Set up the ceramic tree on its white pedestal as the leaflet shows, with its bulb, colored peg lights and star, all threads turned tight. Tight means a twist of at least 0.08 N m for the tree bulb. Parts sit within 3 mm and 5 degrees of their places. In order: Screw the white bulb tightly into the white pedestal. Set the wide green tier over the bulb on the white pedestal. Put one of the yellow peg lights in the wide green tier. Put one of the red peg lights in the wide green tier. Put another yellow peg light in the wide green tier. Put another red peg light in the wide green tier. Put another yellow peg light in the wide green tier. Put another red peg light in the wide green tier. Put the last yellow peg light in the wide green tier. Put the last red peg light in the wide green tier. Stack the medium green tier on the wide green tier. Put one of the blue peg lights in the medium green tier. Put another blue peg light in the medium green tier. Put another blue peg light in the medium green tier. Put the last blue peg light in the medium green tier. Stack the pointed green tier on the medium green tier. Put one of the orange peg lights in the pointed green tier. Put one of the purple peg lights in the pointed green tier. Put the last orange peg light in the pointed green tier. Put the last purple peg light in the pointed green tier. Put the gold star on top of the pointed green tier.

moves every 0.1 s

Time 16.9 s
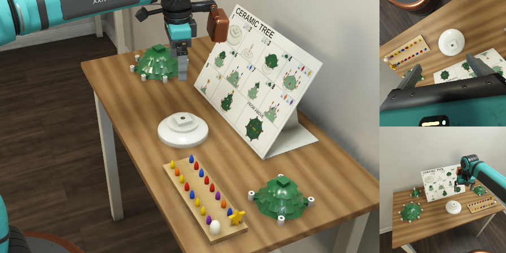C537 R494654515500600500481500598110

R499499499500500500460
R500500496500498500460
R501502490500495500460
R504506478500490500460
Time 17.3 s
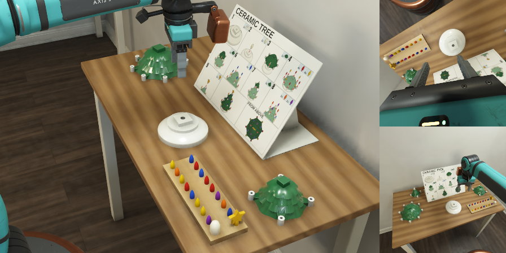C537 R494655513500600500478500598058

R507511465500485500465
R510516453500481500500
R512520446500479500500
R513522442500478499500
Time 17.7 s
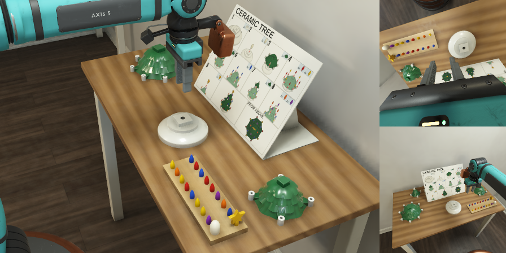C537 R498660498499600500458500591034

R513523440500478499500
R513523440500478499500
R513524440499477500500
R513524440499477500500
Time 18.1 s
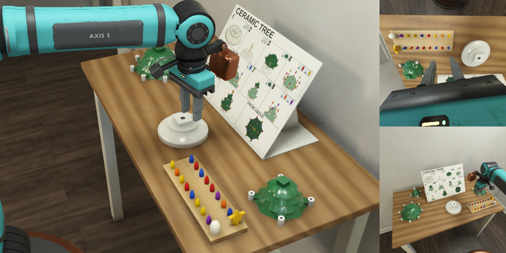C537 R502668479500600500436499577034

R513524439499477500500
R513524440500478500500
R514524440500478499500
R514525441499478499500
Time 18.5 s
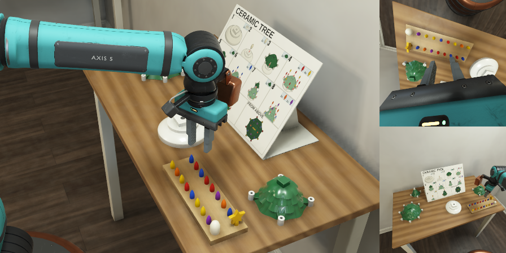C537 R507677459500600501419499558034

R513526441499478499500
R513527441499478500500
R513528442499478500500
R512529447499482500500
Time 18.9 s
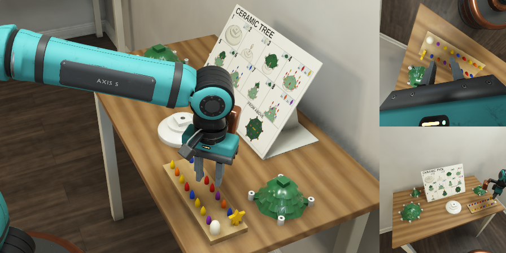C537 R511685442500600501408499539034

R510529454499487500500
R507526466499492500500
R504523480
R502518491
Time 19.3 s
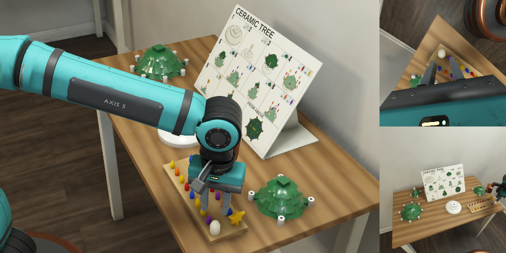C537 R514694430499600501404499527034

R500512497
R499506500
R499503500
hold
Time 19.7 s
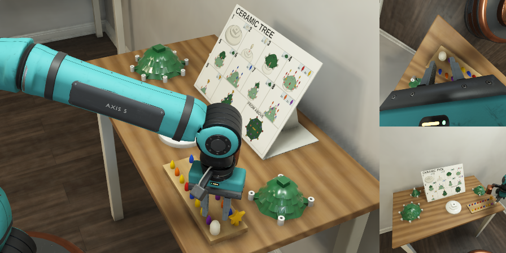C537 R514698429499600500404499527034

hold
hold
R499499501
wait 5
R498498500
hold
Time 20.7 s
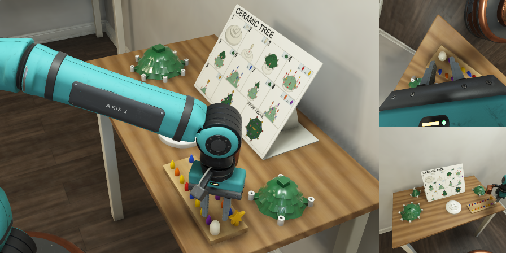C537 R514698429499600500404499527034

hold
hold
hold
R499505501
R500512501
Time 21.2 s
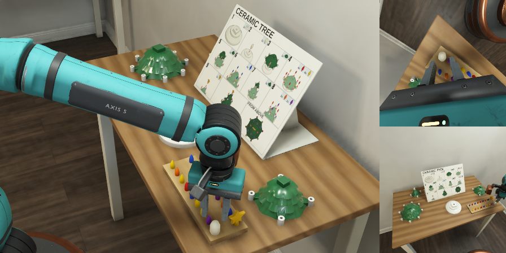C537 R514698429499600500404500527034

R500521501
R500526501
R500525501
R499522501500500499493
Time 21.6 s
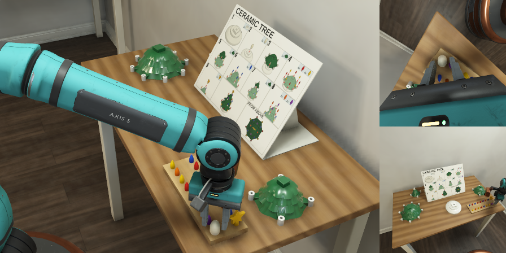C537 R514707429499600500404499527034

R499515500
R499509500
R499504500500500500500
hold
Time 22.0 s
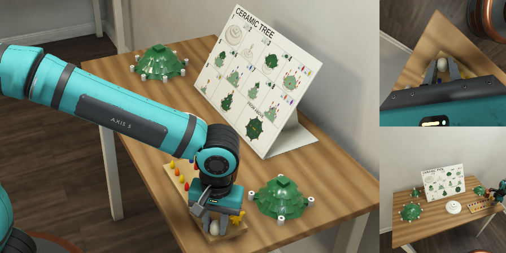C537 R514710429500600500404500527027

hold
R499499500500500500492
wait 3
R499498501500500500495
hold
hold
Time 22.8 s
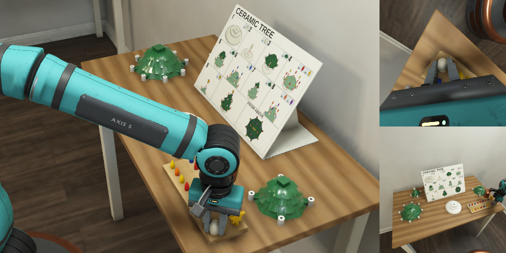C537 R514710429500600500404500527022

R499499500
R499497500
R499490500
R499480501500499500500
R498466507500496500500
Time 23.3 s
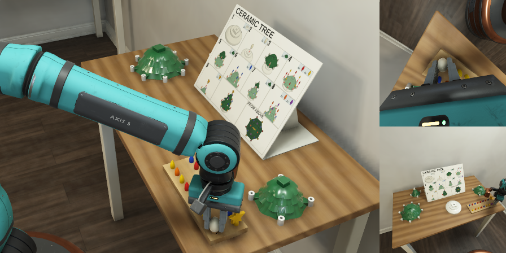C537 R514707429500600500404500526022

R497457515500492500500
R494454529500486500500
R491458541500481500500
R489465553500477500500
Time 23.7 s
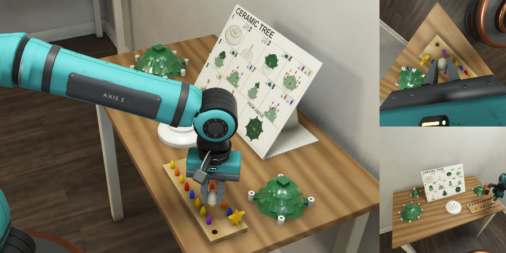C537 R512693439500600500401500511022

R488472559500476500500
R488479563501476500500
R487483565501476500500
R487488566501476500500
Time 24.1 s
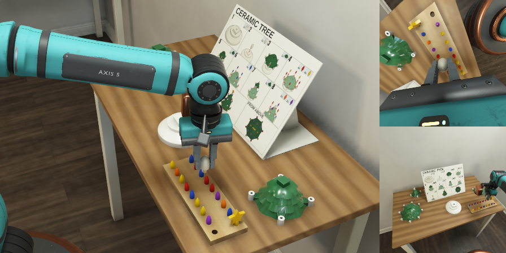C537 R509686459500600499401500483022

R487490567501476500500
R487493567501475501500
R487494567501475501500
R487496567501475500500
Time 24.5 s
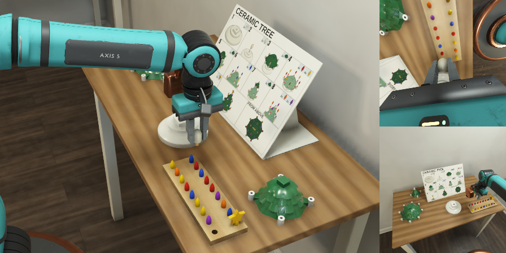C537 R505683481500600499410499456022

R487496567501476500500
R487497567501476500500
R487498567501476500500
R487500567501476500500
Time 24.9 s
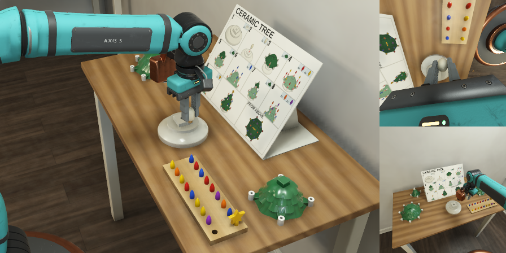C537 R501683503500600499425500434022

R487501566501476500500
R488504562501480501500
R489508556500484501500
R492512540
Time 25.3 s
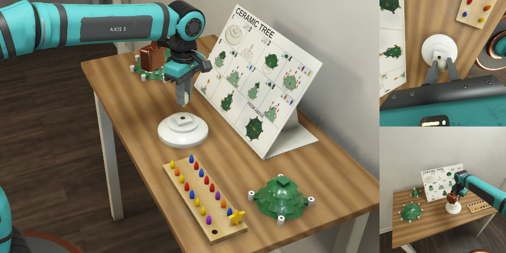C537 R497684523500600499442499419022

R494515524501495500500
R497514510
R498510503
R500506501
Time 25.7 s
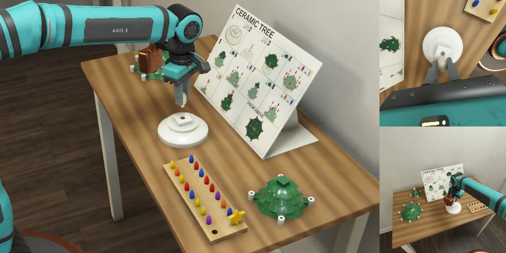C537 R496689527500600500444500417022

hold
hold
hold
hold
R499499499
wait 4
R499499498
hold
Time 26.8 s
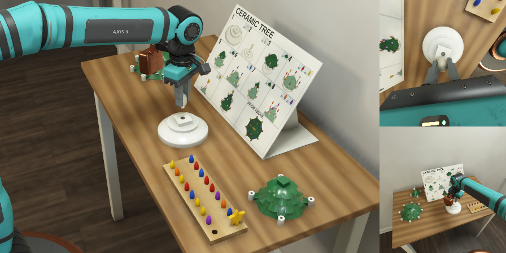C537 R496690527500600500444500417022

hold
hold
R499504498
R499509498
R499515498
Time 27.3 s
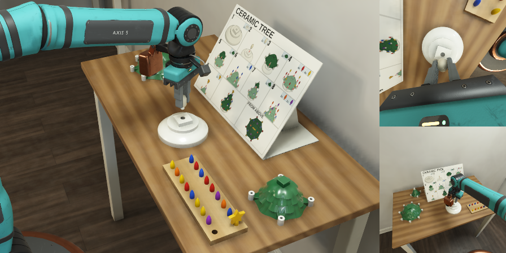C537 R496691527500600500444500417022

R499517499
R499515499
R499513499
R499510499
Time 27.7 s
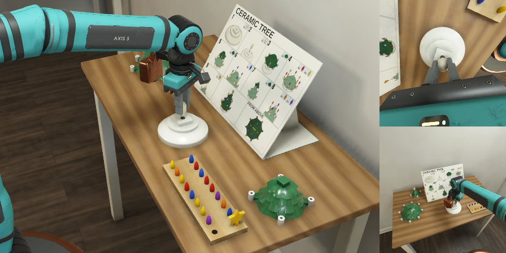C537 R496696527500600500444500417022

R500508499
R500506499
R499505499
hold
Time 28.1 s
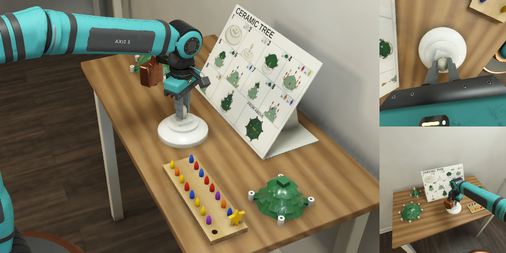C537 R496699527500600500444500417022

R499501499
hold
hold
R499500499500512500500
R499500499500526500500
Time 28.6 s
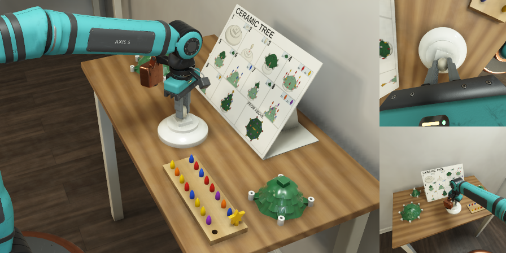C537 R496699527500600500442500419022

R499500499500545500500
R499500499500558500500
R499500499500566500500
R499500499500569500500
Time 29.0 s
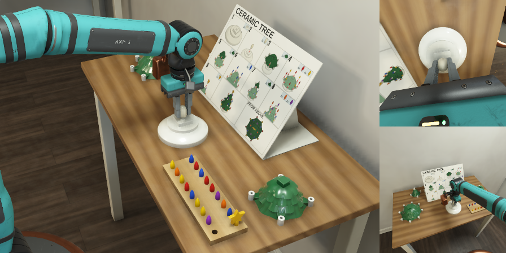C537 R496699527500600500407500463022

R499500499500570500500
R499500499500571500500
R499500499500571500500
R499500499500571500500
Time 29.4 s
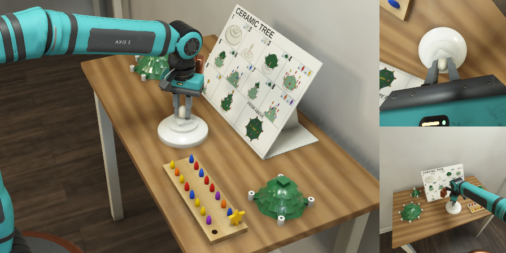C537 R496700527500600500409500542022

R499500499500570500500
R499501499500570500500
R499501499500570500500
R499501499500571500500
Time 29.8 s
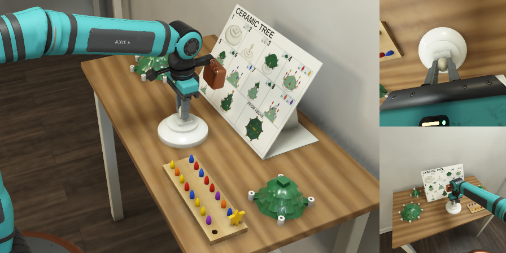C537 R496700527500600500467500594022

R499501499500571500500
R499501499500571500500
R499501499500570500500
R499501499500570500500
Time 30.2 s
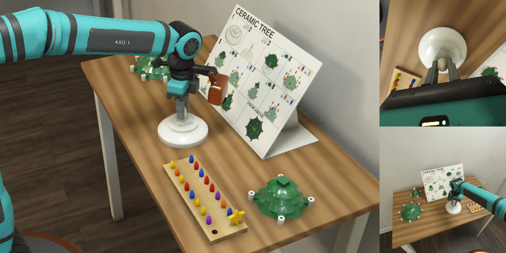C537 R496700527500600500536500593022

R499501499500570500500
R499501499500570500500
R499501499500571500500
R499501499500571500500
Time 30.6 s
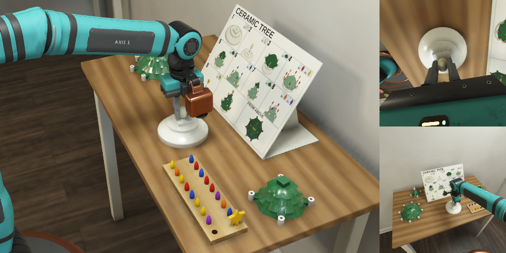C537 R496700527500600500596500530022

R499501499500571500500
R499501499500569500500
R499501499500560500500
R499501499500548500500
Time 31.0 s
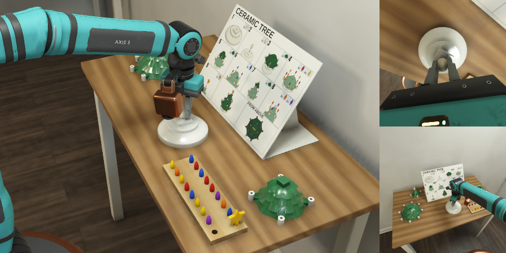C537 R496700527500600500589500454022

R499501499500531500500
hold
hold
hold
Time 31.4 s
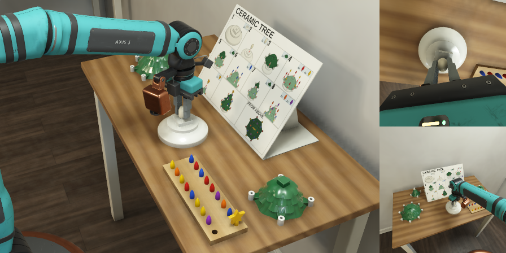C537 R496700527500600499573500432022

hold
hold
R499501499500500500510
R499501499500500500508
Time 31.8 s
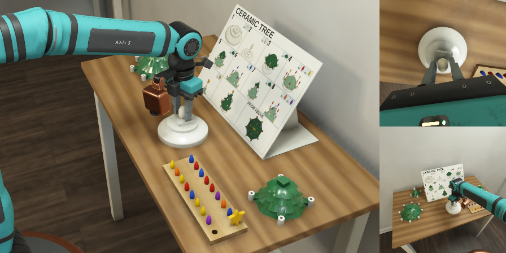C537 R496700527500600499573500431031

hold
R499498499
R499498499501493500500
R499498499501481500500
R500499499500465500500
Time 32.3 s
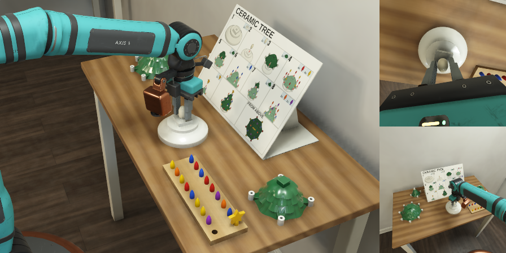C537 R496700527500600500577500437030

R500499499500449500500
R500499499500438500500
R499498499500432500500
R499498499500430499500
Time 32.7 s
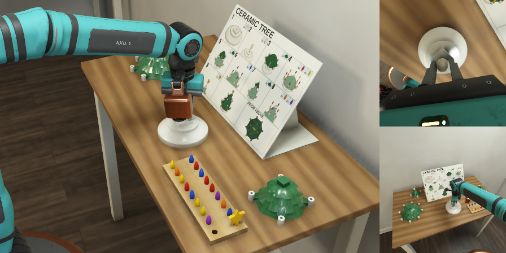C537 R496700527499600500600501495030

R499499500500429499500
R499499500500429499500
R499499499500429500500
R499499499500429500500
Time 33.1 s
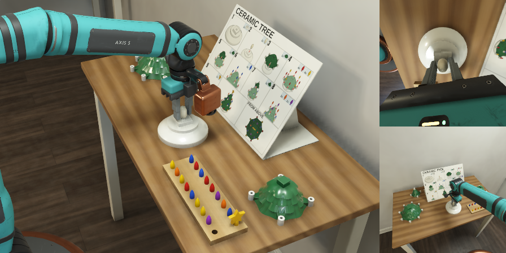C537 R496700527500600500572500569030

R499499499500430500500
R499499499501430500500
R499498499501430500500
R499498499501429500500
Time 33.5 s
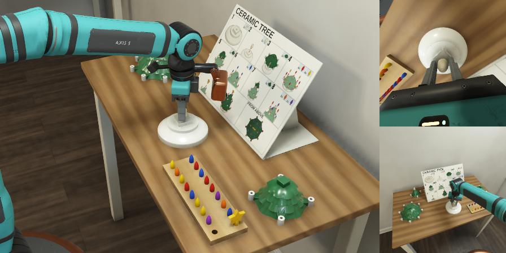C537 R496700527500600500500500600030

R499498499500429500500
R500499499500429500500
R500499499500430500500
R500499499501430500500
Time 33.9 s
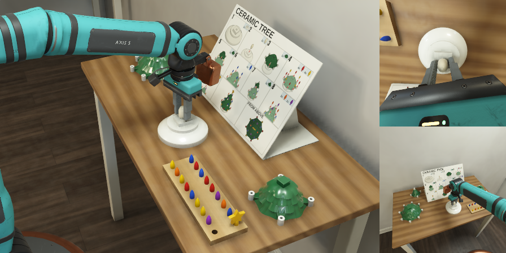C537 R496700527500600500435500576030

R499499499501430500500
R499499499500429500500
R499499499500429500500
R499499499500429500500
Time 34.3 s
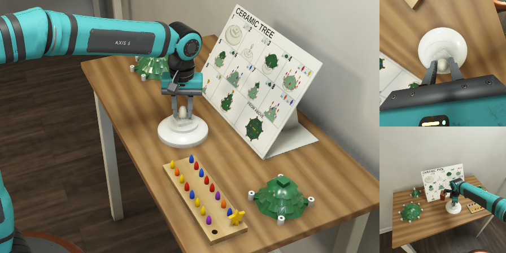C537 R496700527500600500400500495030

R499498499500429500500
R499498499500435500500
R500498499500445500500
R500499499500460500500
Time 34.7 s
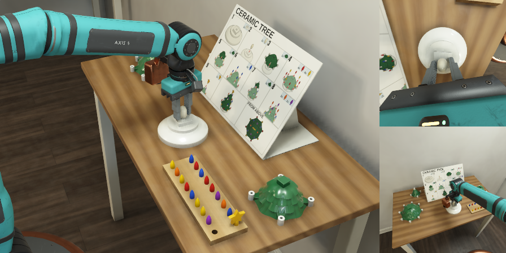C537 R496700527500600500426500433030

hold
hold
hold
R499499500500499500488
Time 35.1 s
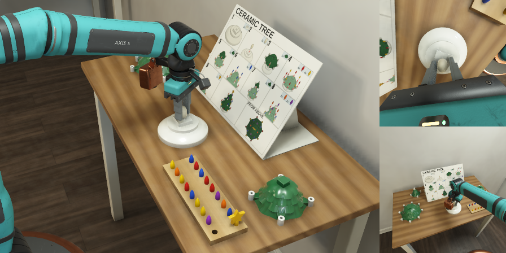C537 R496700527500600500446500416030

hold
hold
hold
R499499499500507500495
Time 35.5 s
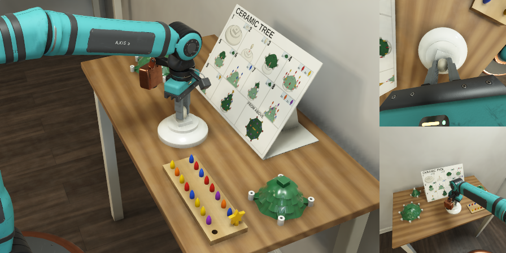C537 R496700527500600500447500415022

R499499499500519500500
R499499499500535500500
R499499499500551500500
R499499499500562500500
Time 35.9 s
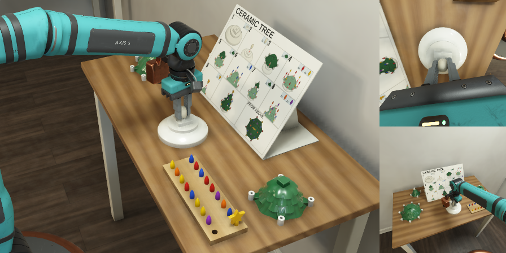C537 R496700527500600500417500444022

R499499499501568500500
R499499499501570500500
R499499499500571500500
R499499499500571500500
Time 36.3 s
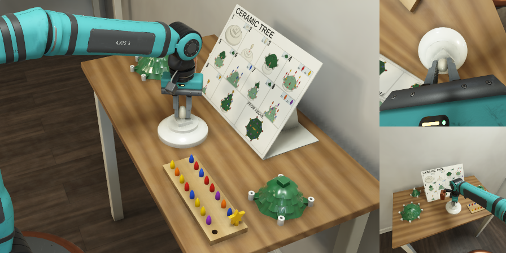C537 R496700527500600500402500521022

R499499500500570500500
R499499499501570500500
R499499499500570500500
R499499499500571500500
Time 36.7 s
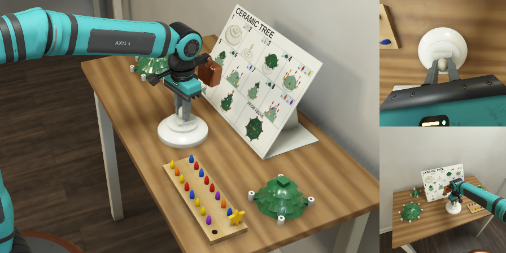C537 R496701527500600500439500579022

R499499499500571500500
R499499499500571499500
R499499499500571500500
R499499499500571500500
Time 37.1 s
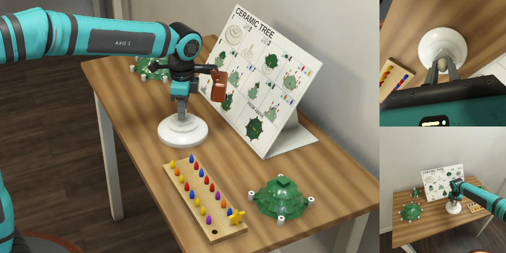C537 R496701527500600500526500597022

R499499499500570500500
R499499499500570500500
R499499499500570500500
R499499499500571500500
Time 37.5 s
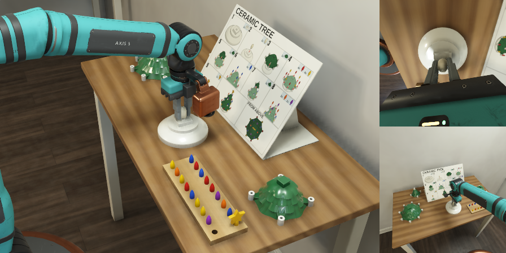C537 R496701527500600500587500549022

R499499499500571500500
R499499499500571500500
R499499499500571500500
R499499499499565500500
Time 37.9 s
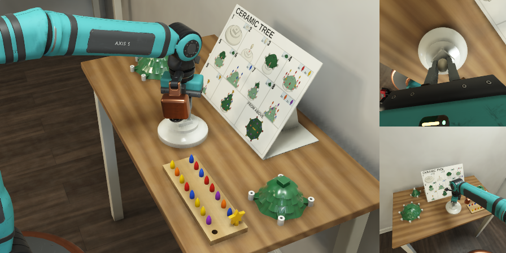C537 R496701527500600500595500470022

R499499499499555500500
R499499499500540500500
R499499499500523500500
hold
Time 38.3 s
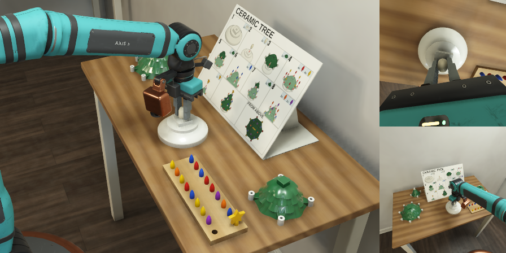C537 R496701527500600500574500432022

hold
hold
hold
R499499499500500500510
R499499499500500500508
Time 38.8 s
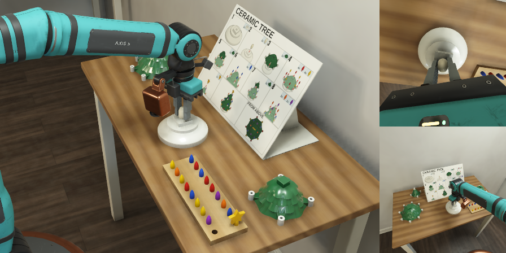C537 R496701527500600500573500432023

hold
hold
R499499499500498500500
R499499499500488500500
R499499499500474500500
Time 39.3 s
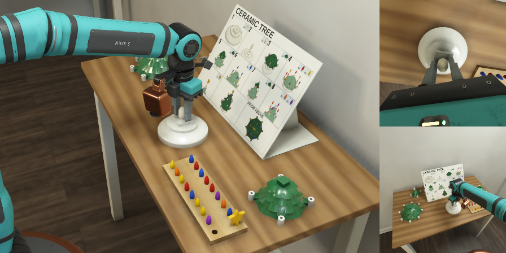C537 R496701527500600500574500433030

R500499499500457500500
R500499499500443500500
R500499499500435500500
R499498499500432500500
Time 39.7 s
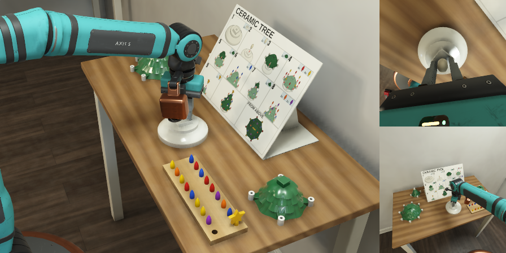C537 R496701527500600500599500485030

R499498499500431500500
R499498500500430499500
R499499500500430499500
R499499499500430499500
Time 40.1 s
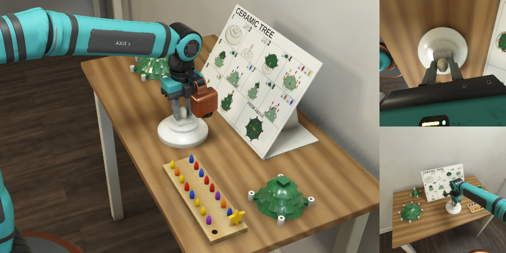C537 R496701527500600500580500560030

R499499499500430500500
R499499499500430500500
R499499499500430500500
R499499499500430500500
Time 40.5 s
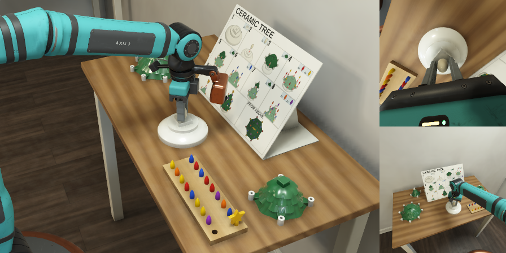C537 R496701527500600500512500599030

R499498499501431500500
R500498499501431500500
R500498499501431500500
R500499499500430500500
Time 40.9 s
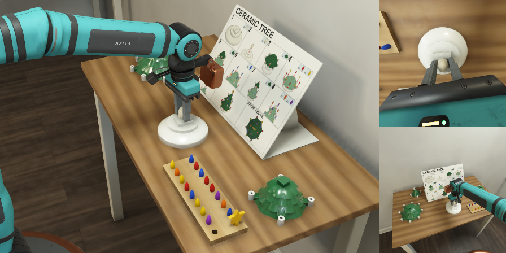C537 R496701527500600500438500578030

R499499499500430500500
R499499499500430500500
R499499499500430500500
R499499499500430500500
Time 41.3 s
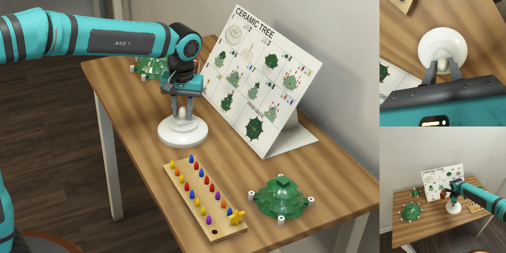C537 R496701527500600500400500510030

R499499499500430500500
R499499499500432500500
R500499499500441500500
R500499499500452500500
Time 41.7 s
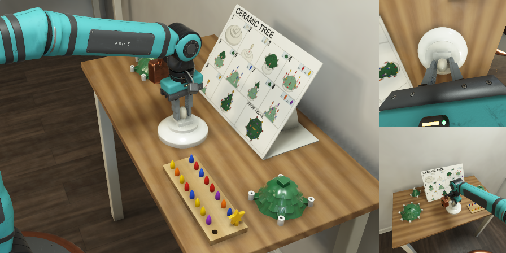C537 R496701527500600500422500437030

R500498499500470501500
hold
R499498500500495500500
R499499500500499500488
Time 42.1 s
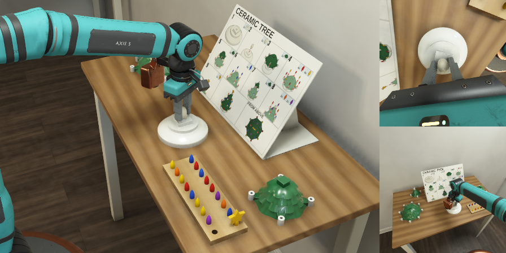C537 R496701527500600500441500419030

hold
R499499499500500500500
hold
R499499499500502500500
R499499499500512500495
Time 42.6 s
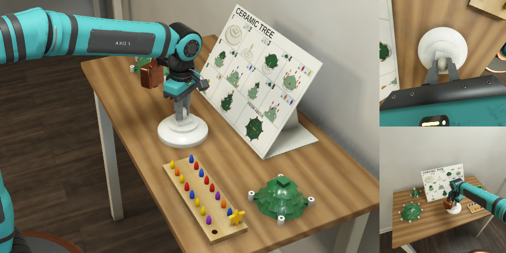C537 R496701527500600500441500419022

R499499499500526500500
R499499499500543500500
R499499499500556500500
R499499499500565500500
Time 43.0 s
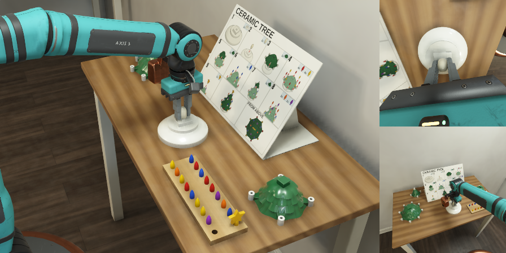C537 R496701527500600500414500449022

R499499499500568500500
R499500499500569500500
R499500499500570500500
R499500499500570500500
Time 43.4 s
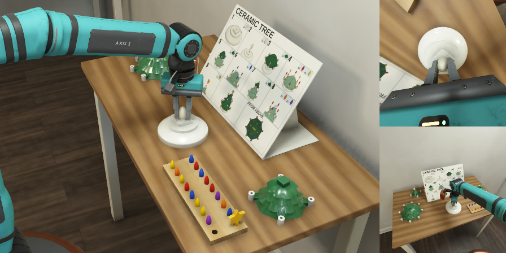C537 R496701527500600500401500515022

R499500499500570500500
R499500499500570500500
R499500499500570500500
R499500499500570500500
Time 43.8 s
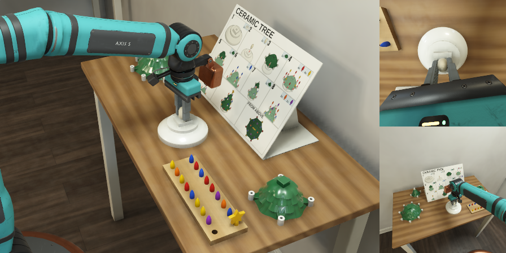C537 R496701527500600500442500582022

R499500499500569500500
R499500499500569500500
R499500499500570500500
R499500499500570500500
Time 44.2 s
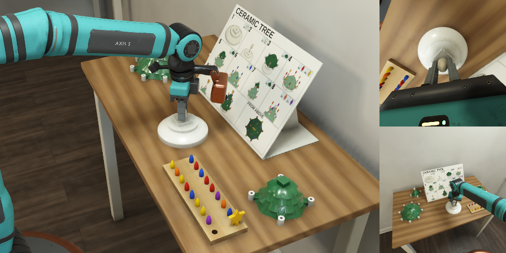C537 R496701527500600500528500596022

R499500499500570500500
R499500499500570500500
R499500499500570500500
R499500499500570500500
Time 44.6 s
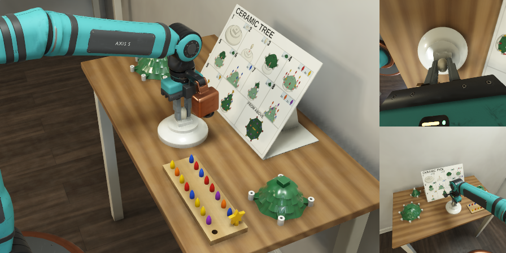C537 R496701527500600500588500547022

R499500499500569500500
R499500499500569500500
R499500499500568500500
R499500499500560500500
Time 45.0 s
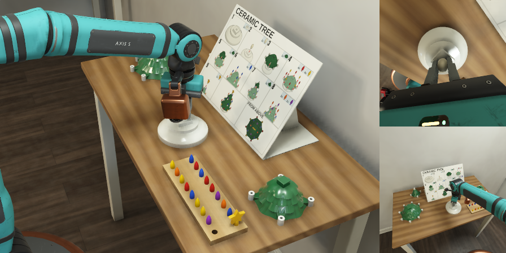C537 R496701527500600500595500470022

R499500499500548500500
R499500499500531500500
hold
hold
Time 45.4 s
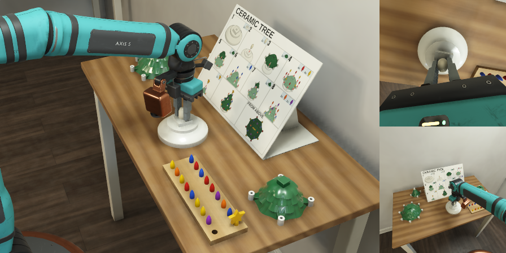C537 R496701527500600500574500432022

hold
hold
hold
R499500499500499500510
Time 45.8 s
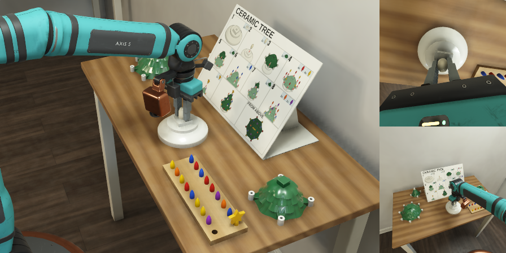C537 R496701527500600500573500431024

R499500499500499500508
hold
hold
R500498500500493499500
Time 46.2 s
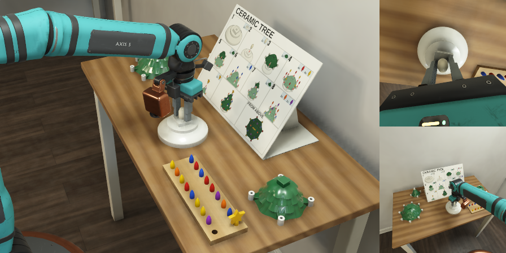C537 R496702527500600500573500432030

R500498500500481499500
R500498499500465500500
R499499499500448500500
R499499499500436500500
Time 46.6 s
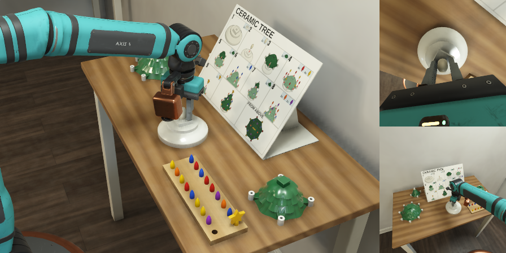C537 R496702527500600500595500468030

R499499499500430500500
R499498499500428500500
R499499499500428500500
R499499499500428500500
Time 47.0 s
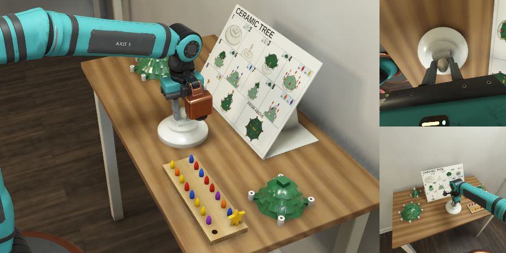C537 R496702527500600500593500538030

R499499499500428500500
R499498499501428500500
R500498499501428500500
R500498499501428499500
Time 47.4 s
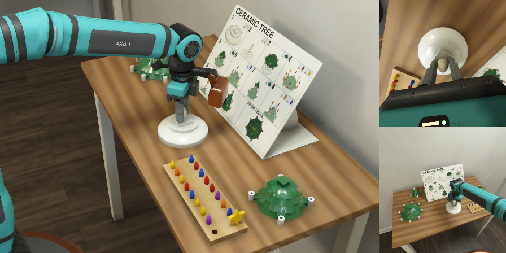C537 R496701527499600500525500597030

R499499499500427499500
R499499499500427499500
R499499499500428500500
R499499499500428500500
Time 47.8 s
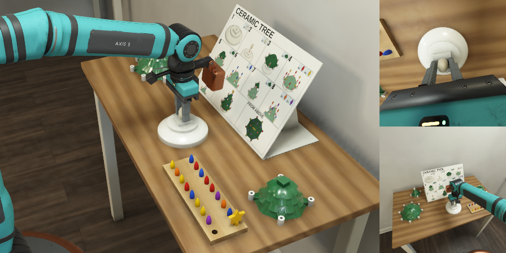C537 R496702527500600500446500584030

R499499499500428500500
R499499499500428500500
R500498499500428501500
R500498499500428501500
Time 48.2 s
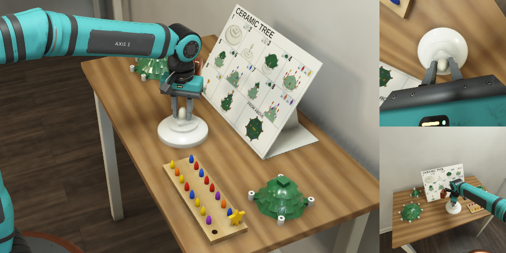C537 R496701527500600500401500517030

R500499500500427501500
R499499500500427500500
R499499499500427500500
R499499499500433500500
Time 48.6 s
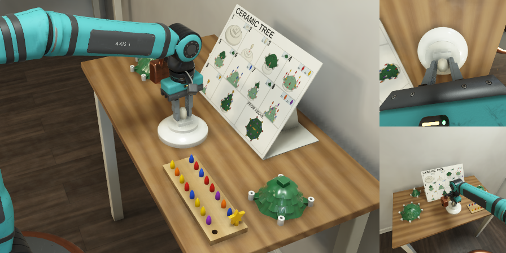C537 R496702527500600500421500438030

R499499499500443500500
R500499499500460500500
R500499499500477500500
hold
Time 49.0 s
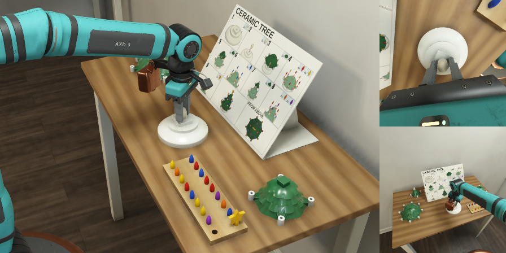C537 R496702527500600500456500410030

hold
R499498499500500500488
hold
hold
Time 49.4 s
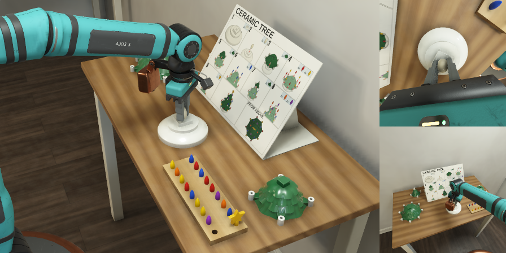C537 R496702527500600500457500410022

hold
R499498499500507500500
R499498499500519500495
R499499499500536500500
R499499499500552500500
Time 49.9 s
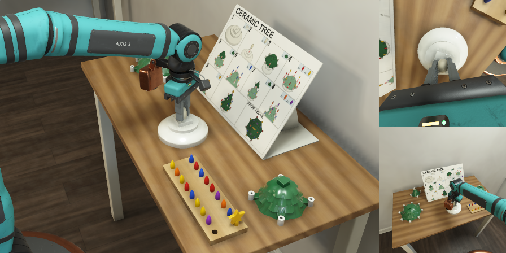C537 R496702527500600500441500419022

R499499499501563500500
R499499499501569500500
R499499499501571500500
R499499500500572500500
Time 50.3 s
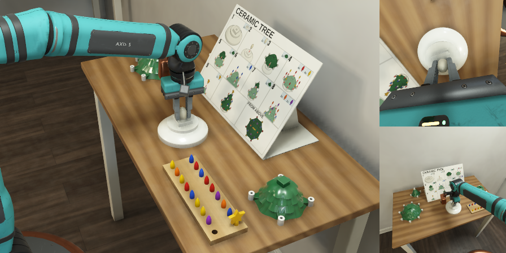C537 R496702527500600500402500481022

R499499500500573500500
R499499500500573500500
R499499500501572499500
R499499499500572499500
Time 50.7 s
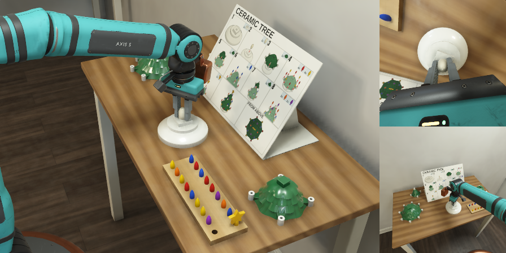C537 R496702527499600500420500559022

R499499499500572499500
R500499499500572500500
R500499499500572500500
R500499499500572500500
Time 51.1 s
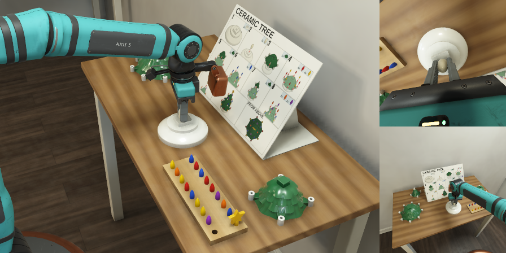C537 R496702527499600500489500599022

R500499499500573499500
R500499499500573499500
R499500499500572500500
R499500499500572500500
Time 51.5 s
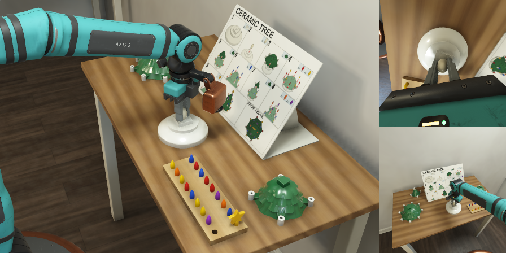C537 R496702527500600500566500575022

R499500499500572500500
R499500499500572500500
R499500499500567500500
R499500499500557500500
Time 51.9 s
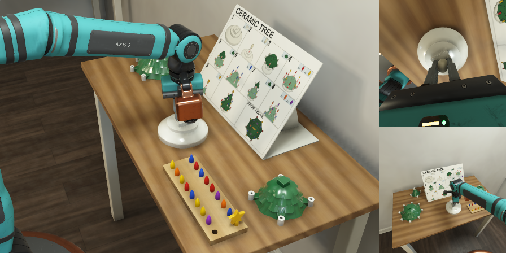C537 R496702527500600500600500504022

R499500499500541500500
R499500499500524500500
hold
hold
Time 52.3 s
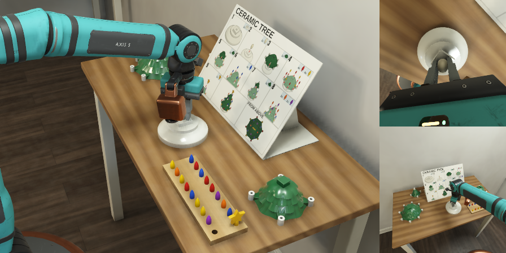C537 R496702527500600500595500468022

hold
hold
R499500499500509500500
R499500499500517500500
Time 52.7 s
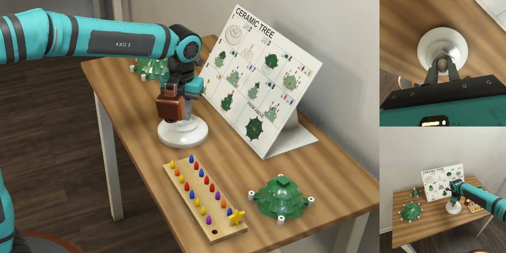C537 R496702527500600500594500466022

R499500499500523500500
R499500499500524500500
R499500499500518500500
hold
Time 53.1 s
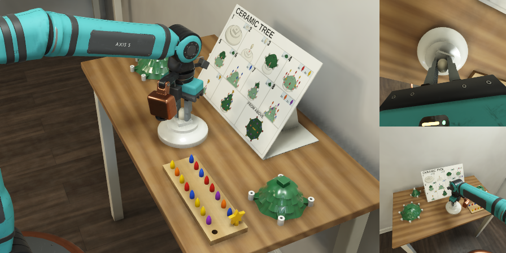C537 R496702527500600500583499444022

hold
hold
hold
R499500499500501500510
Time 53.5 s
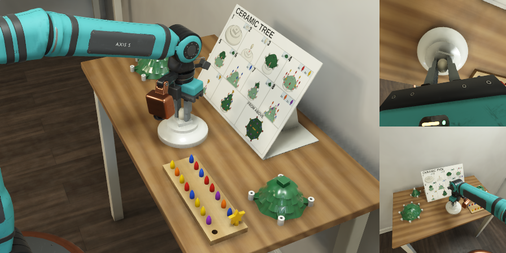C537 R496702527500600500581500441022

R499500499500501500508
hold
hold
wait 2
R500493500
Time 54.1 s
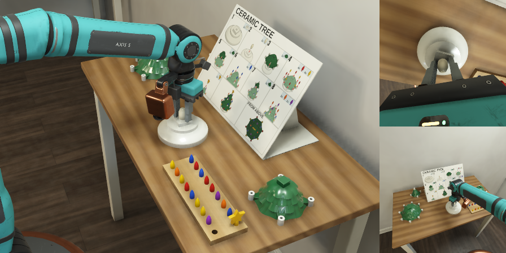C537 R496702527500600500580500440030

R500486500
R499475500500499500500
R498467502500498500520
R496463513500494500500
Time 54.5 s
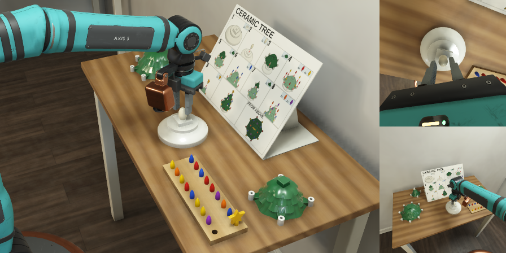C537 R496695527500600499581500441042

R494464527501489500500
R491471541500483500500
R488477550500479500500
R487483555500477500500
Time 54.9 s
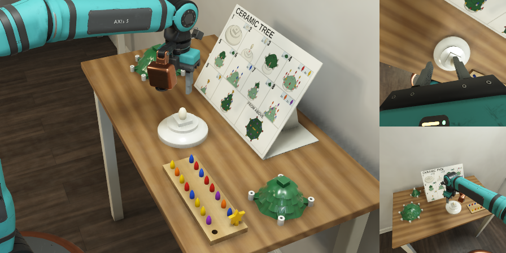C537 R493685541500600499591500458050

R486487557501476500500
R486490558501476500500
R486492559501476500500
R486494559501476500500
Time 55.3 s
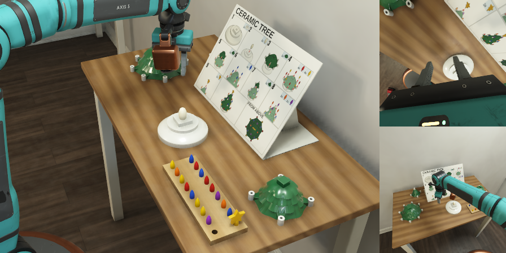C537 R489682560500600499599500484050

R486495559501476500500
R486496559501476500500
R486496559500476500500
R486497558500476500500
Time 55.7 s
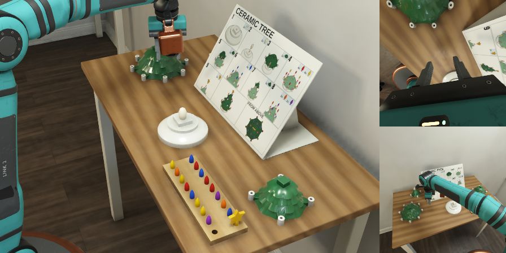C537 R485681580500600499599500512050

R487498558501476500500
R486499558501477500500
R486499559501477500500
R486500559501477500500
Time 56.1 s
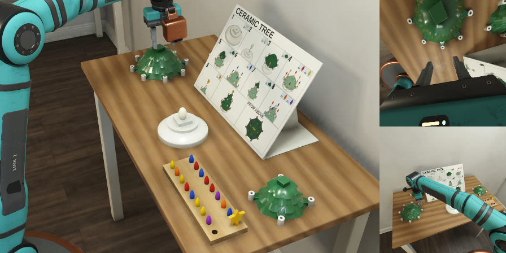C537 R480681600501600499593500538050

R486502559501477500500
R487505555501480501500
R488508550500485500500
R491512536
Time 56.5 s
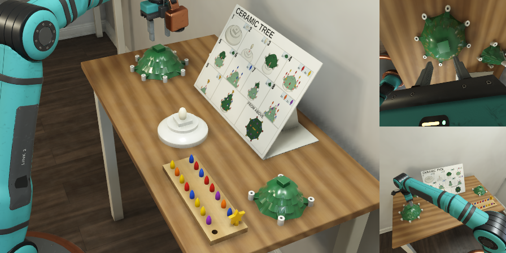C537 R476684618500600499582500557050

R495514521501496500500
R497513508
R499509502
R499505500
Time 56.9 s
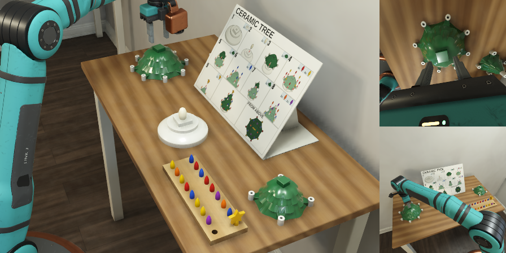C537 R476688621500600500581500559050

R499503500
hold
hold
hold
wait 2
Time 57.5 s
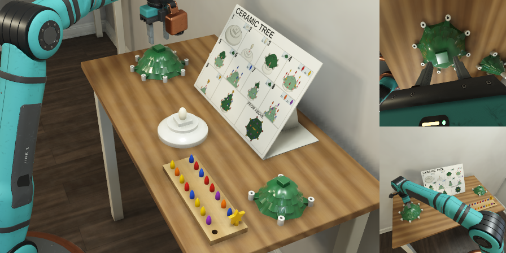C537 R476689622500600500581500559050

R499503499
R499507499
R498513499
R498516499
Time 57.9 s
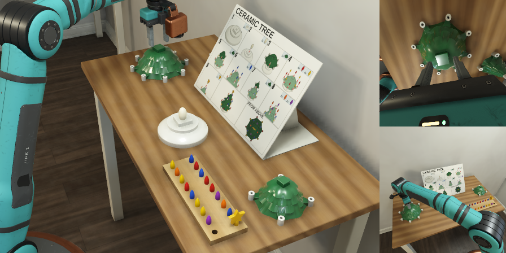C537 R475692622500600500581500559050

R499516499
R499513499500500500489
R499509499
R499505499
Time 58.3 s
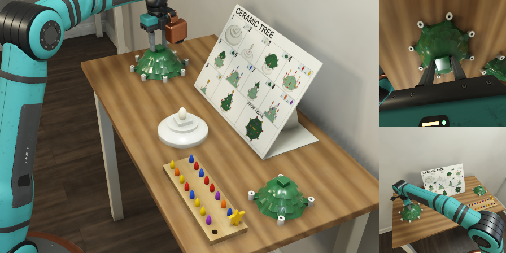C537 R475697622500600500581500559039

hold
hold
hold
R500498499500500500461
hold
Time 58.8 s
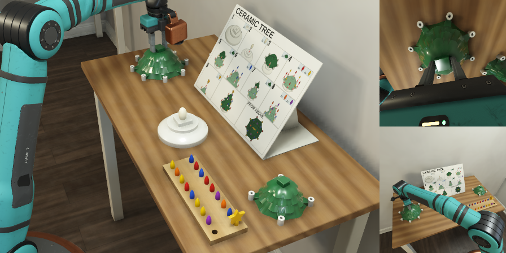C537 R475697622500600500581500559039

hold
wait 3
R499492499
R500485497
R502473487500501500500
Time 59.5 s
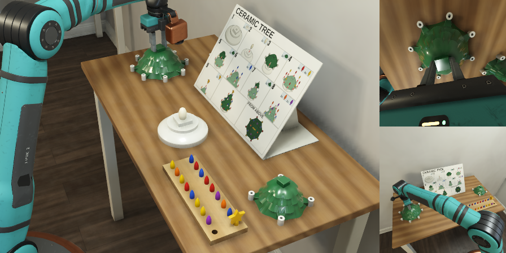C537 R475696622500600500581500559034

R504463473
R508459457500502499500
R510461445500503499500
R513467438500504500500
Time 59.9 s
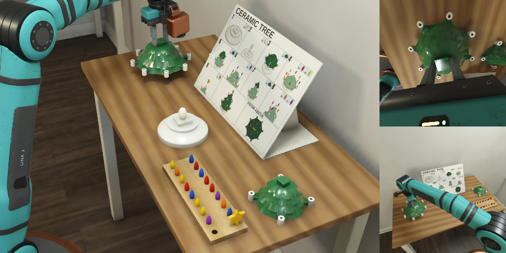C537 R478685610500600500582500557034

R513472434500505500500
R514475433500505500500
R514478431500505500500
R514480431500506500500
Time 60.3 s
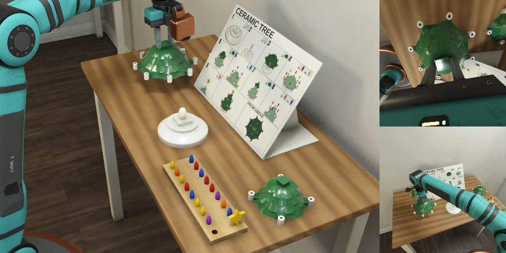C537 R483678589500600500585500552034

R514481430500506500500
R514482430500506500500
R514483430500505500500
R514484430500505499500
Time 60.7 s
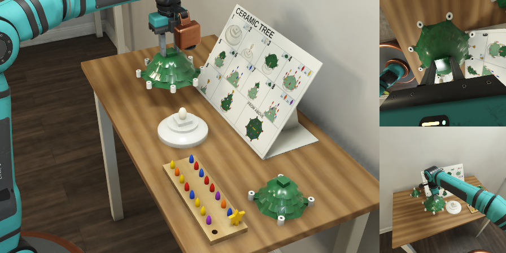C537 R487673566500600500589500547034

R515485430500505499500
R515486429500505499500
R514488430500504500500
R513492435499503500500
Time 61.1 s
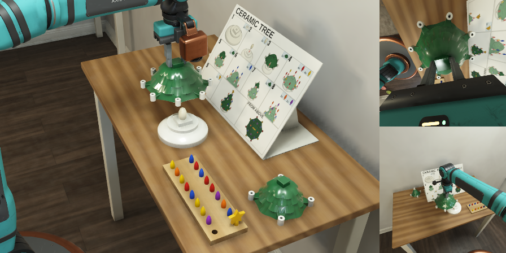C537 R493669544500600501591500542034

R512497442499502500500
R509503457
R505508472
R502509486
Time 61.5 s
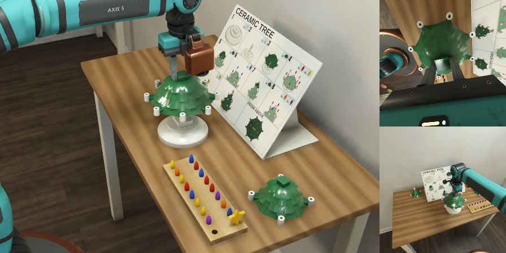C537 R496670528500600500592500540034

R501507494
R500504497
hold
R499499499
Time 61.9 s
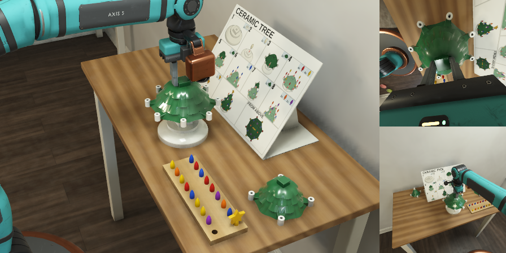C537 R496673527500600500592500540034

hold
hold
hold
hold
R499502500
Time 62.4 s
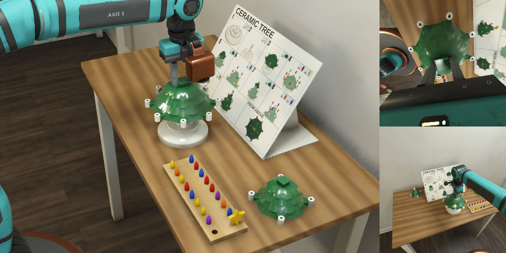C537 R496673527500600500592500540034

R499508500
R499516500
R499519500
R498519499
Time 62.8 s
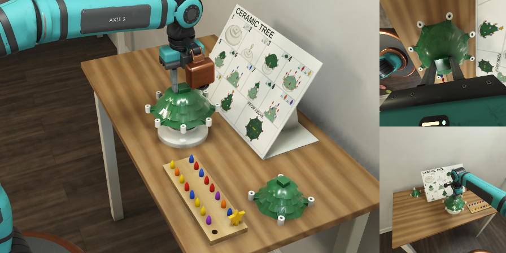C537 R496679527500600500592500540034

R499515499
R499510499
R499506499
R499503499
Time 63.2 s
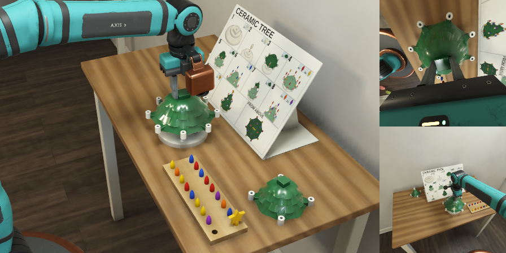C537 R496683527500600500592500540034

R499503499
R499503499
R499504499
R499503499
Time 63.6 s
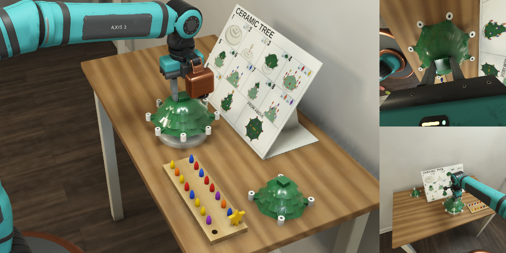C537 R496685527500600500592500540034

R499503499
R499502499
R499501499
R500500499
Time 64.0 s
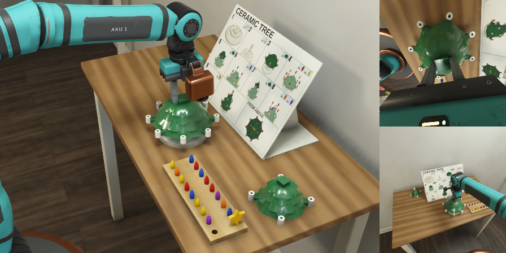C537 R496687527500600500592500540034

hold
hold
R499500499500500500516
R499500499
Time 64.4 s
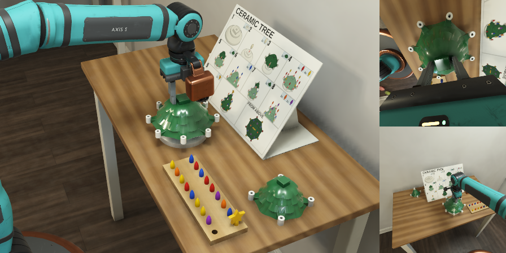C537 R496687527500600500592500540050

hold
hold
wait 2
R499493499
R499487498
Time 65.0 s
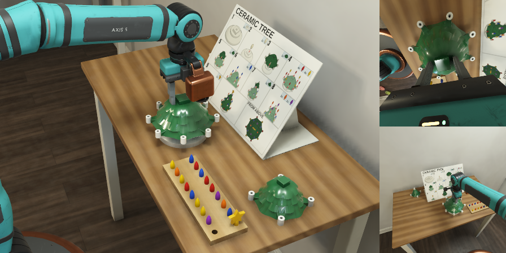C537 R496687527500600500592500540050

R498482493
R497482485500500499470
R495489469
R492497454
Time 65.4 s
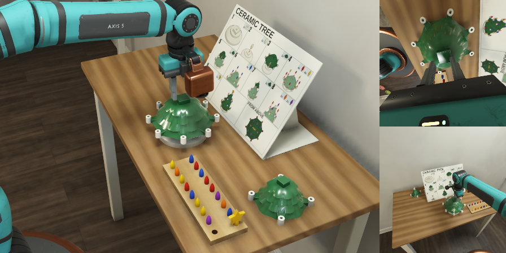C537 R496682523500600500592500540025

R490505441
R489510434500499500500
R489515432
R489519433
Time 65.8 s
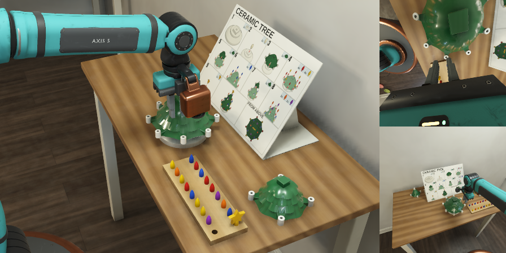C537 R493685503500600501591500541020

R490523440
R492526450
R494526466
R496523481
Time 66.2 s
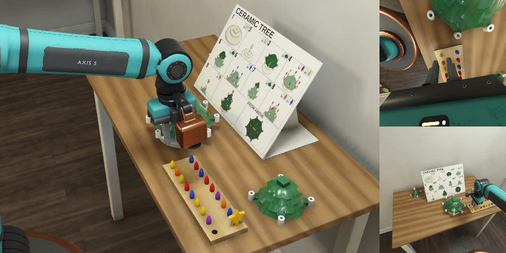C537 R490693486500600501591500541020

R498517492
R499511497
R499506499
hold
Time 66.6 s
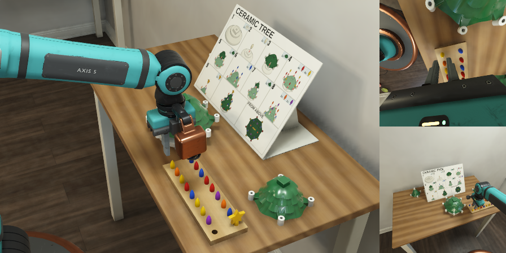C537 R490698484500600500591500541020

hold
hold
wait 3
R499505500
R499512499
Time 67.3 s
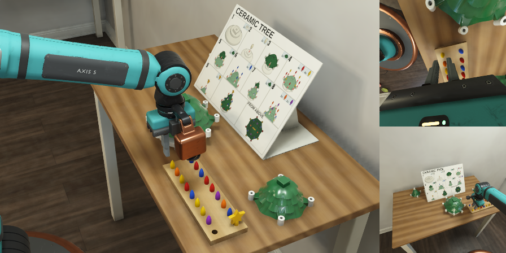C537 R490699484500600500591500541020

R499520499
R500524499
R499523500
R499520500500500500496
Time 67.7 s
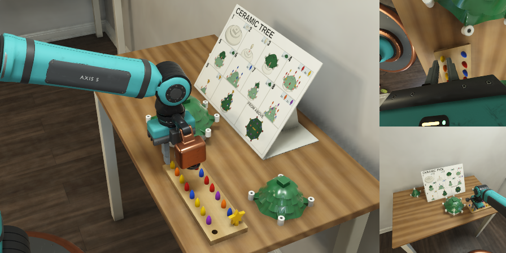C537 R490706484500600500591500541020

R499513500
R499508499
hold
hold
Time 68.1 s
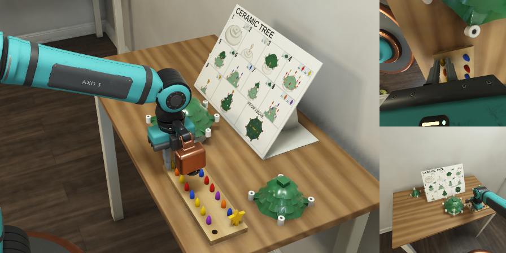C537 R489710484500600500591500541016

hold
R500499500500500500484
hold
hold
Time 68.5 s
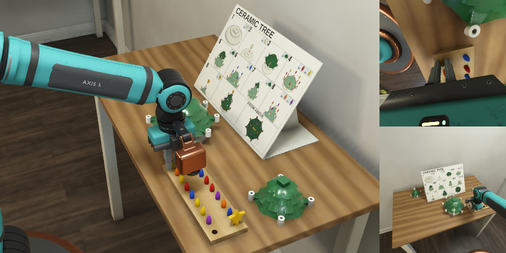C537 R490710484500600500591500541011

hold
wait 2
R499490500
R499479500
R499464502
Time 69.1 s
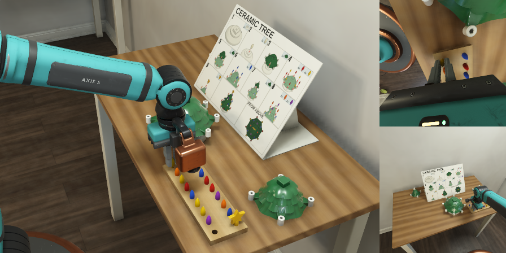C537 R490707484500600500591500541011

R500452506
R501443515
R501440525
R502444539
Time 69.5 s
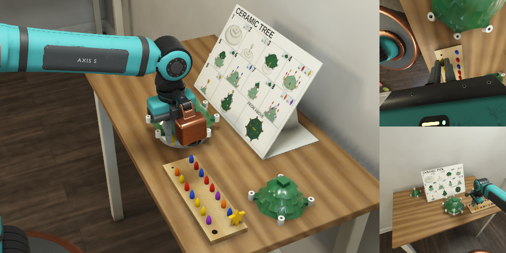C537 R490689489500600500591500541011

R504452550
R505463559
R506473565
R506482569
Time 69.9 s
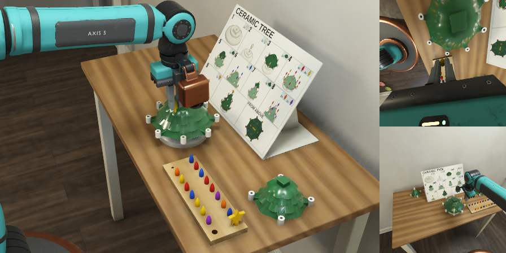C537 R492678505500600499591500541011

R506488572
R505494573
R505500573
R506508571
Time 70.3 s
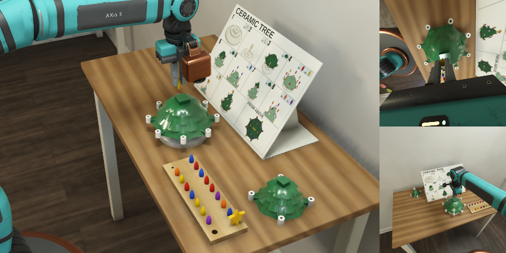C537 R494675532500600499591500541011

R506516568
R505526556
R503533542
R501533524
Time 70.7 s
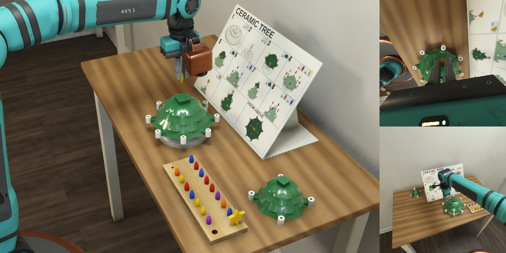C537 R496683550500600499591500541011

R500528511
R500520503
R499512500
R500507500
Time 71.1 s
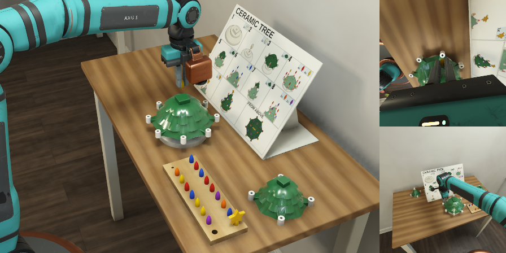C537 R496690551500600500591500541011

hold
hold
hold
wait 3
R498503498
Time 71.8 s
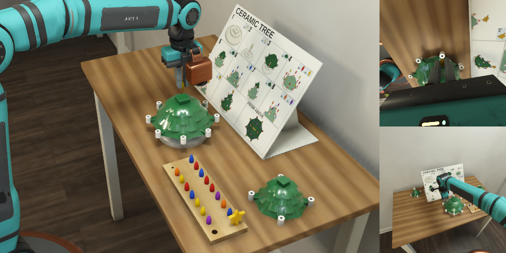C537 R496691552500600500591500541011

R498507498
R498510499
R499510499
R499510499
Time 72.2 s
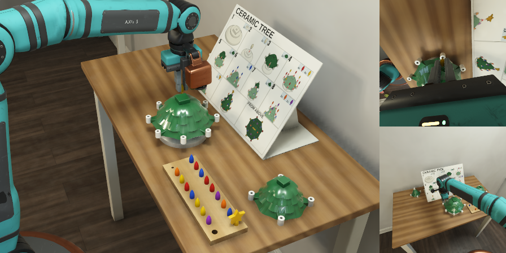C537 R496695551500600500591500541011

R499509499
R499508499
R499508499
R500508499
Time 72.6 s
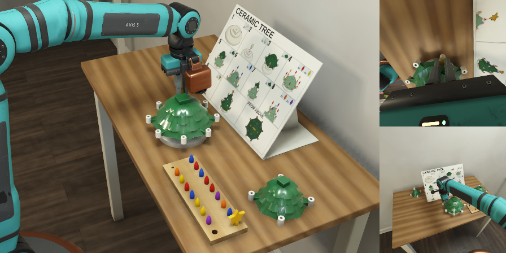C537 R496698551500600500591500541011

R500506499
hold
R499501499
hold
hold
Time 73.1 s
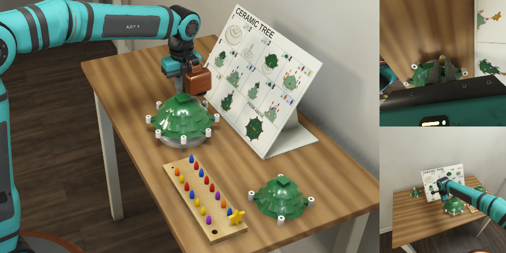C537 R496699551500600500591500541011

R499499499500500500510
R499499499500500500509
hold
hold
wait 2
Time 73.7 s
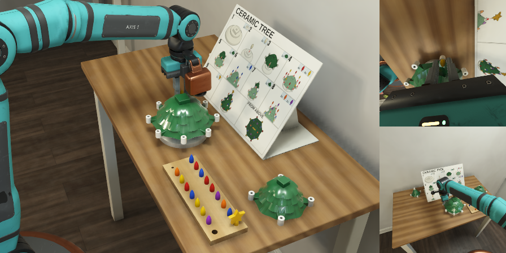C537 R496699551500600500591500541020

R500493499
R499486498
R499474498
R500465495
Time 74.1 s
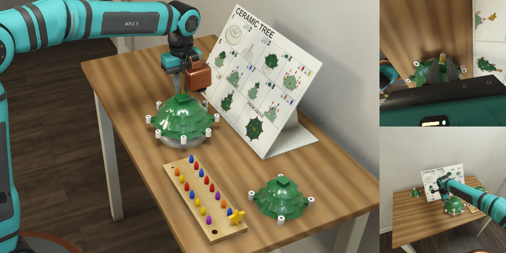C537 R496695551500600500591500541020

R501457486
R503454474
R505460458
R506470445
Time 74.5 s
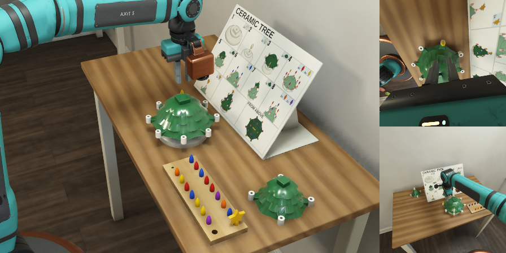C537 R497681542500600500591500541020

R508485435
R508495431
R508504430
R508509430
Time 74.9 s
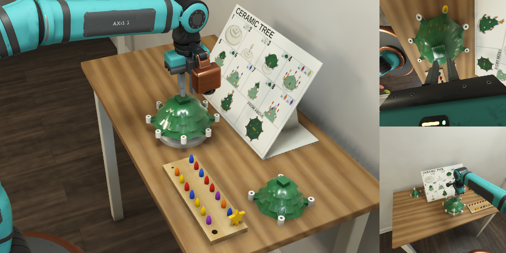C537 R500680520500600500591500541020

R508513430
R509516430
R508519431
R508522434
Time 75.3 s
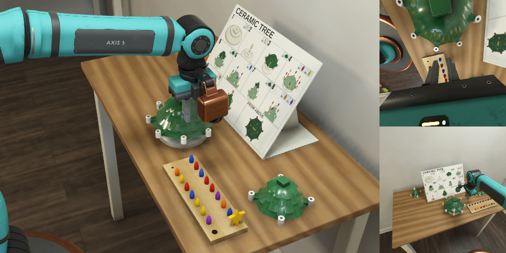C537 R503685498500600501591500541020

R507527442
R506529452
R504528469
R501524483
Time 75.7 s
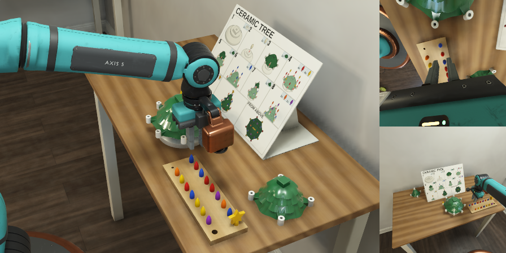C537 R505694483500600501591500541020

R500518493
R499512498
R499506499
R499503500
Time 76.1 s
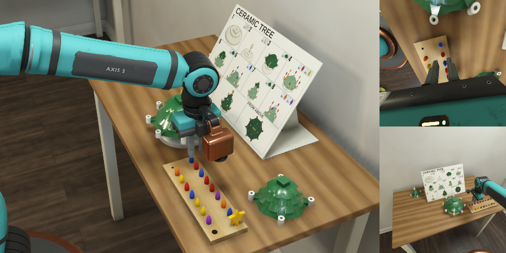C537 R505699482500600500591500541020

hold
hold
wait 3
R499505500
R499511500
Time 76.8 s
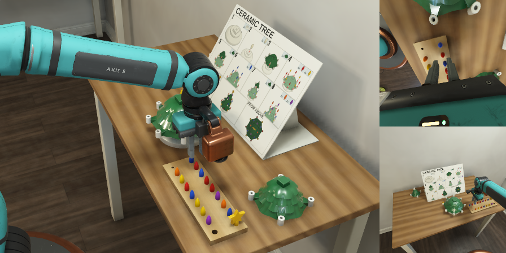C537 R505699482500600500591500541020

R499519500
R500523501
R499523500
R499520500500500500496
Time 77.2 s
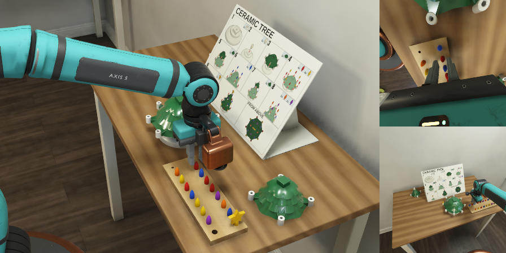C537 R505706483500600500591500541020

R499513500
R500508500
hold
hold
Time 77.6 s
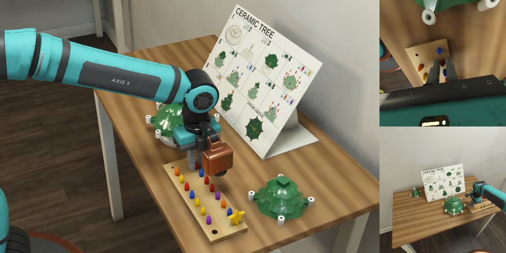C537 R505710483500600500591500541016

hold
R499499500500500500484
hold
hold
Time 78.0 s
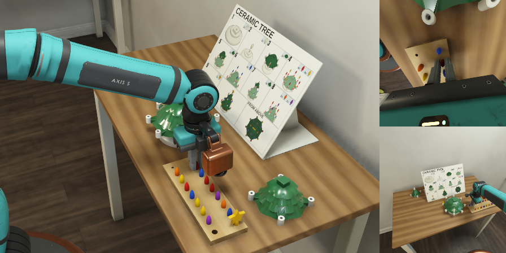C537 R505710483500600500591500541011

hold
hold
R499499499
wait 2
R499490500
R499479501
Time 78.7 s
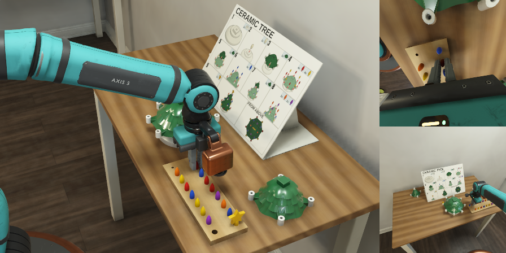C537 R505709483500600500591500541011

R500465506500501499500
R501457514500503500500
R503454528500506500500
R505456542500509500500
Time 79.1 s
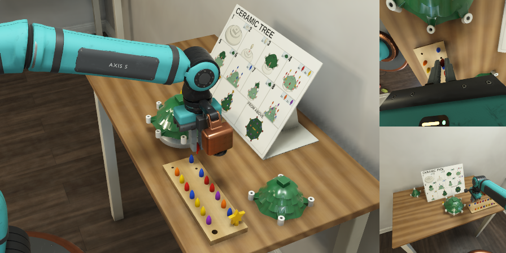C537 R506696488500600499593500537011

R506462554501513500500
R507468560501516500500
R507473564501519500500
R507478566501520500500
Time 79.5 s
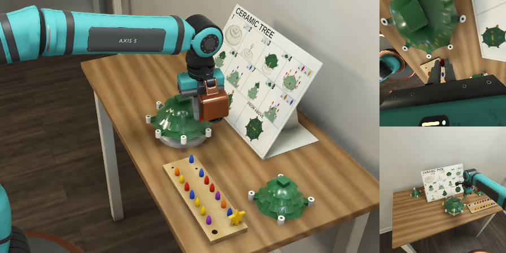C537 R509685508501600499598500519011

R508482568501520500500
R508486568501519500500
R508491569501517501500
R507498567501514501500
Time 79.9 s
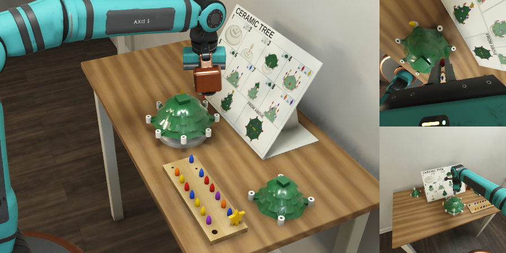C537 R511681527500600499600500500011

R506508556501510500500
R505518543501506500500
R503522525501503500500
R501522512
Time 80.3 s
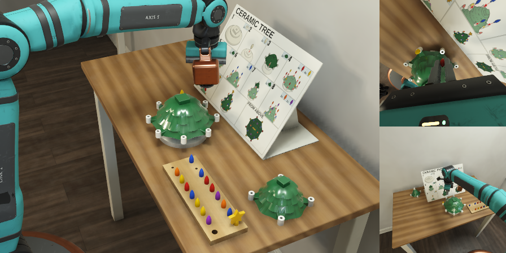C537 R513687544500600500600500491011

R500516504
R499511500
hold
R499503499
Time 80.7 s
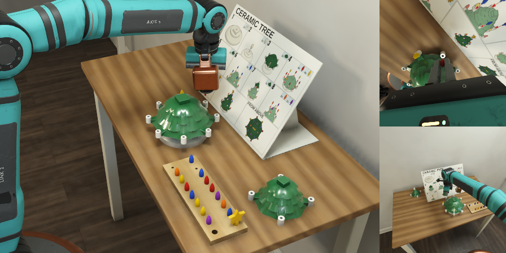C537 R513691545500600500600500491011

hold
hold
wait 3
R500502499
R500506499
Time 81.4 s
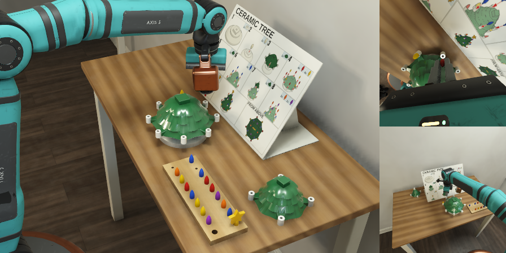C537 R513691545500600500600500491011

R500510499
R499510499
R499510498
R499509499
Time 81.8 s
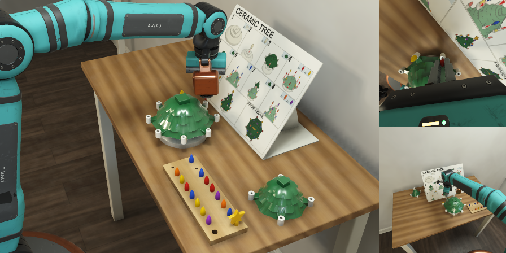C537 R513695545500600500600500491011

R499509498
R499508499
R500507498
R500506498
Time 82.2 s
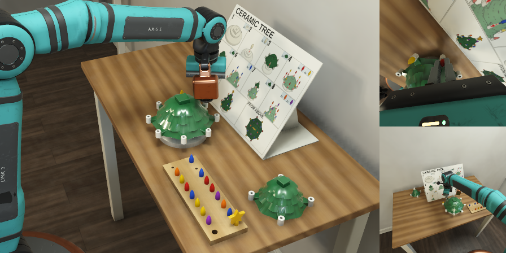C537 R513698545500600500600500491011

hold
hold
hold
hold
R499499499500500500510
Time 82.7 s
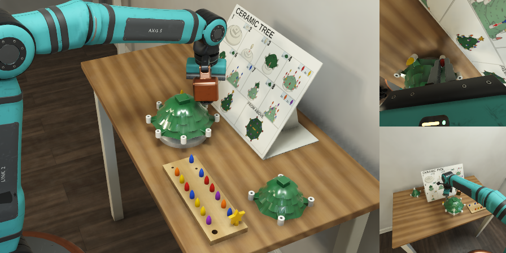C537 R513699545500600500600500491011

R499499499500500500509
hold
hold
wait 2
R500492499
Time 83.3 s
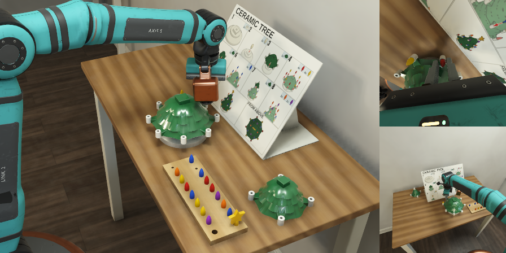C537 R513699545500600500600500491020

R500485499
R499472497
R498463494500499500500
R495457481500497499500
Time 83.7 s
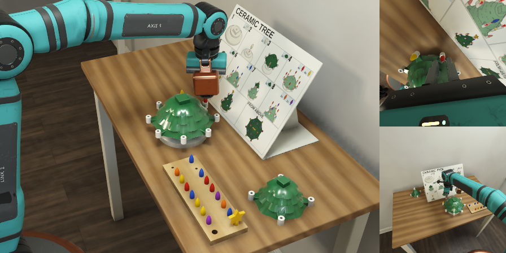C537 R513692544500600500600500491020

R491457467500494500500
R488465450500491500500
R485476439500488500500
R484488432500485500500
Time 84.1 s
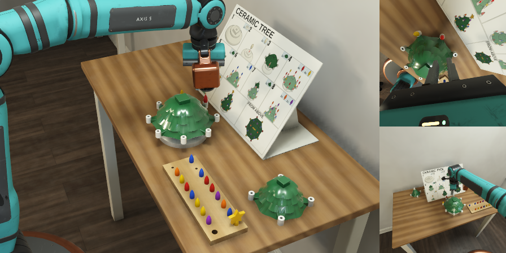C537 R510681531500600500600500500020

R482496429500484500500
R482502428500483500500
R482507427499483500500
R483510428499482499500
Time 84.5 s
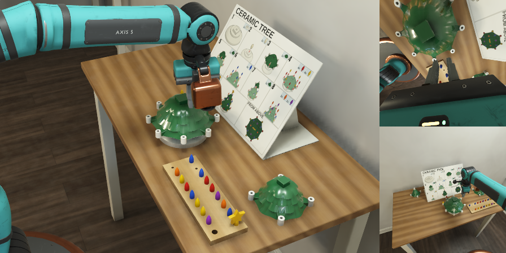C537 R505680510500600501599500516020

R483513428499483499500
R483516429499485500500
R483519431499487500500
R485524438499491500500
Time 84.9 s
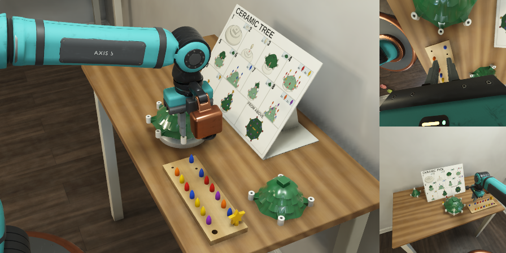C537 R499686484500600501593500536020

R487527447499494500500
R491528464
R495525480
R498520492499499499500
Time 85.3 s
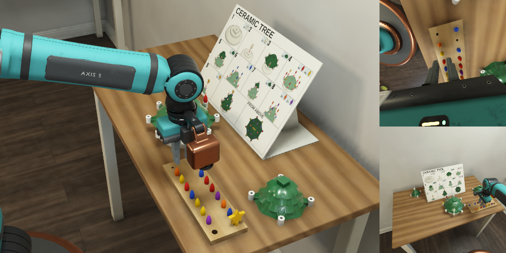C537 R496695470500600501591500541020

R499513497
R499507499
hold
R499501500
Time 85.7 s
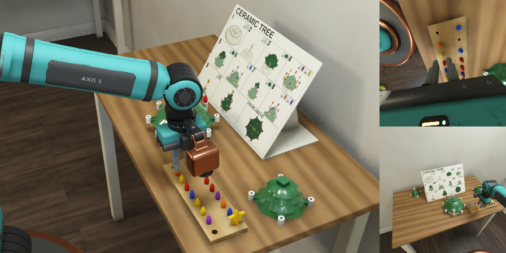C537 R496698470500600500591500542020

R499500500
hold
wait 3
R499505500
R499511500
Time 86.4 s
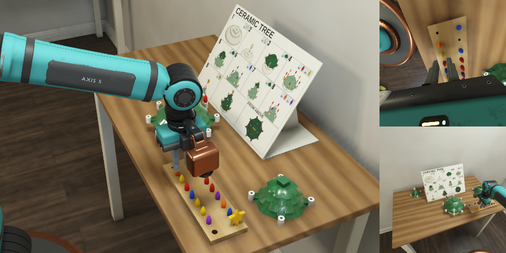C537 R496699470500600500591500542020

R499519500
R498523500
R498523500
R499519500500500500496
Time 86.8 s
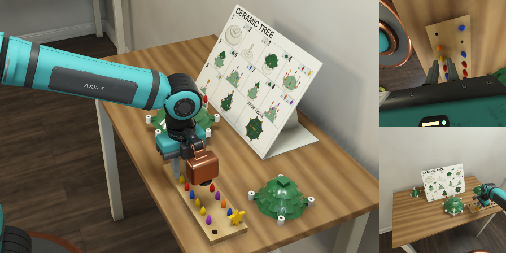C537 R496705470500600500591500542020

R499513500
R499508500
hold
hold
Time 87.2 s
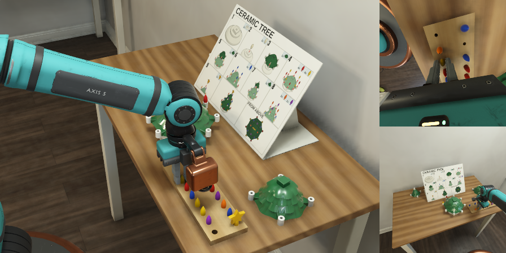C537 R496710470500600500591500542016

hold
R499499500500500500484
hold
hold
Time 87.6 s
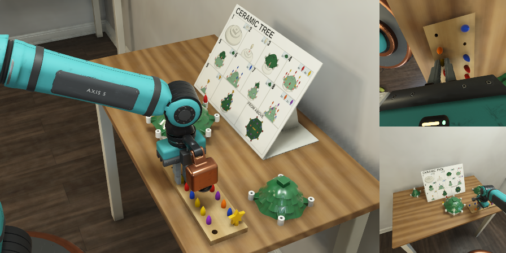C537 R496710470500600500591500542011

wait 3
R500490500
R500481501
R503473509
R507472519500498500500
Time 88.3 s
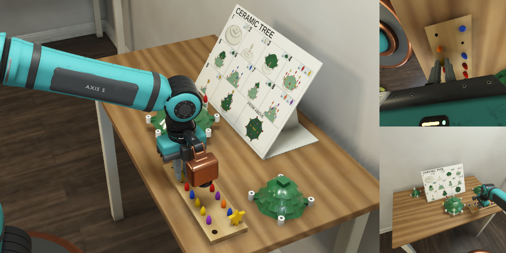C537 R496706471500600500591500542011

R513473533500496500500
R519474544500493500500
R522475552501491500500
R524477556501488500500
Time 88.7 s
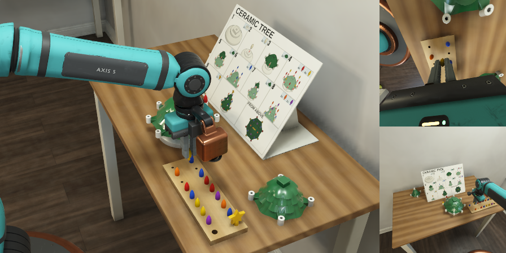C537 R502697483500600499588500548011

R524478557501487500500
R524480558501486500500
R524481558501486500500
R525482559501487500500
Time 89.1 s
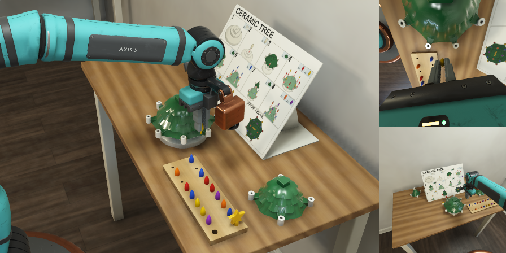C537 R510690502500600499580500561011

R525484559501489500500
R524487557501491500500
R521493550
R516499540501497500500
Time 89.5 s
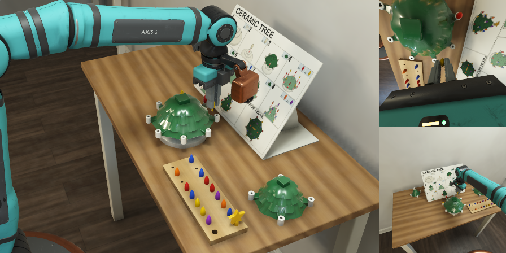C537 R518686521500600500572500569011

R510506526
R505511513
R502511504
R500508501
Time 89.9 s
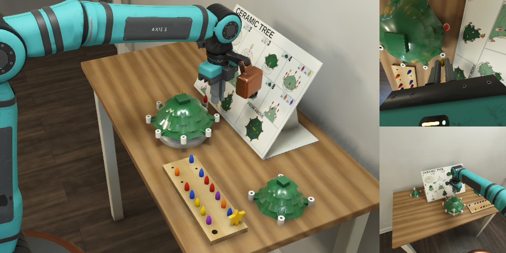C537 R521689528500600500572500570011

R500505500
hold
hold
hold
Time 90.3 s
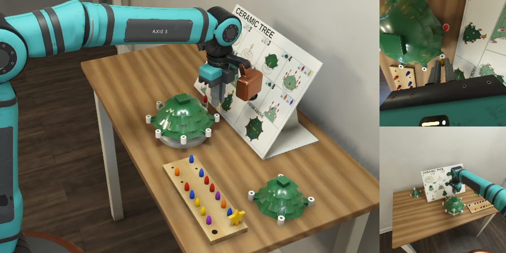C537 R521691528500600500572500570011

R499499499
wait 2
R499503498
R499507497
R499510497
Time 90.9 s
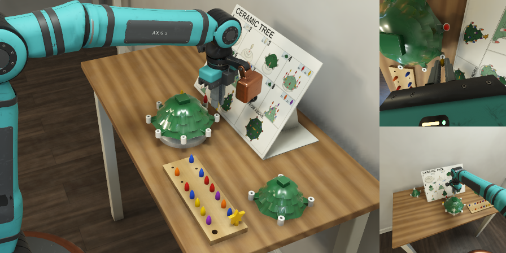C537 R521692528500600500572500570011

R499510498
R499509499
R499509499
R499509499
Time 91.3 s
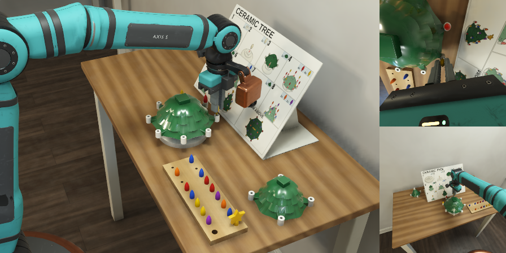C537 R521696528500600500572500570011

R499509498
R499507499
R499506499
hold
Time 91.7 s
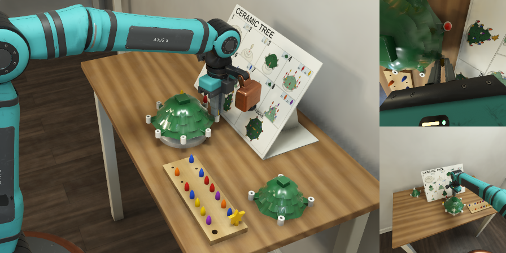C537 R521699527500600500572500570011

hold
hold
hold
R499499499500500500510
R499499499500500500509
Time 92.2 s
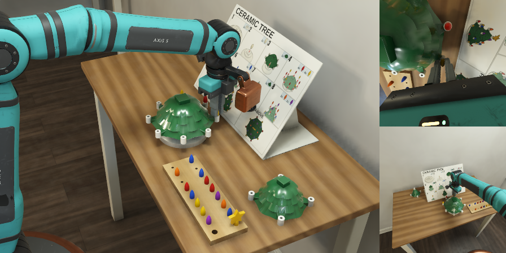C537 R521699527500600500572500570021

hold
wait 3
R500493499
R500487498
R499480497
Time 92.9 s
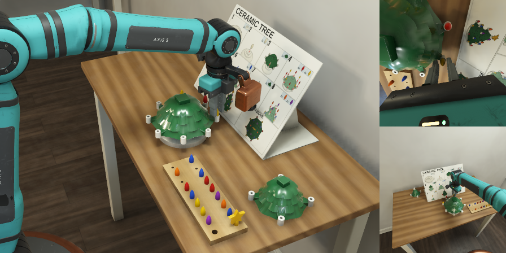C537 R521698527500600500572500570020

R498477493
R496479481500502500500
R494483466500504500500
R492488451500507500500
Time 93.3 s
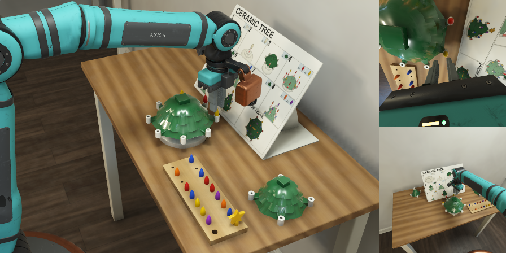C537 R520692523500600500573500568020

R490491441500510500500
R489495436500513500500
R488498434499515500500
R488500434499516500500
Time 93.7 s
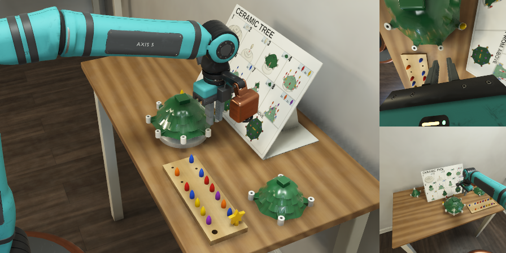C537 R517690503500600501581500558020

R488501433499515500500
R488503434499513500500
R489506435499510500500
R490510443499507500500
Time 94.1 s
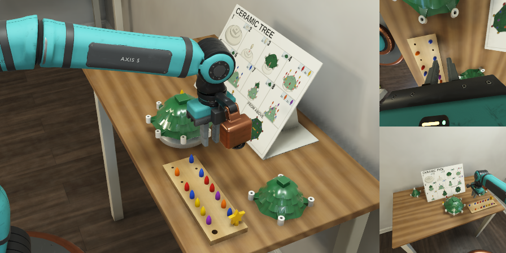C537 R513691481500600501589500545020

R492514453
R495516470499502499500
R497517484
R498513494
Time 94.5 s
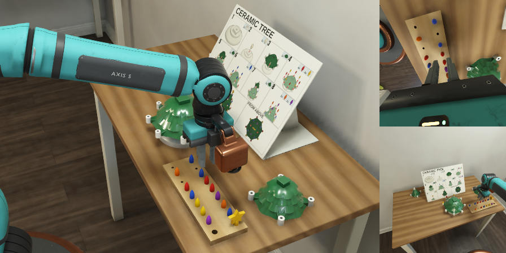C537 R511696469500600500591500542020

R499510498
R499505499500500500500
hold
R499500500
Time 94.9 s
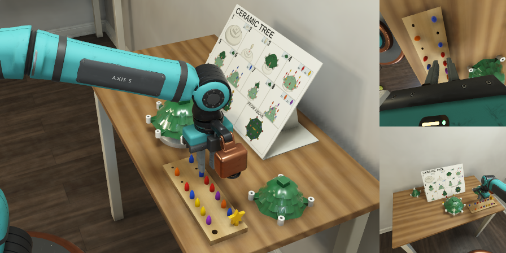C537 R511699469500600500591500542020

hold
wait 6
R500499501
hold
hold
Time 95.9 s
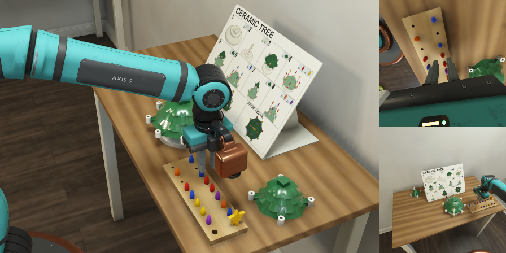C537 R511699469500600500591500542020

R499499500
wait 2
R499505500
R499511500
R499519500
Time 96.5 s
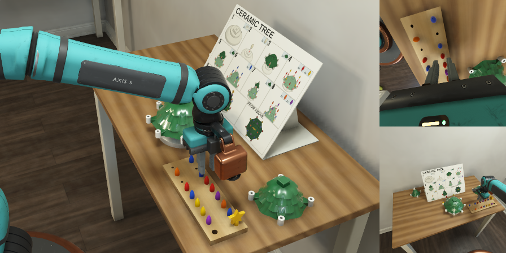C537 R511701469500600500591500542020

R499523500
R499523500
R499519500500500500496
R499513500
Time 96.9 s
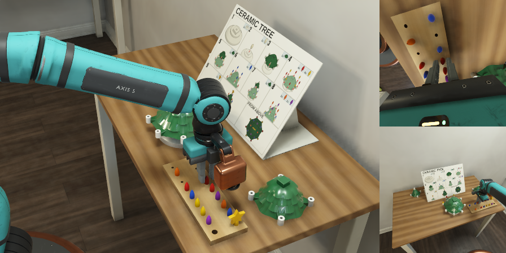C537 R511709469500600500591500542016

R499508500
hold
hold
hold
R499499500500500500484
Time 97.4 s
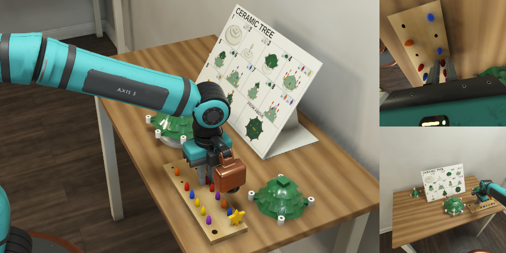C537 R511710469500600500591500542016

hold
hold
hold
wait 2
R499490500
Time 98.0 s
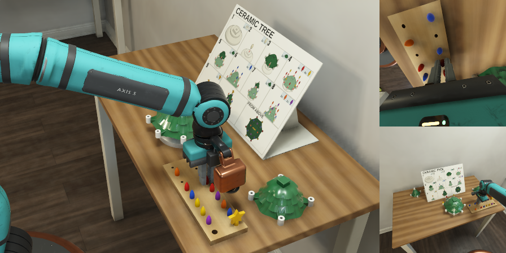C537 R511710469500600500591500542011

R500480501
R500471509
R501468520
R501467536
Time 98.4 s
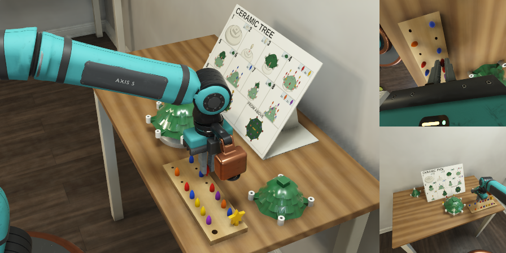C537 R512703471500600500591500542011

R502466548
R502467556
R502469560
R503472561
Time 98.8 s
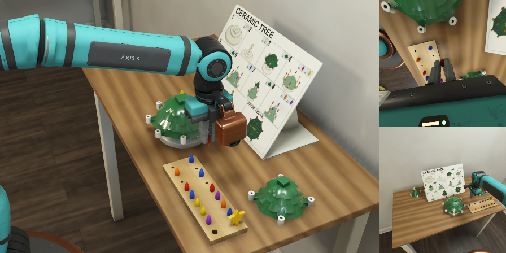C537 R513691491500600499591500542011

R503476560
R503485553
R501494544
R501504528
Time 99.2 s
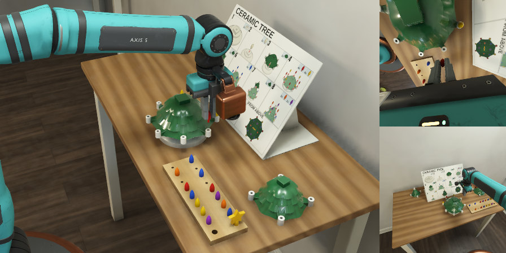C537 R514687508500600499591500542011

R500510515
R499511505
R499510501
hold
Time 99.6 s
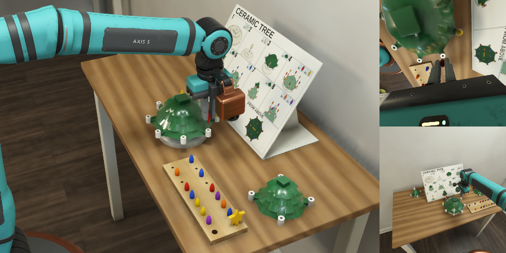C537 R514690510500600500591500542011

hold
R500500499
hold
hold
R499499500
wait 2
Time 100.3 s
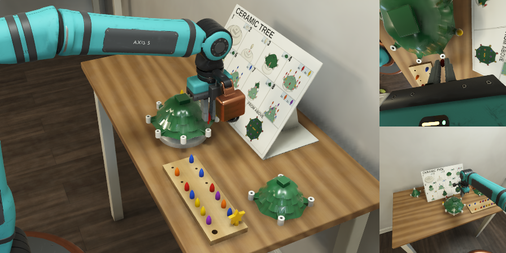C537 R514691510500600500591500542011

R499503499
R499507499
R499510499
R500511500
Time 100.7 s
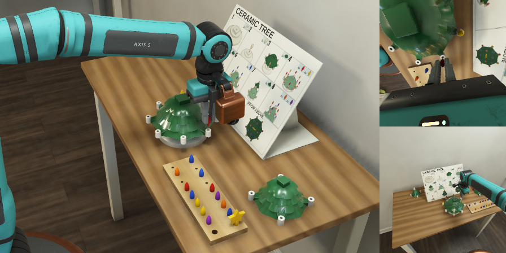C537 R514693510500600500591500542011

R499510499
R499509499
R499508499
R499508499
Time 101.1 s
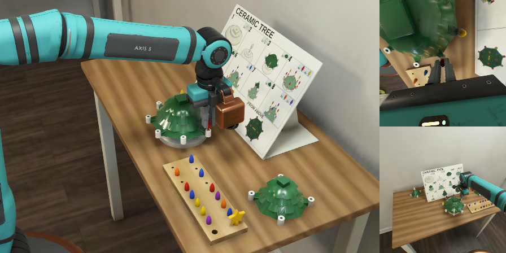C537 R514696510500600500591500542011

R499508499
R499507499
hold
hold
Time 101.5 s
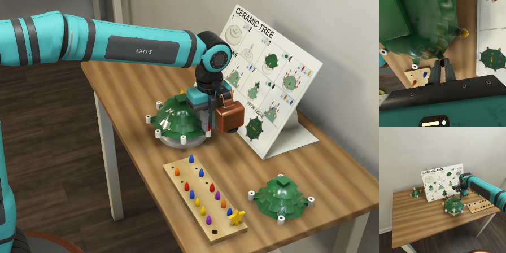C537 R514699510500600500591500542011

hold
R499499500500500500510
R499499500500500500509
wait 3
R499499499
hold
hold
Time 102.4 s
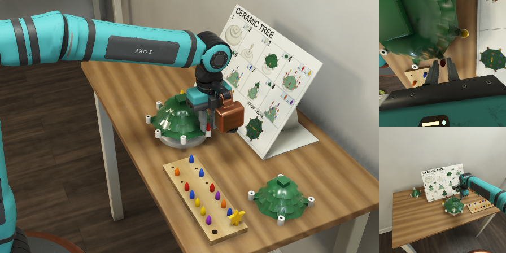C537 R514699510500600500591500542020

hold
R500493499
R500488499
R499481497
R498477492
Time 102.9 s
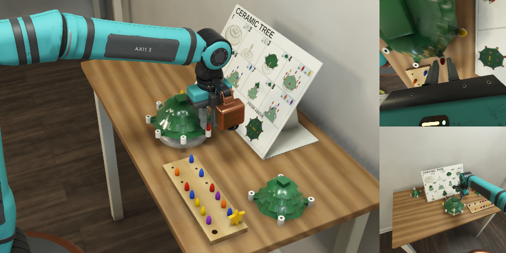C537 R514697510500600500591500542020

R496478479
R494482465
R492488450
R491492440
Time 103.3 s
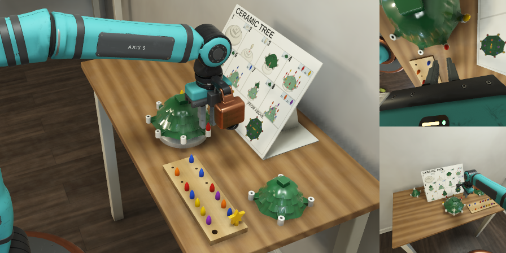C537 R512691501500600500591500542020

R490496435
R489498433
R489500433
R489501432
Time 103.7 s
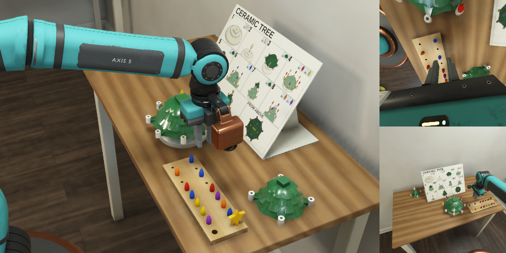C537 R509690479500600501591500542020

R489503433
R489505434
R491509441
R492514451
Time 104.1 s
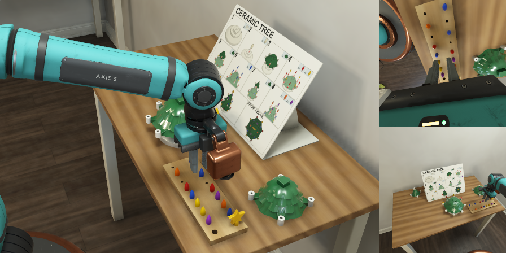C537 R507691460500600501591500542020

R495516468
R496517483
R498514493
R499510498
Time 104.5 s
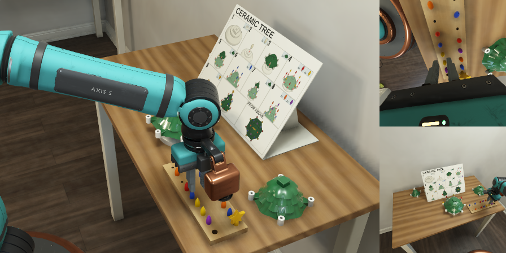C537 R505697450500600500591500542020

R499506499
hold
hold
hold
hold
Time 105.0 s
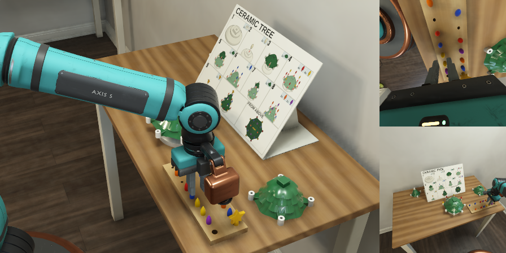C537 R505699449500600500591500542020

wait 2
R499505501
R499511501
R500519501
R500523500
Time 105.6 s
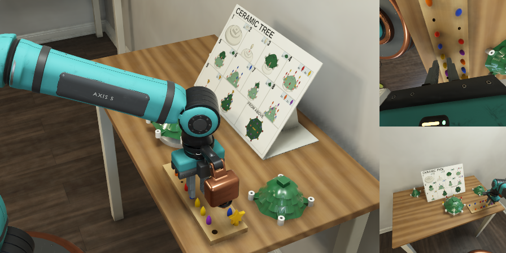C537 R505702450500600500591500542020

R499523500
R499519500500500500496
R499513500
R499508500
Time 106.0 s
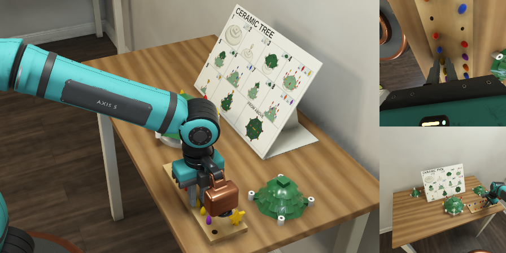C537 R505709450500600500591500542016

hold
hold
hold
R499499500500500499484
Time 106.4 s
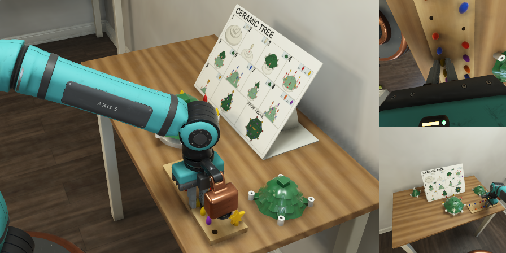C537 R505710450500600500591500542016

hold
hold
hold
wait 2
R500490500
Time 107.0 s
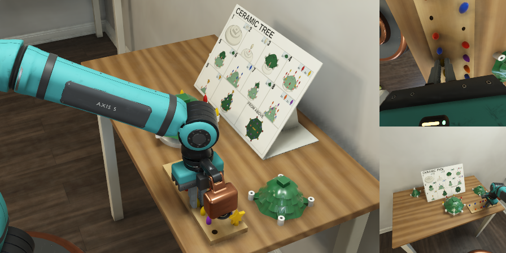C537 R505710450500600500591500542011

R499480501
R498467507
R496461516
R494459531
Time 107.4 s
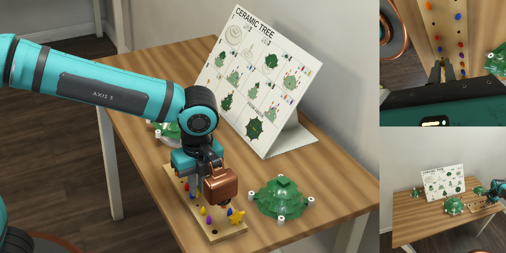C537 R505700453501600500591499541011

R492462544
R491467556
R490474562
R489479565
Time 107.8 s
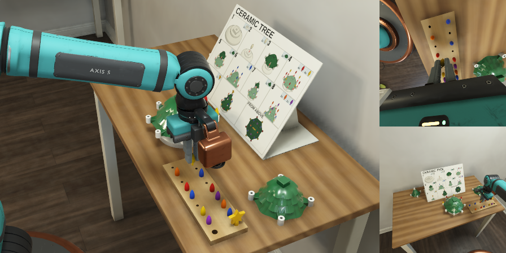C537 R502690470501600499591500542011

R488483566
R488486567
R489489566
R490496559501500501500
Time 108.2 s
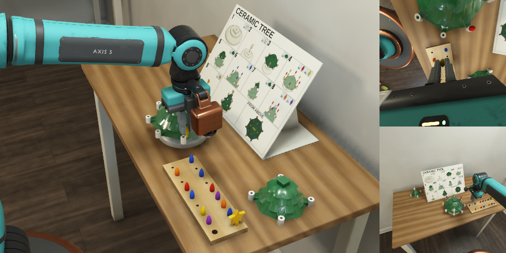C537 R499686489501600499591500542011

R491502549
R494509533
R496513518
R498513507
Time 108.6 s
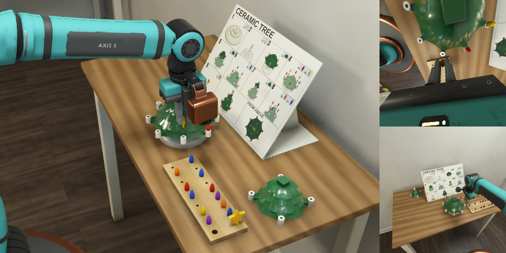C537 R497688502500600499591500542011

R499511502
R499506500
hold
hold
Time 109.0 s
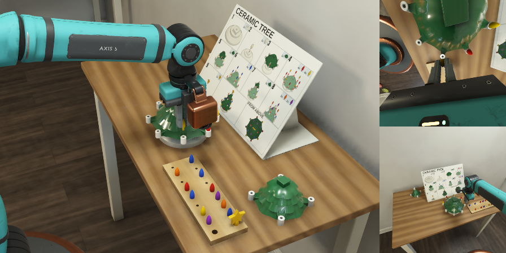C537 R497691503500600500591500542011

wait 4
R499504499
R499508498
R499511498
R499511499
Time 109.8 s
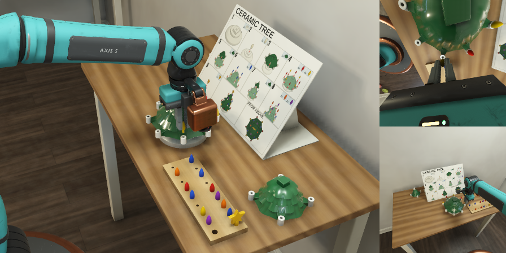C537 R497693503500600500591500542011

R499510499
R499509500
R499509499
R499509499
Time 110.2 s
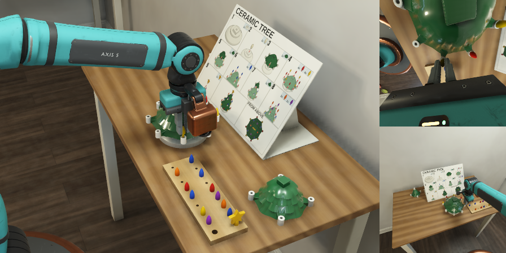C537 R497696503500600500591500542011

R499508500
R499506500
R499503500
hold
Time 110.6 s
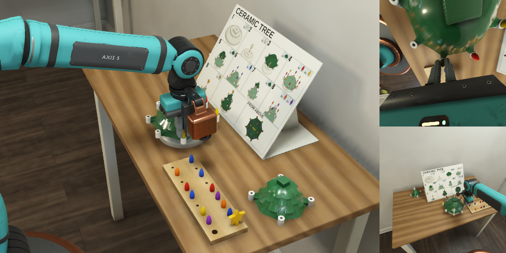C537 R497699503500600500591500542011

hold
R499500500500500500510
R499500500500500500509
hold
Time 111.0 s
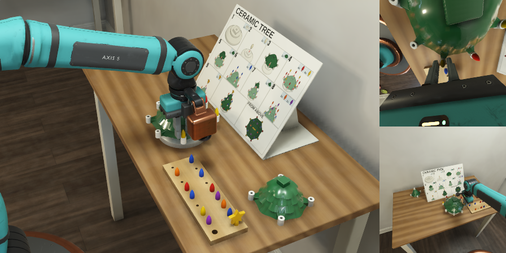C537 R497699503500600500591500542020

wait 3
R499493499
R499487499
R499479497
R500476492
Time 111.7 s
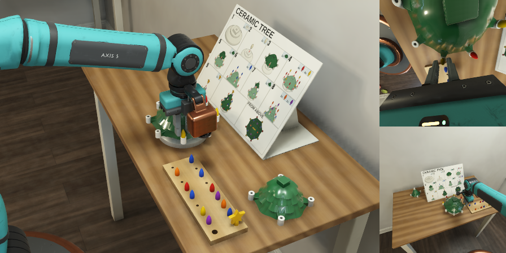C537 R497696502500600500591500542020

R501478478
R502482463
R502489448
R502494439
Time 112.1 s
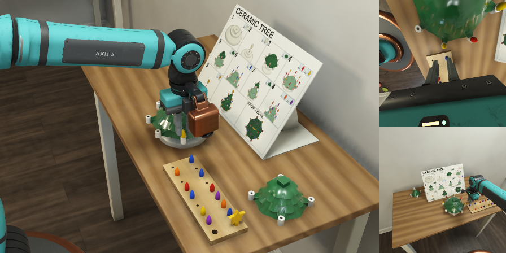C537 R497690493500600500591500542020

R503499434
R503504433
R502510440
R501515450
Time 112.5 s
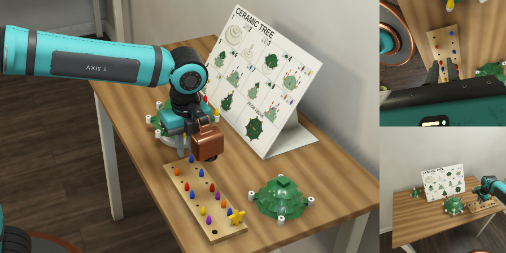C537 R499691472500600501591500541020

R501518467
R500518482
R500515493
R499510498
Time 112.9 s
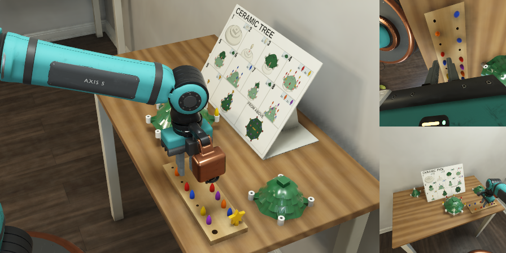C537 R499697463500600500591500542020

R499506499
hold
hold
hold
hold
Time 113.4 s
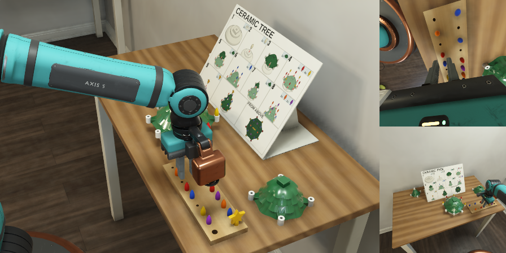C537 R499699463500600500591500542020

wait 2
R499505501
R499512501
R499519501
R500523500
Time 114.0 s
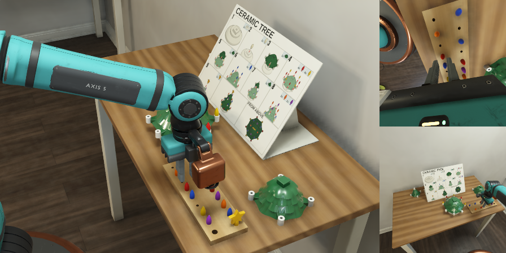C537 R499702463500600500591500542020

R499522500
R499520500500500500496
R499513500
R499508500
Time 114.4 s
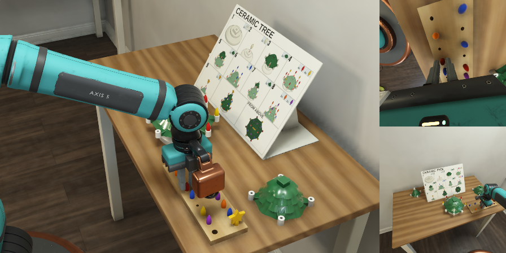C537 R499709463500600500591500542016

R499504500
hold
hold
R500499500500500499484
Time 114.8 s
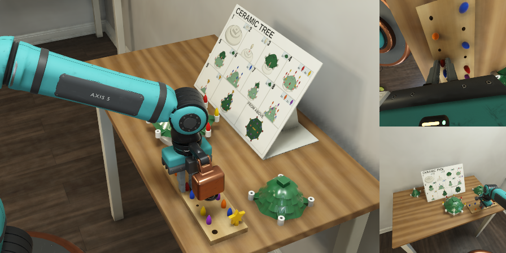C537 R499710463500600500591500542016

hold
hold
hold
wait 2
R499490500
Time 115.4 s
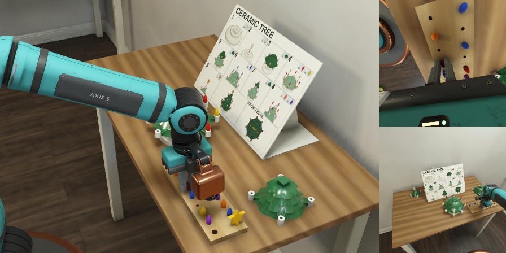C537 R499710463500600500591500542011

R498480501500501500500
R495472508500503500500
R491470518500506500500
R486470532500511500500
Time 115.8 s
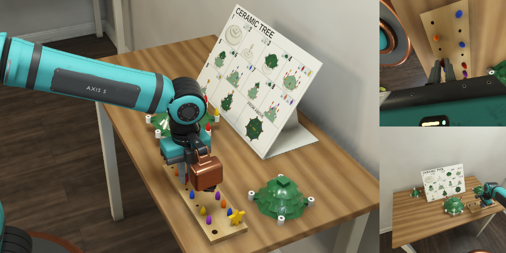C537 R498703466500600500592500539011

R481471543501515500500
R477472550501518501500
R476474554501520501500
R475475556501520501500
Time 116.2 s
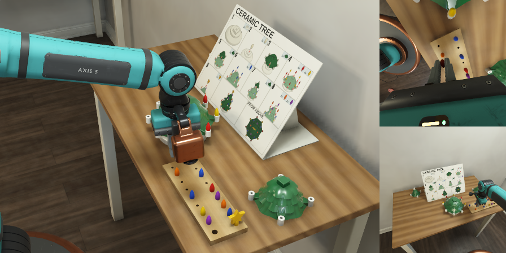C537 R492694481500600499598500521011

R475477557501520500500
R475480557501520500500
R476483555501518500500
R478491548501514501500
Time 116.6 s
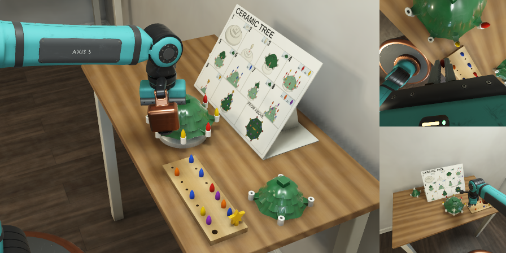C537 R485688497501600499600499501011

R482498538501509501500
R489506524
R494511513
R497512505
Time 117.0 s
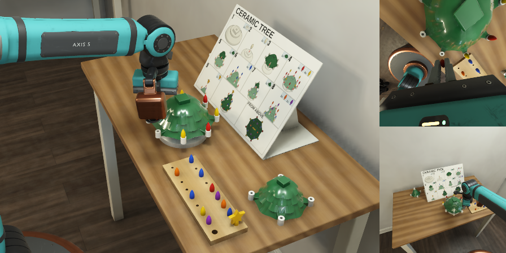C537 R479688509500600500600500490011

R498509501
R499505499
R499502499
hold
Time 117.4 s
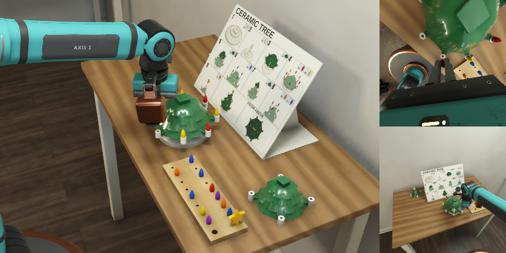C537 R479691509500600500600500490011

hold
hold
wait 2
R500504499
R500508499
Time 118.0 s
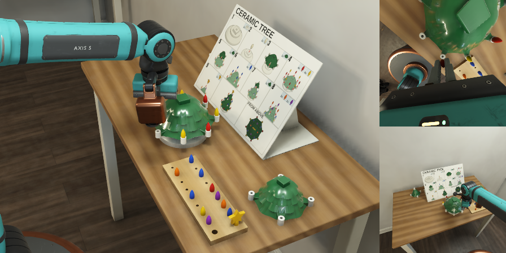C537 R479691509500600500600500490011

R501511499
R500511500
R500510499
R499510499
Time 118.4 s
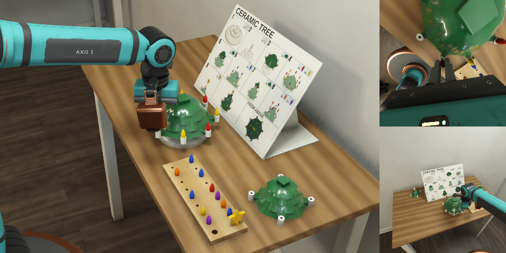C537 R480696509500600500600500490011

R499509499
R499509500
R499508500
R499506500
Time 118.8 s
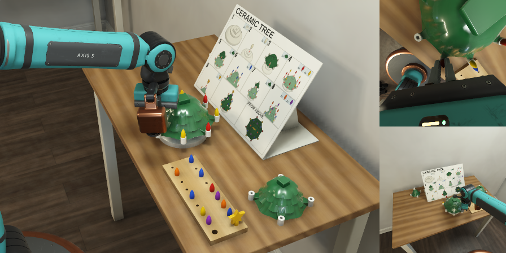C537 R479699509500600500600500490011

R499504500
hold
hold
hold
R499500500500500500510
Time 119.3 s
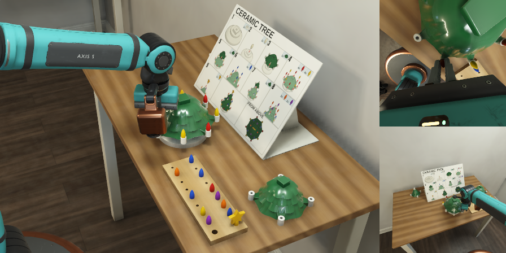C537 R479700509500600500600500490011

R499500500500500500509
hold
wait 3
R499493499
R499488499
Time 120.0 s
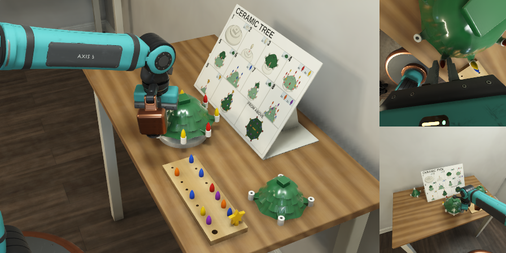C537 R479700509500600500600500490020

R500481497
R502477493
R508478481500497500500
R513483467500495500500
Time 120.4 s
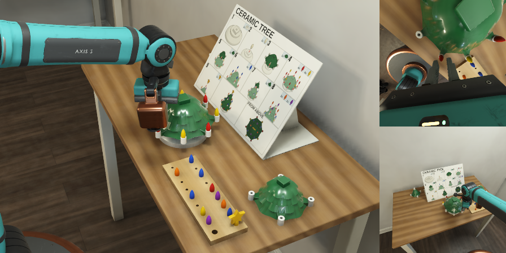C537 R480693507500600500600500491020

R519488453500491500500
R523492444500488499500
R525494439500485499500
R526496437500483499500
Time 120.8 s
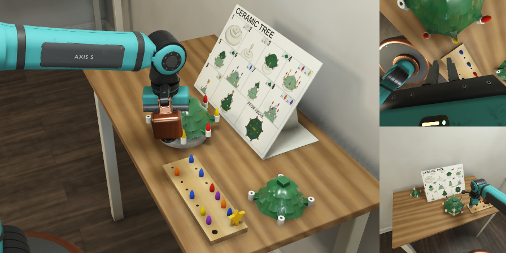C537 R487690491500600501600500503020

R526498437499481500500
R526499437499481500500
R526501437499481500500
R526502436499482499500
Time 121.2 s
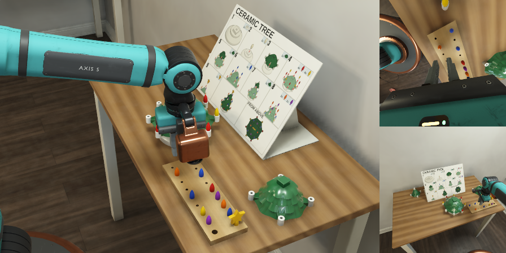C537 R496690471499600501597500524020

R526503436499485499500
R526505438499488499500
R523509444499492499500
R519513454499495500500
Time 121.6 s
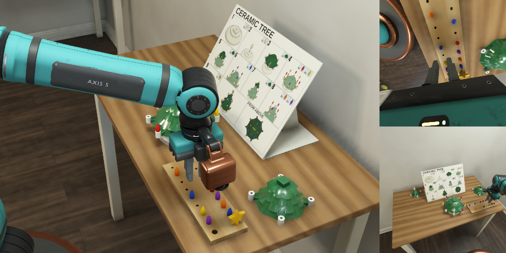C537 R505692451500600501592500539020

R512516469499497500500
R506517483
R502514493
R500510497
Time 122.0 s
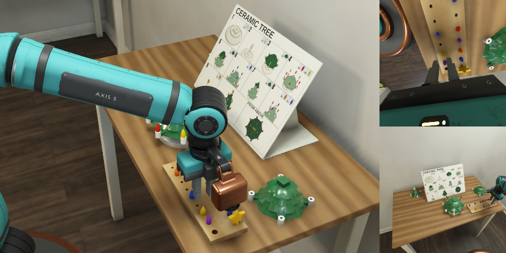C537 R508697443500600501591500541020

R500505499
R499502500
hold
hold
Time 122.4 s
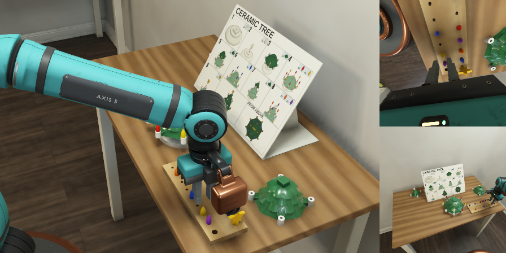C537 R508699443500600500591500541020

hold
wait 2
R499505500
R499511501
R499519501
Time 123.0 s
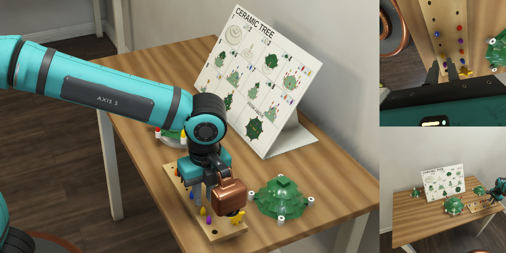C537 R508701443500600500591500541020

R499523501
R499523500
R499519500500500499496
R499513500
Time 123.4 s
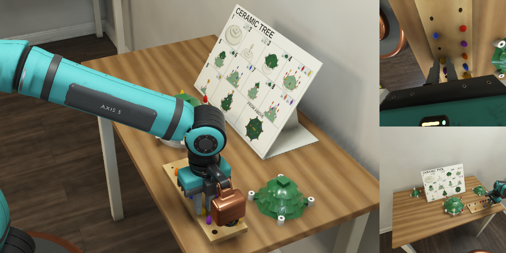C537 R508709443500600500591500541016

R499508500
hold
hold
hold
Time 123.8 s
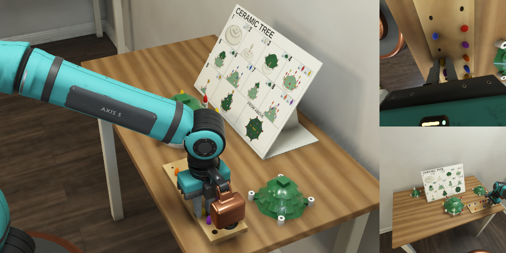C537 R508710443500600500591500541016

R499499500500500500484
hold
hold
hold
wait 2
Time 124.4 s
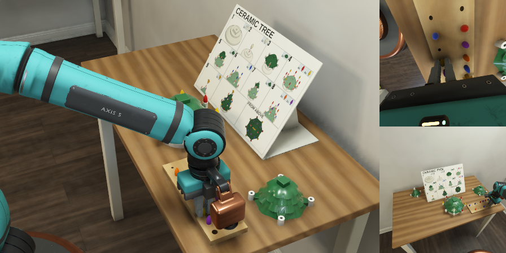C537 R508710443500600500591500541011

R499490500
R499480501
R497466506500499500500
R494457513500498500500
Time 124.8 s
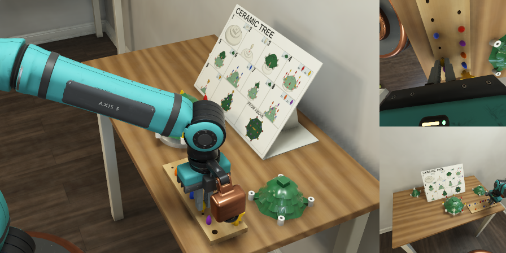C537 R508703444500600500591500542011

R487454526500496500500
R482456539500493500500
R477464552500490500500
R474471559500488500500
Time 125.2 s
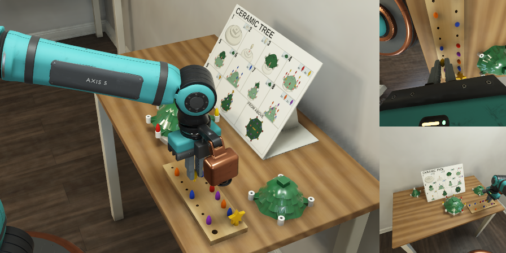C537 R502690456501600499587500549011

R472479562501487501500
R471485564501486501500
R471490565501486501500
R470493566501486500500
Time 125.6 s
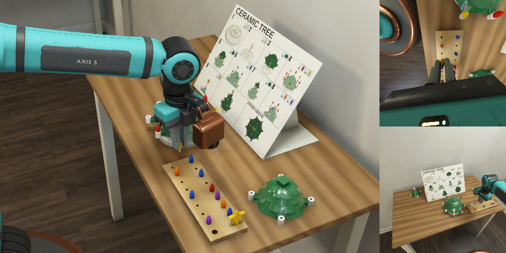C537 R493685477500600499579500562011

R470494565501486500500
R470496565501485500500
R470497566501485501500
R470499566501486501500
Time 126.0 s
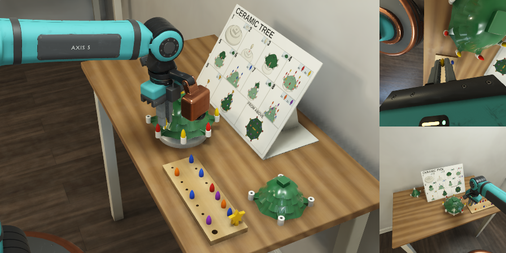C537 R484684499500600499567500574011

R470500566501488501500
R471502565501491500500
R473506560501493500500
R477509551
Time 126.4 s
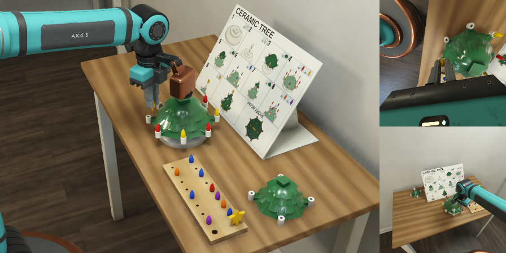C537 R475685519501600499559500581011

R484513535
R490515520501499501500
R495514509
R498511503
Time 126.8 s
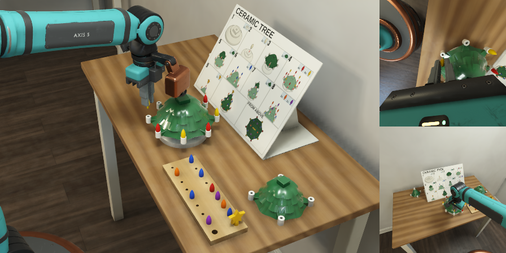C537 R472689526500600500558500581011

R499506501
R499503500
hold
hold
hold
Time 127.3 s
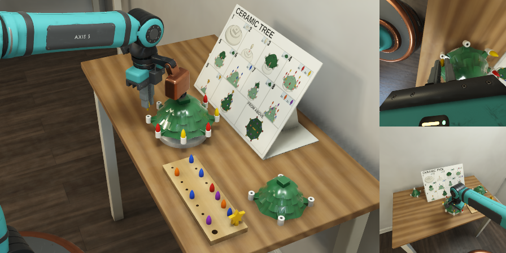C537 R472691527500600500558500581011

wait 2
R499503499
R499507499
R500510499
R500511499
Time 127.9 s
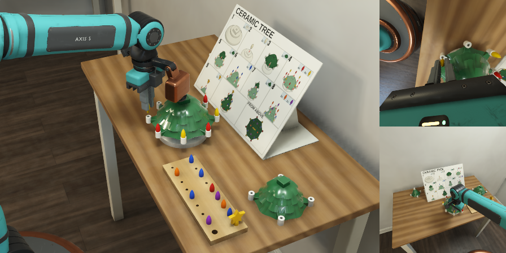C537 R472693527500600500558500581011

R499510499
R499509499
R499509499
R500509499
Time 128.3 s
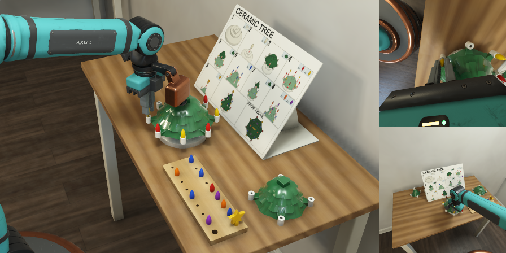C537 R472696527500600500558500581011

R499508499
R499506499
R499503499
hold
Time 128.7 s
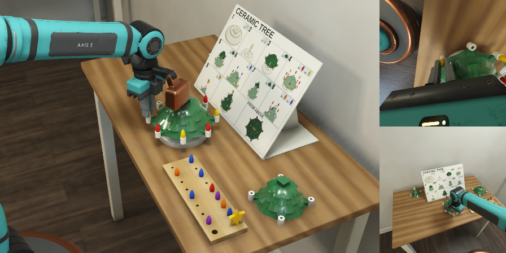C537 R472699527500600500558500581011

hold
hold
R499499499500500499510
R499499499500500499509
hold
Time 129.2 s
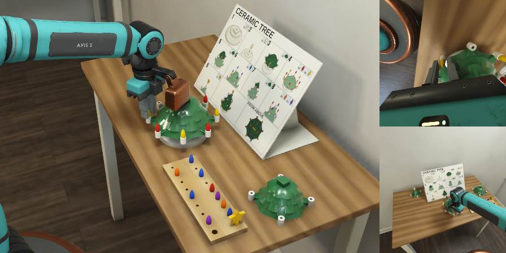C537 R472699526500600500558500581020

hold
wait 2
R499493499
R500487499
R501477498
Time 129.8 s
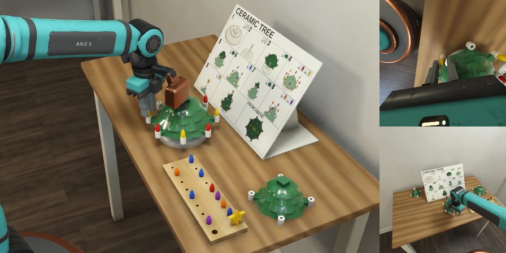C537 R472697526501600500558500581020

R503470494
R511468482500502500500
R520471467500504500500
R529479454500506500500
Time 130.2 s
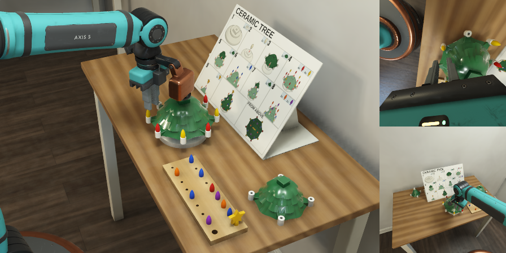C537 R476687520500600500560500580020

R534487446500508500500
R537494442500510500500
R539499440500512500500
R539503439499512500500
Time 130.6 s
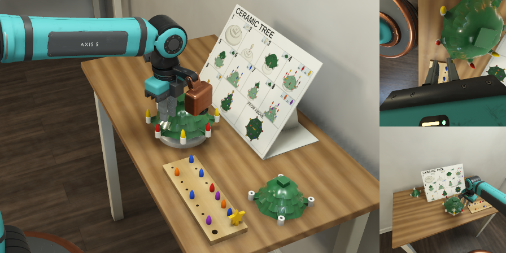C537 R488686502500600501569499573020

R539505439499512500500
R539507439499512500500
R539508440499512499500
R538510440499510499500
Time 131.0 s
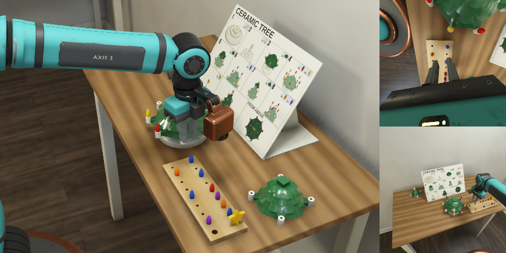C537 R501688482500600501578500563020

R538512441499509499500
R534515446
R530517453499504500500
R520519467
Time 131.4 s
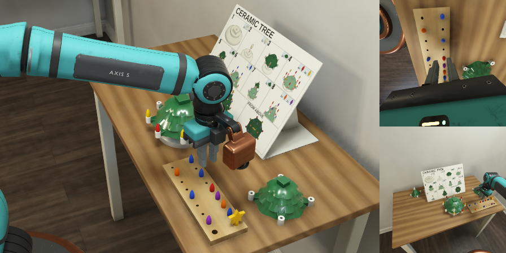C537 R512693465500600501582500557020

R512519481
R504516492
R501511497
R500506499
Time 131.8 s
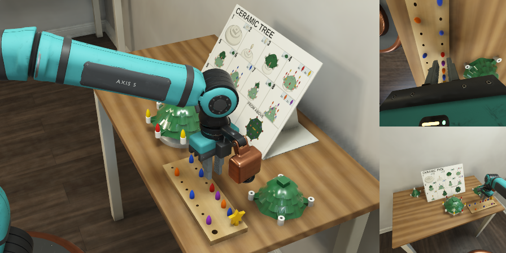C537 R515698462500600500582500557020

hold
R499501500
hold
hold
hold
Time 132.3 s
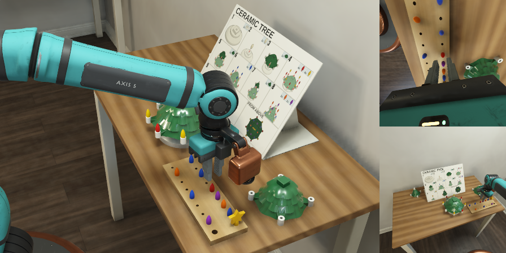C537 R515699462500600500582500557020

hold
R499505501
R499511501
R499519501
R499523501
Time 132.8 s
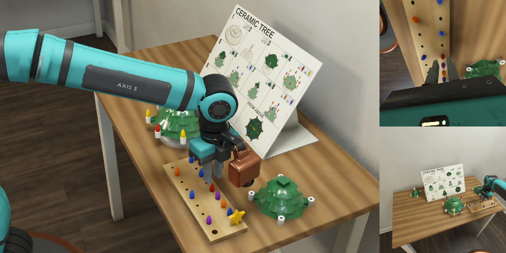C537 R514702462500600500582500557020

R499522500
R499519500500500499496
R499513500
R499508500
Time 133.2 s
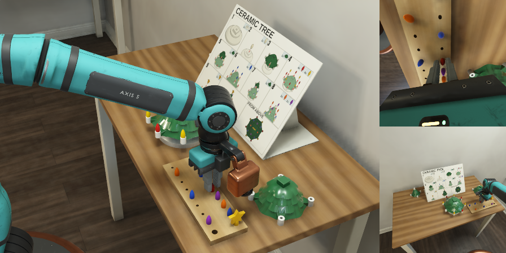C537 R514709462500600500582500557016

hold
R499501500
hold
R499499500500500500484
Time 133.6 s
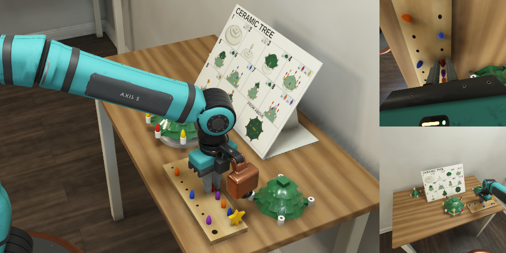C537 R514710462500600500582500557016

hold
hold
hold
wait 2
R499490500
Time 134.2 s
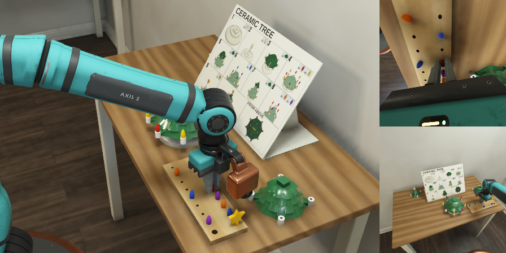C537 R514710462500600500582500557012

R499480501
R495468509
R491462520
R484460535
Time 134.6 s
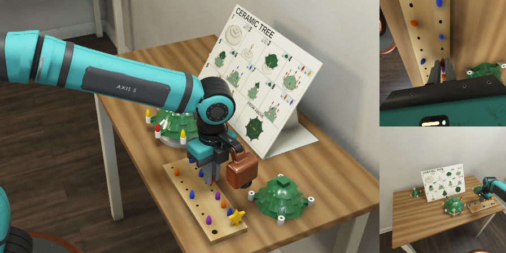C537 R513702465500600500582500557012

R479462547
R475465556
R473469560
R471472562
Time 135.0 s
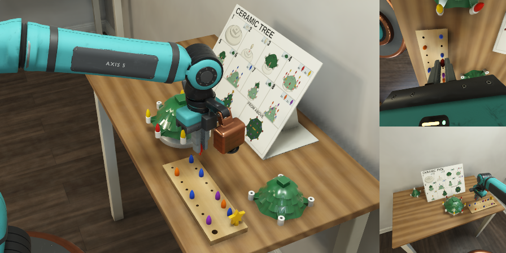C537 R506691481501600499582500557012

R471474563
R471476564
R471478564501500501500
R471480564
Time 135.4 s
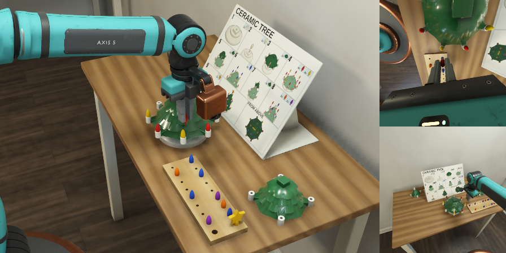C537 R497683502501600499582500557012

R470482565
R470485566
R470489566
R471497565
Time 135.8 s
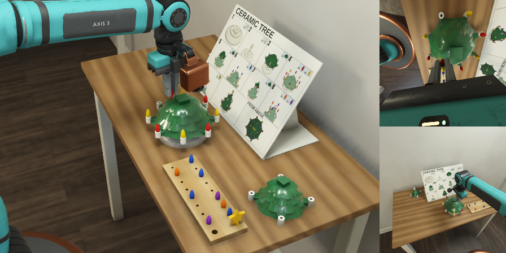C537 R489678521501600499582500557012

R472506562
R476519551
R482529538
R490532522
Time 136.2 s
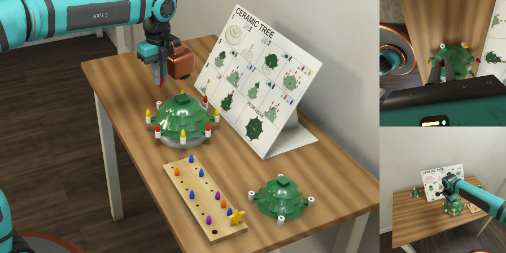C537 R480682541500600499582500557012

R495528510
R498520503
R498513500
R499507500
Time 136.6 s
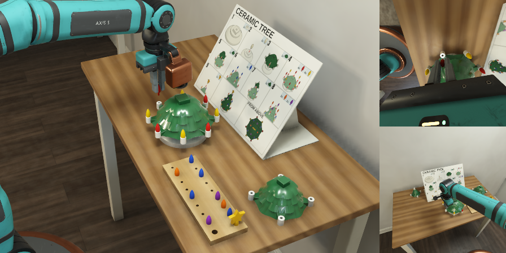C537 R478690544500600500582500557012

hold
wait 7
R499499498
hold
hold
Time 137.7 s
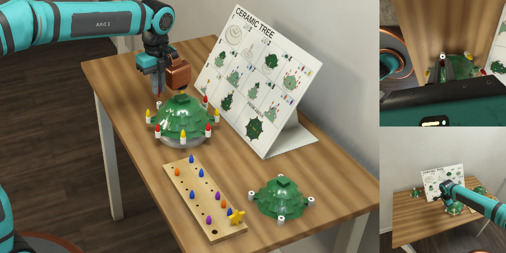C537 R478691544500600500582500557012

R500503498
R500507498
R500510498
R499510499
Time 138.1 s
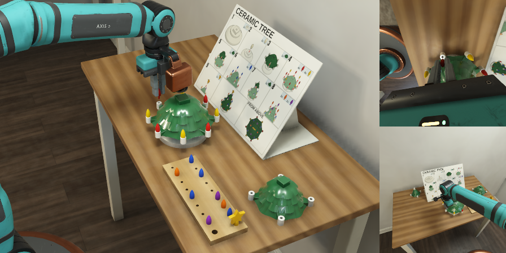C537 R479693544500600500582500557012

R499509499
R499509499
R499509499
R499509498
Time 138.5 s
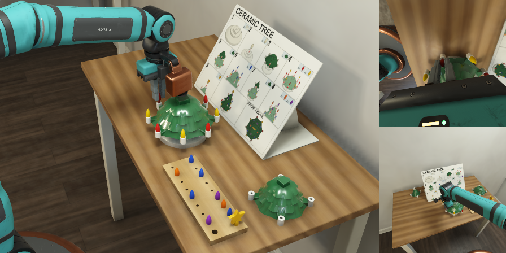C537 R479697544500600500582500557012

R499507498
R499505498
R499503499
hold
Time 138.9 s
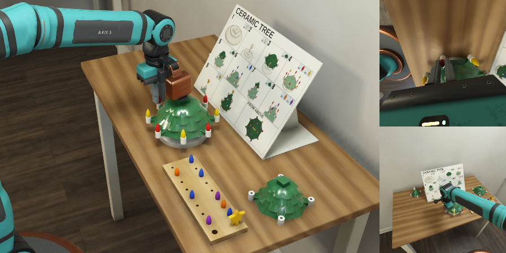C537 R478699544500600500582500557012

hold
R500500499500500500510
R500500499500500500509
hold
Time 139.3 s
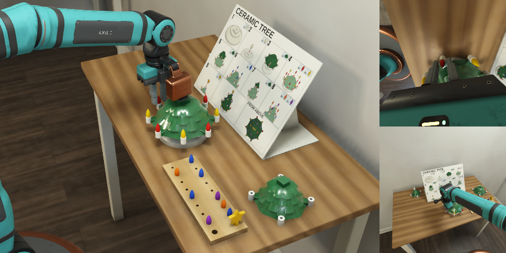C537 R479700544500600500582500557021

R499498499
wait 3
R499493499
R499486499
R500475498
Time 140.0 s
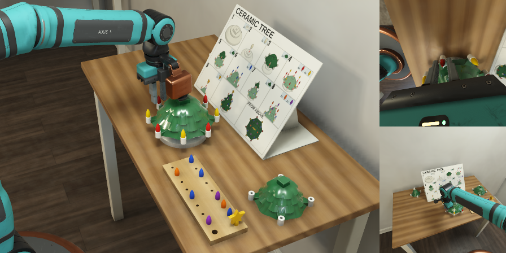C537 R478698544500600500582500557021

R503467495500500500519
R511460486
R520458475
R530462464
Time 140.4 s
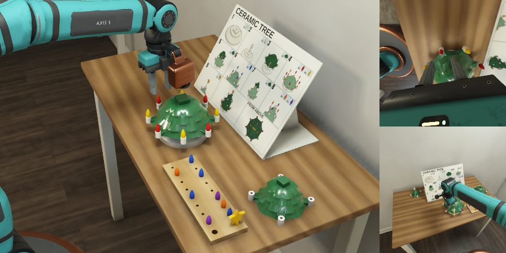C537 R481686540500600500582500557040

R537469456
R542476451
R544482448
R545487447500499499500
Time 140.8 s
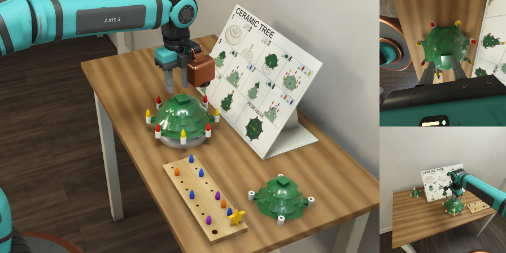C537 R495678526500600500582500557040

R546491446
R546494446
R546495446
R546497446
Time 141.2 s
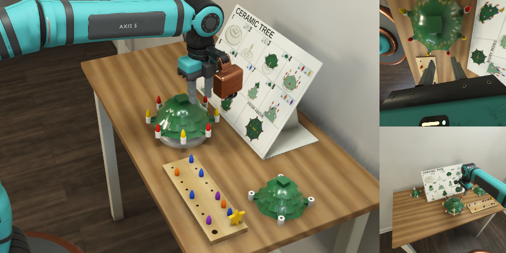C537 R510675509500600501582500558040

R546498446
R546500446499499500500
R546501446
R546502446
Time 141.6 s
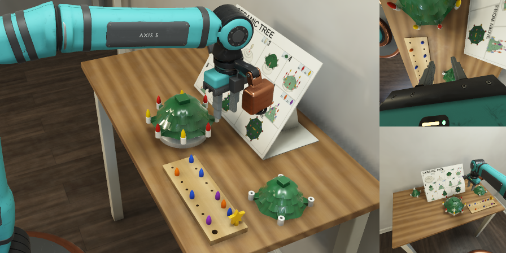C537 R525675491499600501581500558040

R546504447
R546505447
R546507447
R546511447
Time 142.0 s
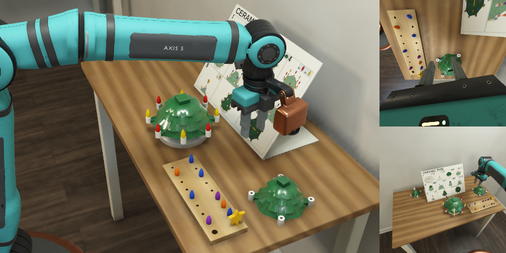C537 R540677474499600500581500558040

R544515449
R538522456
R530526465
R519527477
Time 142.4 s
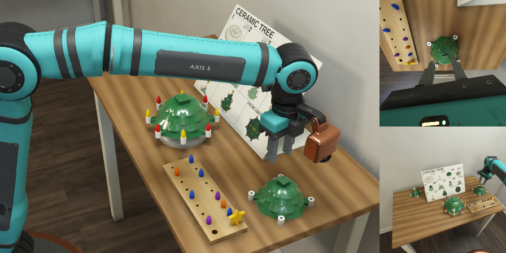C537 R554683459499600500581500558040

R510524488
R503517496500499499500
R500511500
R500506500
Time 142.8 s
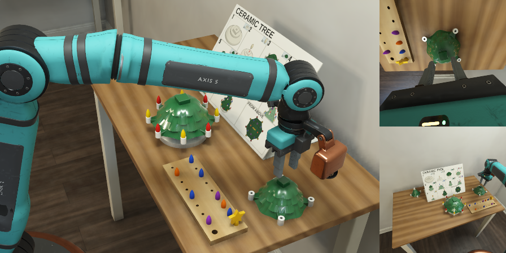C537 R556690456500600500581500559040

hold
hold
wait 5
R499499501
R498499502
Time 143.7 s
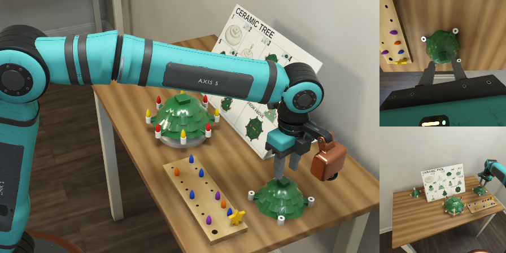C537 R557691456500600500581500559040

hold
hold
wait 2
R499503501
R500508502
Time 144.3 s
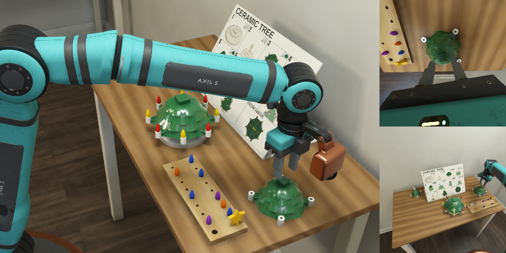C537 R556691456500600500581500559040

R500515502
R500518501
R499518501
R499515500500500500488
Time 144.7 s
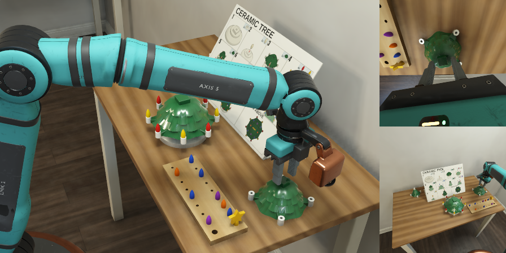C537 R557697457500600500581500559040

R499510500
R499506500
hold
hold
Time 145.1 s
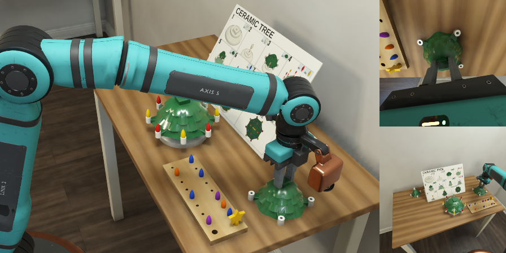C537 R557700457500600500581500559028

hold
R499499500500500500473
hold
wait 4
R498492501
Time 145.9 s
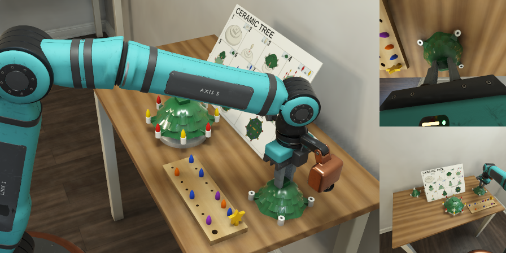C537 R556700457500600500581500559024

R496486504
R488476513500501500500
R479470523
R470465535500502499500
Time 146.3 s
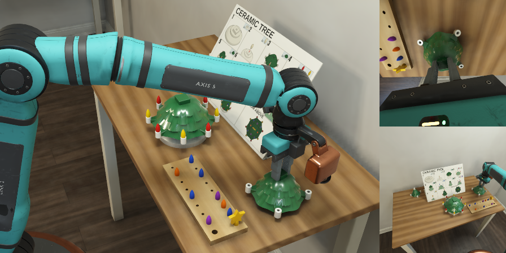C537 R554694460500600500581500559024

R463463542500503499500
R460463547500504500500
R458464548500505500500
R457466549500505500500
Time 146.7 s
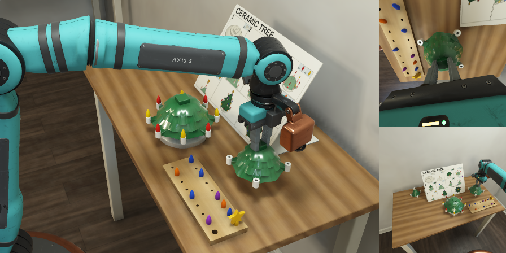C537 R541683474500600500583500555024

R457466550500506500500
R456466550500506500500
R457467550501506501500
R456468550501505501500
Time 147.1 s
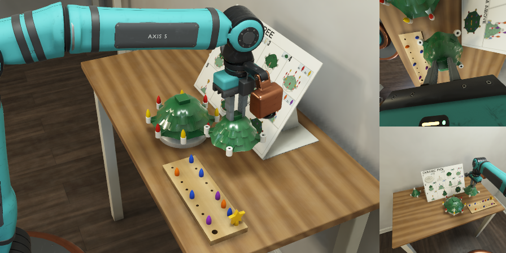C537 R527673491501600499587500549024

R456469550501505500500
R456470551500505500500
R455472551500505500500
R455475552501505500500
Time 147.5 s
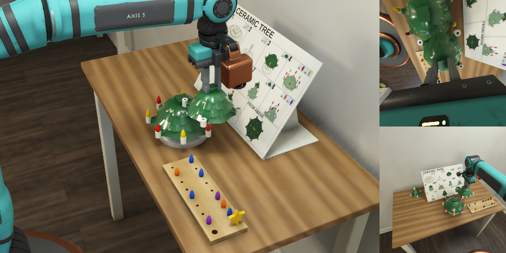C537 R513663507501600499590500544024

R455480551501504500500
R458490547501503501500
R464499540
R475509527
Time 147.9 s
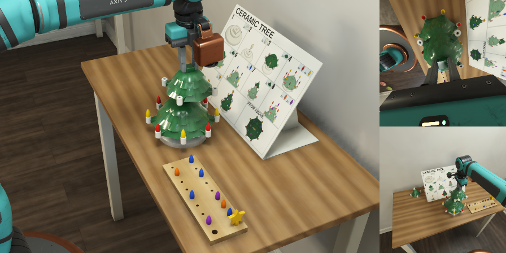C537 R499660523500600500591500541024

R486514516500501500500
R494514507
R498510502
R499505499
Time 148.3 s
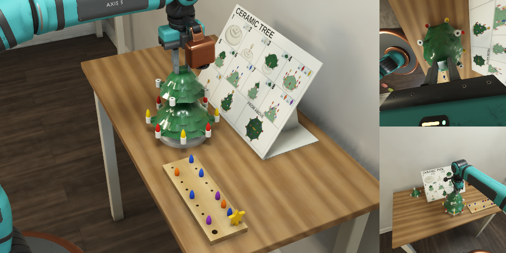C537 R496664527500600500592500540024

R499501499
hold
hold
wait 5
R499498497
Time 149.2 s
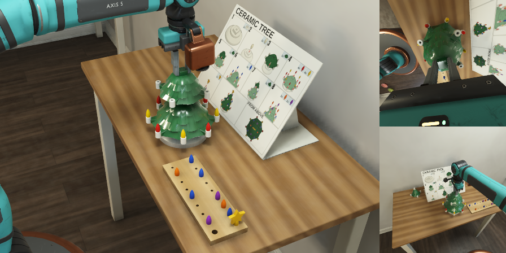C537 R496665527500600500592500540024

hold
hold
hold
hold
R499502499
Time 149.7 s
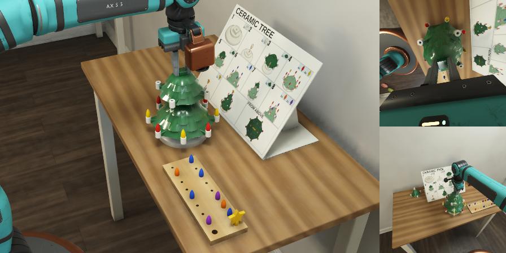C537 R496665527500600500592500540024

R499505499
R499507499
R499506499
R499505499
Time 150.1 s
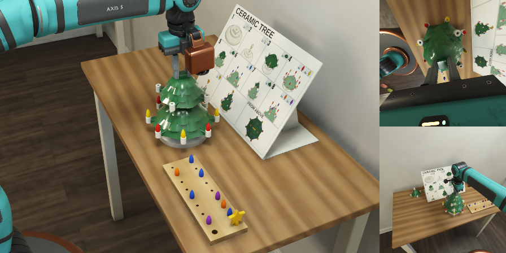C537 R496668527500600500592500540024

R499504499
R500505499
R500505499
R500505499
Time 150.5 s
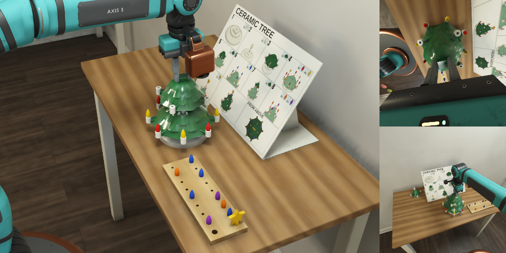C537 R496670527500600500592500540024

R499505499
R499505499
R499504498
hold
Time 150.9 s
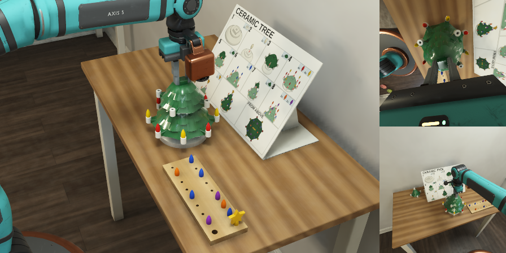C537 R496672527500600500592500540024

R499500499
hold
hold
R499501499500500500515
hold
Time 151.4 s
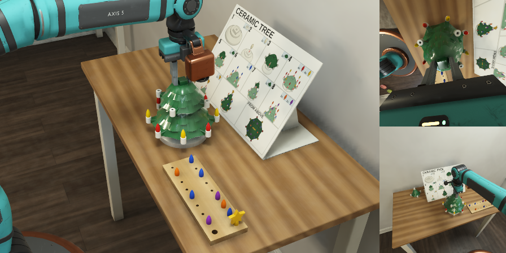C537 R496672527500600500592500540032

hold
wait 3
R499493499
R499488498
R500483495
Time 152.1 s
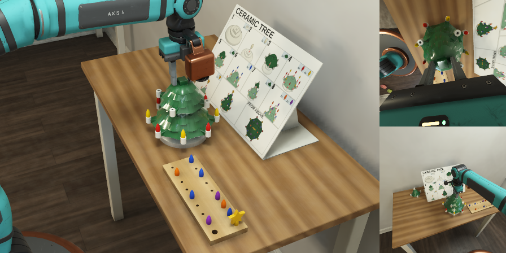C537 R496671527500600500592500540039

R501483490500501500481
R503491478500504500500
R504501465500507500500
R506512453500511500500
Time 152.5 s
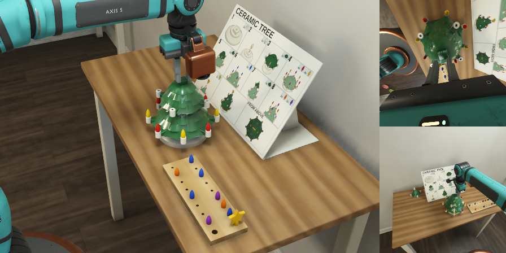C537 R497668523500600500593500538020

R507520445500514500500
R508527443500516500500
R508532444500517500500
R507538448499515499500
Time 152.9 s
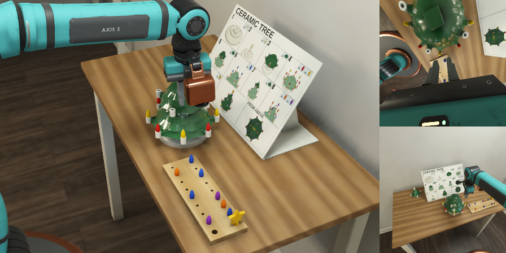C537 R500677504500600501598500521020

R506542453499512499500
R505544464499508499500
R503542476499505500500
R501534487
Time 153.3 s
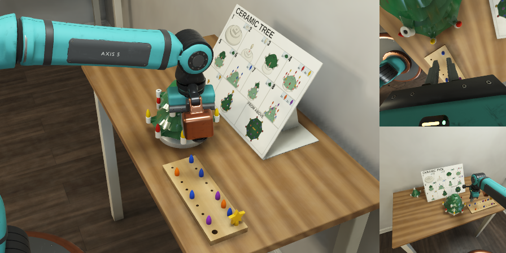C537 R502691491500600500600500509020

R500525494
R499516498
R499510499
hold
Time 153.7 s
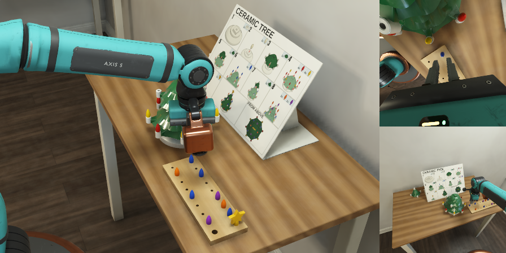C537 R502698489500600500600500508020

R499502500
hold
R499500500
hold
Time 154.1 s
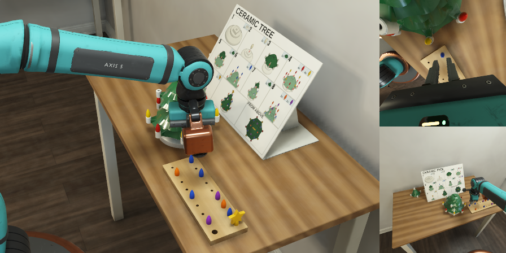C537 R502699489500600500600500508020

hold
hold
R499504500
R499511500
R499519500
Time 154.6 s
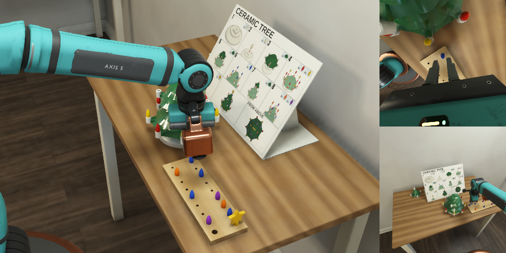C537 R502701489500600500600500508020

R499523500
R499522500
R499519500500501500496
R499513500
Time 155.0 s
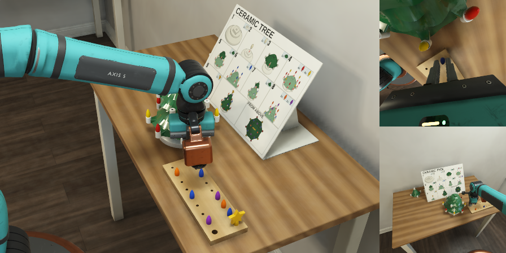C537 R502708489500600500600500508016

R499508499
hold
R500501499
hold
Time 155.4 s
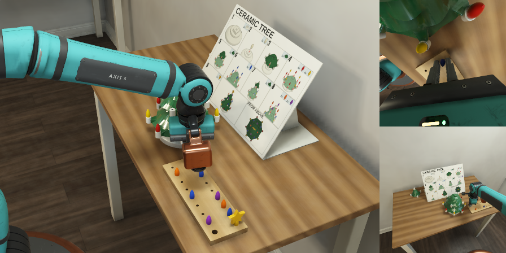C537 R502710489500600500600500508016

R499499500500500499484
R499499500
hold
hold
hold
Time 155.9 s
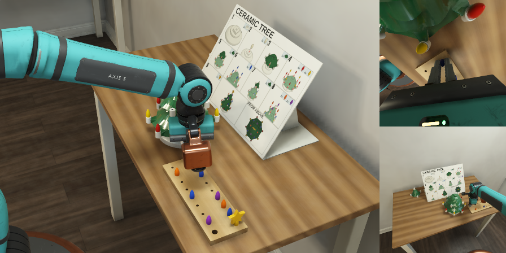C537 R502710489500600499600500508011

hold
R499489500
R500479501
R502466507
R504458516
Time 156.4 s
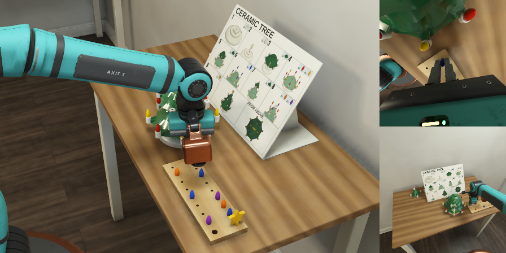C537 R502705490501600499600499508011

R508451526501501501500
R510448534501503501500
R512447540501504501500
R512447544500505500500
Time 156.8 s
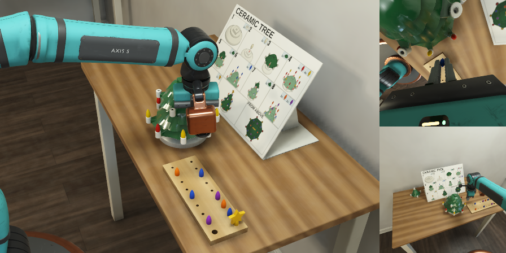C537 R505689500500600500600500505011

R511448547500506500500
R509451549500507500500
R505456553501507500500
R499462557501507500500
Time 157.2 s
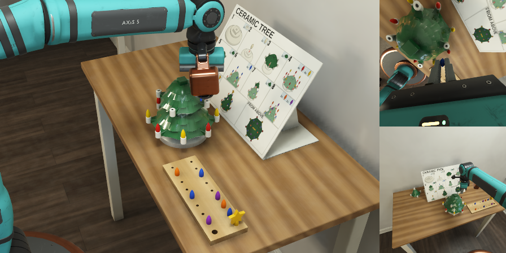C537 R509673516500600499600500498011

R492473561501506500500
R486484562501505500500
R483498556
R484508545501502500500
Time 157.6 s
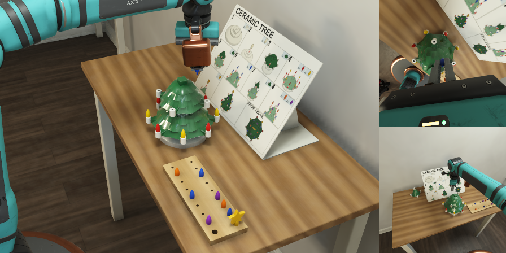C537 R506666536500600499600500492011

R489515529
R494518514
R497515505
R498510500
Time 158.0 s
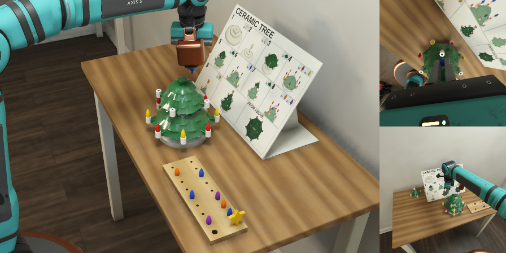C537 R503672543500600500600500491011

R499505499
hold
hold
hold
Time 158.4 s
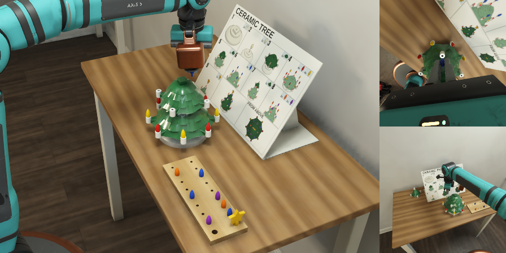C537 R503673543500600500600500491011

R499499499
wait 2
R499503499
R498507499
R498511499
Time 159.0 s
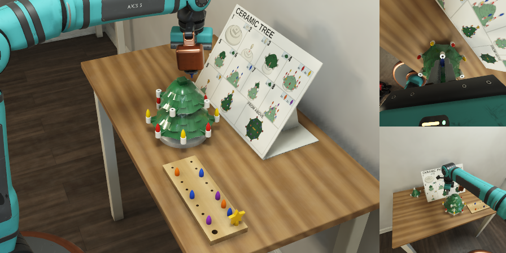C537 R503675543500600500600500491011

R499511499
R499510499
R499509499
R499508499
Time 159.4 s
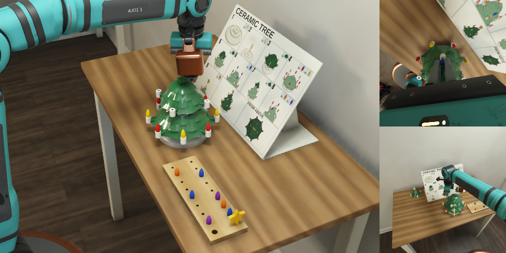C537 R503679543500600500600500491011

R499508499
R499507499
R499506499
hold
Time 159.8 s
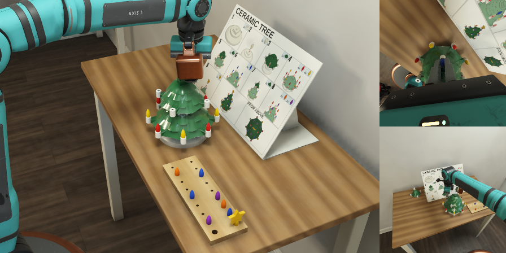C537 R503681543500600500600500491011

hold
hold
R499499499500500500510
R499499499500500500509
hold
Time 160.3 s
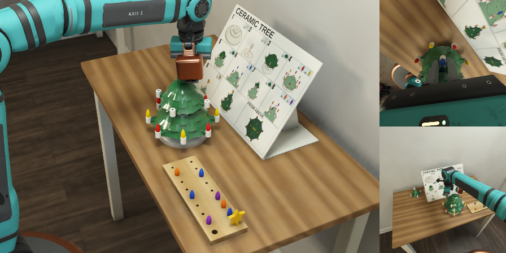C537 R503682543500600500600500491020

hold
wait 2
R500493498
R500487498
R500476498
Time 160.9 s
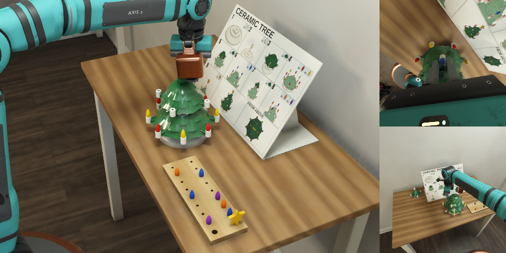C537 R503680543500600500600500491020

R499468496
R500462488500498500500
R501461476500496500500
R502467460500493500500
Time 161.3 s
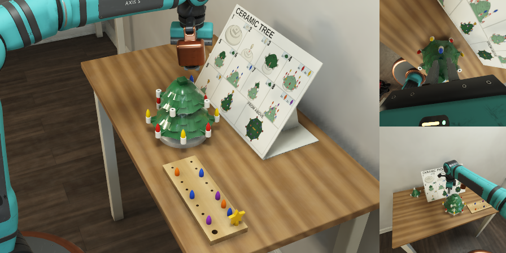C537 R503668539500600500600500493020

R503478447500490500500
R504490438500487500500
R504500434500486500500
R504508433500485500500
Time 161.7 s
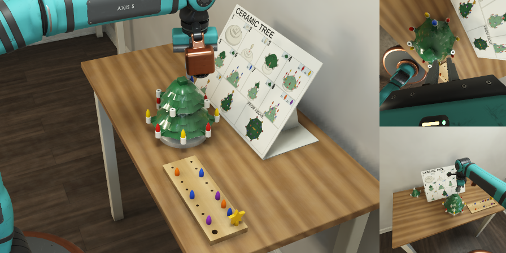C537 R505665519500600500600500508020

R504513433500484500500
R505518434499484500500
R504522435499484499500
R504527437499484499500
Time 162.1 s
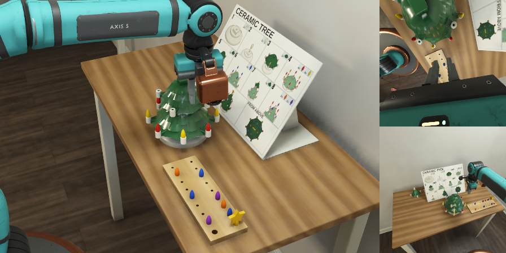C537 R506671498500600501597500526020

R504531439499485499500
R504539445499488500500
R503545452499490500500
R502547464499493500500
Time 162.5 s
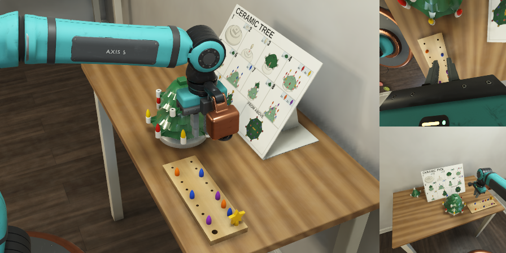C537 R508684480499600501592500539020

R500545475
R500537487499498499500
R499528494
R499518498
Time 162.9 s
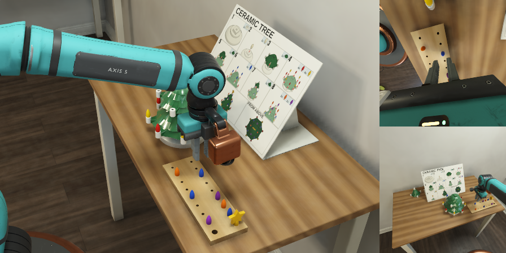C537 R508696476500600500591500542020

R499511499
R499506500
hold
hold
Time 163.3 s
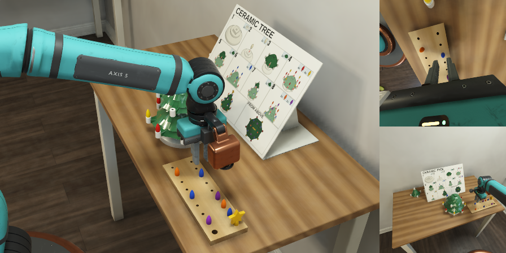C537 R508699476500600500591500541020

hold
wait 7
R500505500
R500512500
R500520500
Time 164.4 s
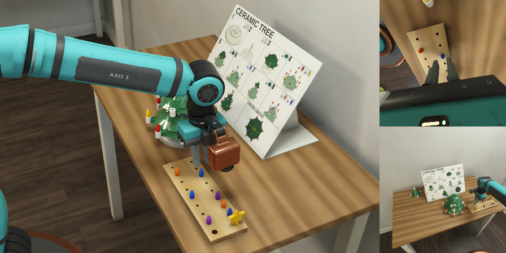C537 R508701476500600500591500541020

R500523500
R499522500
R499519500500500500496
R499513500
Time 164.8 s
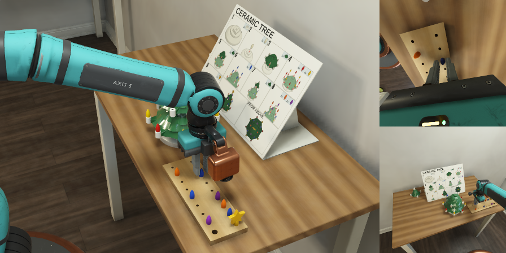C537 R508709476500600500591500541016

R499508500
hold
hold
hold
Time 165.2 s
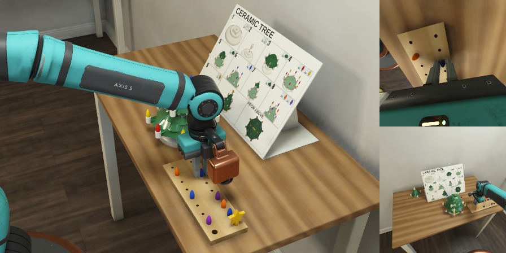C537 R508710476500600500591500541016

R500499499500500500484
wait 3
R499499500
hold
hold
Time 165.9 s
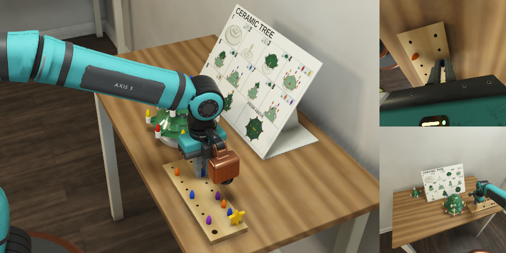C537 R508710476500600500591500541011

R499490500
R499480501
R500468509501498500500
R501461518501495500500
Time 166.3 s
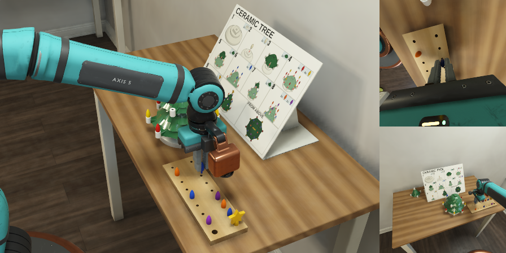C537 R508704477500600500591500542011

R503457531500489500500
R504455540500485500500
R504454547500481500500
R504455550501480500500
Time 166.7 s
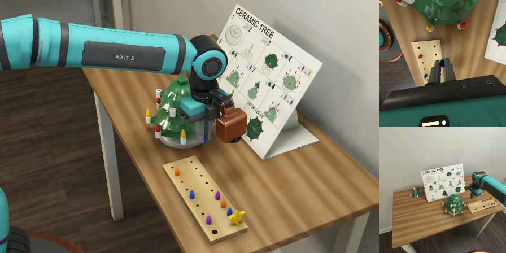C537 R510689490500600499582500557011

R504455552501479500500
R505457553501479500500
R505459553500480500500
R505463552500482500500
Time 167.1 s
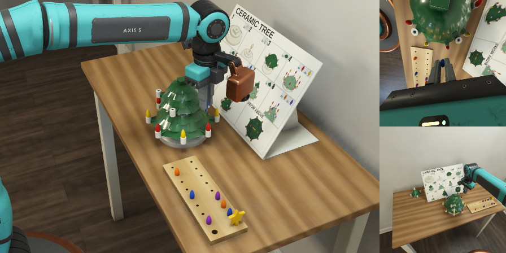C537 R512676507500600499566500575011

R504471546501486500500
R503482538501491500500
R501496524
R501506513
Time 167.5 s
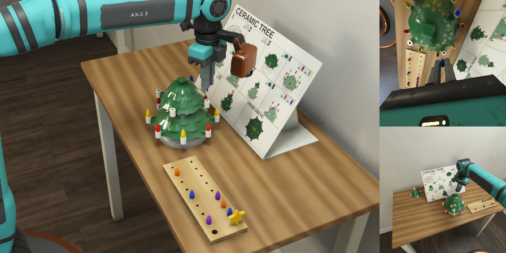C537 R513670519500600500558500581011

R500510505
R500508501
R499505499
hold
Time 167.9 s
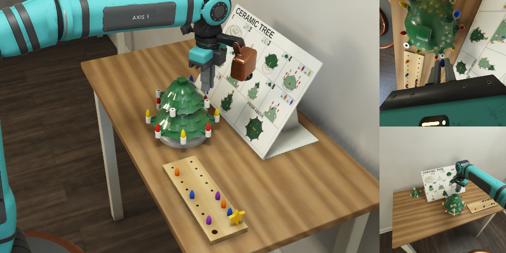C537 R513673520500600500558500581011

hold
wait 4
R499503499
R499508499
R499511499
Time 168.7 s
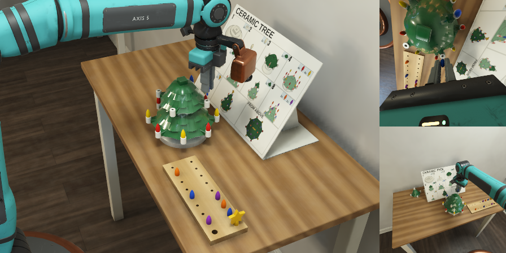C537 R513675520500600500558500581011

R499512500
R499510499
R499509499
R499509499
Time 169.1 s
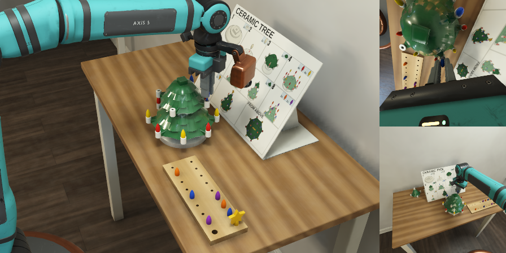C537 R513679520500600500558500581011

R499509499
R499508500
R499506499
hold
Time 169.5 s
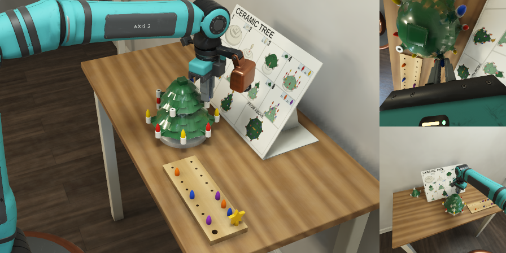C537 R513682520500600500558500581011

hold
hold
R499501499500500500510
R499500499500500500509
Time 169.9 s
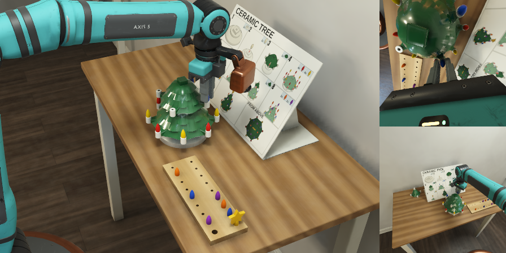C537 R513682520500600500558500581021

hold
hold
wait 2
R500493500
R499486499
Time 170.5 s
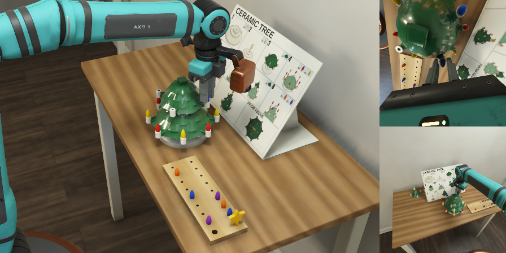C537 R513681520500600500558500581020

R499477497500499500500
R498471492500496500500
R496473480500491500500
R493480466500485500500
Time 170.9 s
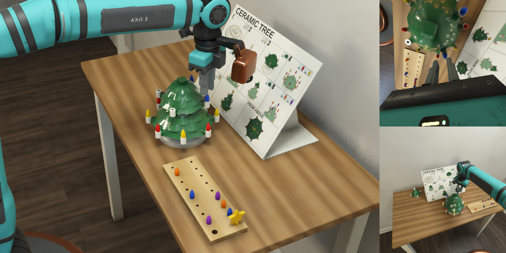C537 R513674518500600500555500583020

R491492453500481500500
R490502445500478500500
R489510442500477500500
R489515441500477500500
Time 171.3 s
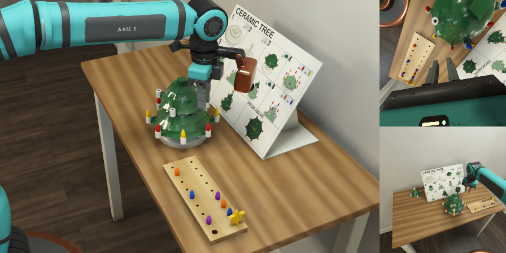C537 R509674499500600501531499595020

R489518441499477500500
R489520441499477500500
R489521442499477500500
R489522443500477500500
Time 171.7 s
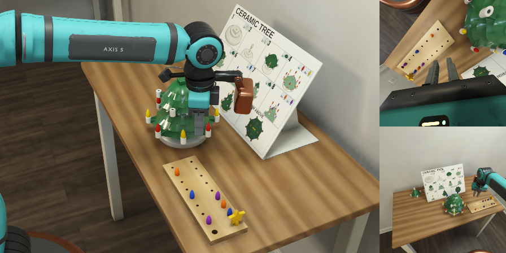C537 R506681480500600501505499600020

R489523444500476500500
R489525445499477499500
R490527449499481499500
R491528455499486499500
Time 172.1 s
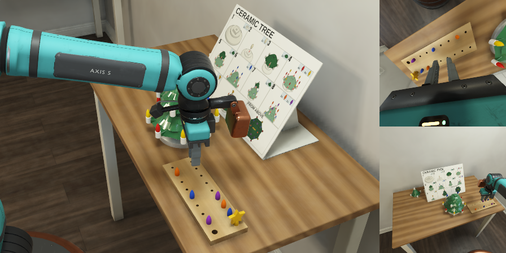C537 R503689465500600501482499598020

R494527469499491500500
R496523482
R498517492
R498511497
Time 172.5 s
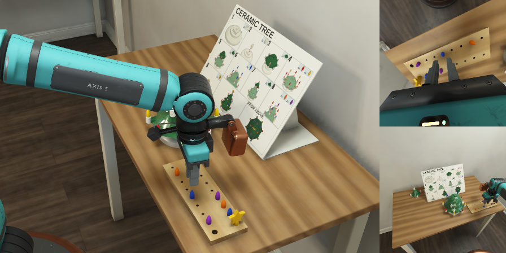C537 R502698456500600500475500597020

R499506499
hold
hold
hold
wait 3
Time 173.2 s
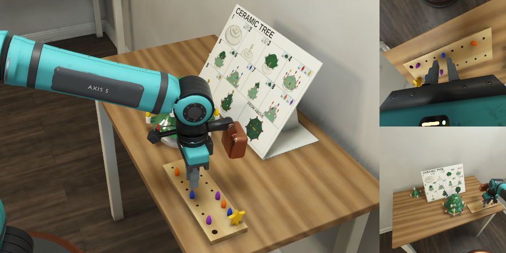C537 R502699456500600500475500597020

R499505501
R499512501
R499519501
R499523500
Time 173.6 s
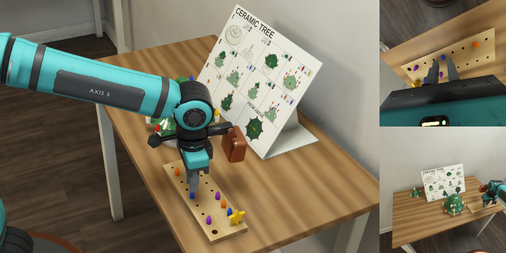C537 R502703456500600500475500597020

R499523500
R499520500500500500496
R499514500
R499507500
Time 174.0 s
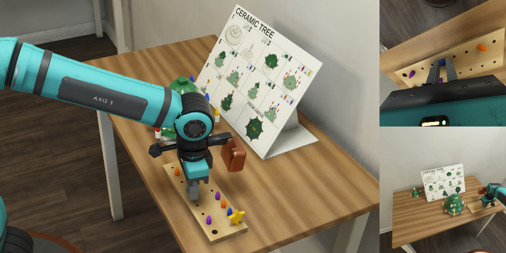C537 R502710456500600500475500597016

R499503500
hold
hold
R499499500500500500484
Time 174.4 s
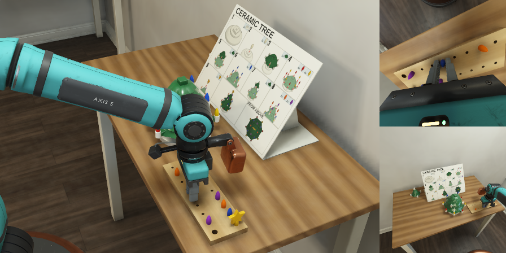C537 R502710456500600500475500597016

hold
hold
hold
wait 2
R499490500
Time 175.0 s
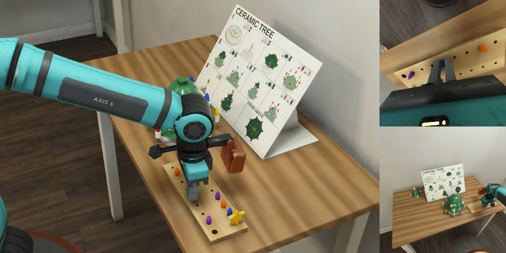C537 R502710456500600500475500597012

R499480501
R497470508500497500500
R496464518500493500500
R492461531500488500500
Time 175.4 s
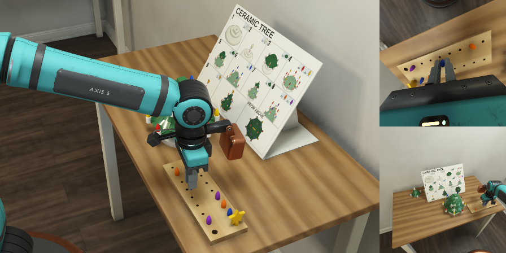C537 R501701460500600500470500596012

R490459541501483500500
R488459548501480500500
R487460552501479500500
R487461553501479500500
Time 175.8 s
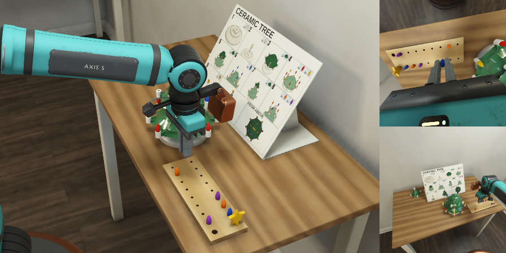C537 R498688475500600500450500587012

R487462554501479500500
R487463554501479500500
R486464555500478501500
R486466555500479501500
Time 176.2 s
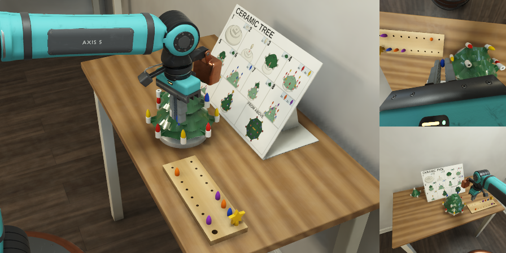C537 R493676493500600499431501572012

R487470554501480501500
R489479547501484500500
R490489538501489500500
R494500525
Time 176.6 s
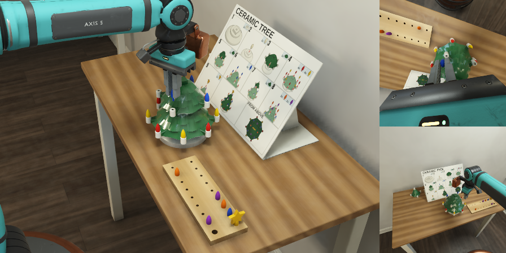C537 R490670508500600500419500559012

R496509513
R498511504
R499509501
R499505500
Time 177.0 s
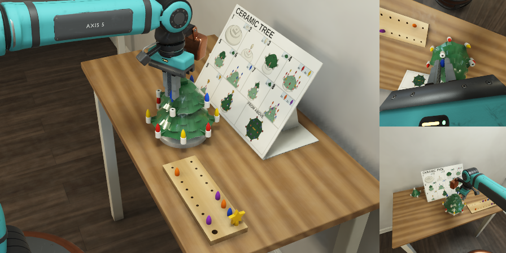C537 R490673510500600500419500558012

hold
hold
hold
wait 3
R499504499
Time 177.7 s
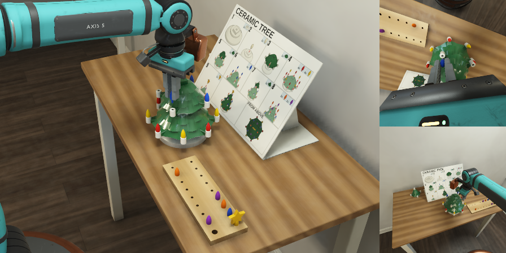C537 R490674510500600500419500558012

R500508499
R500511499
R500511499
R499510499
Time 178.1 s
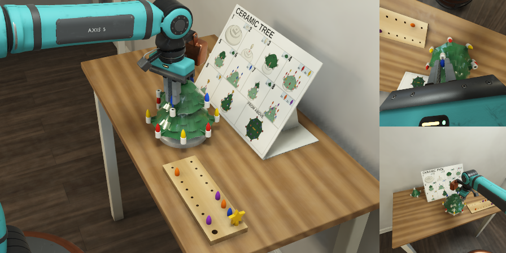C537 R490677510500600500419500558012

R499509499
R499508499
R499509499
R499508499
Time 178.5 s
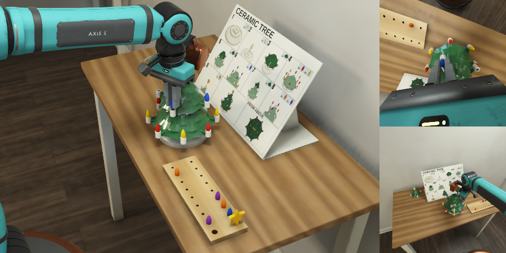C537 R490681510500600500419500558012

R499506499
R499503499
hold
hold
R499500500
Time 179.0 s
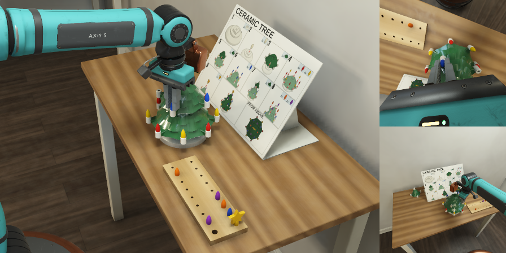C537 R490682510500600500419500558012

R499500500500500500510
R499500500500500500509
hold
hold
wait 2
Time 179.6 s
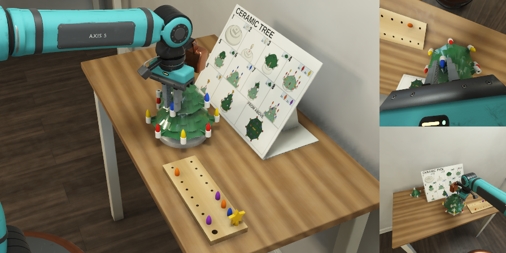C537 R490682510500600500419500558021

R499492499
R499486499
R500476497500499500500
R503471492500496500500
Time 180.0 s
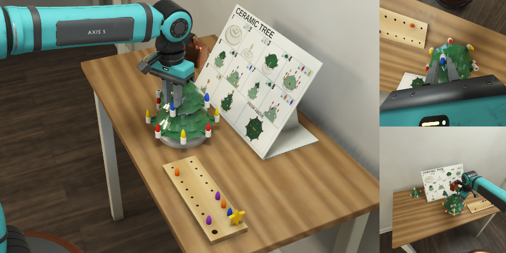C537 R490679510500600500419500558021

R509474480500490500500
R516480467500485500500
R521492455500480500500
R524500449500478500500
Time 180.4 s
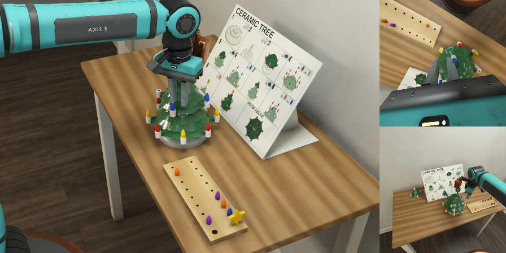C537 R495672499500600501410500543021

R525507446500476500500
R526511445499476500500
R526514446499476500500
R526516446499476499500
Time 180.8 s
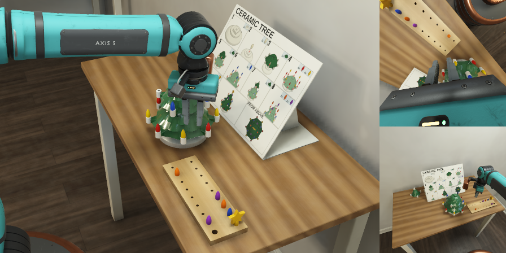C537 R504676482499600501401499517021

R525518447499476499500
R525519446499476499500
R525520447499476500500
R525521447499476500500
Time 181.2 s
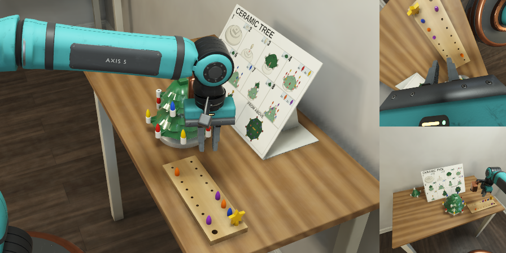C537 R513682464500600501401500489021

R524522448499476500500
R524523449499476500500
R523525452499480500500
R521526457500484500500
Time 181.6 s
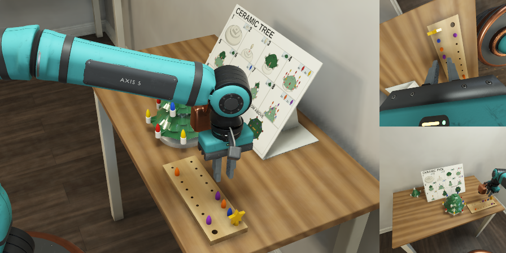C537 R521690448499600500407500464021

R514526469
R508523481499495499500
R503517492
R501511497
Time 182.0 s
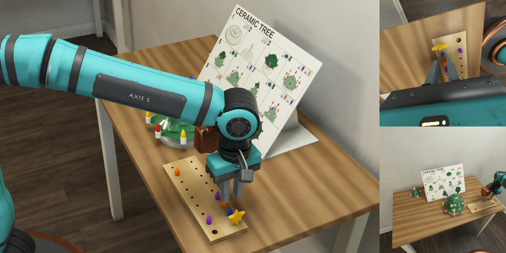C537 R524697442500600500409500458021

R500506500
R499503500
hold
hold
hold
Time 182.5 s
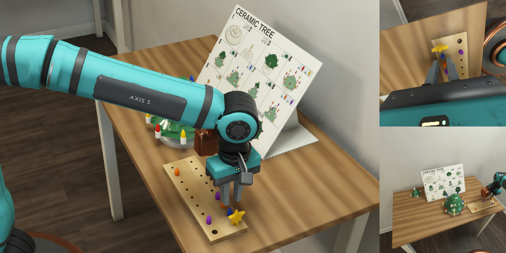C537 R524699441500600500409500459021

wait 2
R499505501
R499511501
R499519501
R499523501
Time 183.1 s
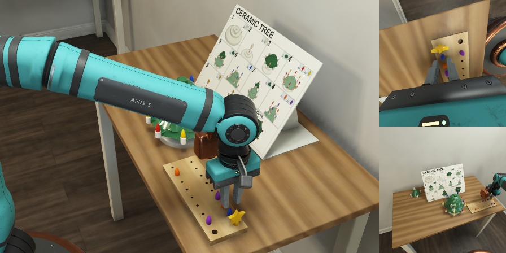C537 R524702442500600500409500459021

R499522500
R499519500500500500495
R499513500
R499508500
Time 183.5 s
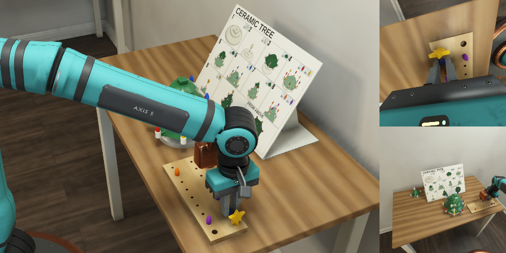C537 R524709442500600500409500459016

hold
hold
hold
R499499501500500500485
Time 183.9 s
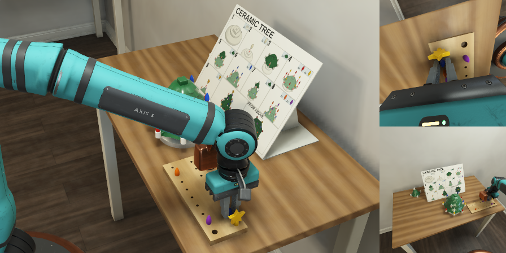C537 R524710442500600500409500459016

hold
hold
R499499500
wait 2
R499490500
R499480501
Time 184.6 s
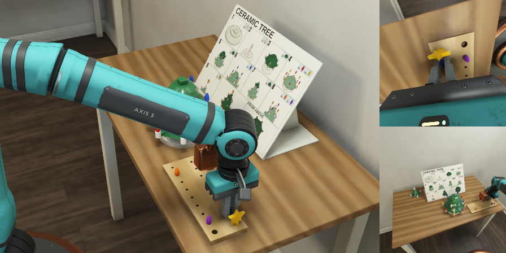C537 R524710442500600500409500459011

R497466505
R494457511500499500500
R488451522500497500500
R483451533500495500500
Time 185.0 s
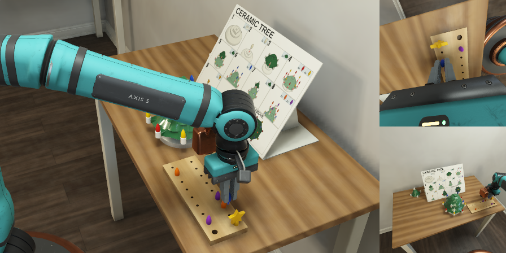C537 R523700444500600500409500458011

R478455544500493500500
R475460550501491500500
R473465553501490500500
R473468555501489500500
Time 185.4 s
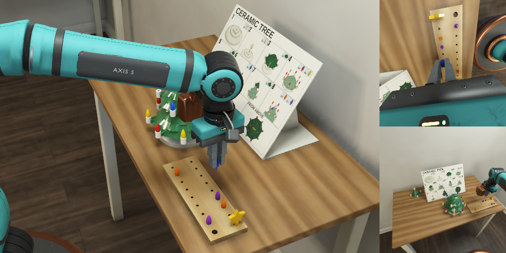C537 R515684460500600499414500450011

R472472557501489501500
R472475558501489501500
R471477559501489501500
R470478559500489500500
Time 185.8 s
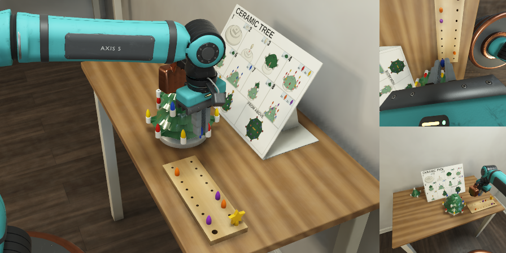C537 R506675479500600500421500439011

R470480560500489500500
R470481560501489500500
R470482560501488500500
R470484560501489500500
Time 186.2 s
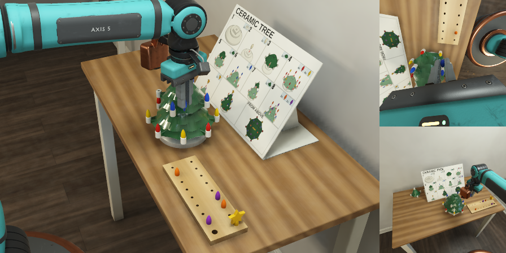C537 R497669498500600499429500430011

R470485561501489500500
R470488561501490501500
R470492561501491501500
R471498559501493501500
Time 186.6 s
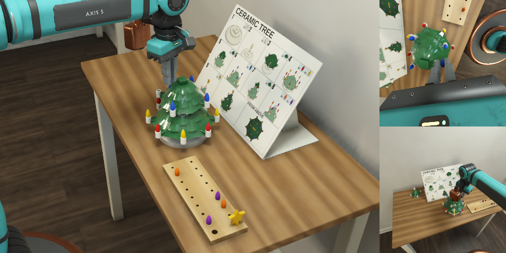C537 R487665518500600499438499422011

R475506551501495500500
R480515540
R487519525501498500500
R493520512
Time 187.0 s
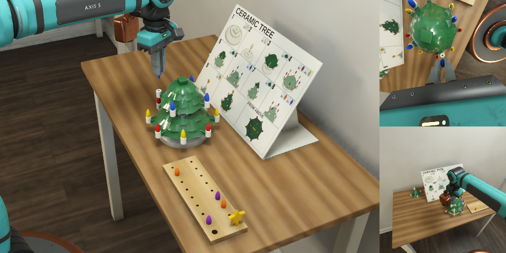C537 R480668533500600499441500419011

R497515504
R499511500
hold
R499503499
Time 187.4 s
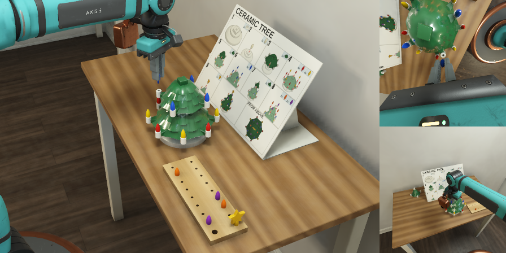C537 R479673534500600500442500419011

hold
hold
hold
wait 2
R499503499
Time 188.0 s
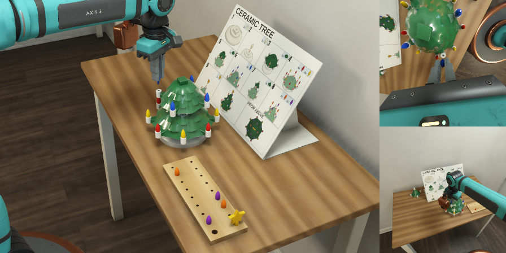C537 R479674534500600500442500419011

R499508498
R499511498
R499511498
R499510498
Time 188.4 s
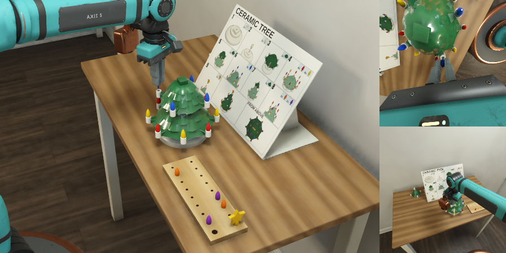C537 R479677534500600500442500419011

R499509499
R500509499
R500509499
R499508499
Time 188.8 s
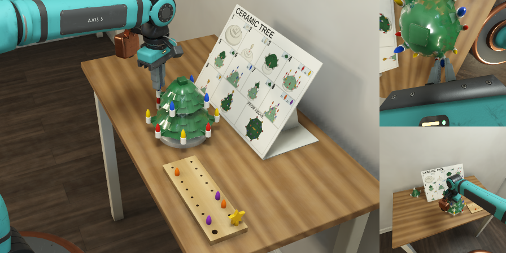C537 R480680534500600500442500419011

R499506499
hold
hold
hold
R499501499500500500510
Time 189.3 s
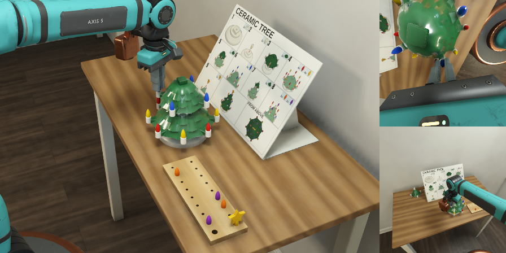C537 R479682534500600500442500419011

R499501499500500500509
hold
hold
hold
R500498500
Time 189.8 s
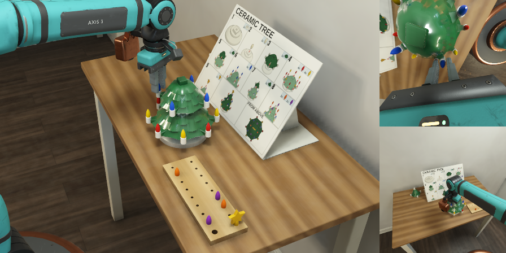C537 R479682534500600500442500419020

hold
hold
hold
hold
R499493499
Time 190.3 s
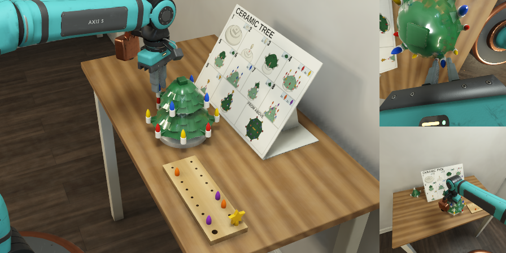C537 R480682534500600500442500419020

R499486499
R501478502
R503474507500500500512
R511473521500499500500
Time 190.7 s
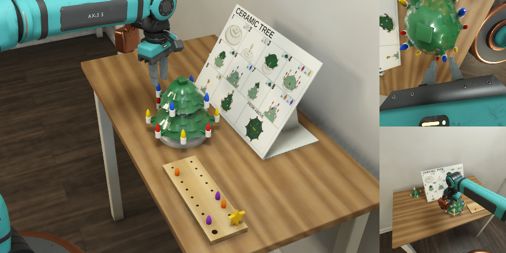C537 R480675535500600500442500419032

R519475535500497500500
R527479549500495500500
R531483556500493500500
R532486560500492500500
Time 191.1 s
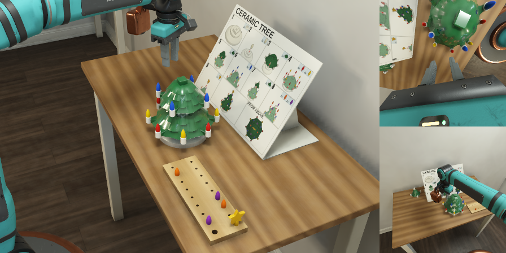C537 R489669551500600500446500416032

R532487561500491500500
R533488562500491500500
R533489562501490500500
R533491562501490500500
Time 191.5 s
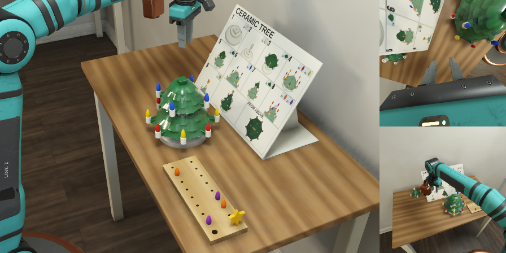C537 R500665572500600499456499410032

R534492562501490500500
R533494562500490500500
R534495562500490499500
R534498562500490499500
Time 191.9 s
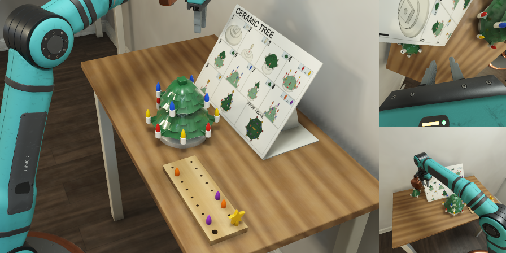C537 R511663592500600499466499406032

R534501562501490499500
R533508561501491500500
R532514560501491500500
R530524556500492500500
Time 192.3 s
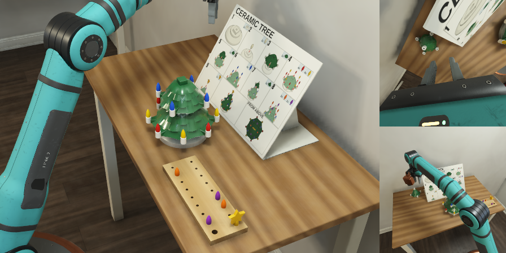C537 R522666613500600500476500403032

R527534550500493500500
R521543538500495500500
R514546526
R507539513501498499500
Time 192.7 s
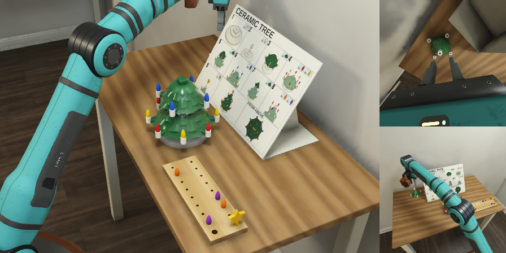C537 R529680625499600499482499402032

R503530505
R500519501
R500512500
R499506499
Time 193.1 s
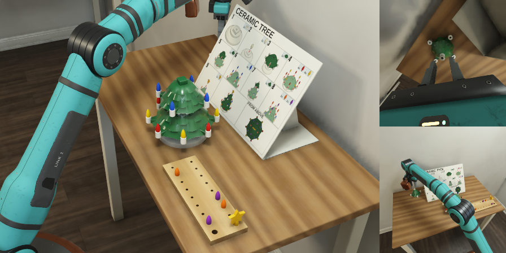C537 R530687626500600500482500402032

R499502499
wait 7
R500498498
hold
hold
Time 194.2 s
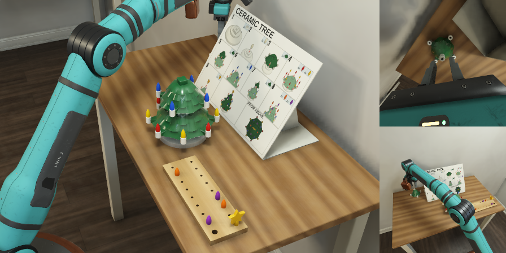C537 R530688626500600500482500402032

hold
hold
R499503499
R499508500
R499514500
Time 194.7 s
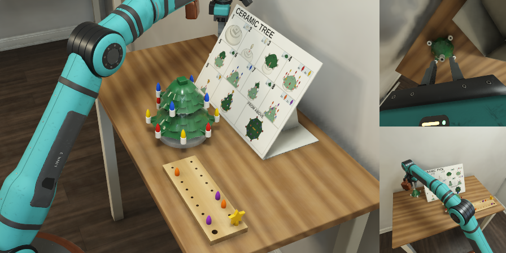C537 R530689626500600500482500402032

R499517500
R499516499
R499513499500500500488
R499509499
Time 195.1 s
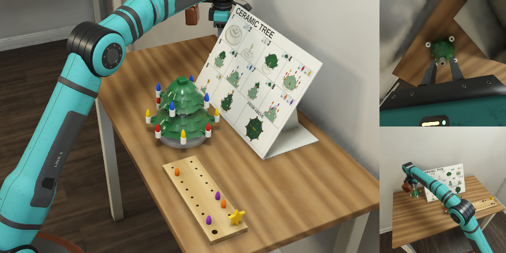C537 R530695626500600500482500402024

R499506499
hold
hold
hold
R499498499500500500480
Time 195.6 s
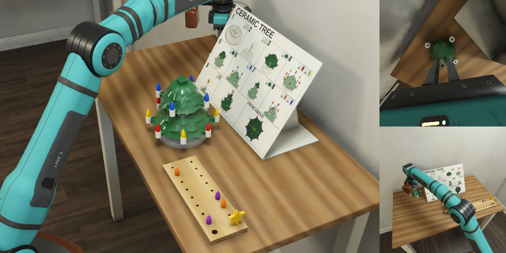C537 R530697626500600500482500402020

hold
hold
hold
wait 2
R499492499
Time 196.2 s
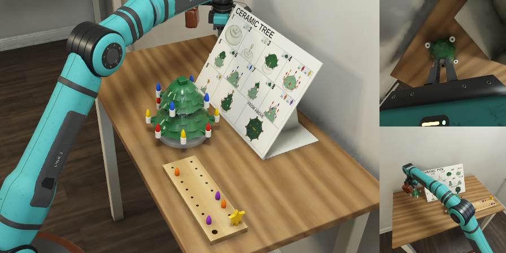C537 R530697626500600499482499402015

R499484499
R497469498
R493456497
R484446494500501500500
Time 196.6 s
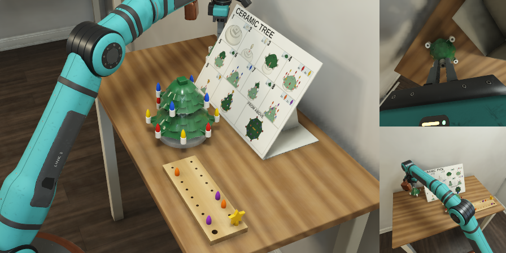C537 R529687626500600500482500402015

R474443490
R461448486500502500500
R452457480500503500500
R449466471500504500500
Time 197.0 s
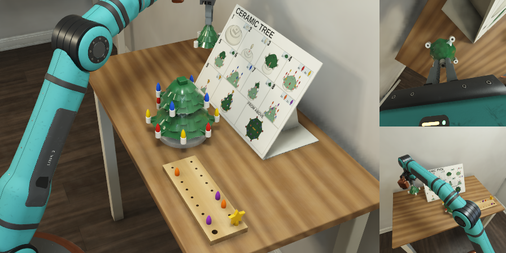C537 R516672622500600499480499402015

R451471462501504500500
R459474452501503500500
R467475444500503500500
R476476438500504500500
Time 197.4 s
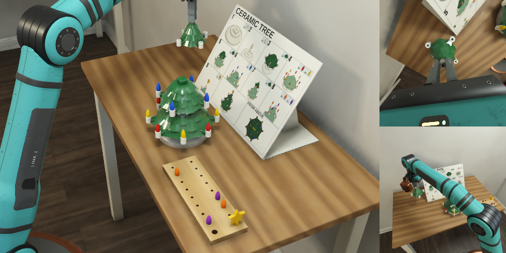C537 R503664606500600500476500403015

R481476435500504500500
R486476434500504500500
R489477433500504501500
R492478433499504501500
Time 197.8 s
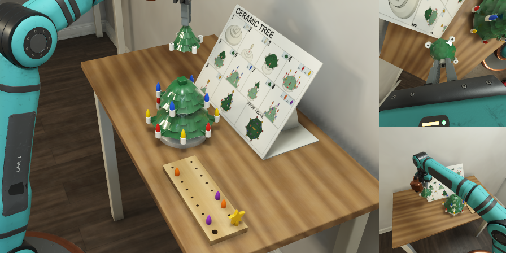C537 R499657585500600500472500404015

R493478432499504500500
R495478432499504500500
R496478432500503500500
R496479432500503500500
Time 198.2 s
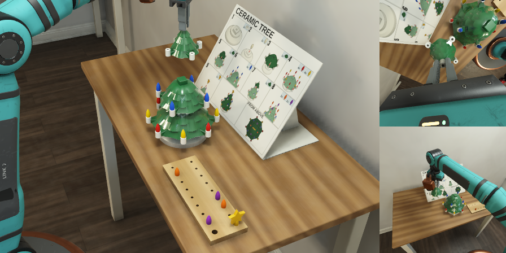C537 R498650563500600500468500405015

R497480431500503500500
R496482431500503500500
R496483432499503500500
R497487437
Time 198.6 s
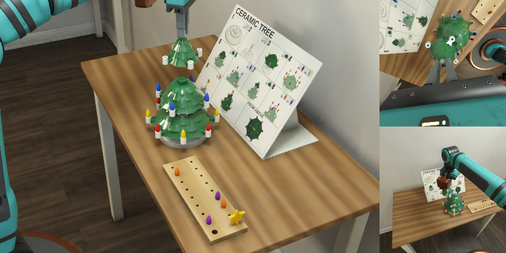C537 R497645541499600500465500406015

R497492444499502499500
R498500458
R498506473
R499508487500500500500
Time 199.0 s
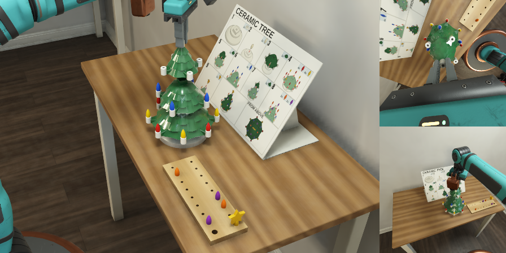C537 R496645528500600500463500407015

R499507494
hold
R499501498
R499500499
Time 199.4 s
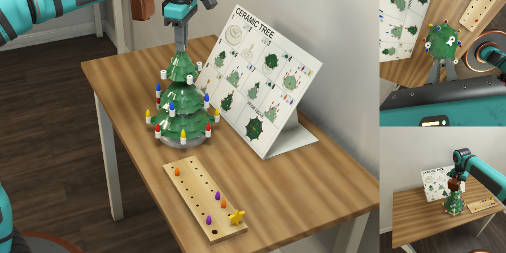C537 R496647527500600500464500407015

hold
hold
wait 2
R500501499
R500505499500501500500
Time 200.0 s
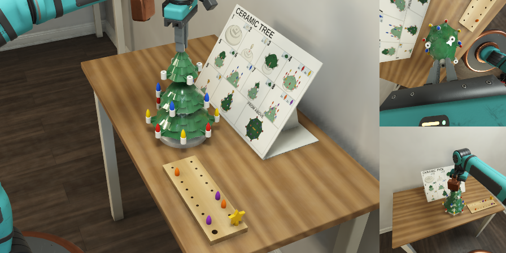C537 R496647527500600500464500407015

R500507499
R500507499
R500506499
R499505499
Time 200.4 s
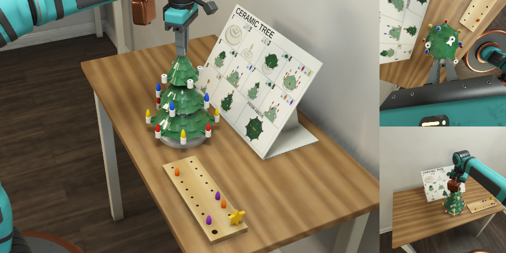C537 R496650527500600500463500407015

R499505499
R499505498
R499506498
R499506499
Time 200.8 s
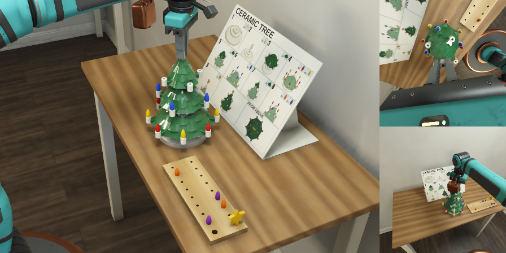C537 R496653527500600500463500407015

R499505499
R499504499
R499502499
hold
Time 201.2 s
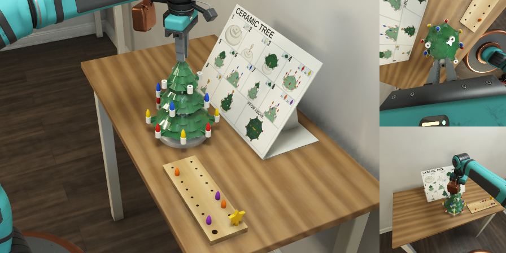C537 R496654527500600500463500407015

hold
R499500499500500500517
hold
hold
hold
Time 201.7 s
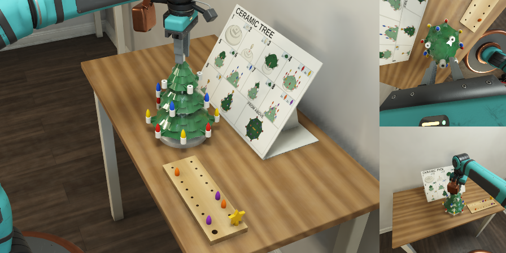C537 R496655527500600500463500407032

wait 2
R500493499
R499487499
R499479497
R499476494500501500488
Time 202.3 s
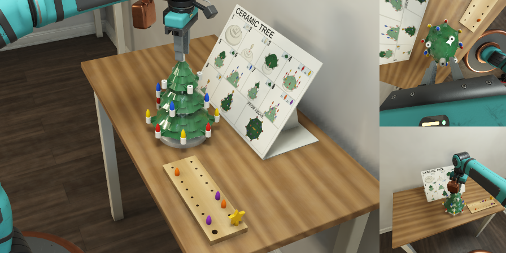C537 R496652527500600500463500407032

R498482484500502500500
R497493472500503500500
R496509460500504500500
R495523451500506500500
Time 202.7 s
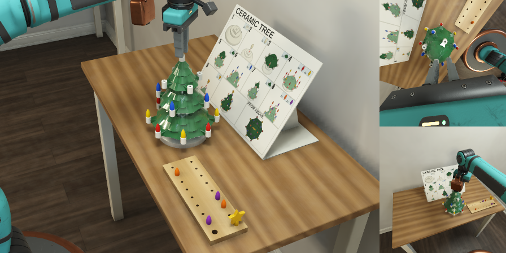C537 R496648521500600500461500408020

R495534447500507500500
R495540446500508500500
R495543447500509500500
R495545448500509500500
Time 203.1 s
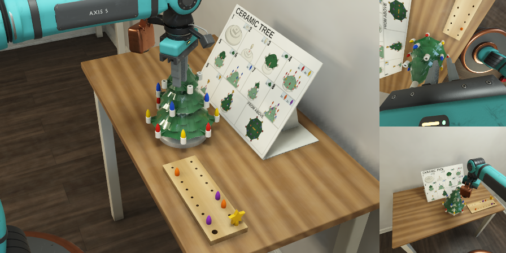C537 R495659504499600500454500411020

R495546450500508499500
R496548452499508499500
R496550456499507500500
R496553460499506500500
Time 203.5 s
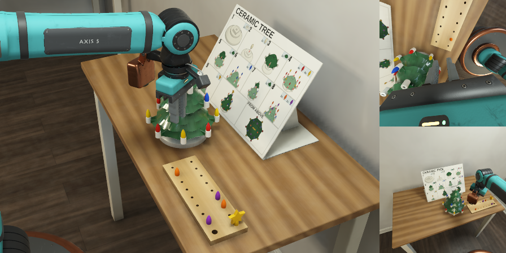C537 R494677486500600500444500417020

R496551468
R497547476
R497537486
R498528493
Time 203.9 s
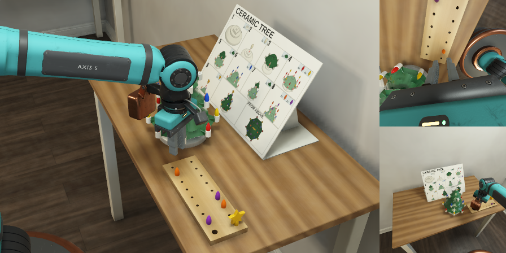C537 R493693477500600500442500419020

R499517498
R499511499
hold
R499502500
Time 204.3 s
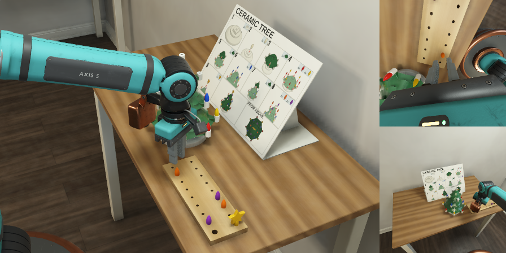C537 R493698477500600500442500419020

hold
R499500500
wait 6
R499500501
hold
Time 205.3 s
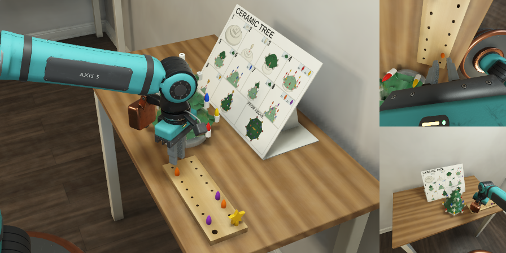C537 R493699477500600500442500419020

hold
hold
R499505500
R499511499
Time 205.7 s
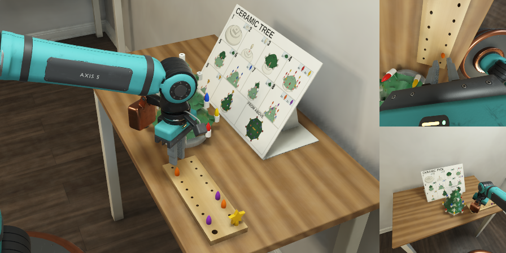C537 R493700477500600500442500419020

R499519499
R499522500
R499522500
R499519500500501500496
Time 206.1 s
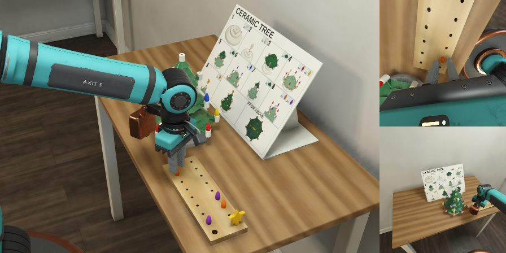C537 R493707477500600500442500419019

R499513500
R500508500
hold
hold
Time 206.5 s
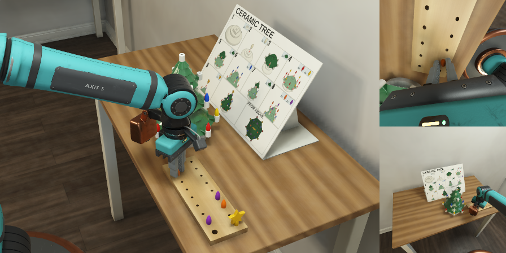C537 R493710477500600500441499419016

hold
R499499499500500500484
hold
hold
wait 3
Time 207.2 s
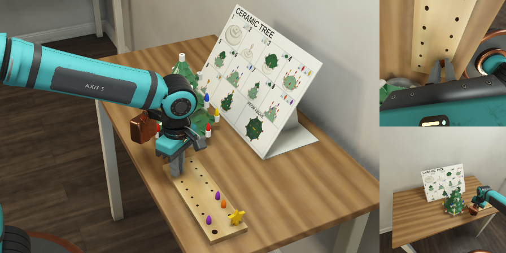C537 R493710477500600500441500419012

R499490500
R498480501
R496465506
R492455513500501500500
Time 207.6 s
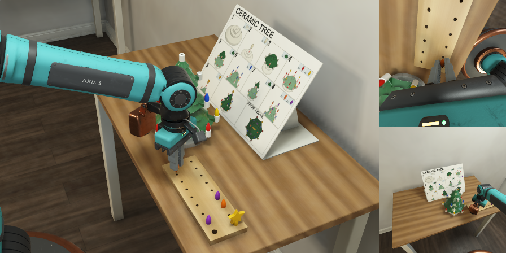C537 R492703478500600500441500419012

R487448524500503500500
R482445533500505500500
R478446540501507500500
R477447544501509500500
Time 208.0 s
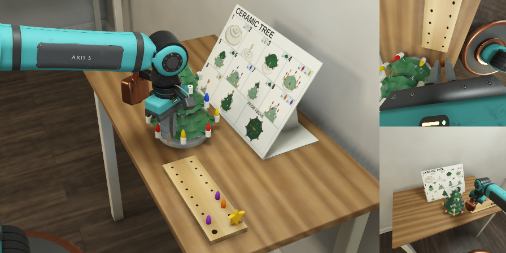C537 R487686489500600499436500423012

R477449547501510500500
R479450549501511500500
R483452552501511500500
R489453554501511500500
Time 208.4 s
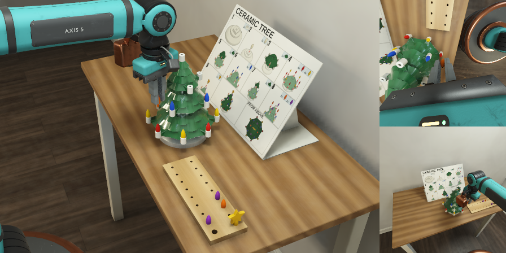C537 R480670505500600500427500431012

R498456557500511501500
R507459558500510501500
R517465559500509501500
R524471558501508500500
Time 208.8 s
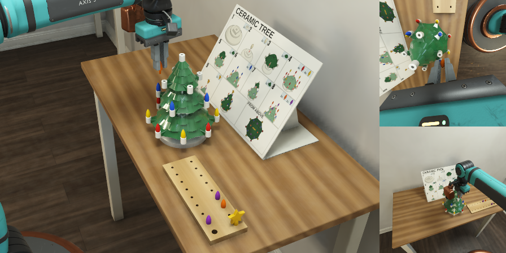C537 R483656524500600499420499440012

R527481553
R524492544501504500500
R517504529
R509511516
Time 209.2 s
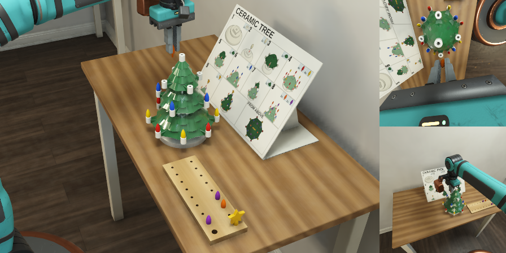C537 R490655538499600500417499444012

R503513506
R501510501
hold
R500503499
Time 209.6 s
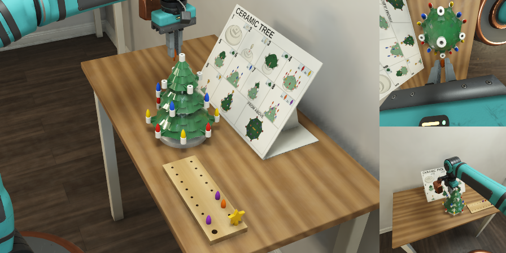C537 R491658539500600500417500444012

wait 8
R499498498
hold
hold
R500504499
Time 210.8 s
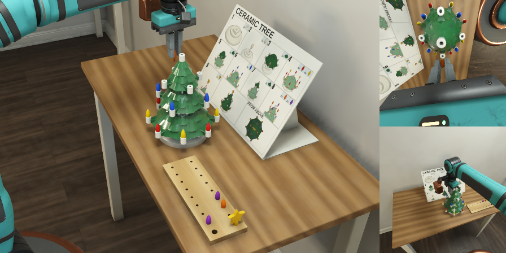C537 R491658539500600500417500444012

R500508499
R500512499
R499512499
R499511499
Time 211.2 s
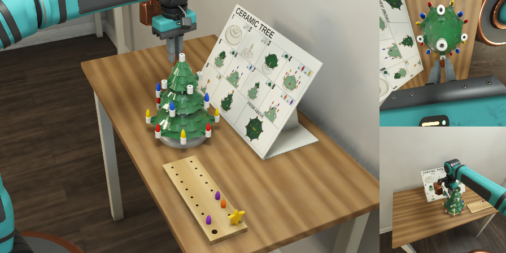C537 R491662539499600500417499444012

R499509499
R499508499
R499508499
R499508499
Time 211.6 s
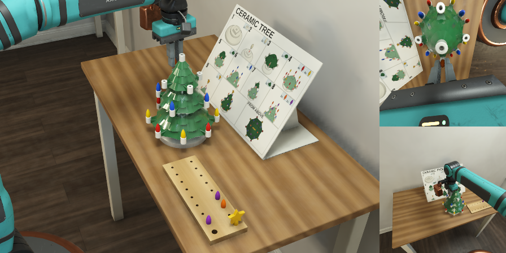C537 R491665539500600500417500444012

R499506499
hold
hold
hold
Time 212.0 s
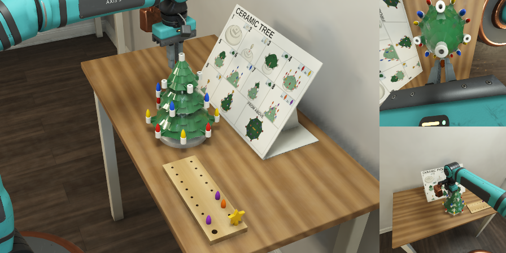C537 R491667539500600500417500444012

R499500499500500500510
R499500499500500500509
hold
hold
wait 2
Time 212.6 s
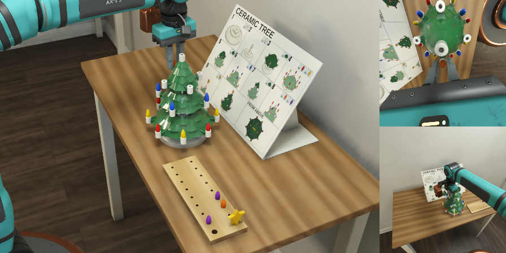C537 R491667539500600500417500444021

R499493499
R499486498
R500475498
R500465496
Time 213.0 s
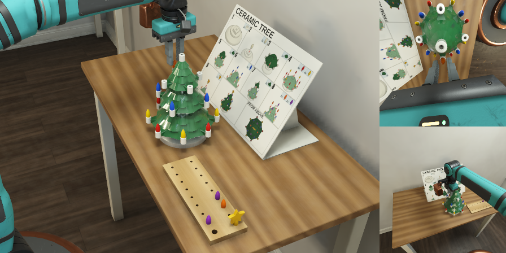C537 R491662539500600500417500444021

R502455490
R505451481
R509458467
R513471454
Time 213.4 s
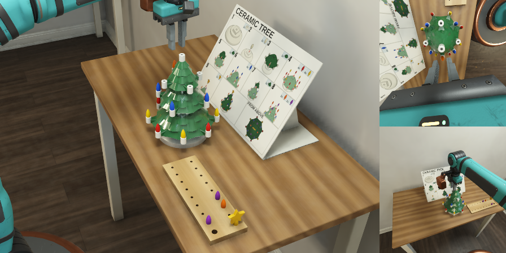C537 R493648532499600500417500444021

R516488443
R518502437
R519514436
R519522436
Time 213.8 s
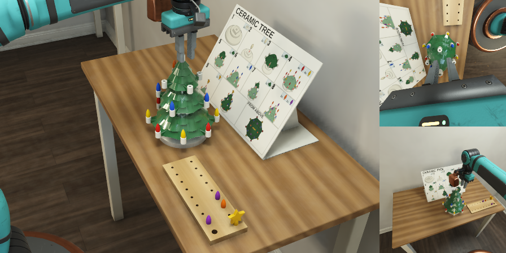C537 R499649512499600501417500444021

R519527437
R518531438
R518534439
R518535440
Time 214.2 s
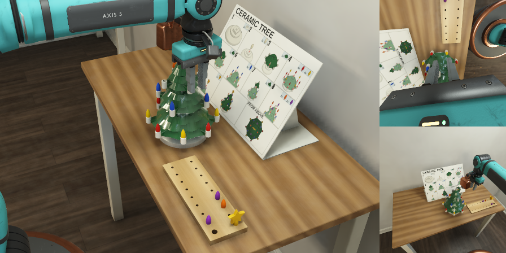C537 R506659492499600501417500444021

R517537441
R517538442
R516540443
R516542445
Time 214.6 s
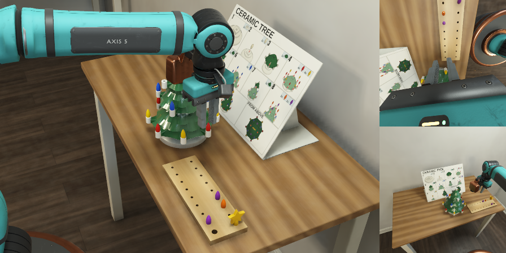C537 R512672474499600501417500444021

R515546448
R514548452
R512549460
R508547470
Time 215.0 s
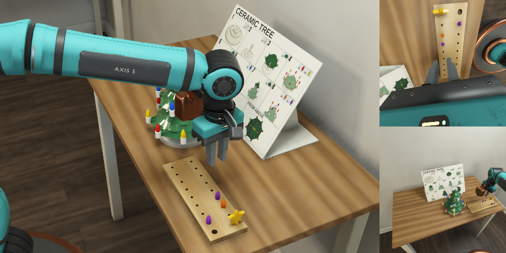C537 R516687459499600501417500444021

R504540482
R502530491
R500520496
R500512499
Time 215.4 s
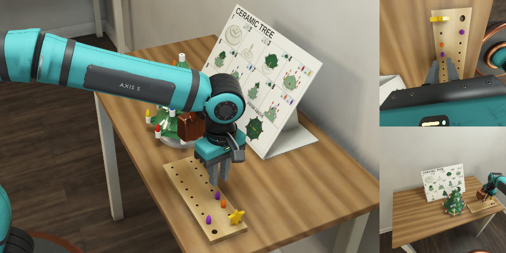C537 R517697455499600500417500444021

R499506500
R499503500
hold
hold
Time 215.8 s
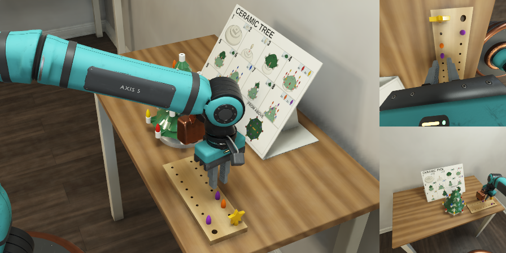C537 R517699455499600500417500444021

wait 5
R499499501
hold
hold
R499499501
hold
hold
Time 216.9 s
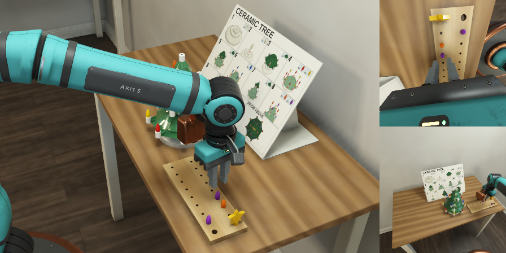C537 R517699456499600500417500444021

R499504500
R499511500
R499519500
R500523501
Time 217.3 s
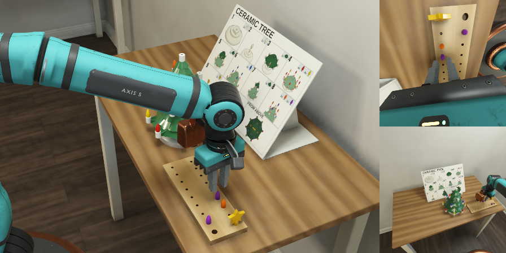C537 R517703456499600500417500444021

R499522501
R499519500500500499496
R499513500
R499508500
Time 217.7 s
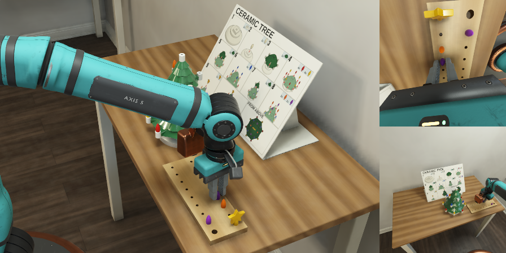C537 R517709456500600500417500444017

R500503500500500500500
R499501500
R499500500500500500484
R499499500
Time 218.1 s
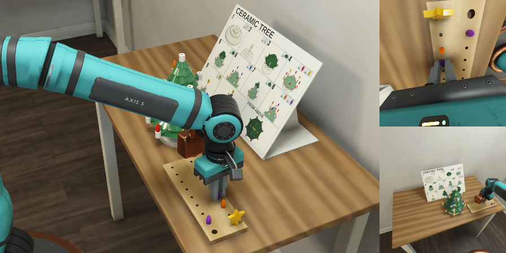C537 R517710456500600500417500444012

hold
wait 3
R499490500
R499479501500499500500
R498464504500496500500
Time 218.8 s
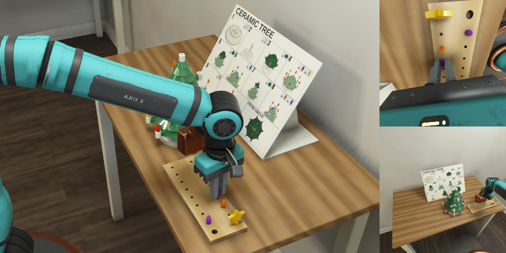C537 R517707456500600500418500443012

R498454510500493500500
R496448520500487500500
R495446531500482500500
R494448541500478500500
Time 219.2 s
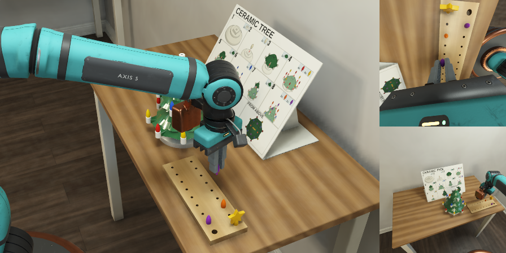C537 R516690463500600500427500431012

R493451548500477500500
R493456553500477500500
R492460556500477500500
R492463558500477500500
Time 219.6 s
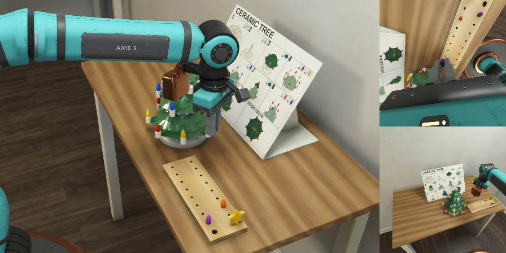C537 R514676480500600499448500415012

R492465560501476500500
R492467561501476501500
R491469562501476501500
R491471562500477500500
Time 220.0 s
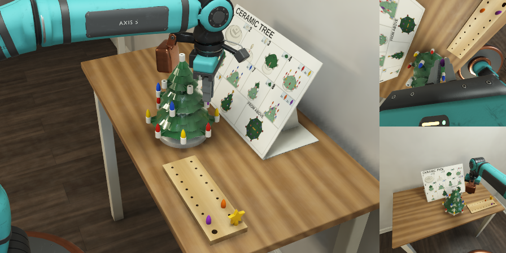C537 R512665500500600499473499404012

R491472562500477500500
R491472563501477500500
R492474562501478500500
R492480557501482500500
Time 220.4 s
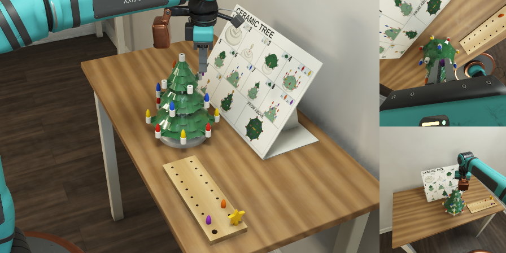C537 R510657518500600499495499400012

R493487549501487500500
R495498534501492500500
R497507520
R498510508
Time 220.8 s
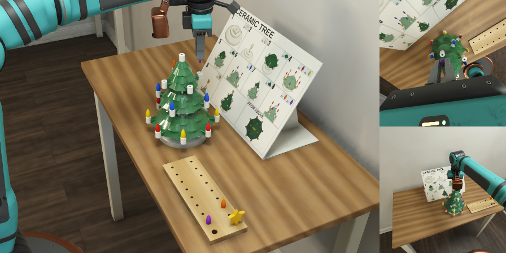C537 R508656532500600500507500400012

R499509502
hold
R499502499
R499501499
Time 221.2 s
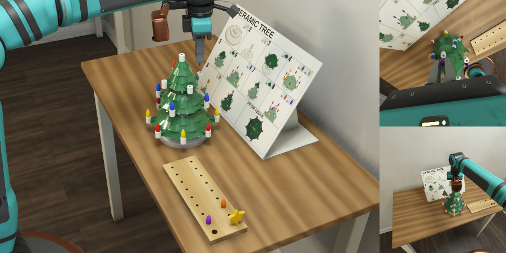C537 R508658533500600500508500400012

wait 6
R499498498
hold
hold
R500503498
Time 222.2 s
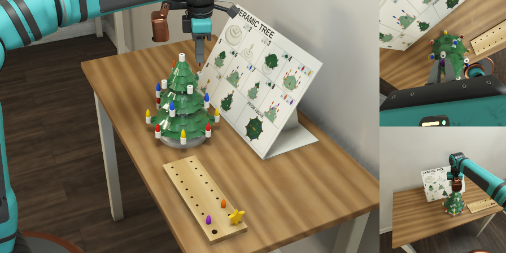C537 R508658532500600500507500400012

R500507497
R499510497
R499510498
R499509499
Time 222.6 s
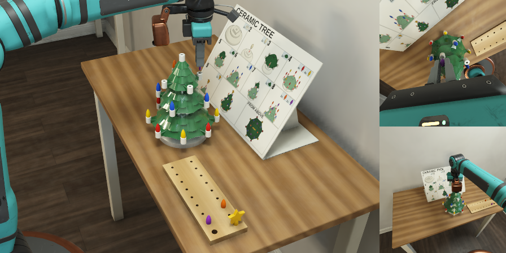C537 R508661532500600500507500400012

R499509499
R499509499
R499508499
R499507499
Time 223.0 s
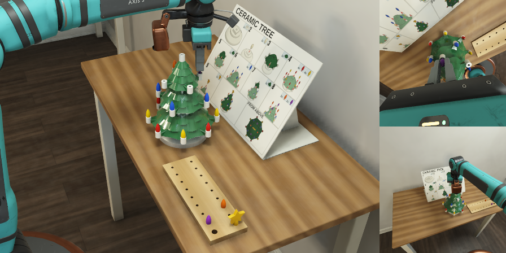C537 R508665532500600500507500400012

R499505499
R499503499
hold
hold
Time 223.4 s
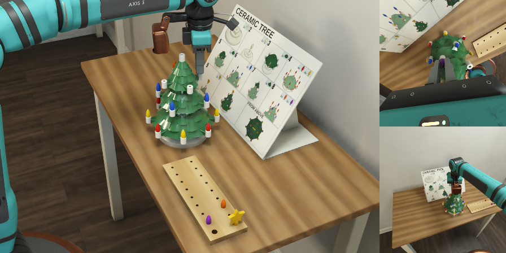C537 R508667532500600500508500400012

hold
R499499499500500500510
R499499499500500500509
hold
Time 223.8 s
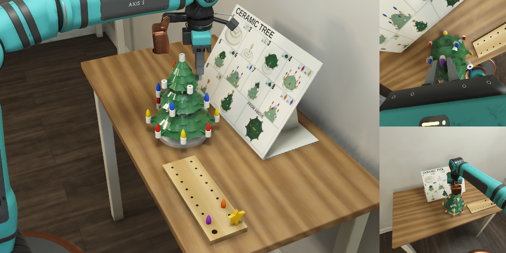C537 R508667532500600500507500400021

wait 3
R499493499
R499487499
R500478497500501500500
R500473493500502500500
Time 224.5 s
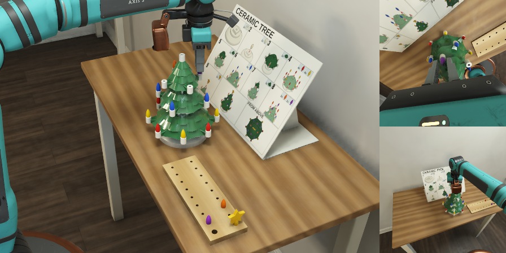C537 R508665532500600500507500400021

R502475481500507500500
R504481468500513500500
R506492454500518500500
R507501447500521500500
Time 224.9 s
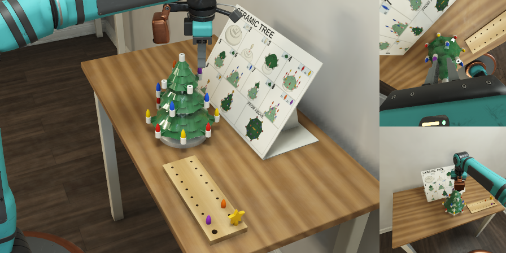C537 R509657524500600500496500400021

R508509443500523500500
R508513442500523500500
R507515442500523500500
R507517443499523500500
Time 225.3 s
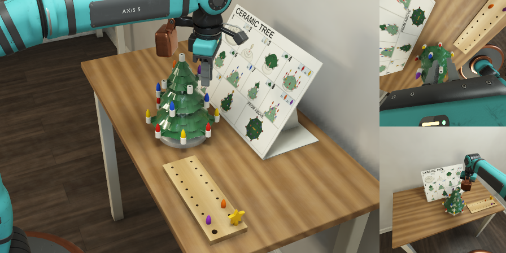C537 R512660507500600501473500404021

R507519444499523500500
R507520444499523500500
R507521444499523500500
R507521445500523499500
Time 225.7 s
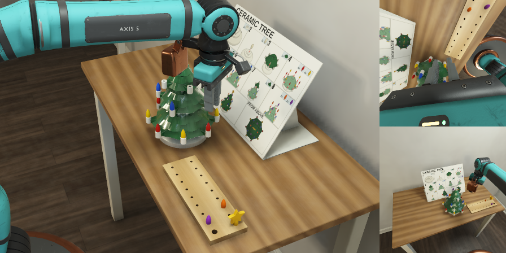C537 R515668487499600500446500416021

R507523446500523499500
R507524446500523500500
R507526447499523500500
R507528448499523500500
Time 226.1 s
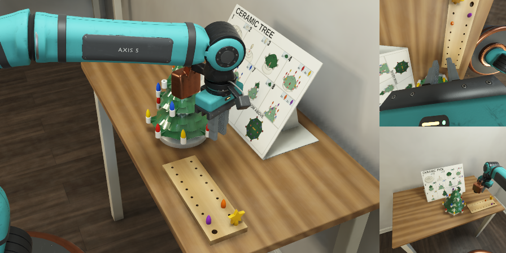C537 R518676469499600501426500433021

R507530450499523500500
R506533453499522500500
R505536460499517500500
R503537469499512499500
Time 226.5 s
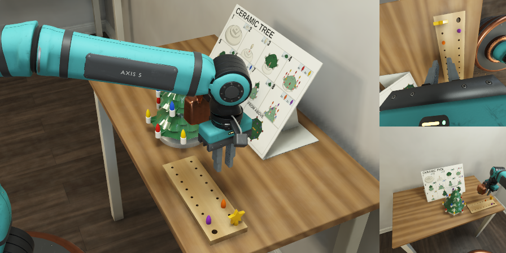C537 R520685455499600500413500451021

R502533480500507499500
R500526490
R500517496
R499511499
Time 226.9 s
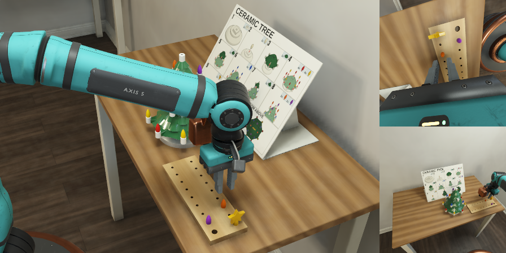C537 R521697448500600501409500459021

R499505500
hold
hold
R499500500
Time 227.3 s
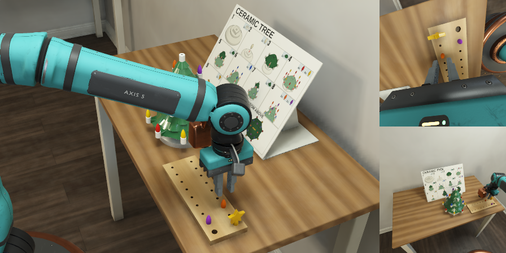C537 R521699448500600500409500459021

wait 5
R499499501
hold
hold
R499499501
hold
hold
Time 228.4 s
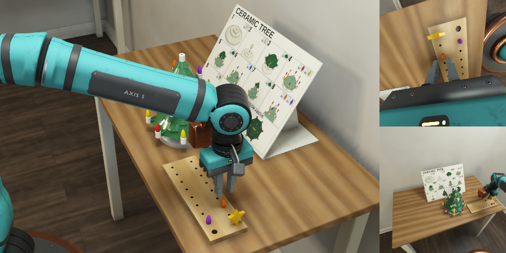C537 R521699449500600500409500459021

R499504501
R499511501
R499519501
R500523501
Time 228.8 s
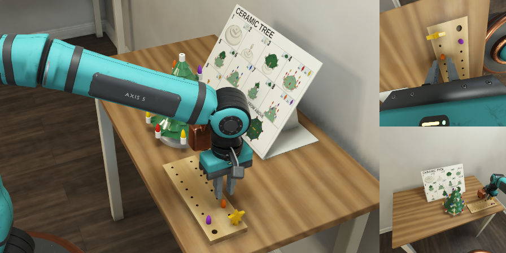C537 R521702449500600500409500459021

R499522501
R499519500500500500496
R499513500
R499508500
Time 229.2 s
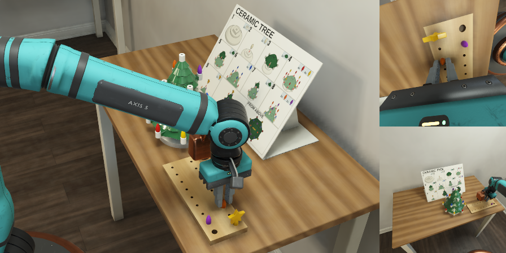C537 R521709449500600500409500459017

hold
hold
hold
R499499500500500500484
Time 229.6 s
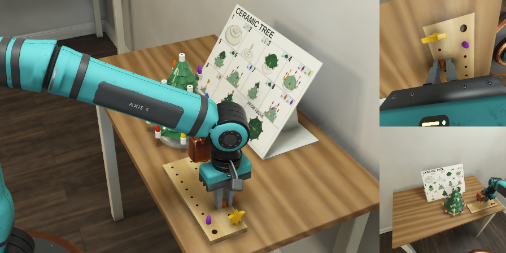C537 R521710449500600500409500459017

hold
hold
hold
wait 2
R499490500
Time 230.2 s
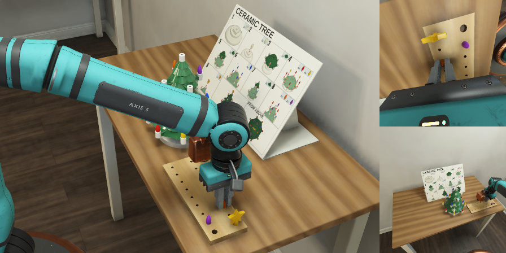C537 R521710449500600500409500459011

R499479501
R497465507
R495456515
R492450528
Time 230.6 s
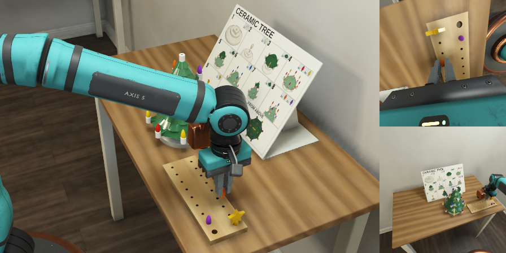C537 R520699452500600500409500459011

R488448538
R485450547
R484452551
R484455554
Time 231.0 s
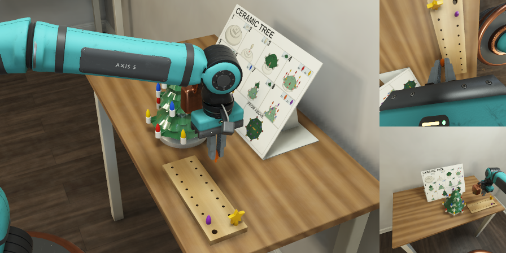C537 R515683467500600500409500459011

R483456556
R483458557
R482460558
R482461558
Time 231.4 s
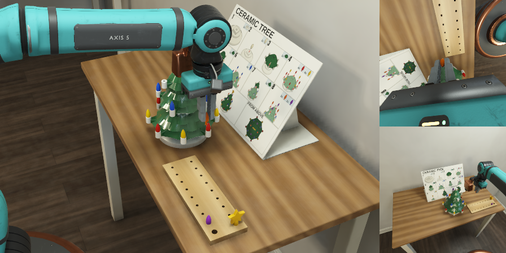C537 R510670485500600500409500459011

R482462558
R482464559
R482466559
R483472554
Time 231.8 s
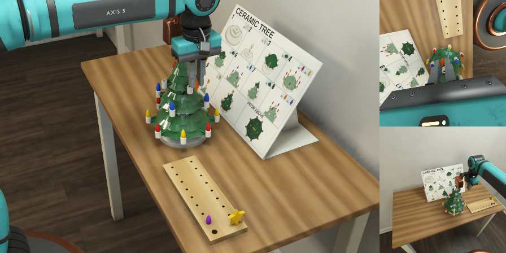C537 R504658505500600500409500459011

R486480546
R490493532
R494504518
R497510508
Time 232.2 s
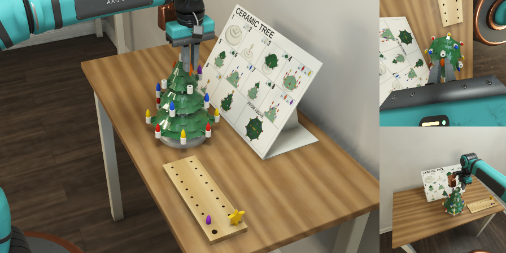C537 R501655515500600500409500459011

R498509502
R499506500
hold
hold
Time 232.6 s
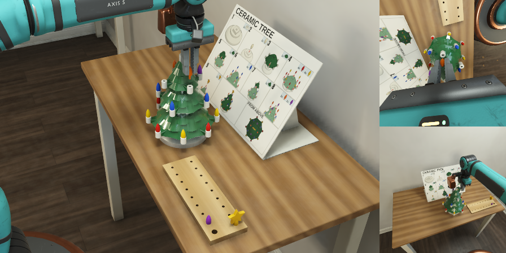C537 R501658515500600500409500459011

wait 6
R499499499
hold
hold
R499503498
R499508498
R499511498
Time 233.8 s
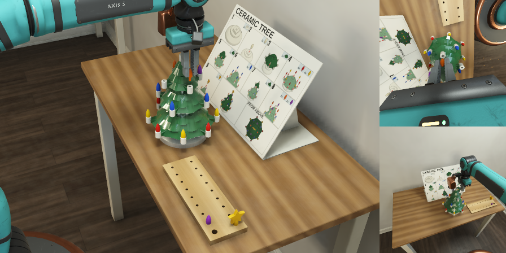C537 R501660515500600500409500459011

R499512499
R499510499
R499509499
R499508499
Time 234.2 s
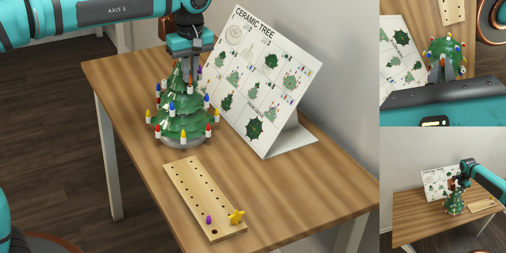C537 R501664515500600500409500459011

R499509499
R499508500
R500506500
R500503500
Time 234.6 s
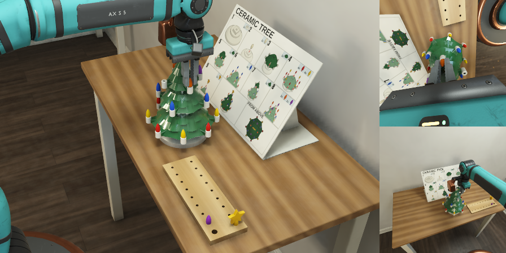C537 R501667515500600500409500459011

hold
R499500499
hold
hold
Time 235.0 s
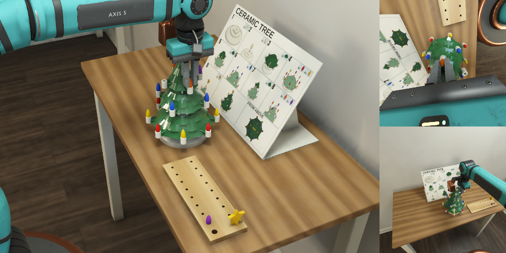C537 R501667515500600500409500459011

hold
R499500499500500500510
R499500499500500500509
hold
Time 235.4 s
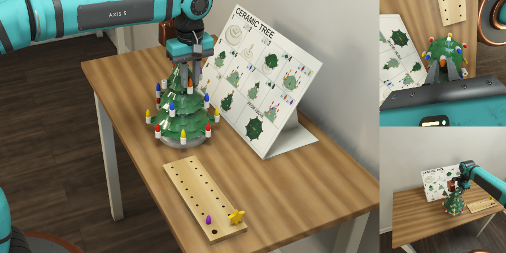C537 R501667515500600500409500459020

hold
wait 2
R499492500
R499486499
R499481496
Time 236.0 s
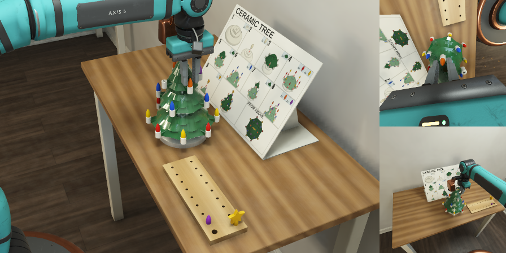C537 R501665515500600500409500459020

R500480491
R502486478500501500500
R504494463
R506504448500502500500
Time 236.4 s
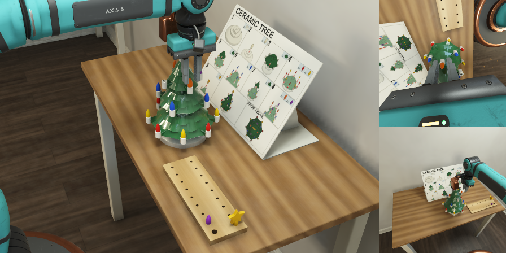C537 R502661507500600500409500459020

R506511439500503500500
R507516434499504500500
R507518432499505500500
R507520432499506500500
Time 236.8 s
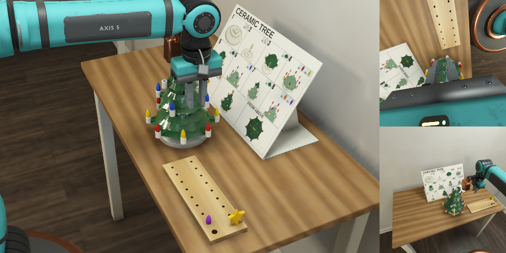C537 R505665489499600500407500463020

R507521432499506500500
R507523432499505499500
R507524433499505499500
R507526434499505499500
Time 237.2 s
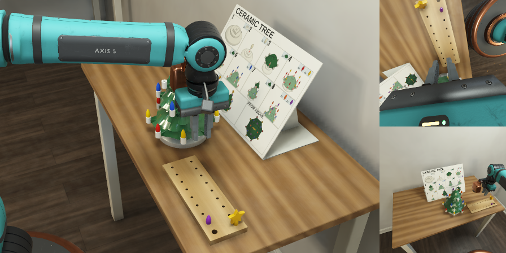C537 R507673467500600501405500469020

R507528435499505500500
R507532437499504500500
R506536440499504500500
R505539450
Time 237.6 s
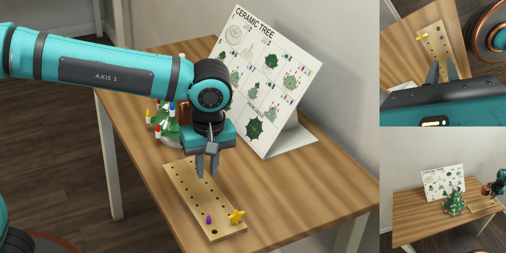C537 R510685444500600501403500474020

R504540461
R502535476
R500528488
R499519496
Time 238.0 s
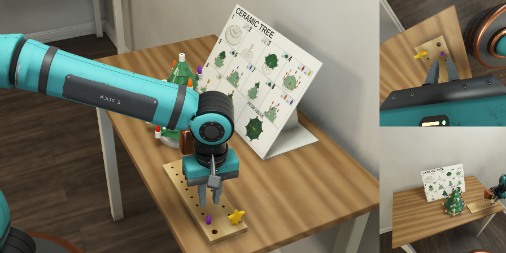C537 R511696436500600500403500475020

R499512499
R500506500
R499503500
hold
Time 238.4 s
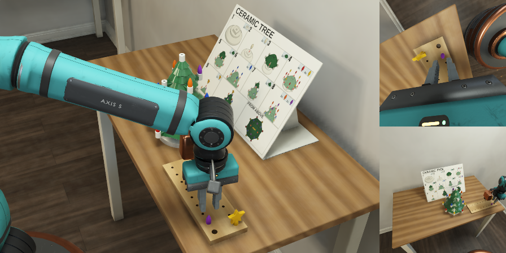C537 R511699436500600500403500475020

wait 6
R499499501
hold
hold
R499505501
R500511501
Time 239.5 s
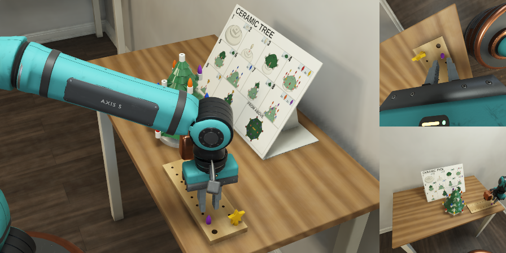C537 R511699436500600500403500475020

R500519502
R500523501
R499522501
R499519500500500500496
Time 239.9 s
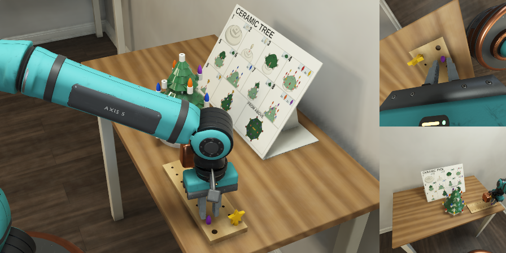C537 R511706436500600500403500475020

R499513500
R499508500
hold
hold
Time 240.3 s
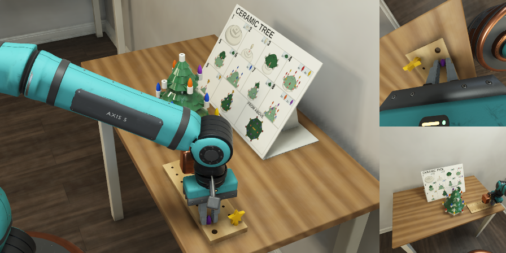C537 R511710436500600500403500475016

hold
R499499501500500500484
hold
hold
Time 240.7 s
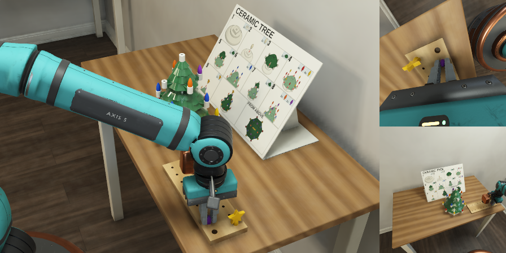C537 R511710437500600500403499475012

R499499500
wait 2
R499490500
R499479501500501500500
R497466508500504500500
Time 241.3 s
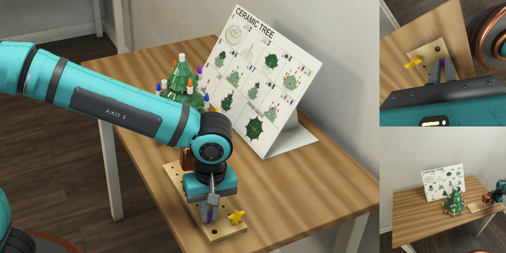C537 R511707437499600500403499476012

R494457517500508500500
R490452530500514500500
R487451540500519500500
R484453548501522500500
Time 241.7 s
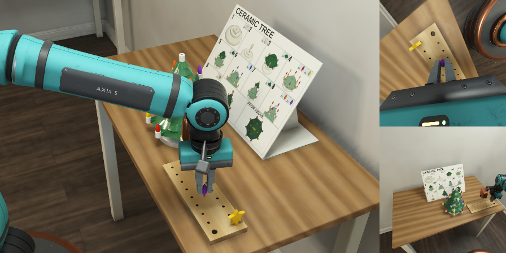C537 R508692446500600499400499492012

R483456552501523500500
R482459554501524500500
R482460556501524500500
R481462557501524500500
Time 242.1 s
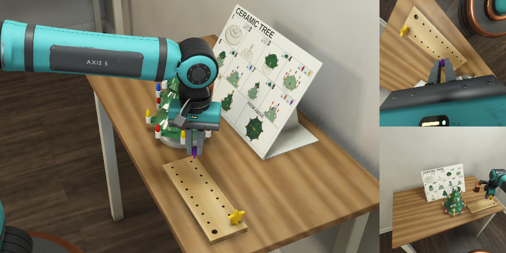C537 R503678464500600500402500519012

R481462557501524500500
R480463558501524500500
R481464558501524500500
R481466559501524500500
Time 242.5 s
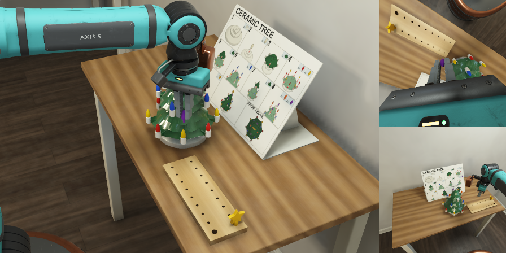C537 R497666483500600500410500545012

R481466559501524500500
R481468560500524500500
R480469561500523500500
R480473562501523500500
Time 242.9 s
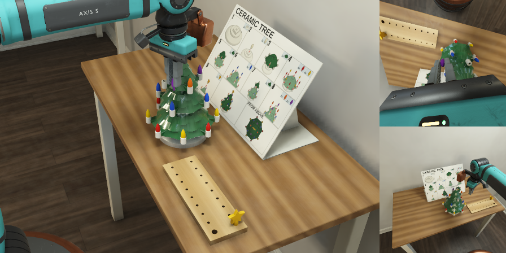C537 R491656503500600499426501567012

R480478561501523500500
R482489554501520501500
R485501544501515501500
R491512529501509500500
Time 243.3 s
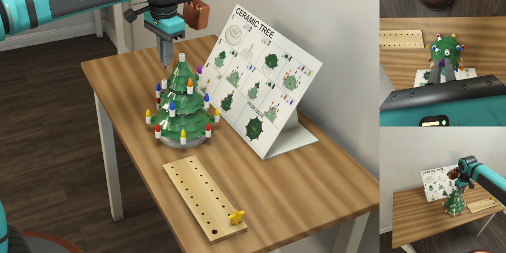C537 R486652518500600499440500580012

R494516515
R497515505
R498511501
R499506500
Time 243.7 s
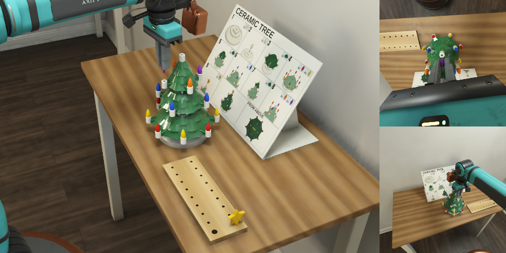C537 R484658522500600500444500583012

hold
R499501499
hold
hold
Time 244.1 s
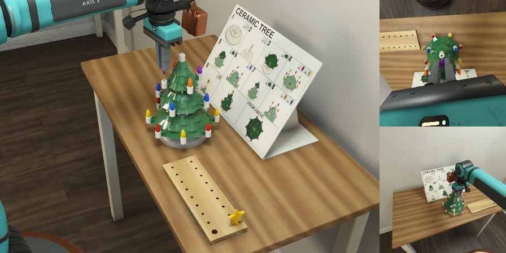C537 R484659522500600500443500582012

hold
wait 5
R500503498
R500507497
R499511497
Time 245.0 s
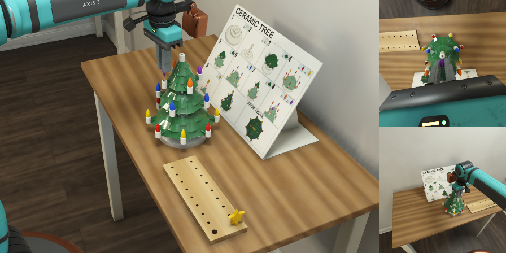C537 R484660522500600500443500582012

R499511498
R499510499500500500500
R499509499
R499509499
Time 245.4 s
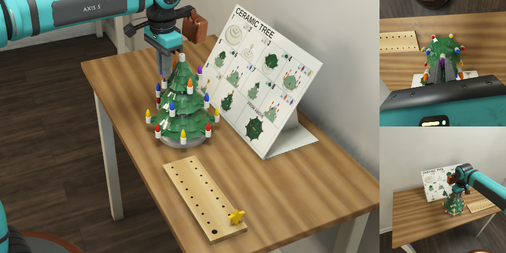C537 R484664522500600500443500582012

R499509499
R499507499
R500506499
hold
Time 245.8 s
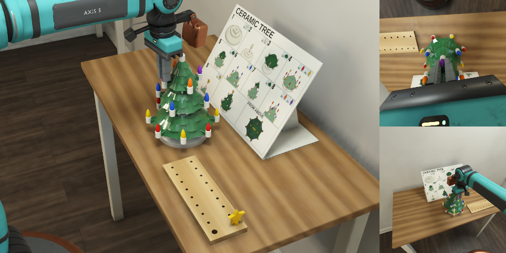C537 R484667522500600500443500582012

hold
hold
R499500499
R499500499500500500510
R499500499500500500509
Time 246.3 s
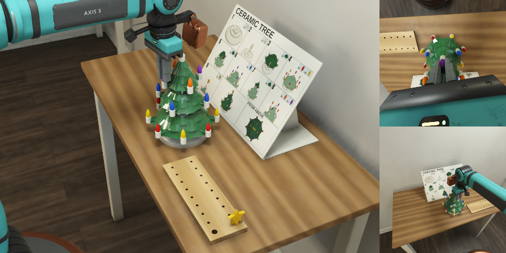C537 R484667522500600500443500582012

hold
hold
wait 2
R499493499
R499486499
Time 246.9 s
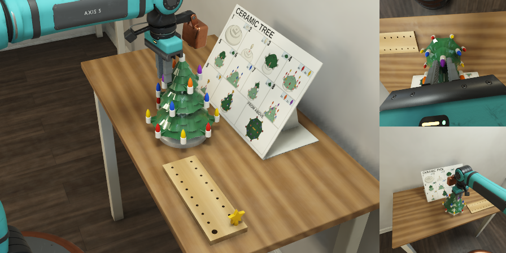C537 R484666522500600500443500582021

R500477497
R503473493
R509476480500501500500
R516484465
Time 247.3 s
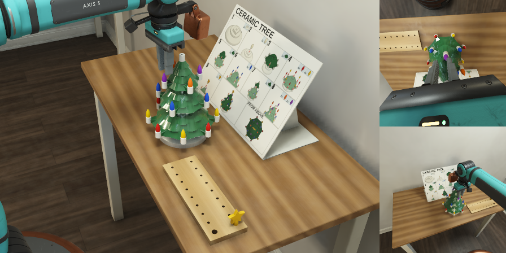C537 R486659518500600500444500583021

R522495451500502500500
R526505442500503500500
R529513438500504500500
R530518437499504500500
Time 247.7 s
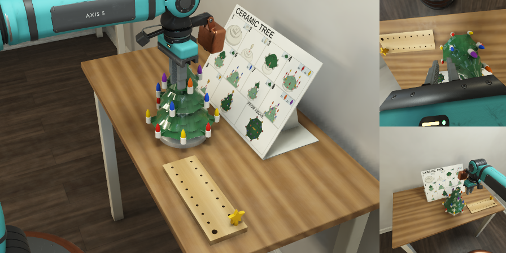C537 R495660500499600501447499585021

R530520437499504500500
R529522438499504499500
R529524438499505499500
R529524438499505499500
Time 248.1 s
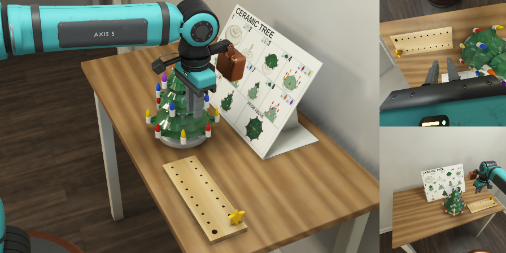C537 R505668480500600501451499587021

R529525438499505499500
R529526438499504500500
R529527439499504500500
R529528439499504500500
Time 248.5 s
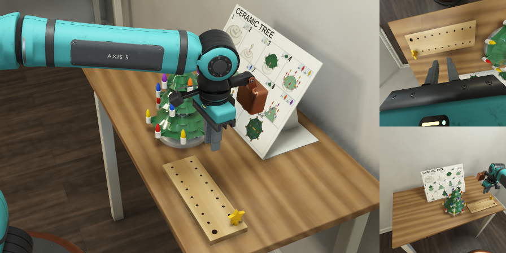C537 R515677460499600501455499589021

R528529440
R527530441499503499500
R525530447
R522530454
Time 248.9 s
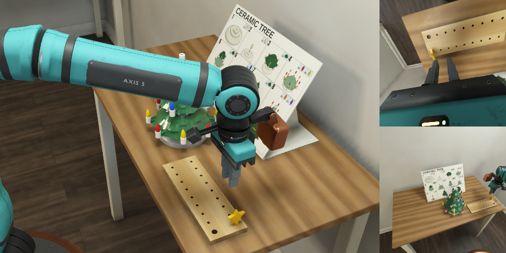C537 R524686441500600501458499591021

R515527468
R508524481
R503517492
R500511498
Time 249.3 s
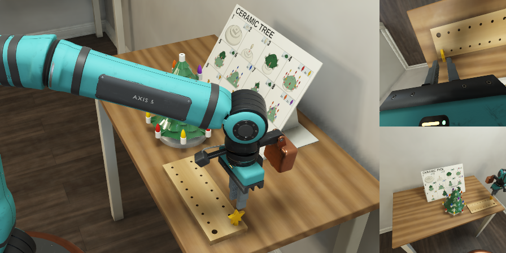C537 R527694435500600500458500591021

R500506500
hold
hold
R499500500
hold
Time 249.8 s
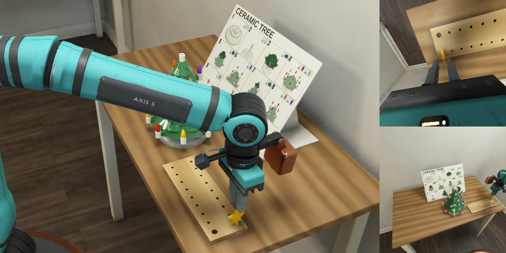C537 R527696435500600500458500591021

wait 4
R499499501
R499499502
hold
hold
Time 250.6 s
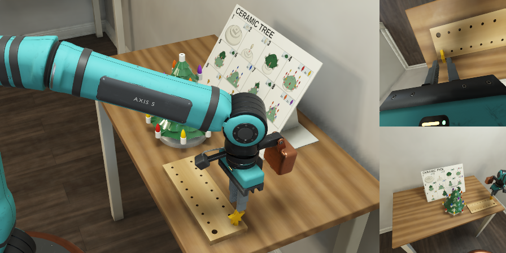C537 R527696435500600500458500591021

hold
R499504501
R499511501500499500500
R499519501
R499523501
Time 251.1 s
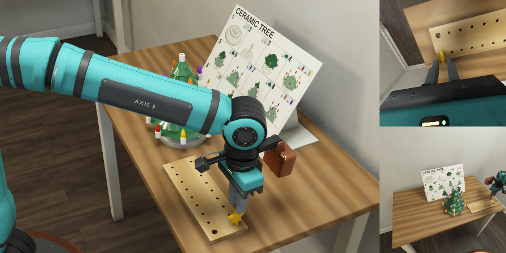C537 R527699435500600500458500591021

R499522501
R499519500500500500492
R498513500
R499508500
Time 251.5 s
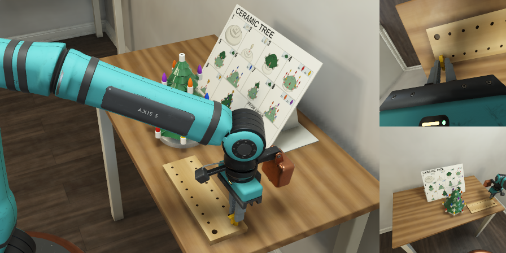C537 R527706435500600500458500591013

hold
hold
hold
R499499500500500500488
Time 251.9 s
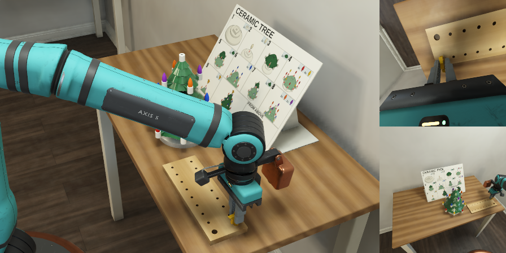C537 R527707435500600500458500591013

hold
hold
hold
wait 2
R499489501
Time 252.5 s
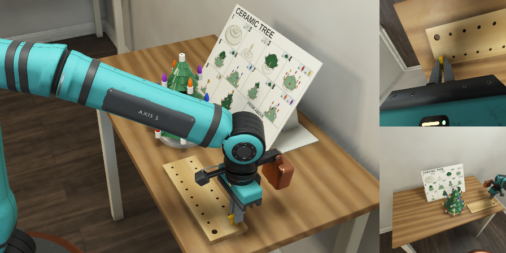C537 R527707435500600500458500591007

R498479502500499500500
R495468511500496500500
R492461521500491499500
R489456532500485500500
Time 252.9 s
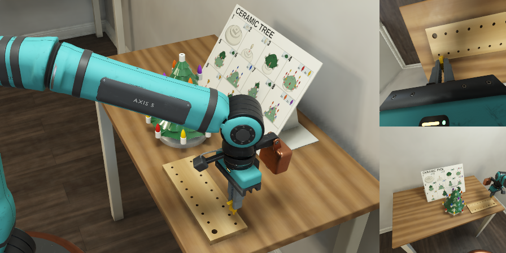C537 R525697439500600500452500588007

R486454539500480500500
R485453544501477500500
R483453546501476500500
R483453548501476500500
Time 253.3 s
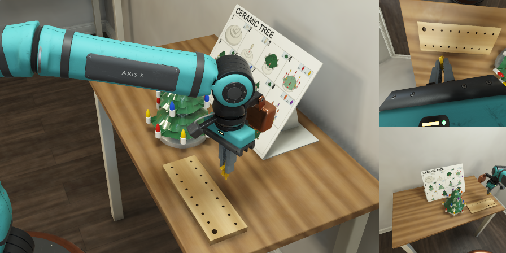C537 R521682453500600500431500573007

R483453548500476501500
R483454549500476501500
R483455548500476501500
R483455549501476500500
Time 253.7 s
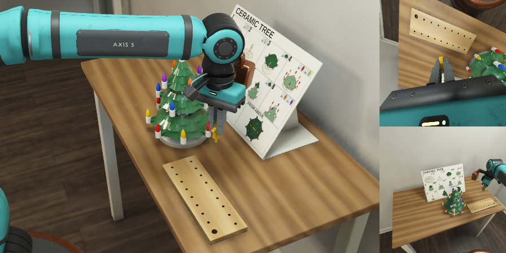C537 R516667469500600499414500551007

R483455549501476500500
R483455549501475500500
R483455549501475501500
R483456549501475501500
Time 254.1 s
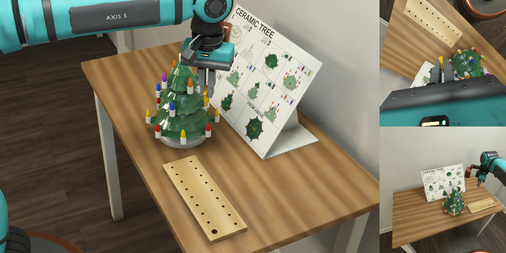C537 R510653485500600500403500525007

R483457550500476501500
R482458551500476500500
R482459552500476500500
R481461553501476500500
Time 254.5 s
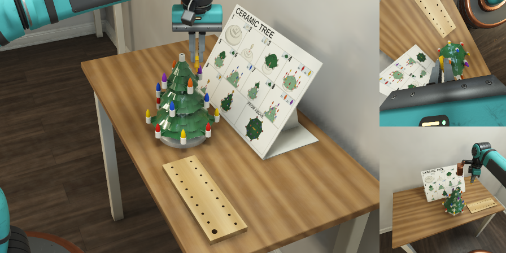C537 R505641500500600499400500501007

R481463553501476501500
R481469554501475501500
R482478554501476501500
R484495546500479500500
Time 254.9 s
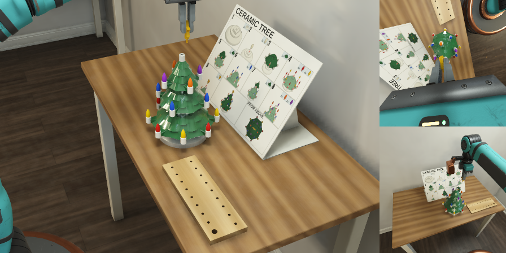C537 R499630520500600500404500471007

R487509535500484500500
R492519521
R496521510501495500500
R498518503
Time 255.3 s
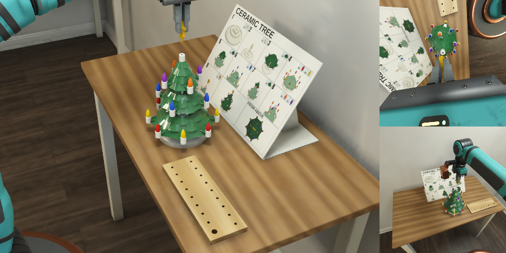C537 R496635527500600500408500460007

R499512500
R499506499
R499502499
R499500499
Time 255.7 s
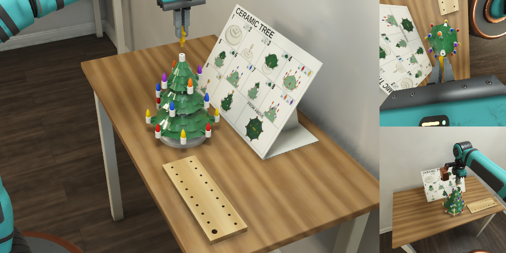C537 R496638527500600500408500460007

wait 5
R499499498
hold
R499499497
hold
hold
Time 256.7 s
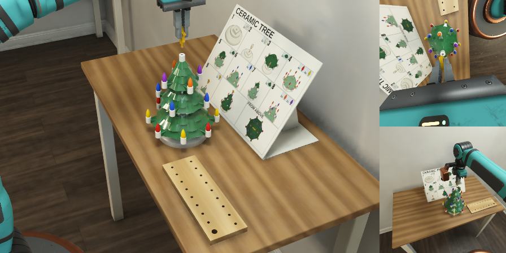C537 R496638527500600500408500460007

hold
R499503499
R499507499
R499511498
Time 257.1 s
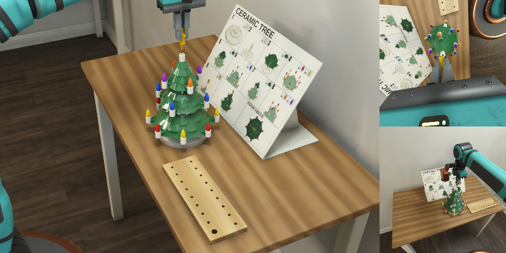C537 R496640527500600500408500460007

R499511498
R499510499
R499509499
R499509499
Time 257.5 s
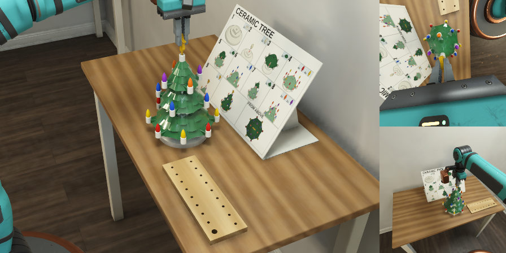C537 R496644527500600500408500460007

R499509499
R499508499
R499506499
hold
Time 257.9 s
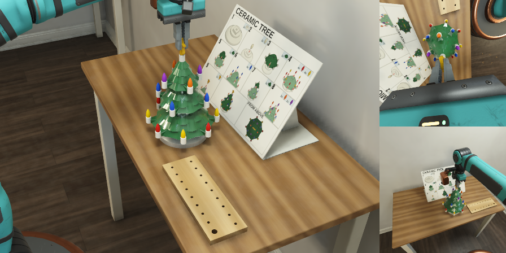C537 R496646527500600500408500460007

R499501499
hold
hold
R499500499500500500515
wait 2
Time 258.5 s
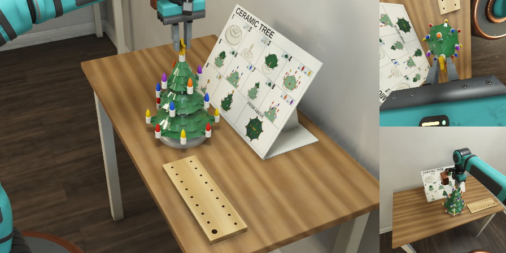C537 R496647527500600500408500460022

hold
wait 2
R499491499
R499482499
R499469499
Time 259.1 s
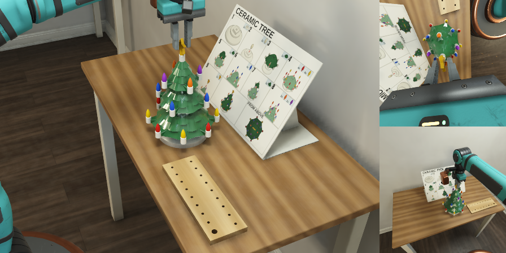C537 R496645527500600500408500460022

R499460499
R499454499
R499453499
R499459499
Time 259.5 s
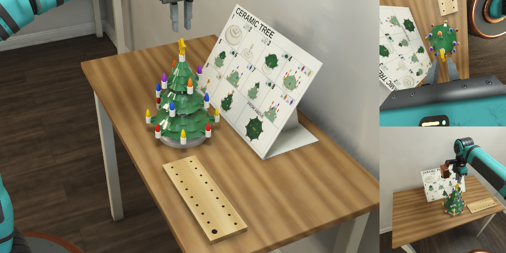C537 R496631527500600500408500460022

R499468499
R499480499
hold
hold
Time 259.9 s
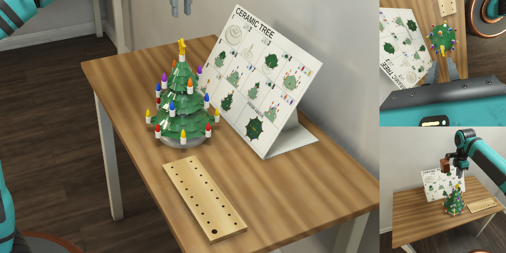C537 R496623527500600500408500460022

hold
hold
hold
hold
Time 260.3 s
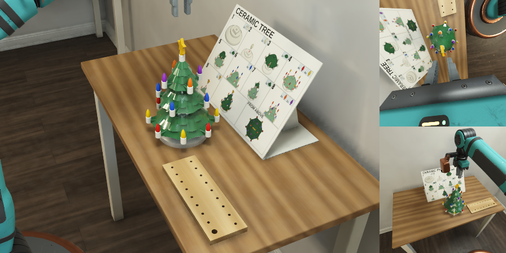C537 R496623527500600500408500460022

hold
hold
hold
hold
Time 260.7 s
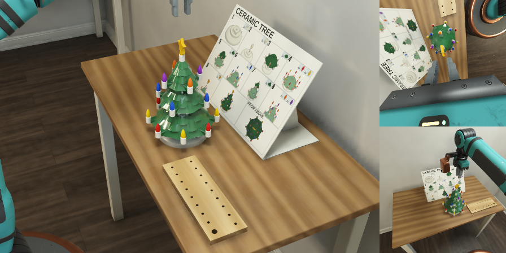C537 R496623527500600500408500460022

done
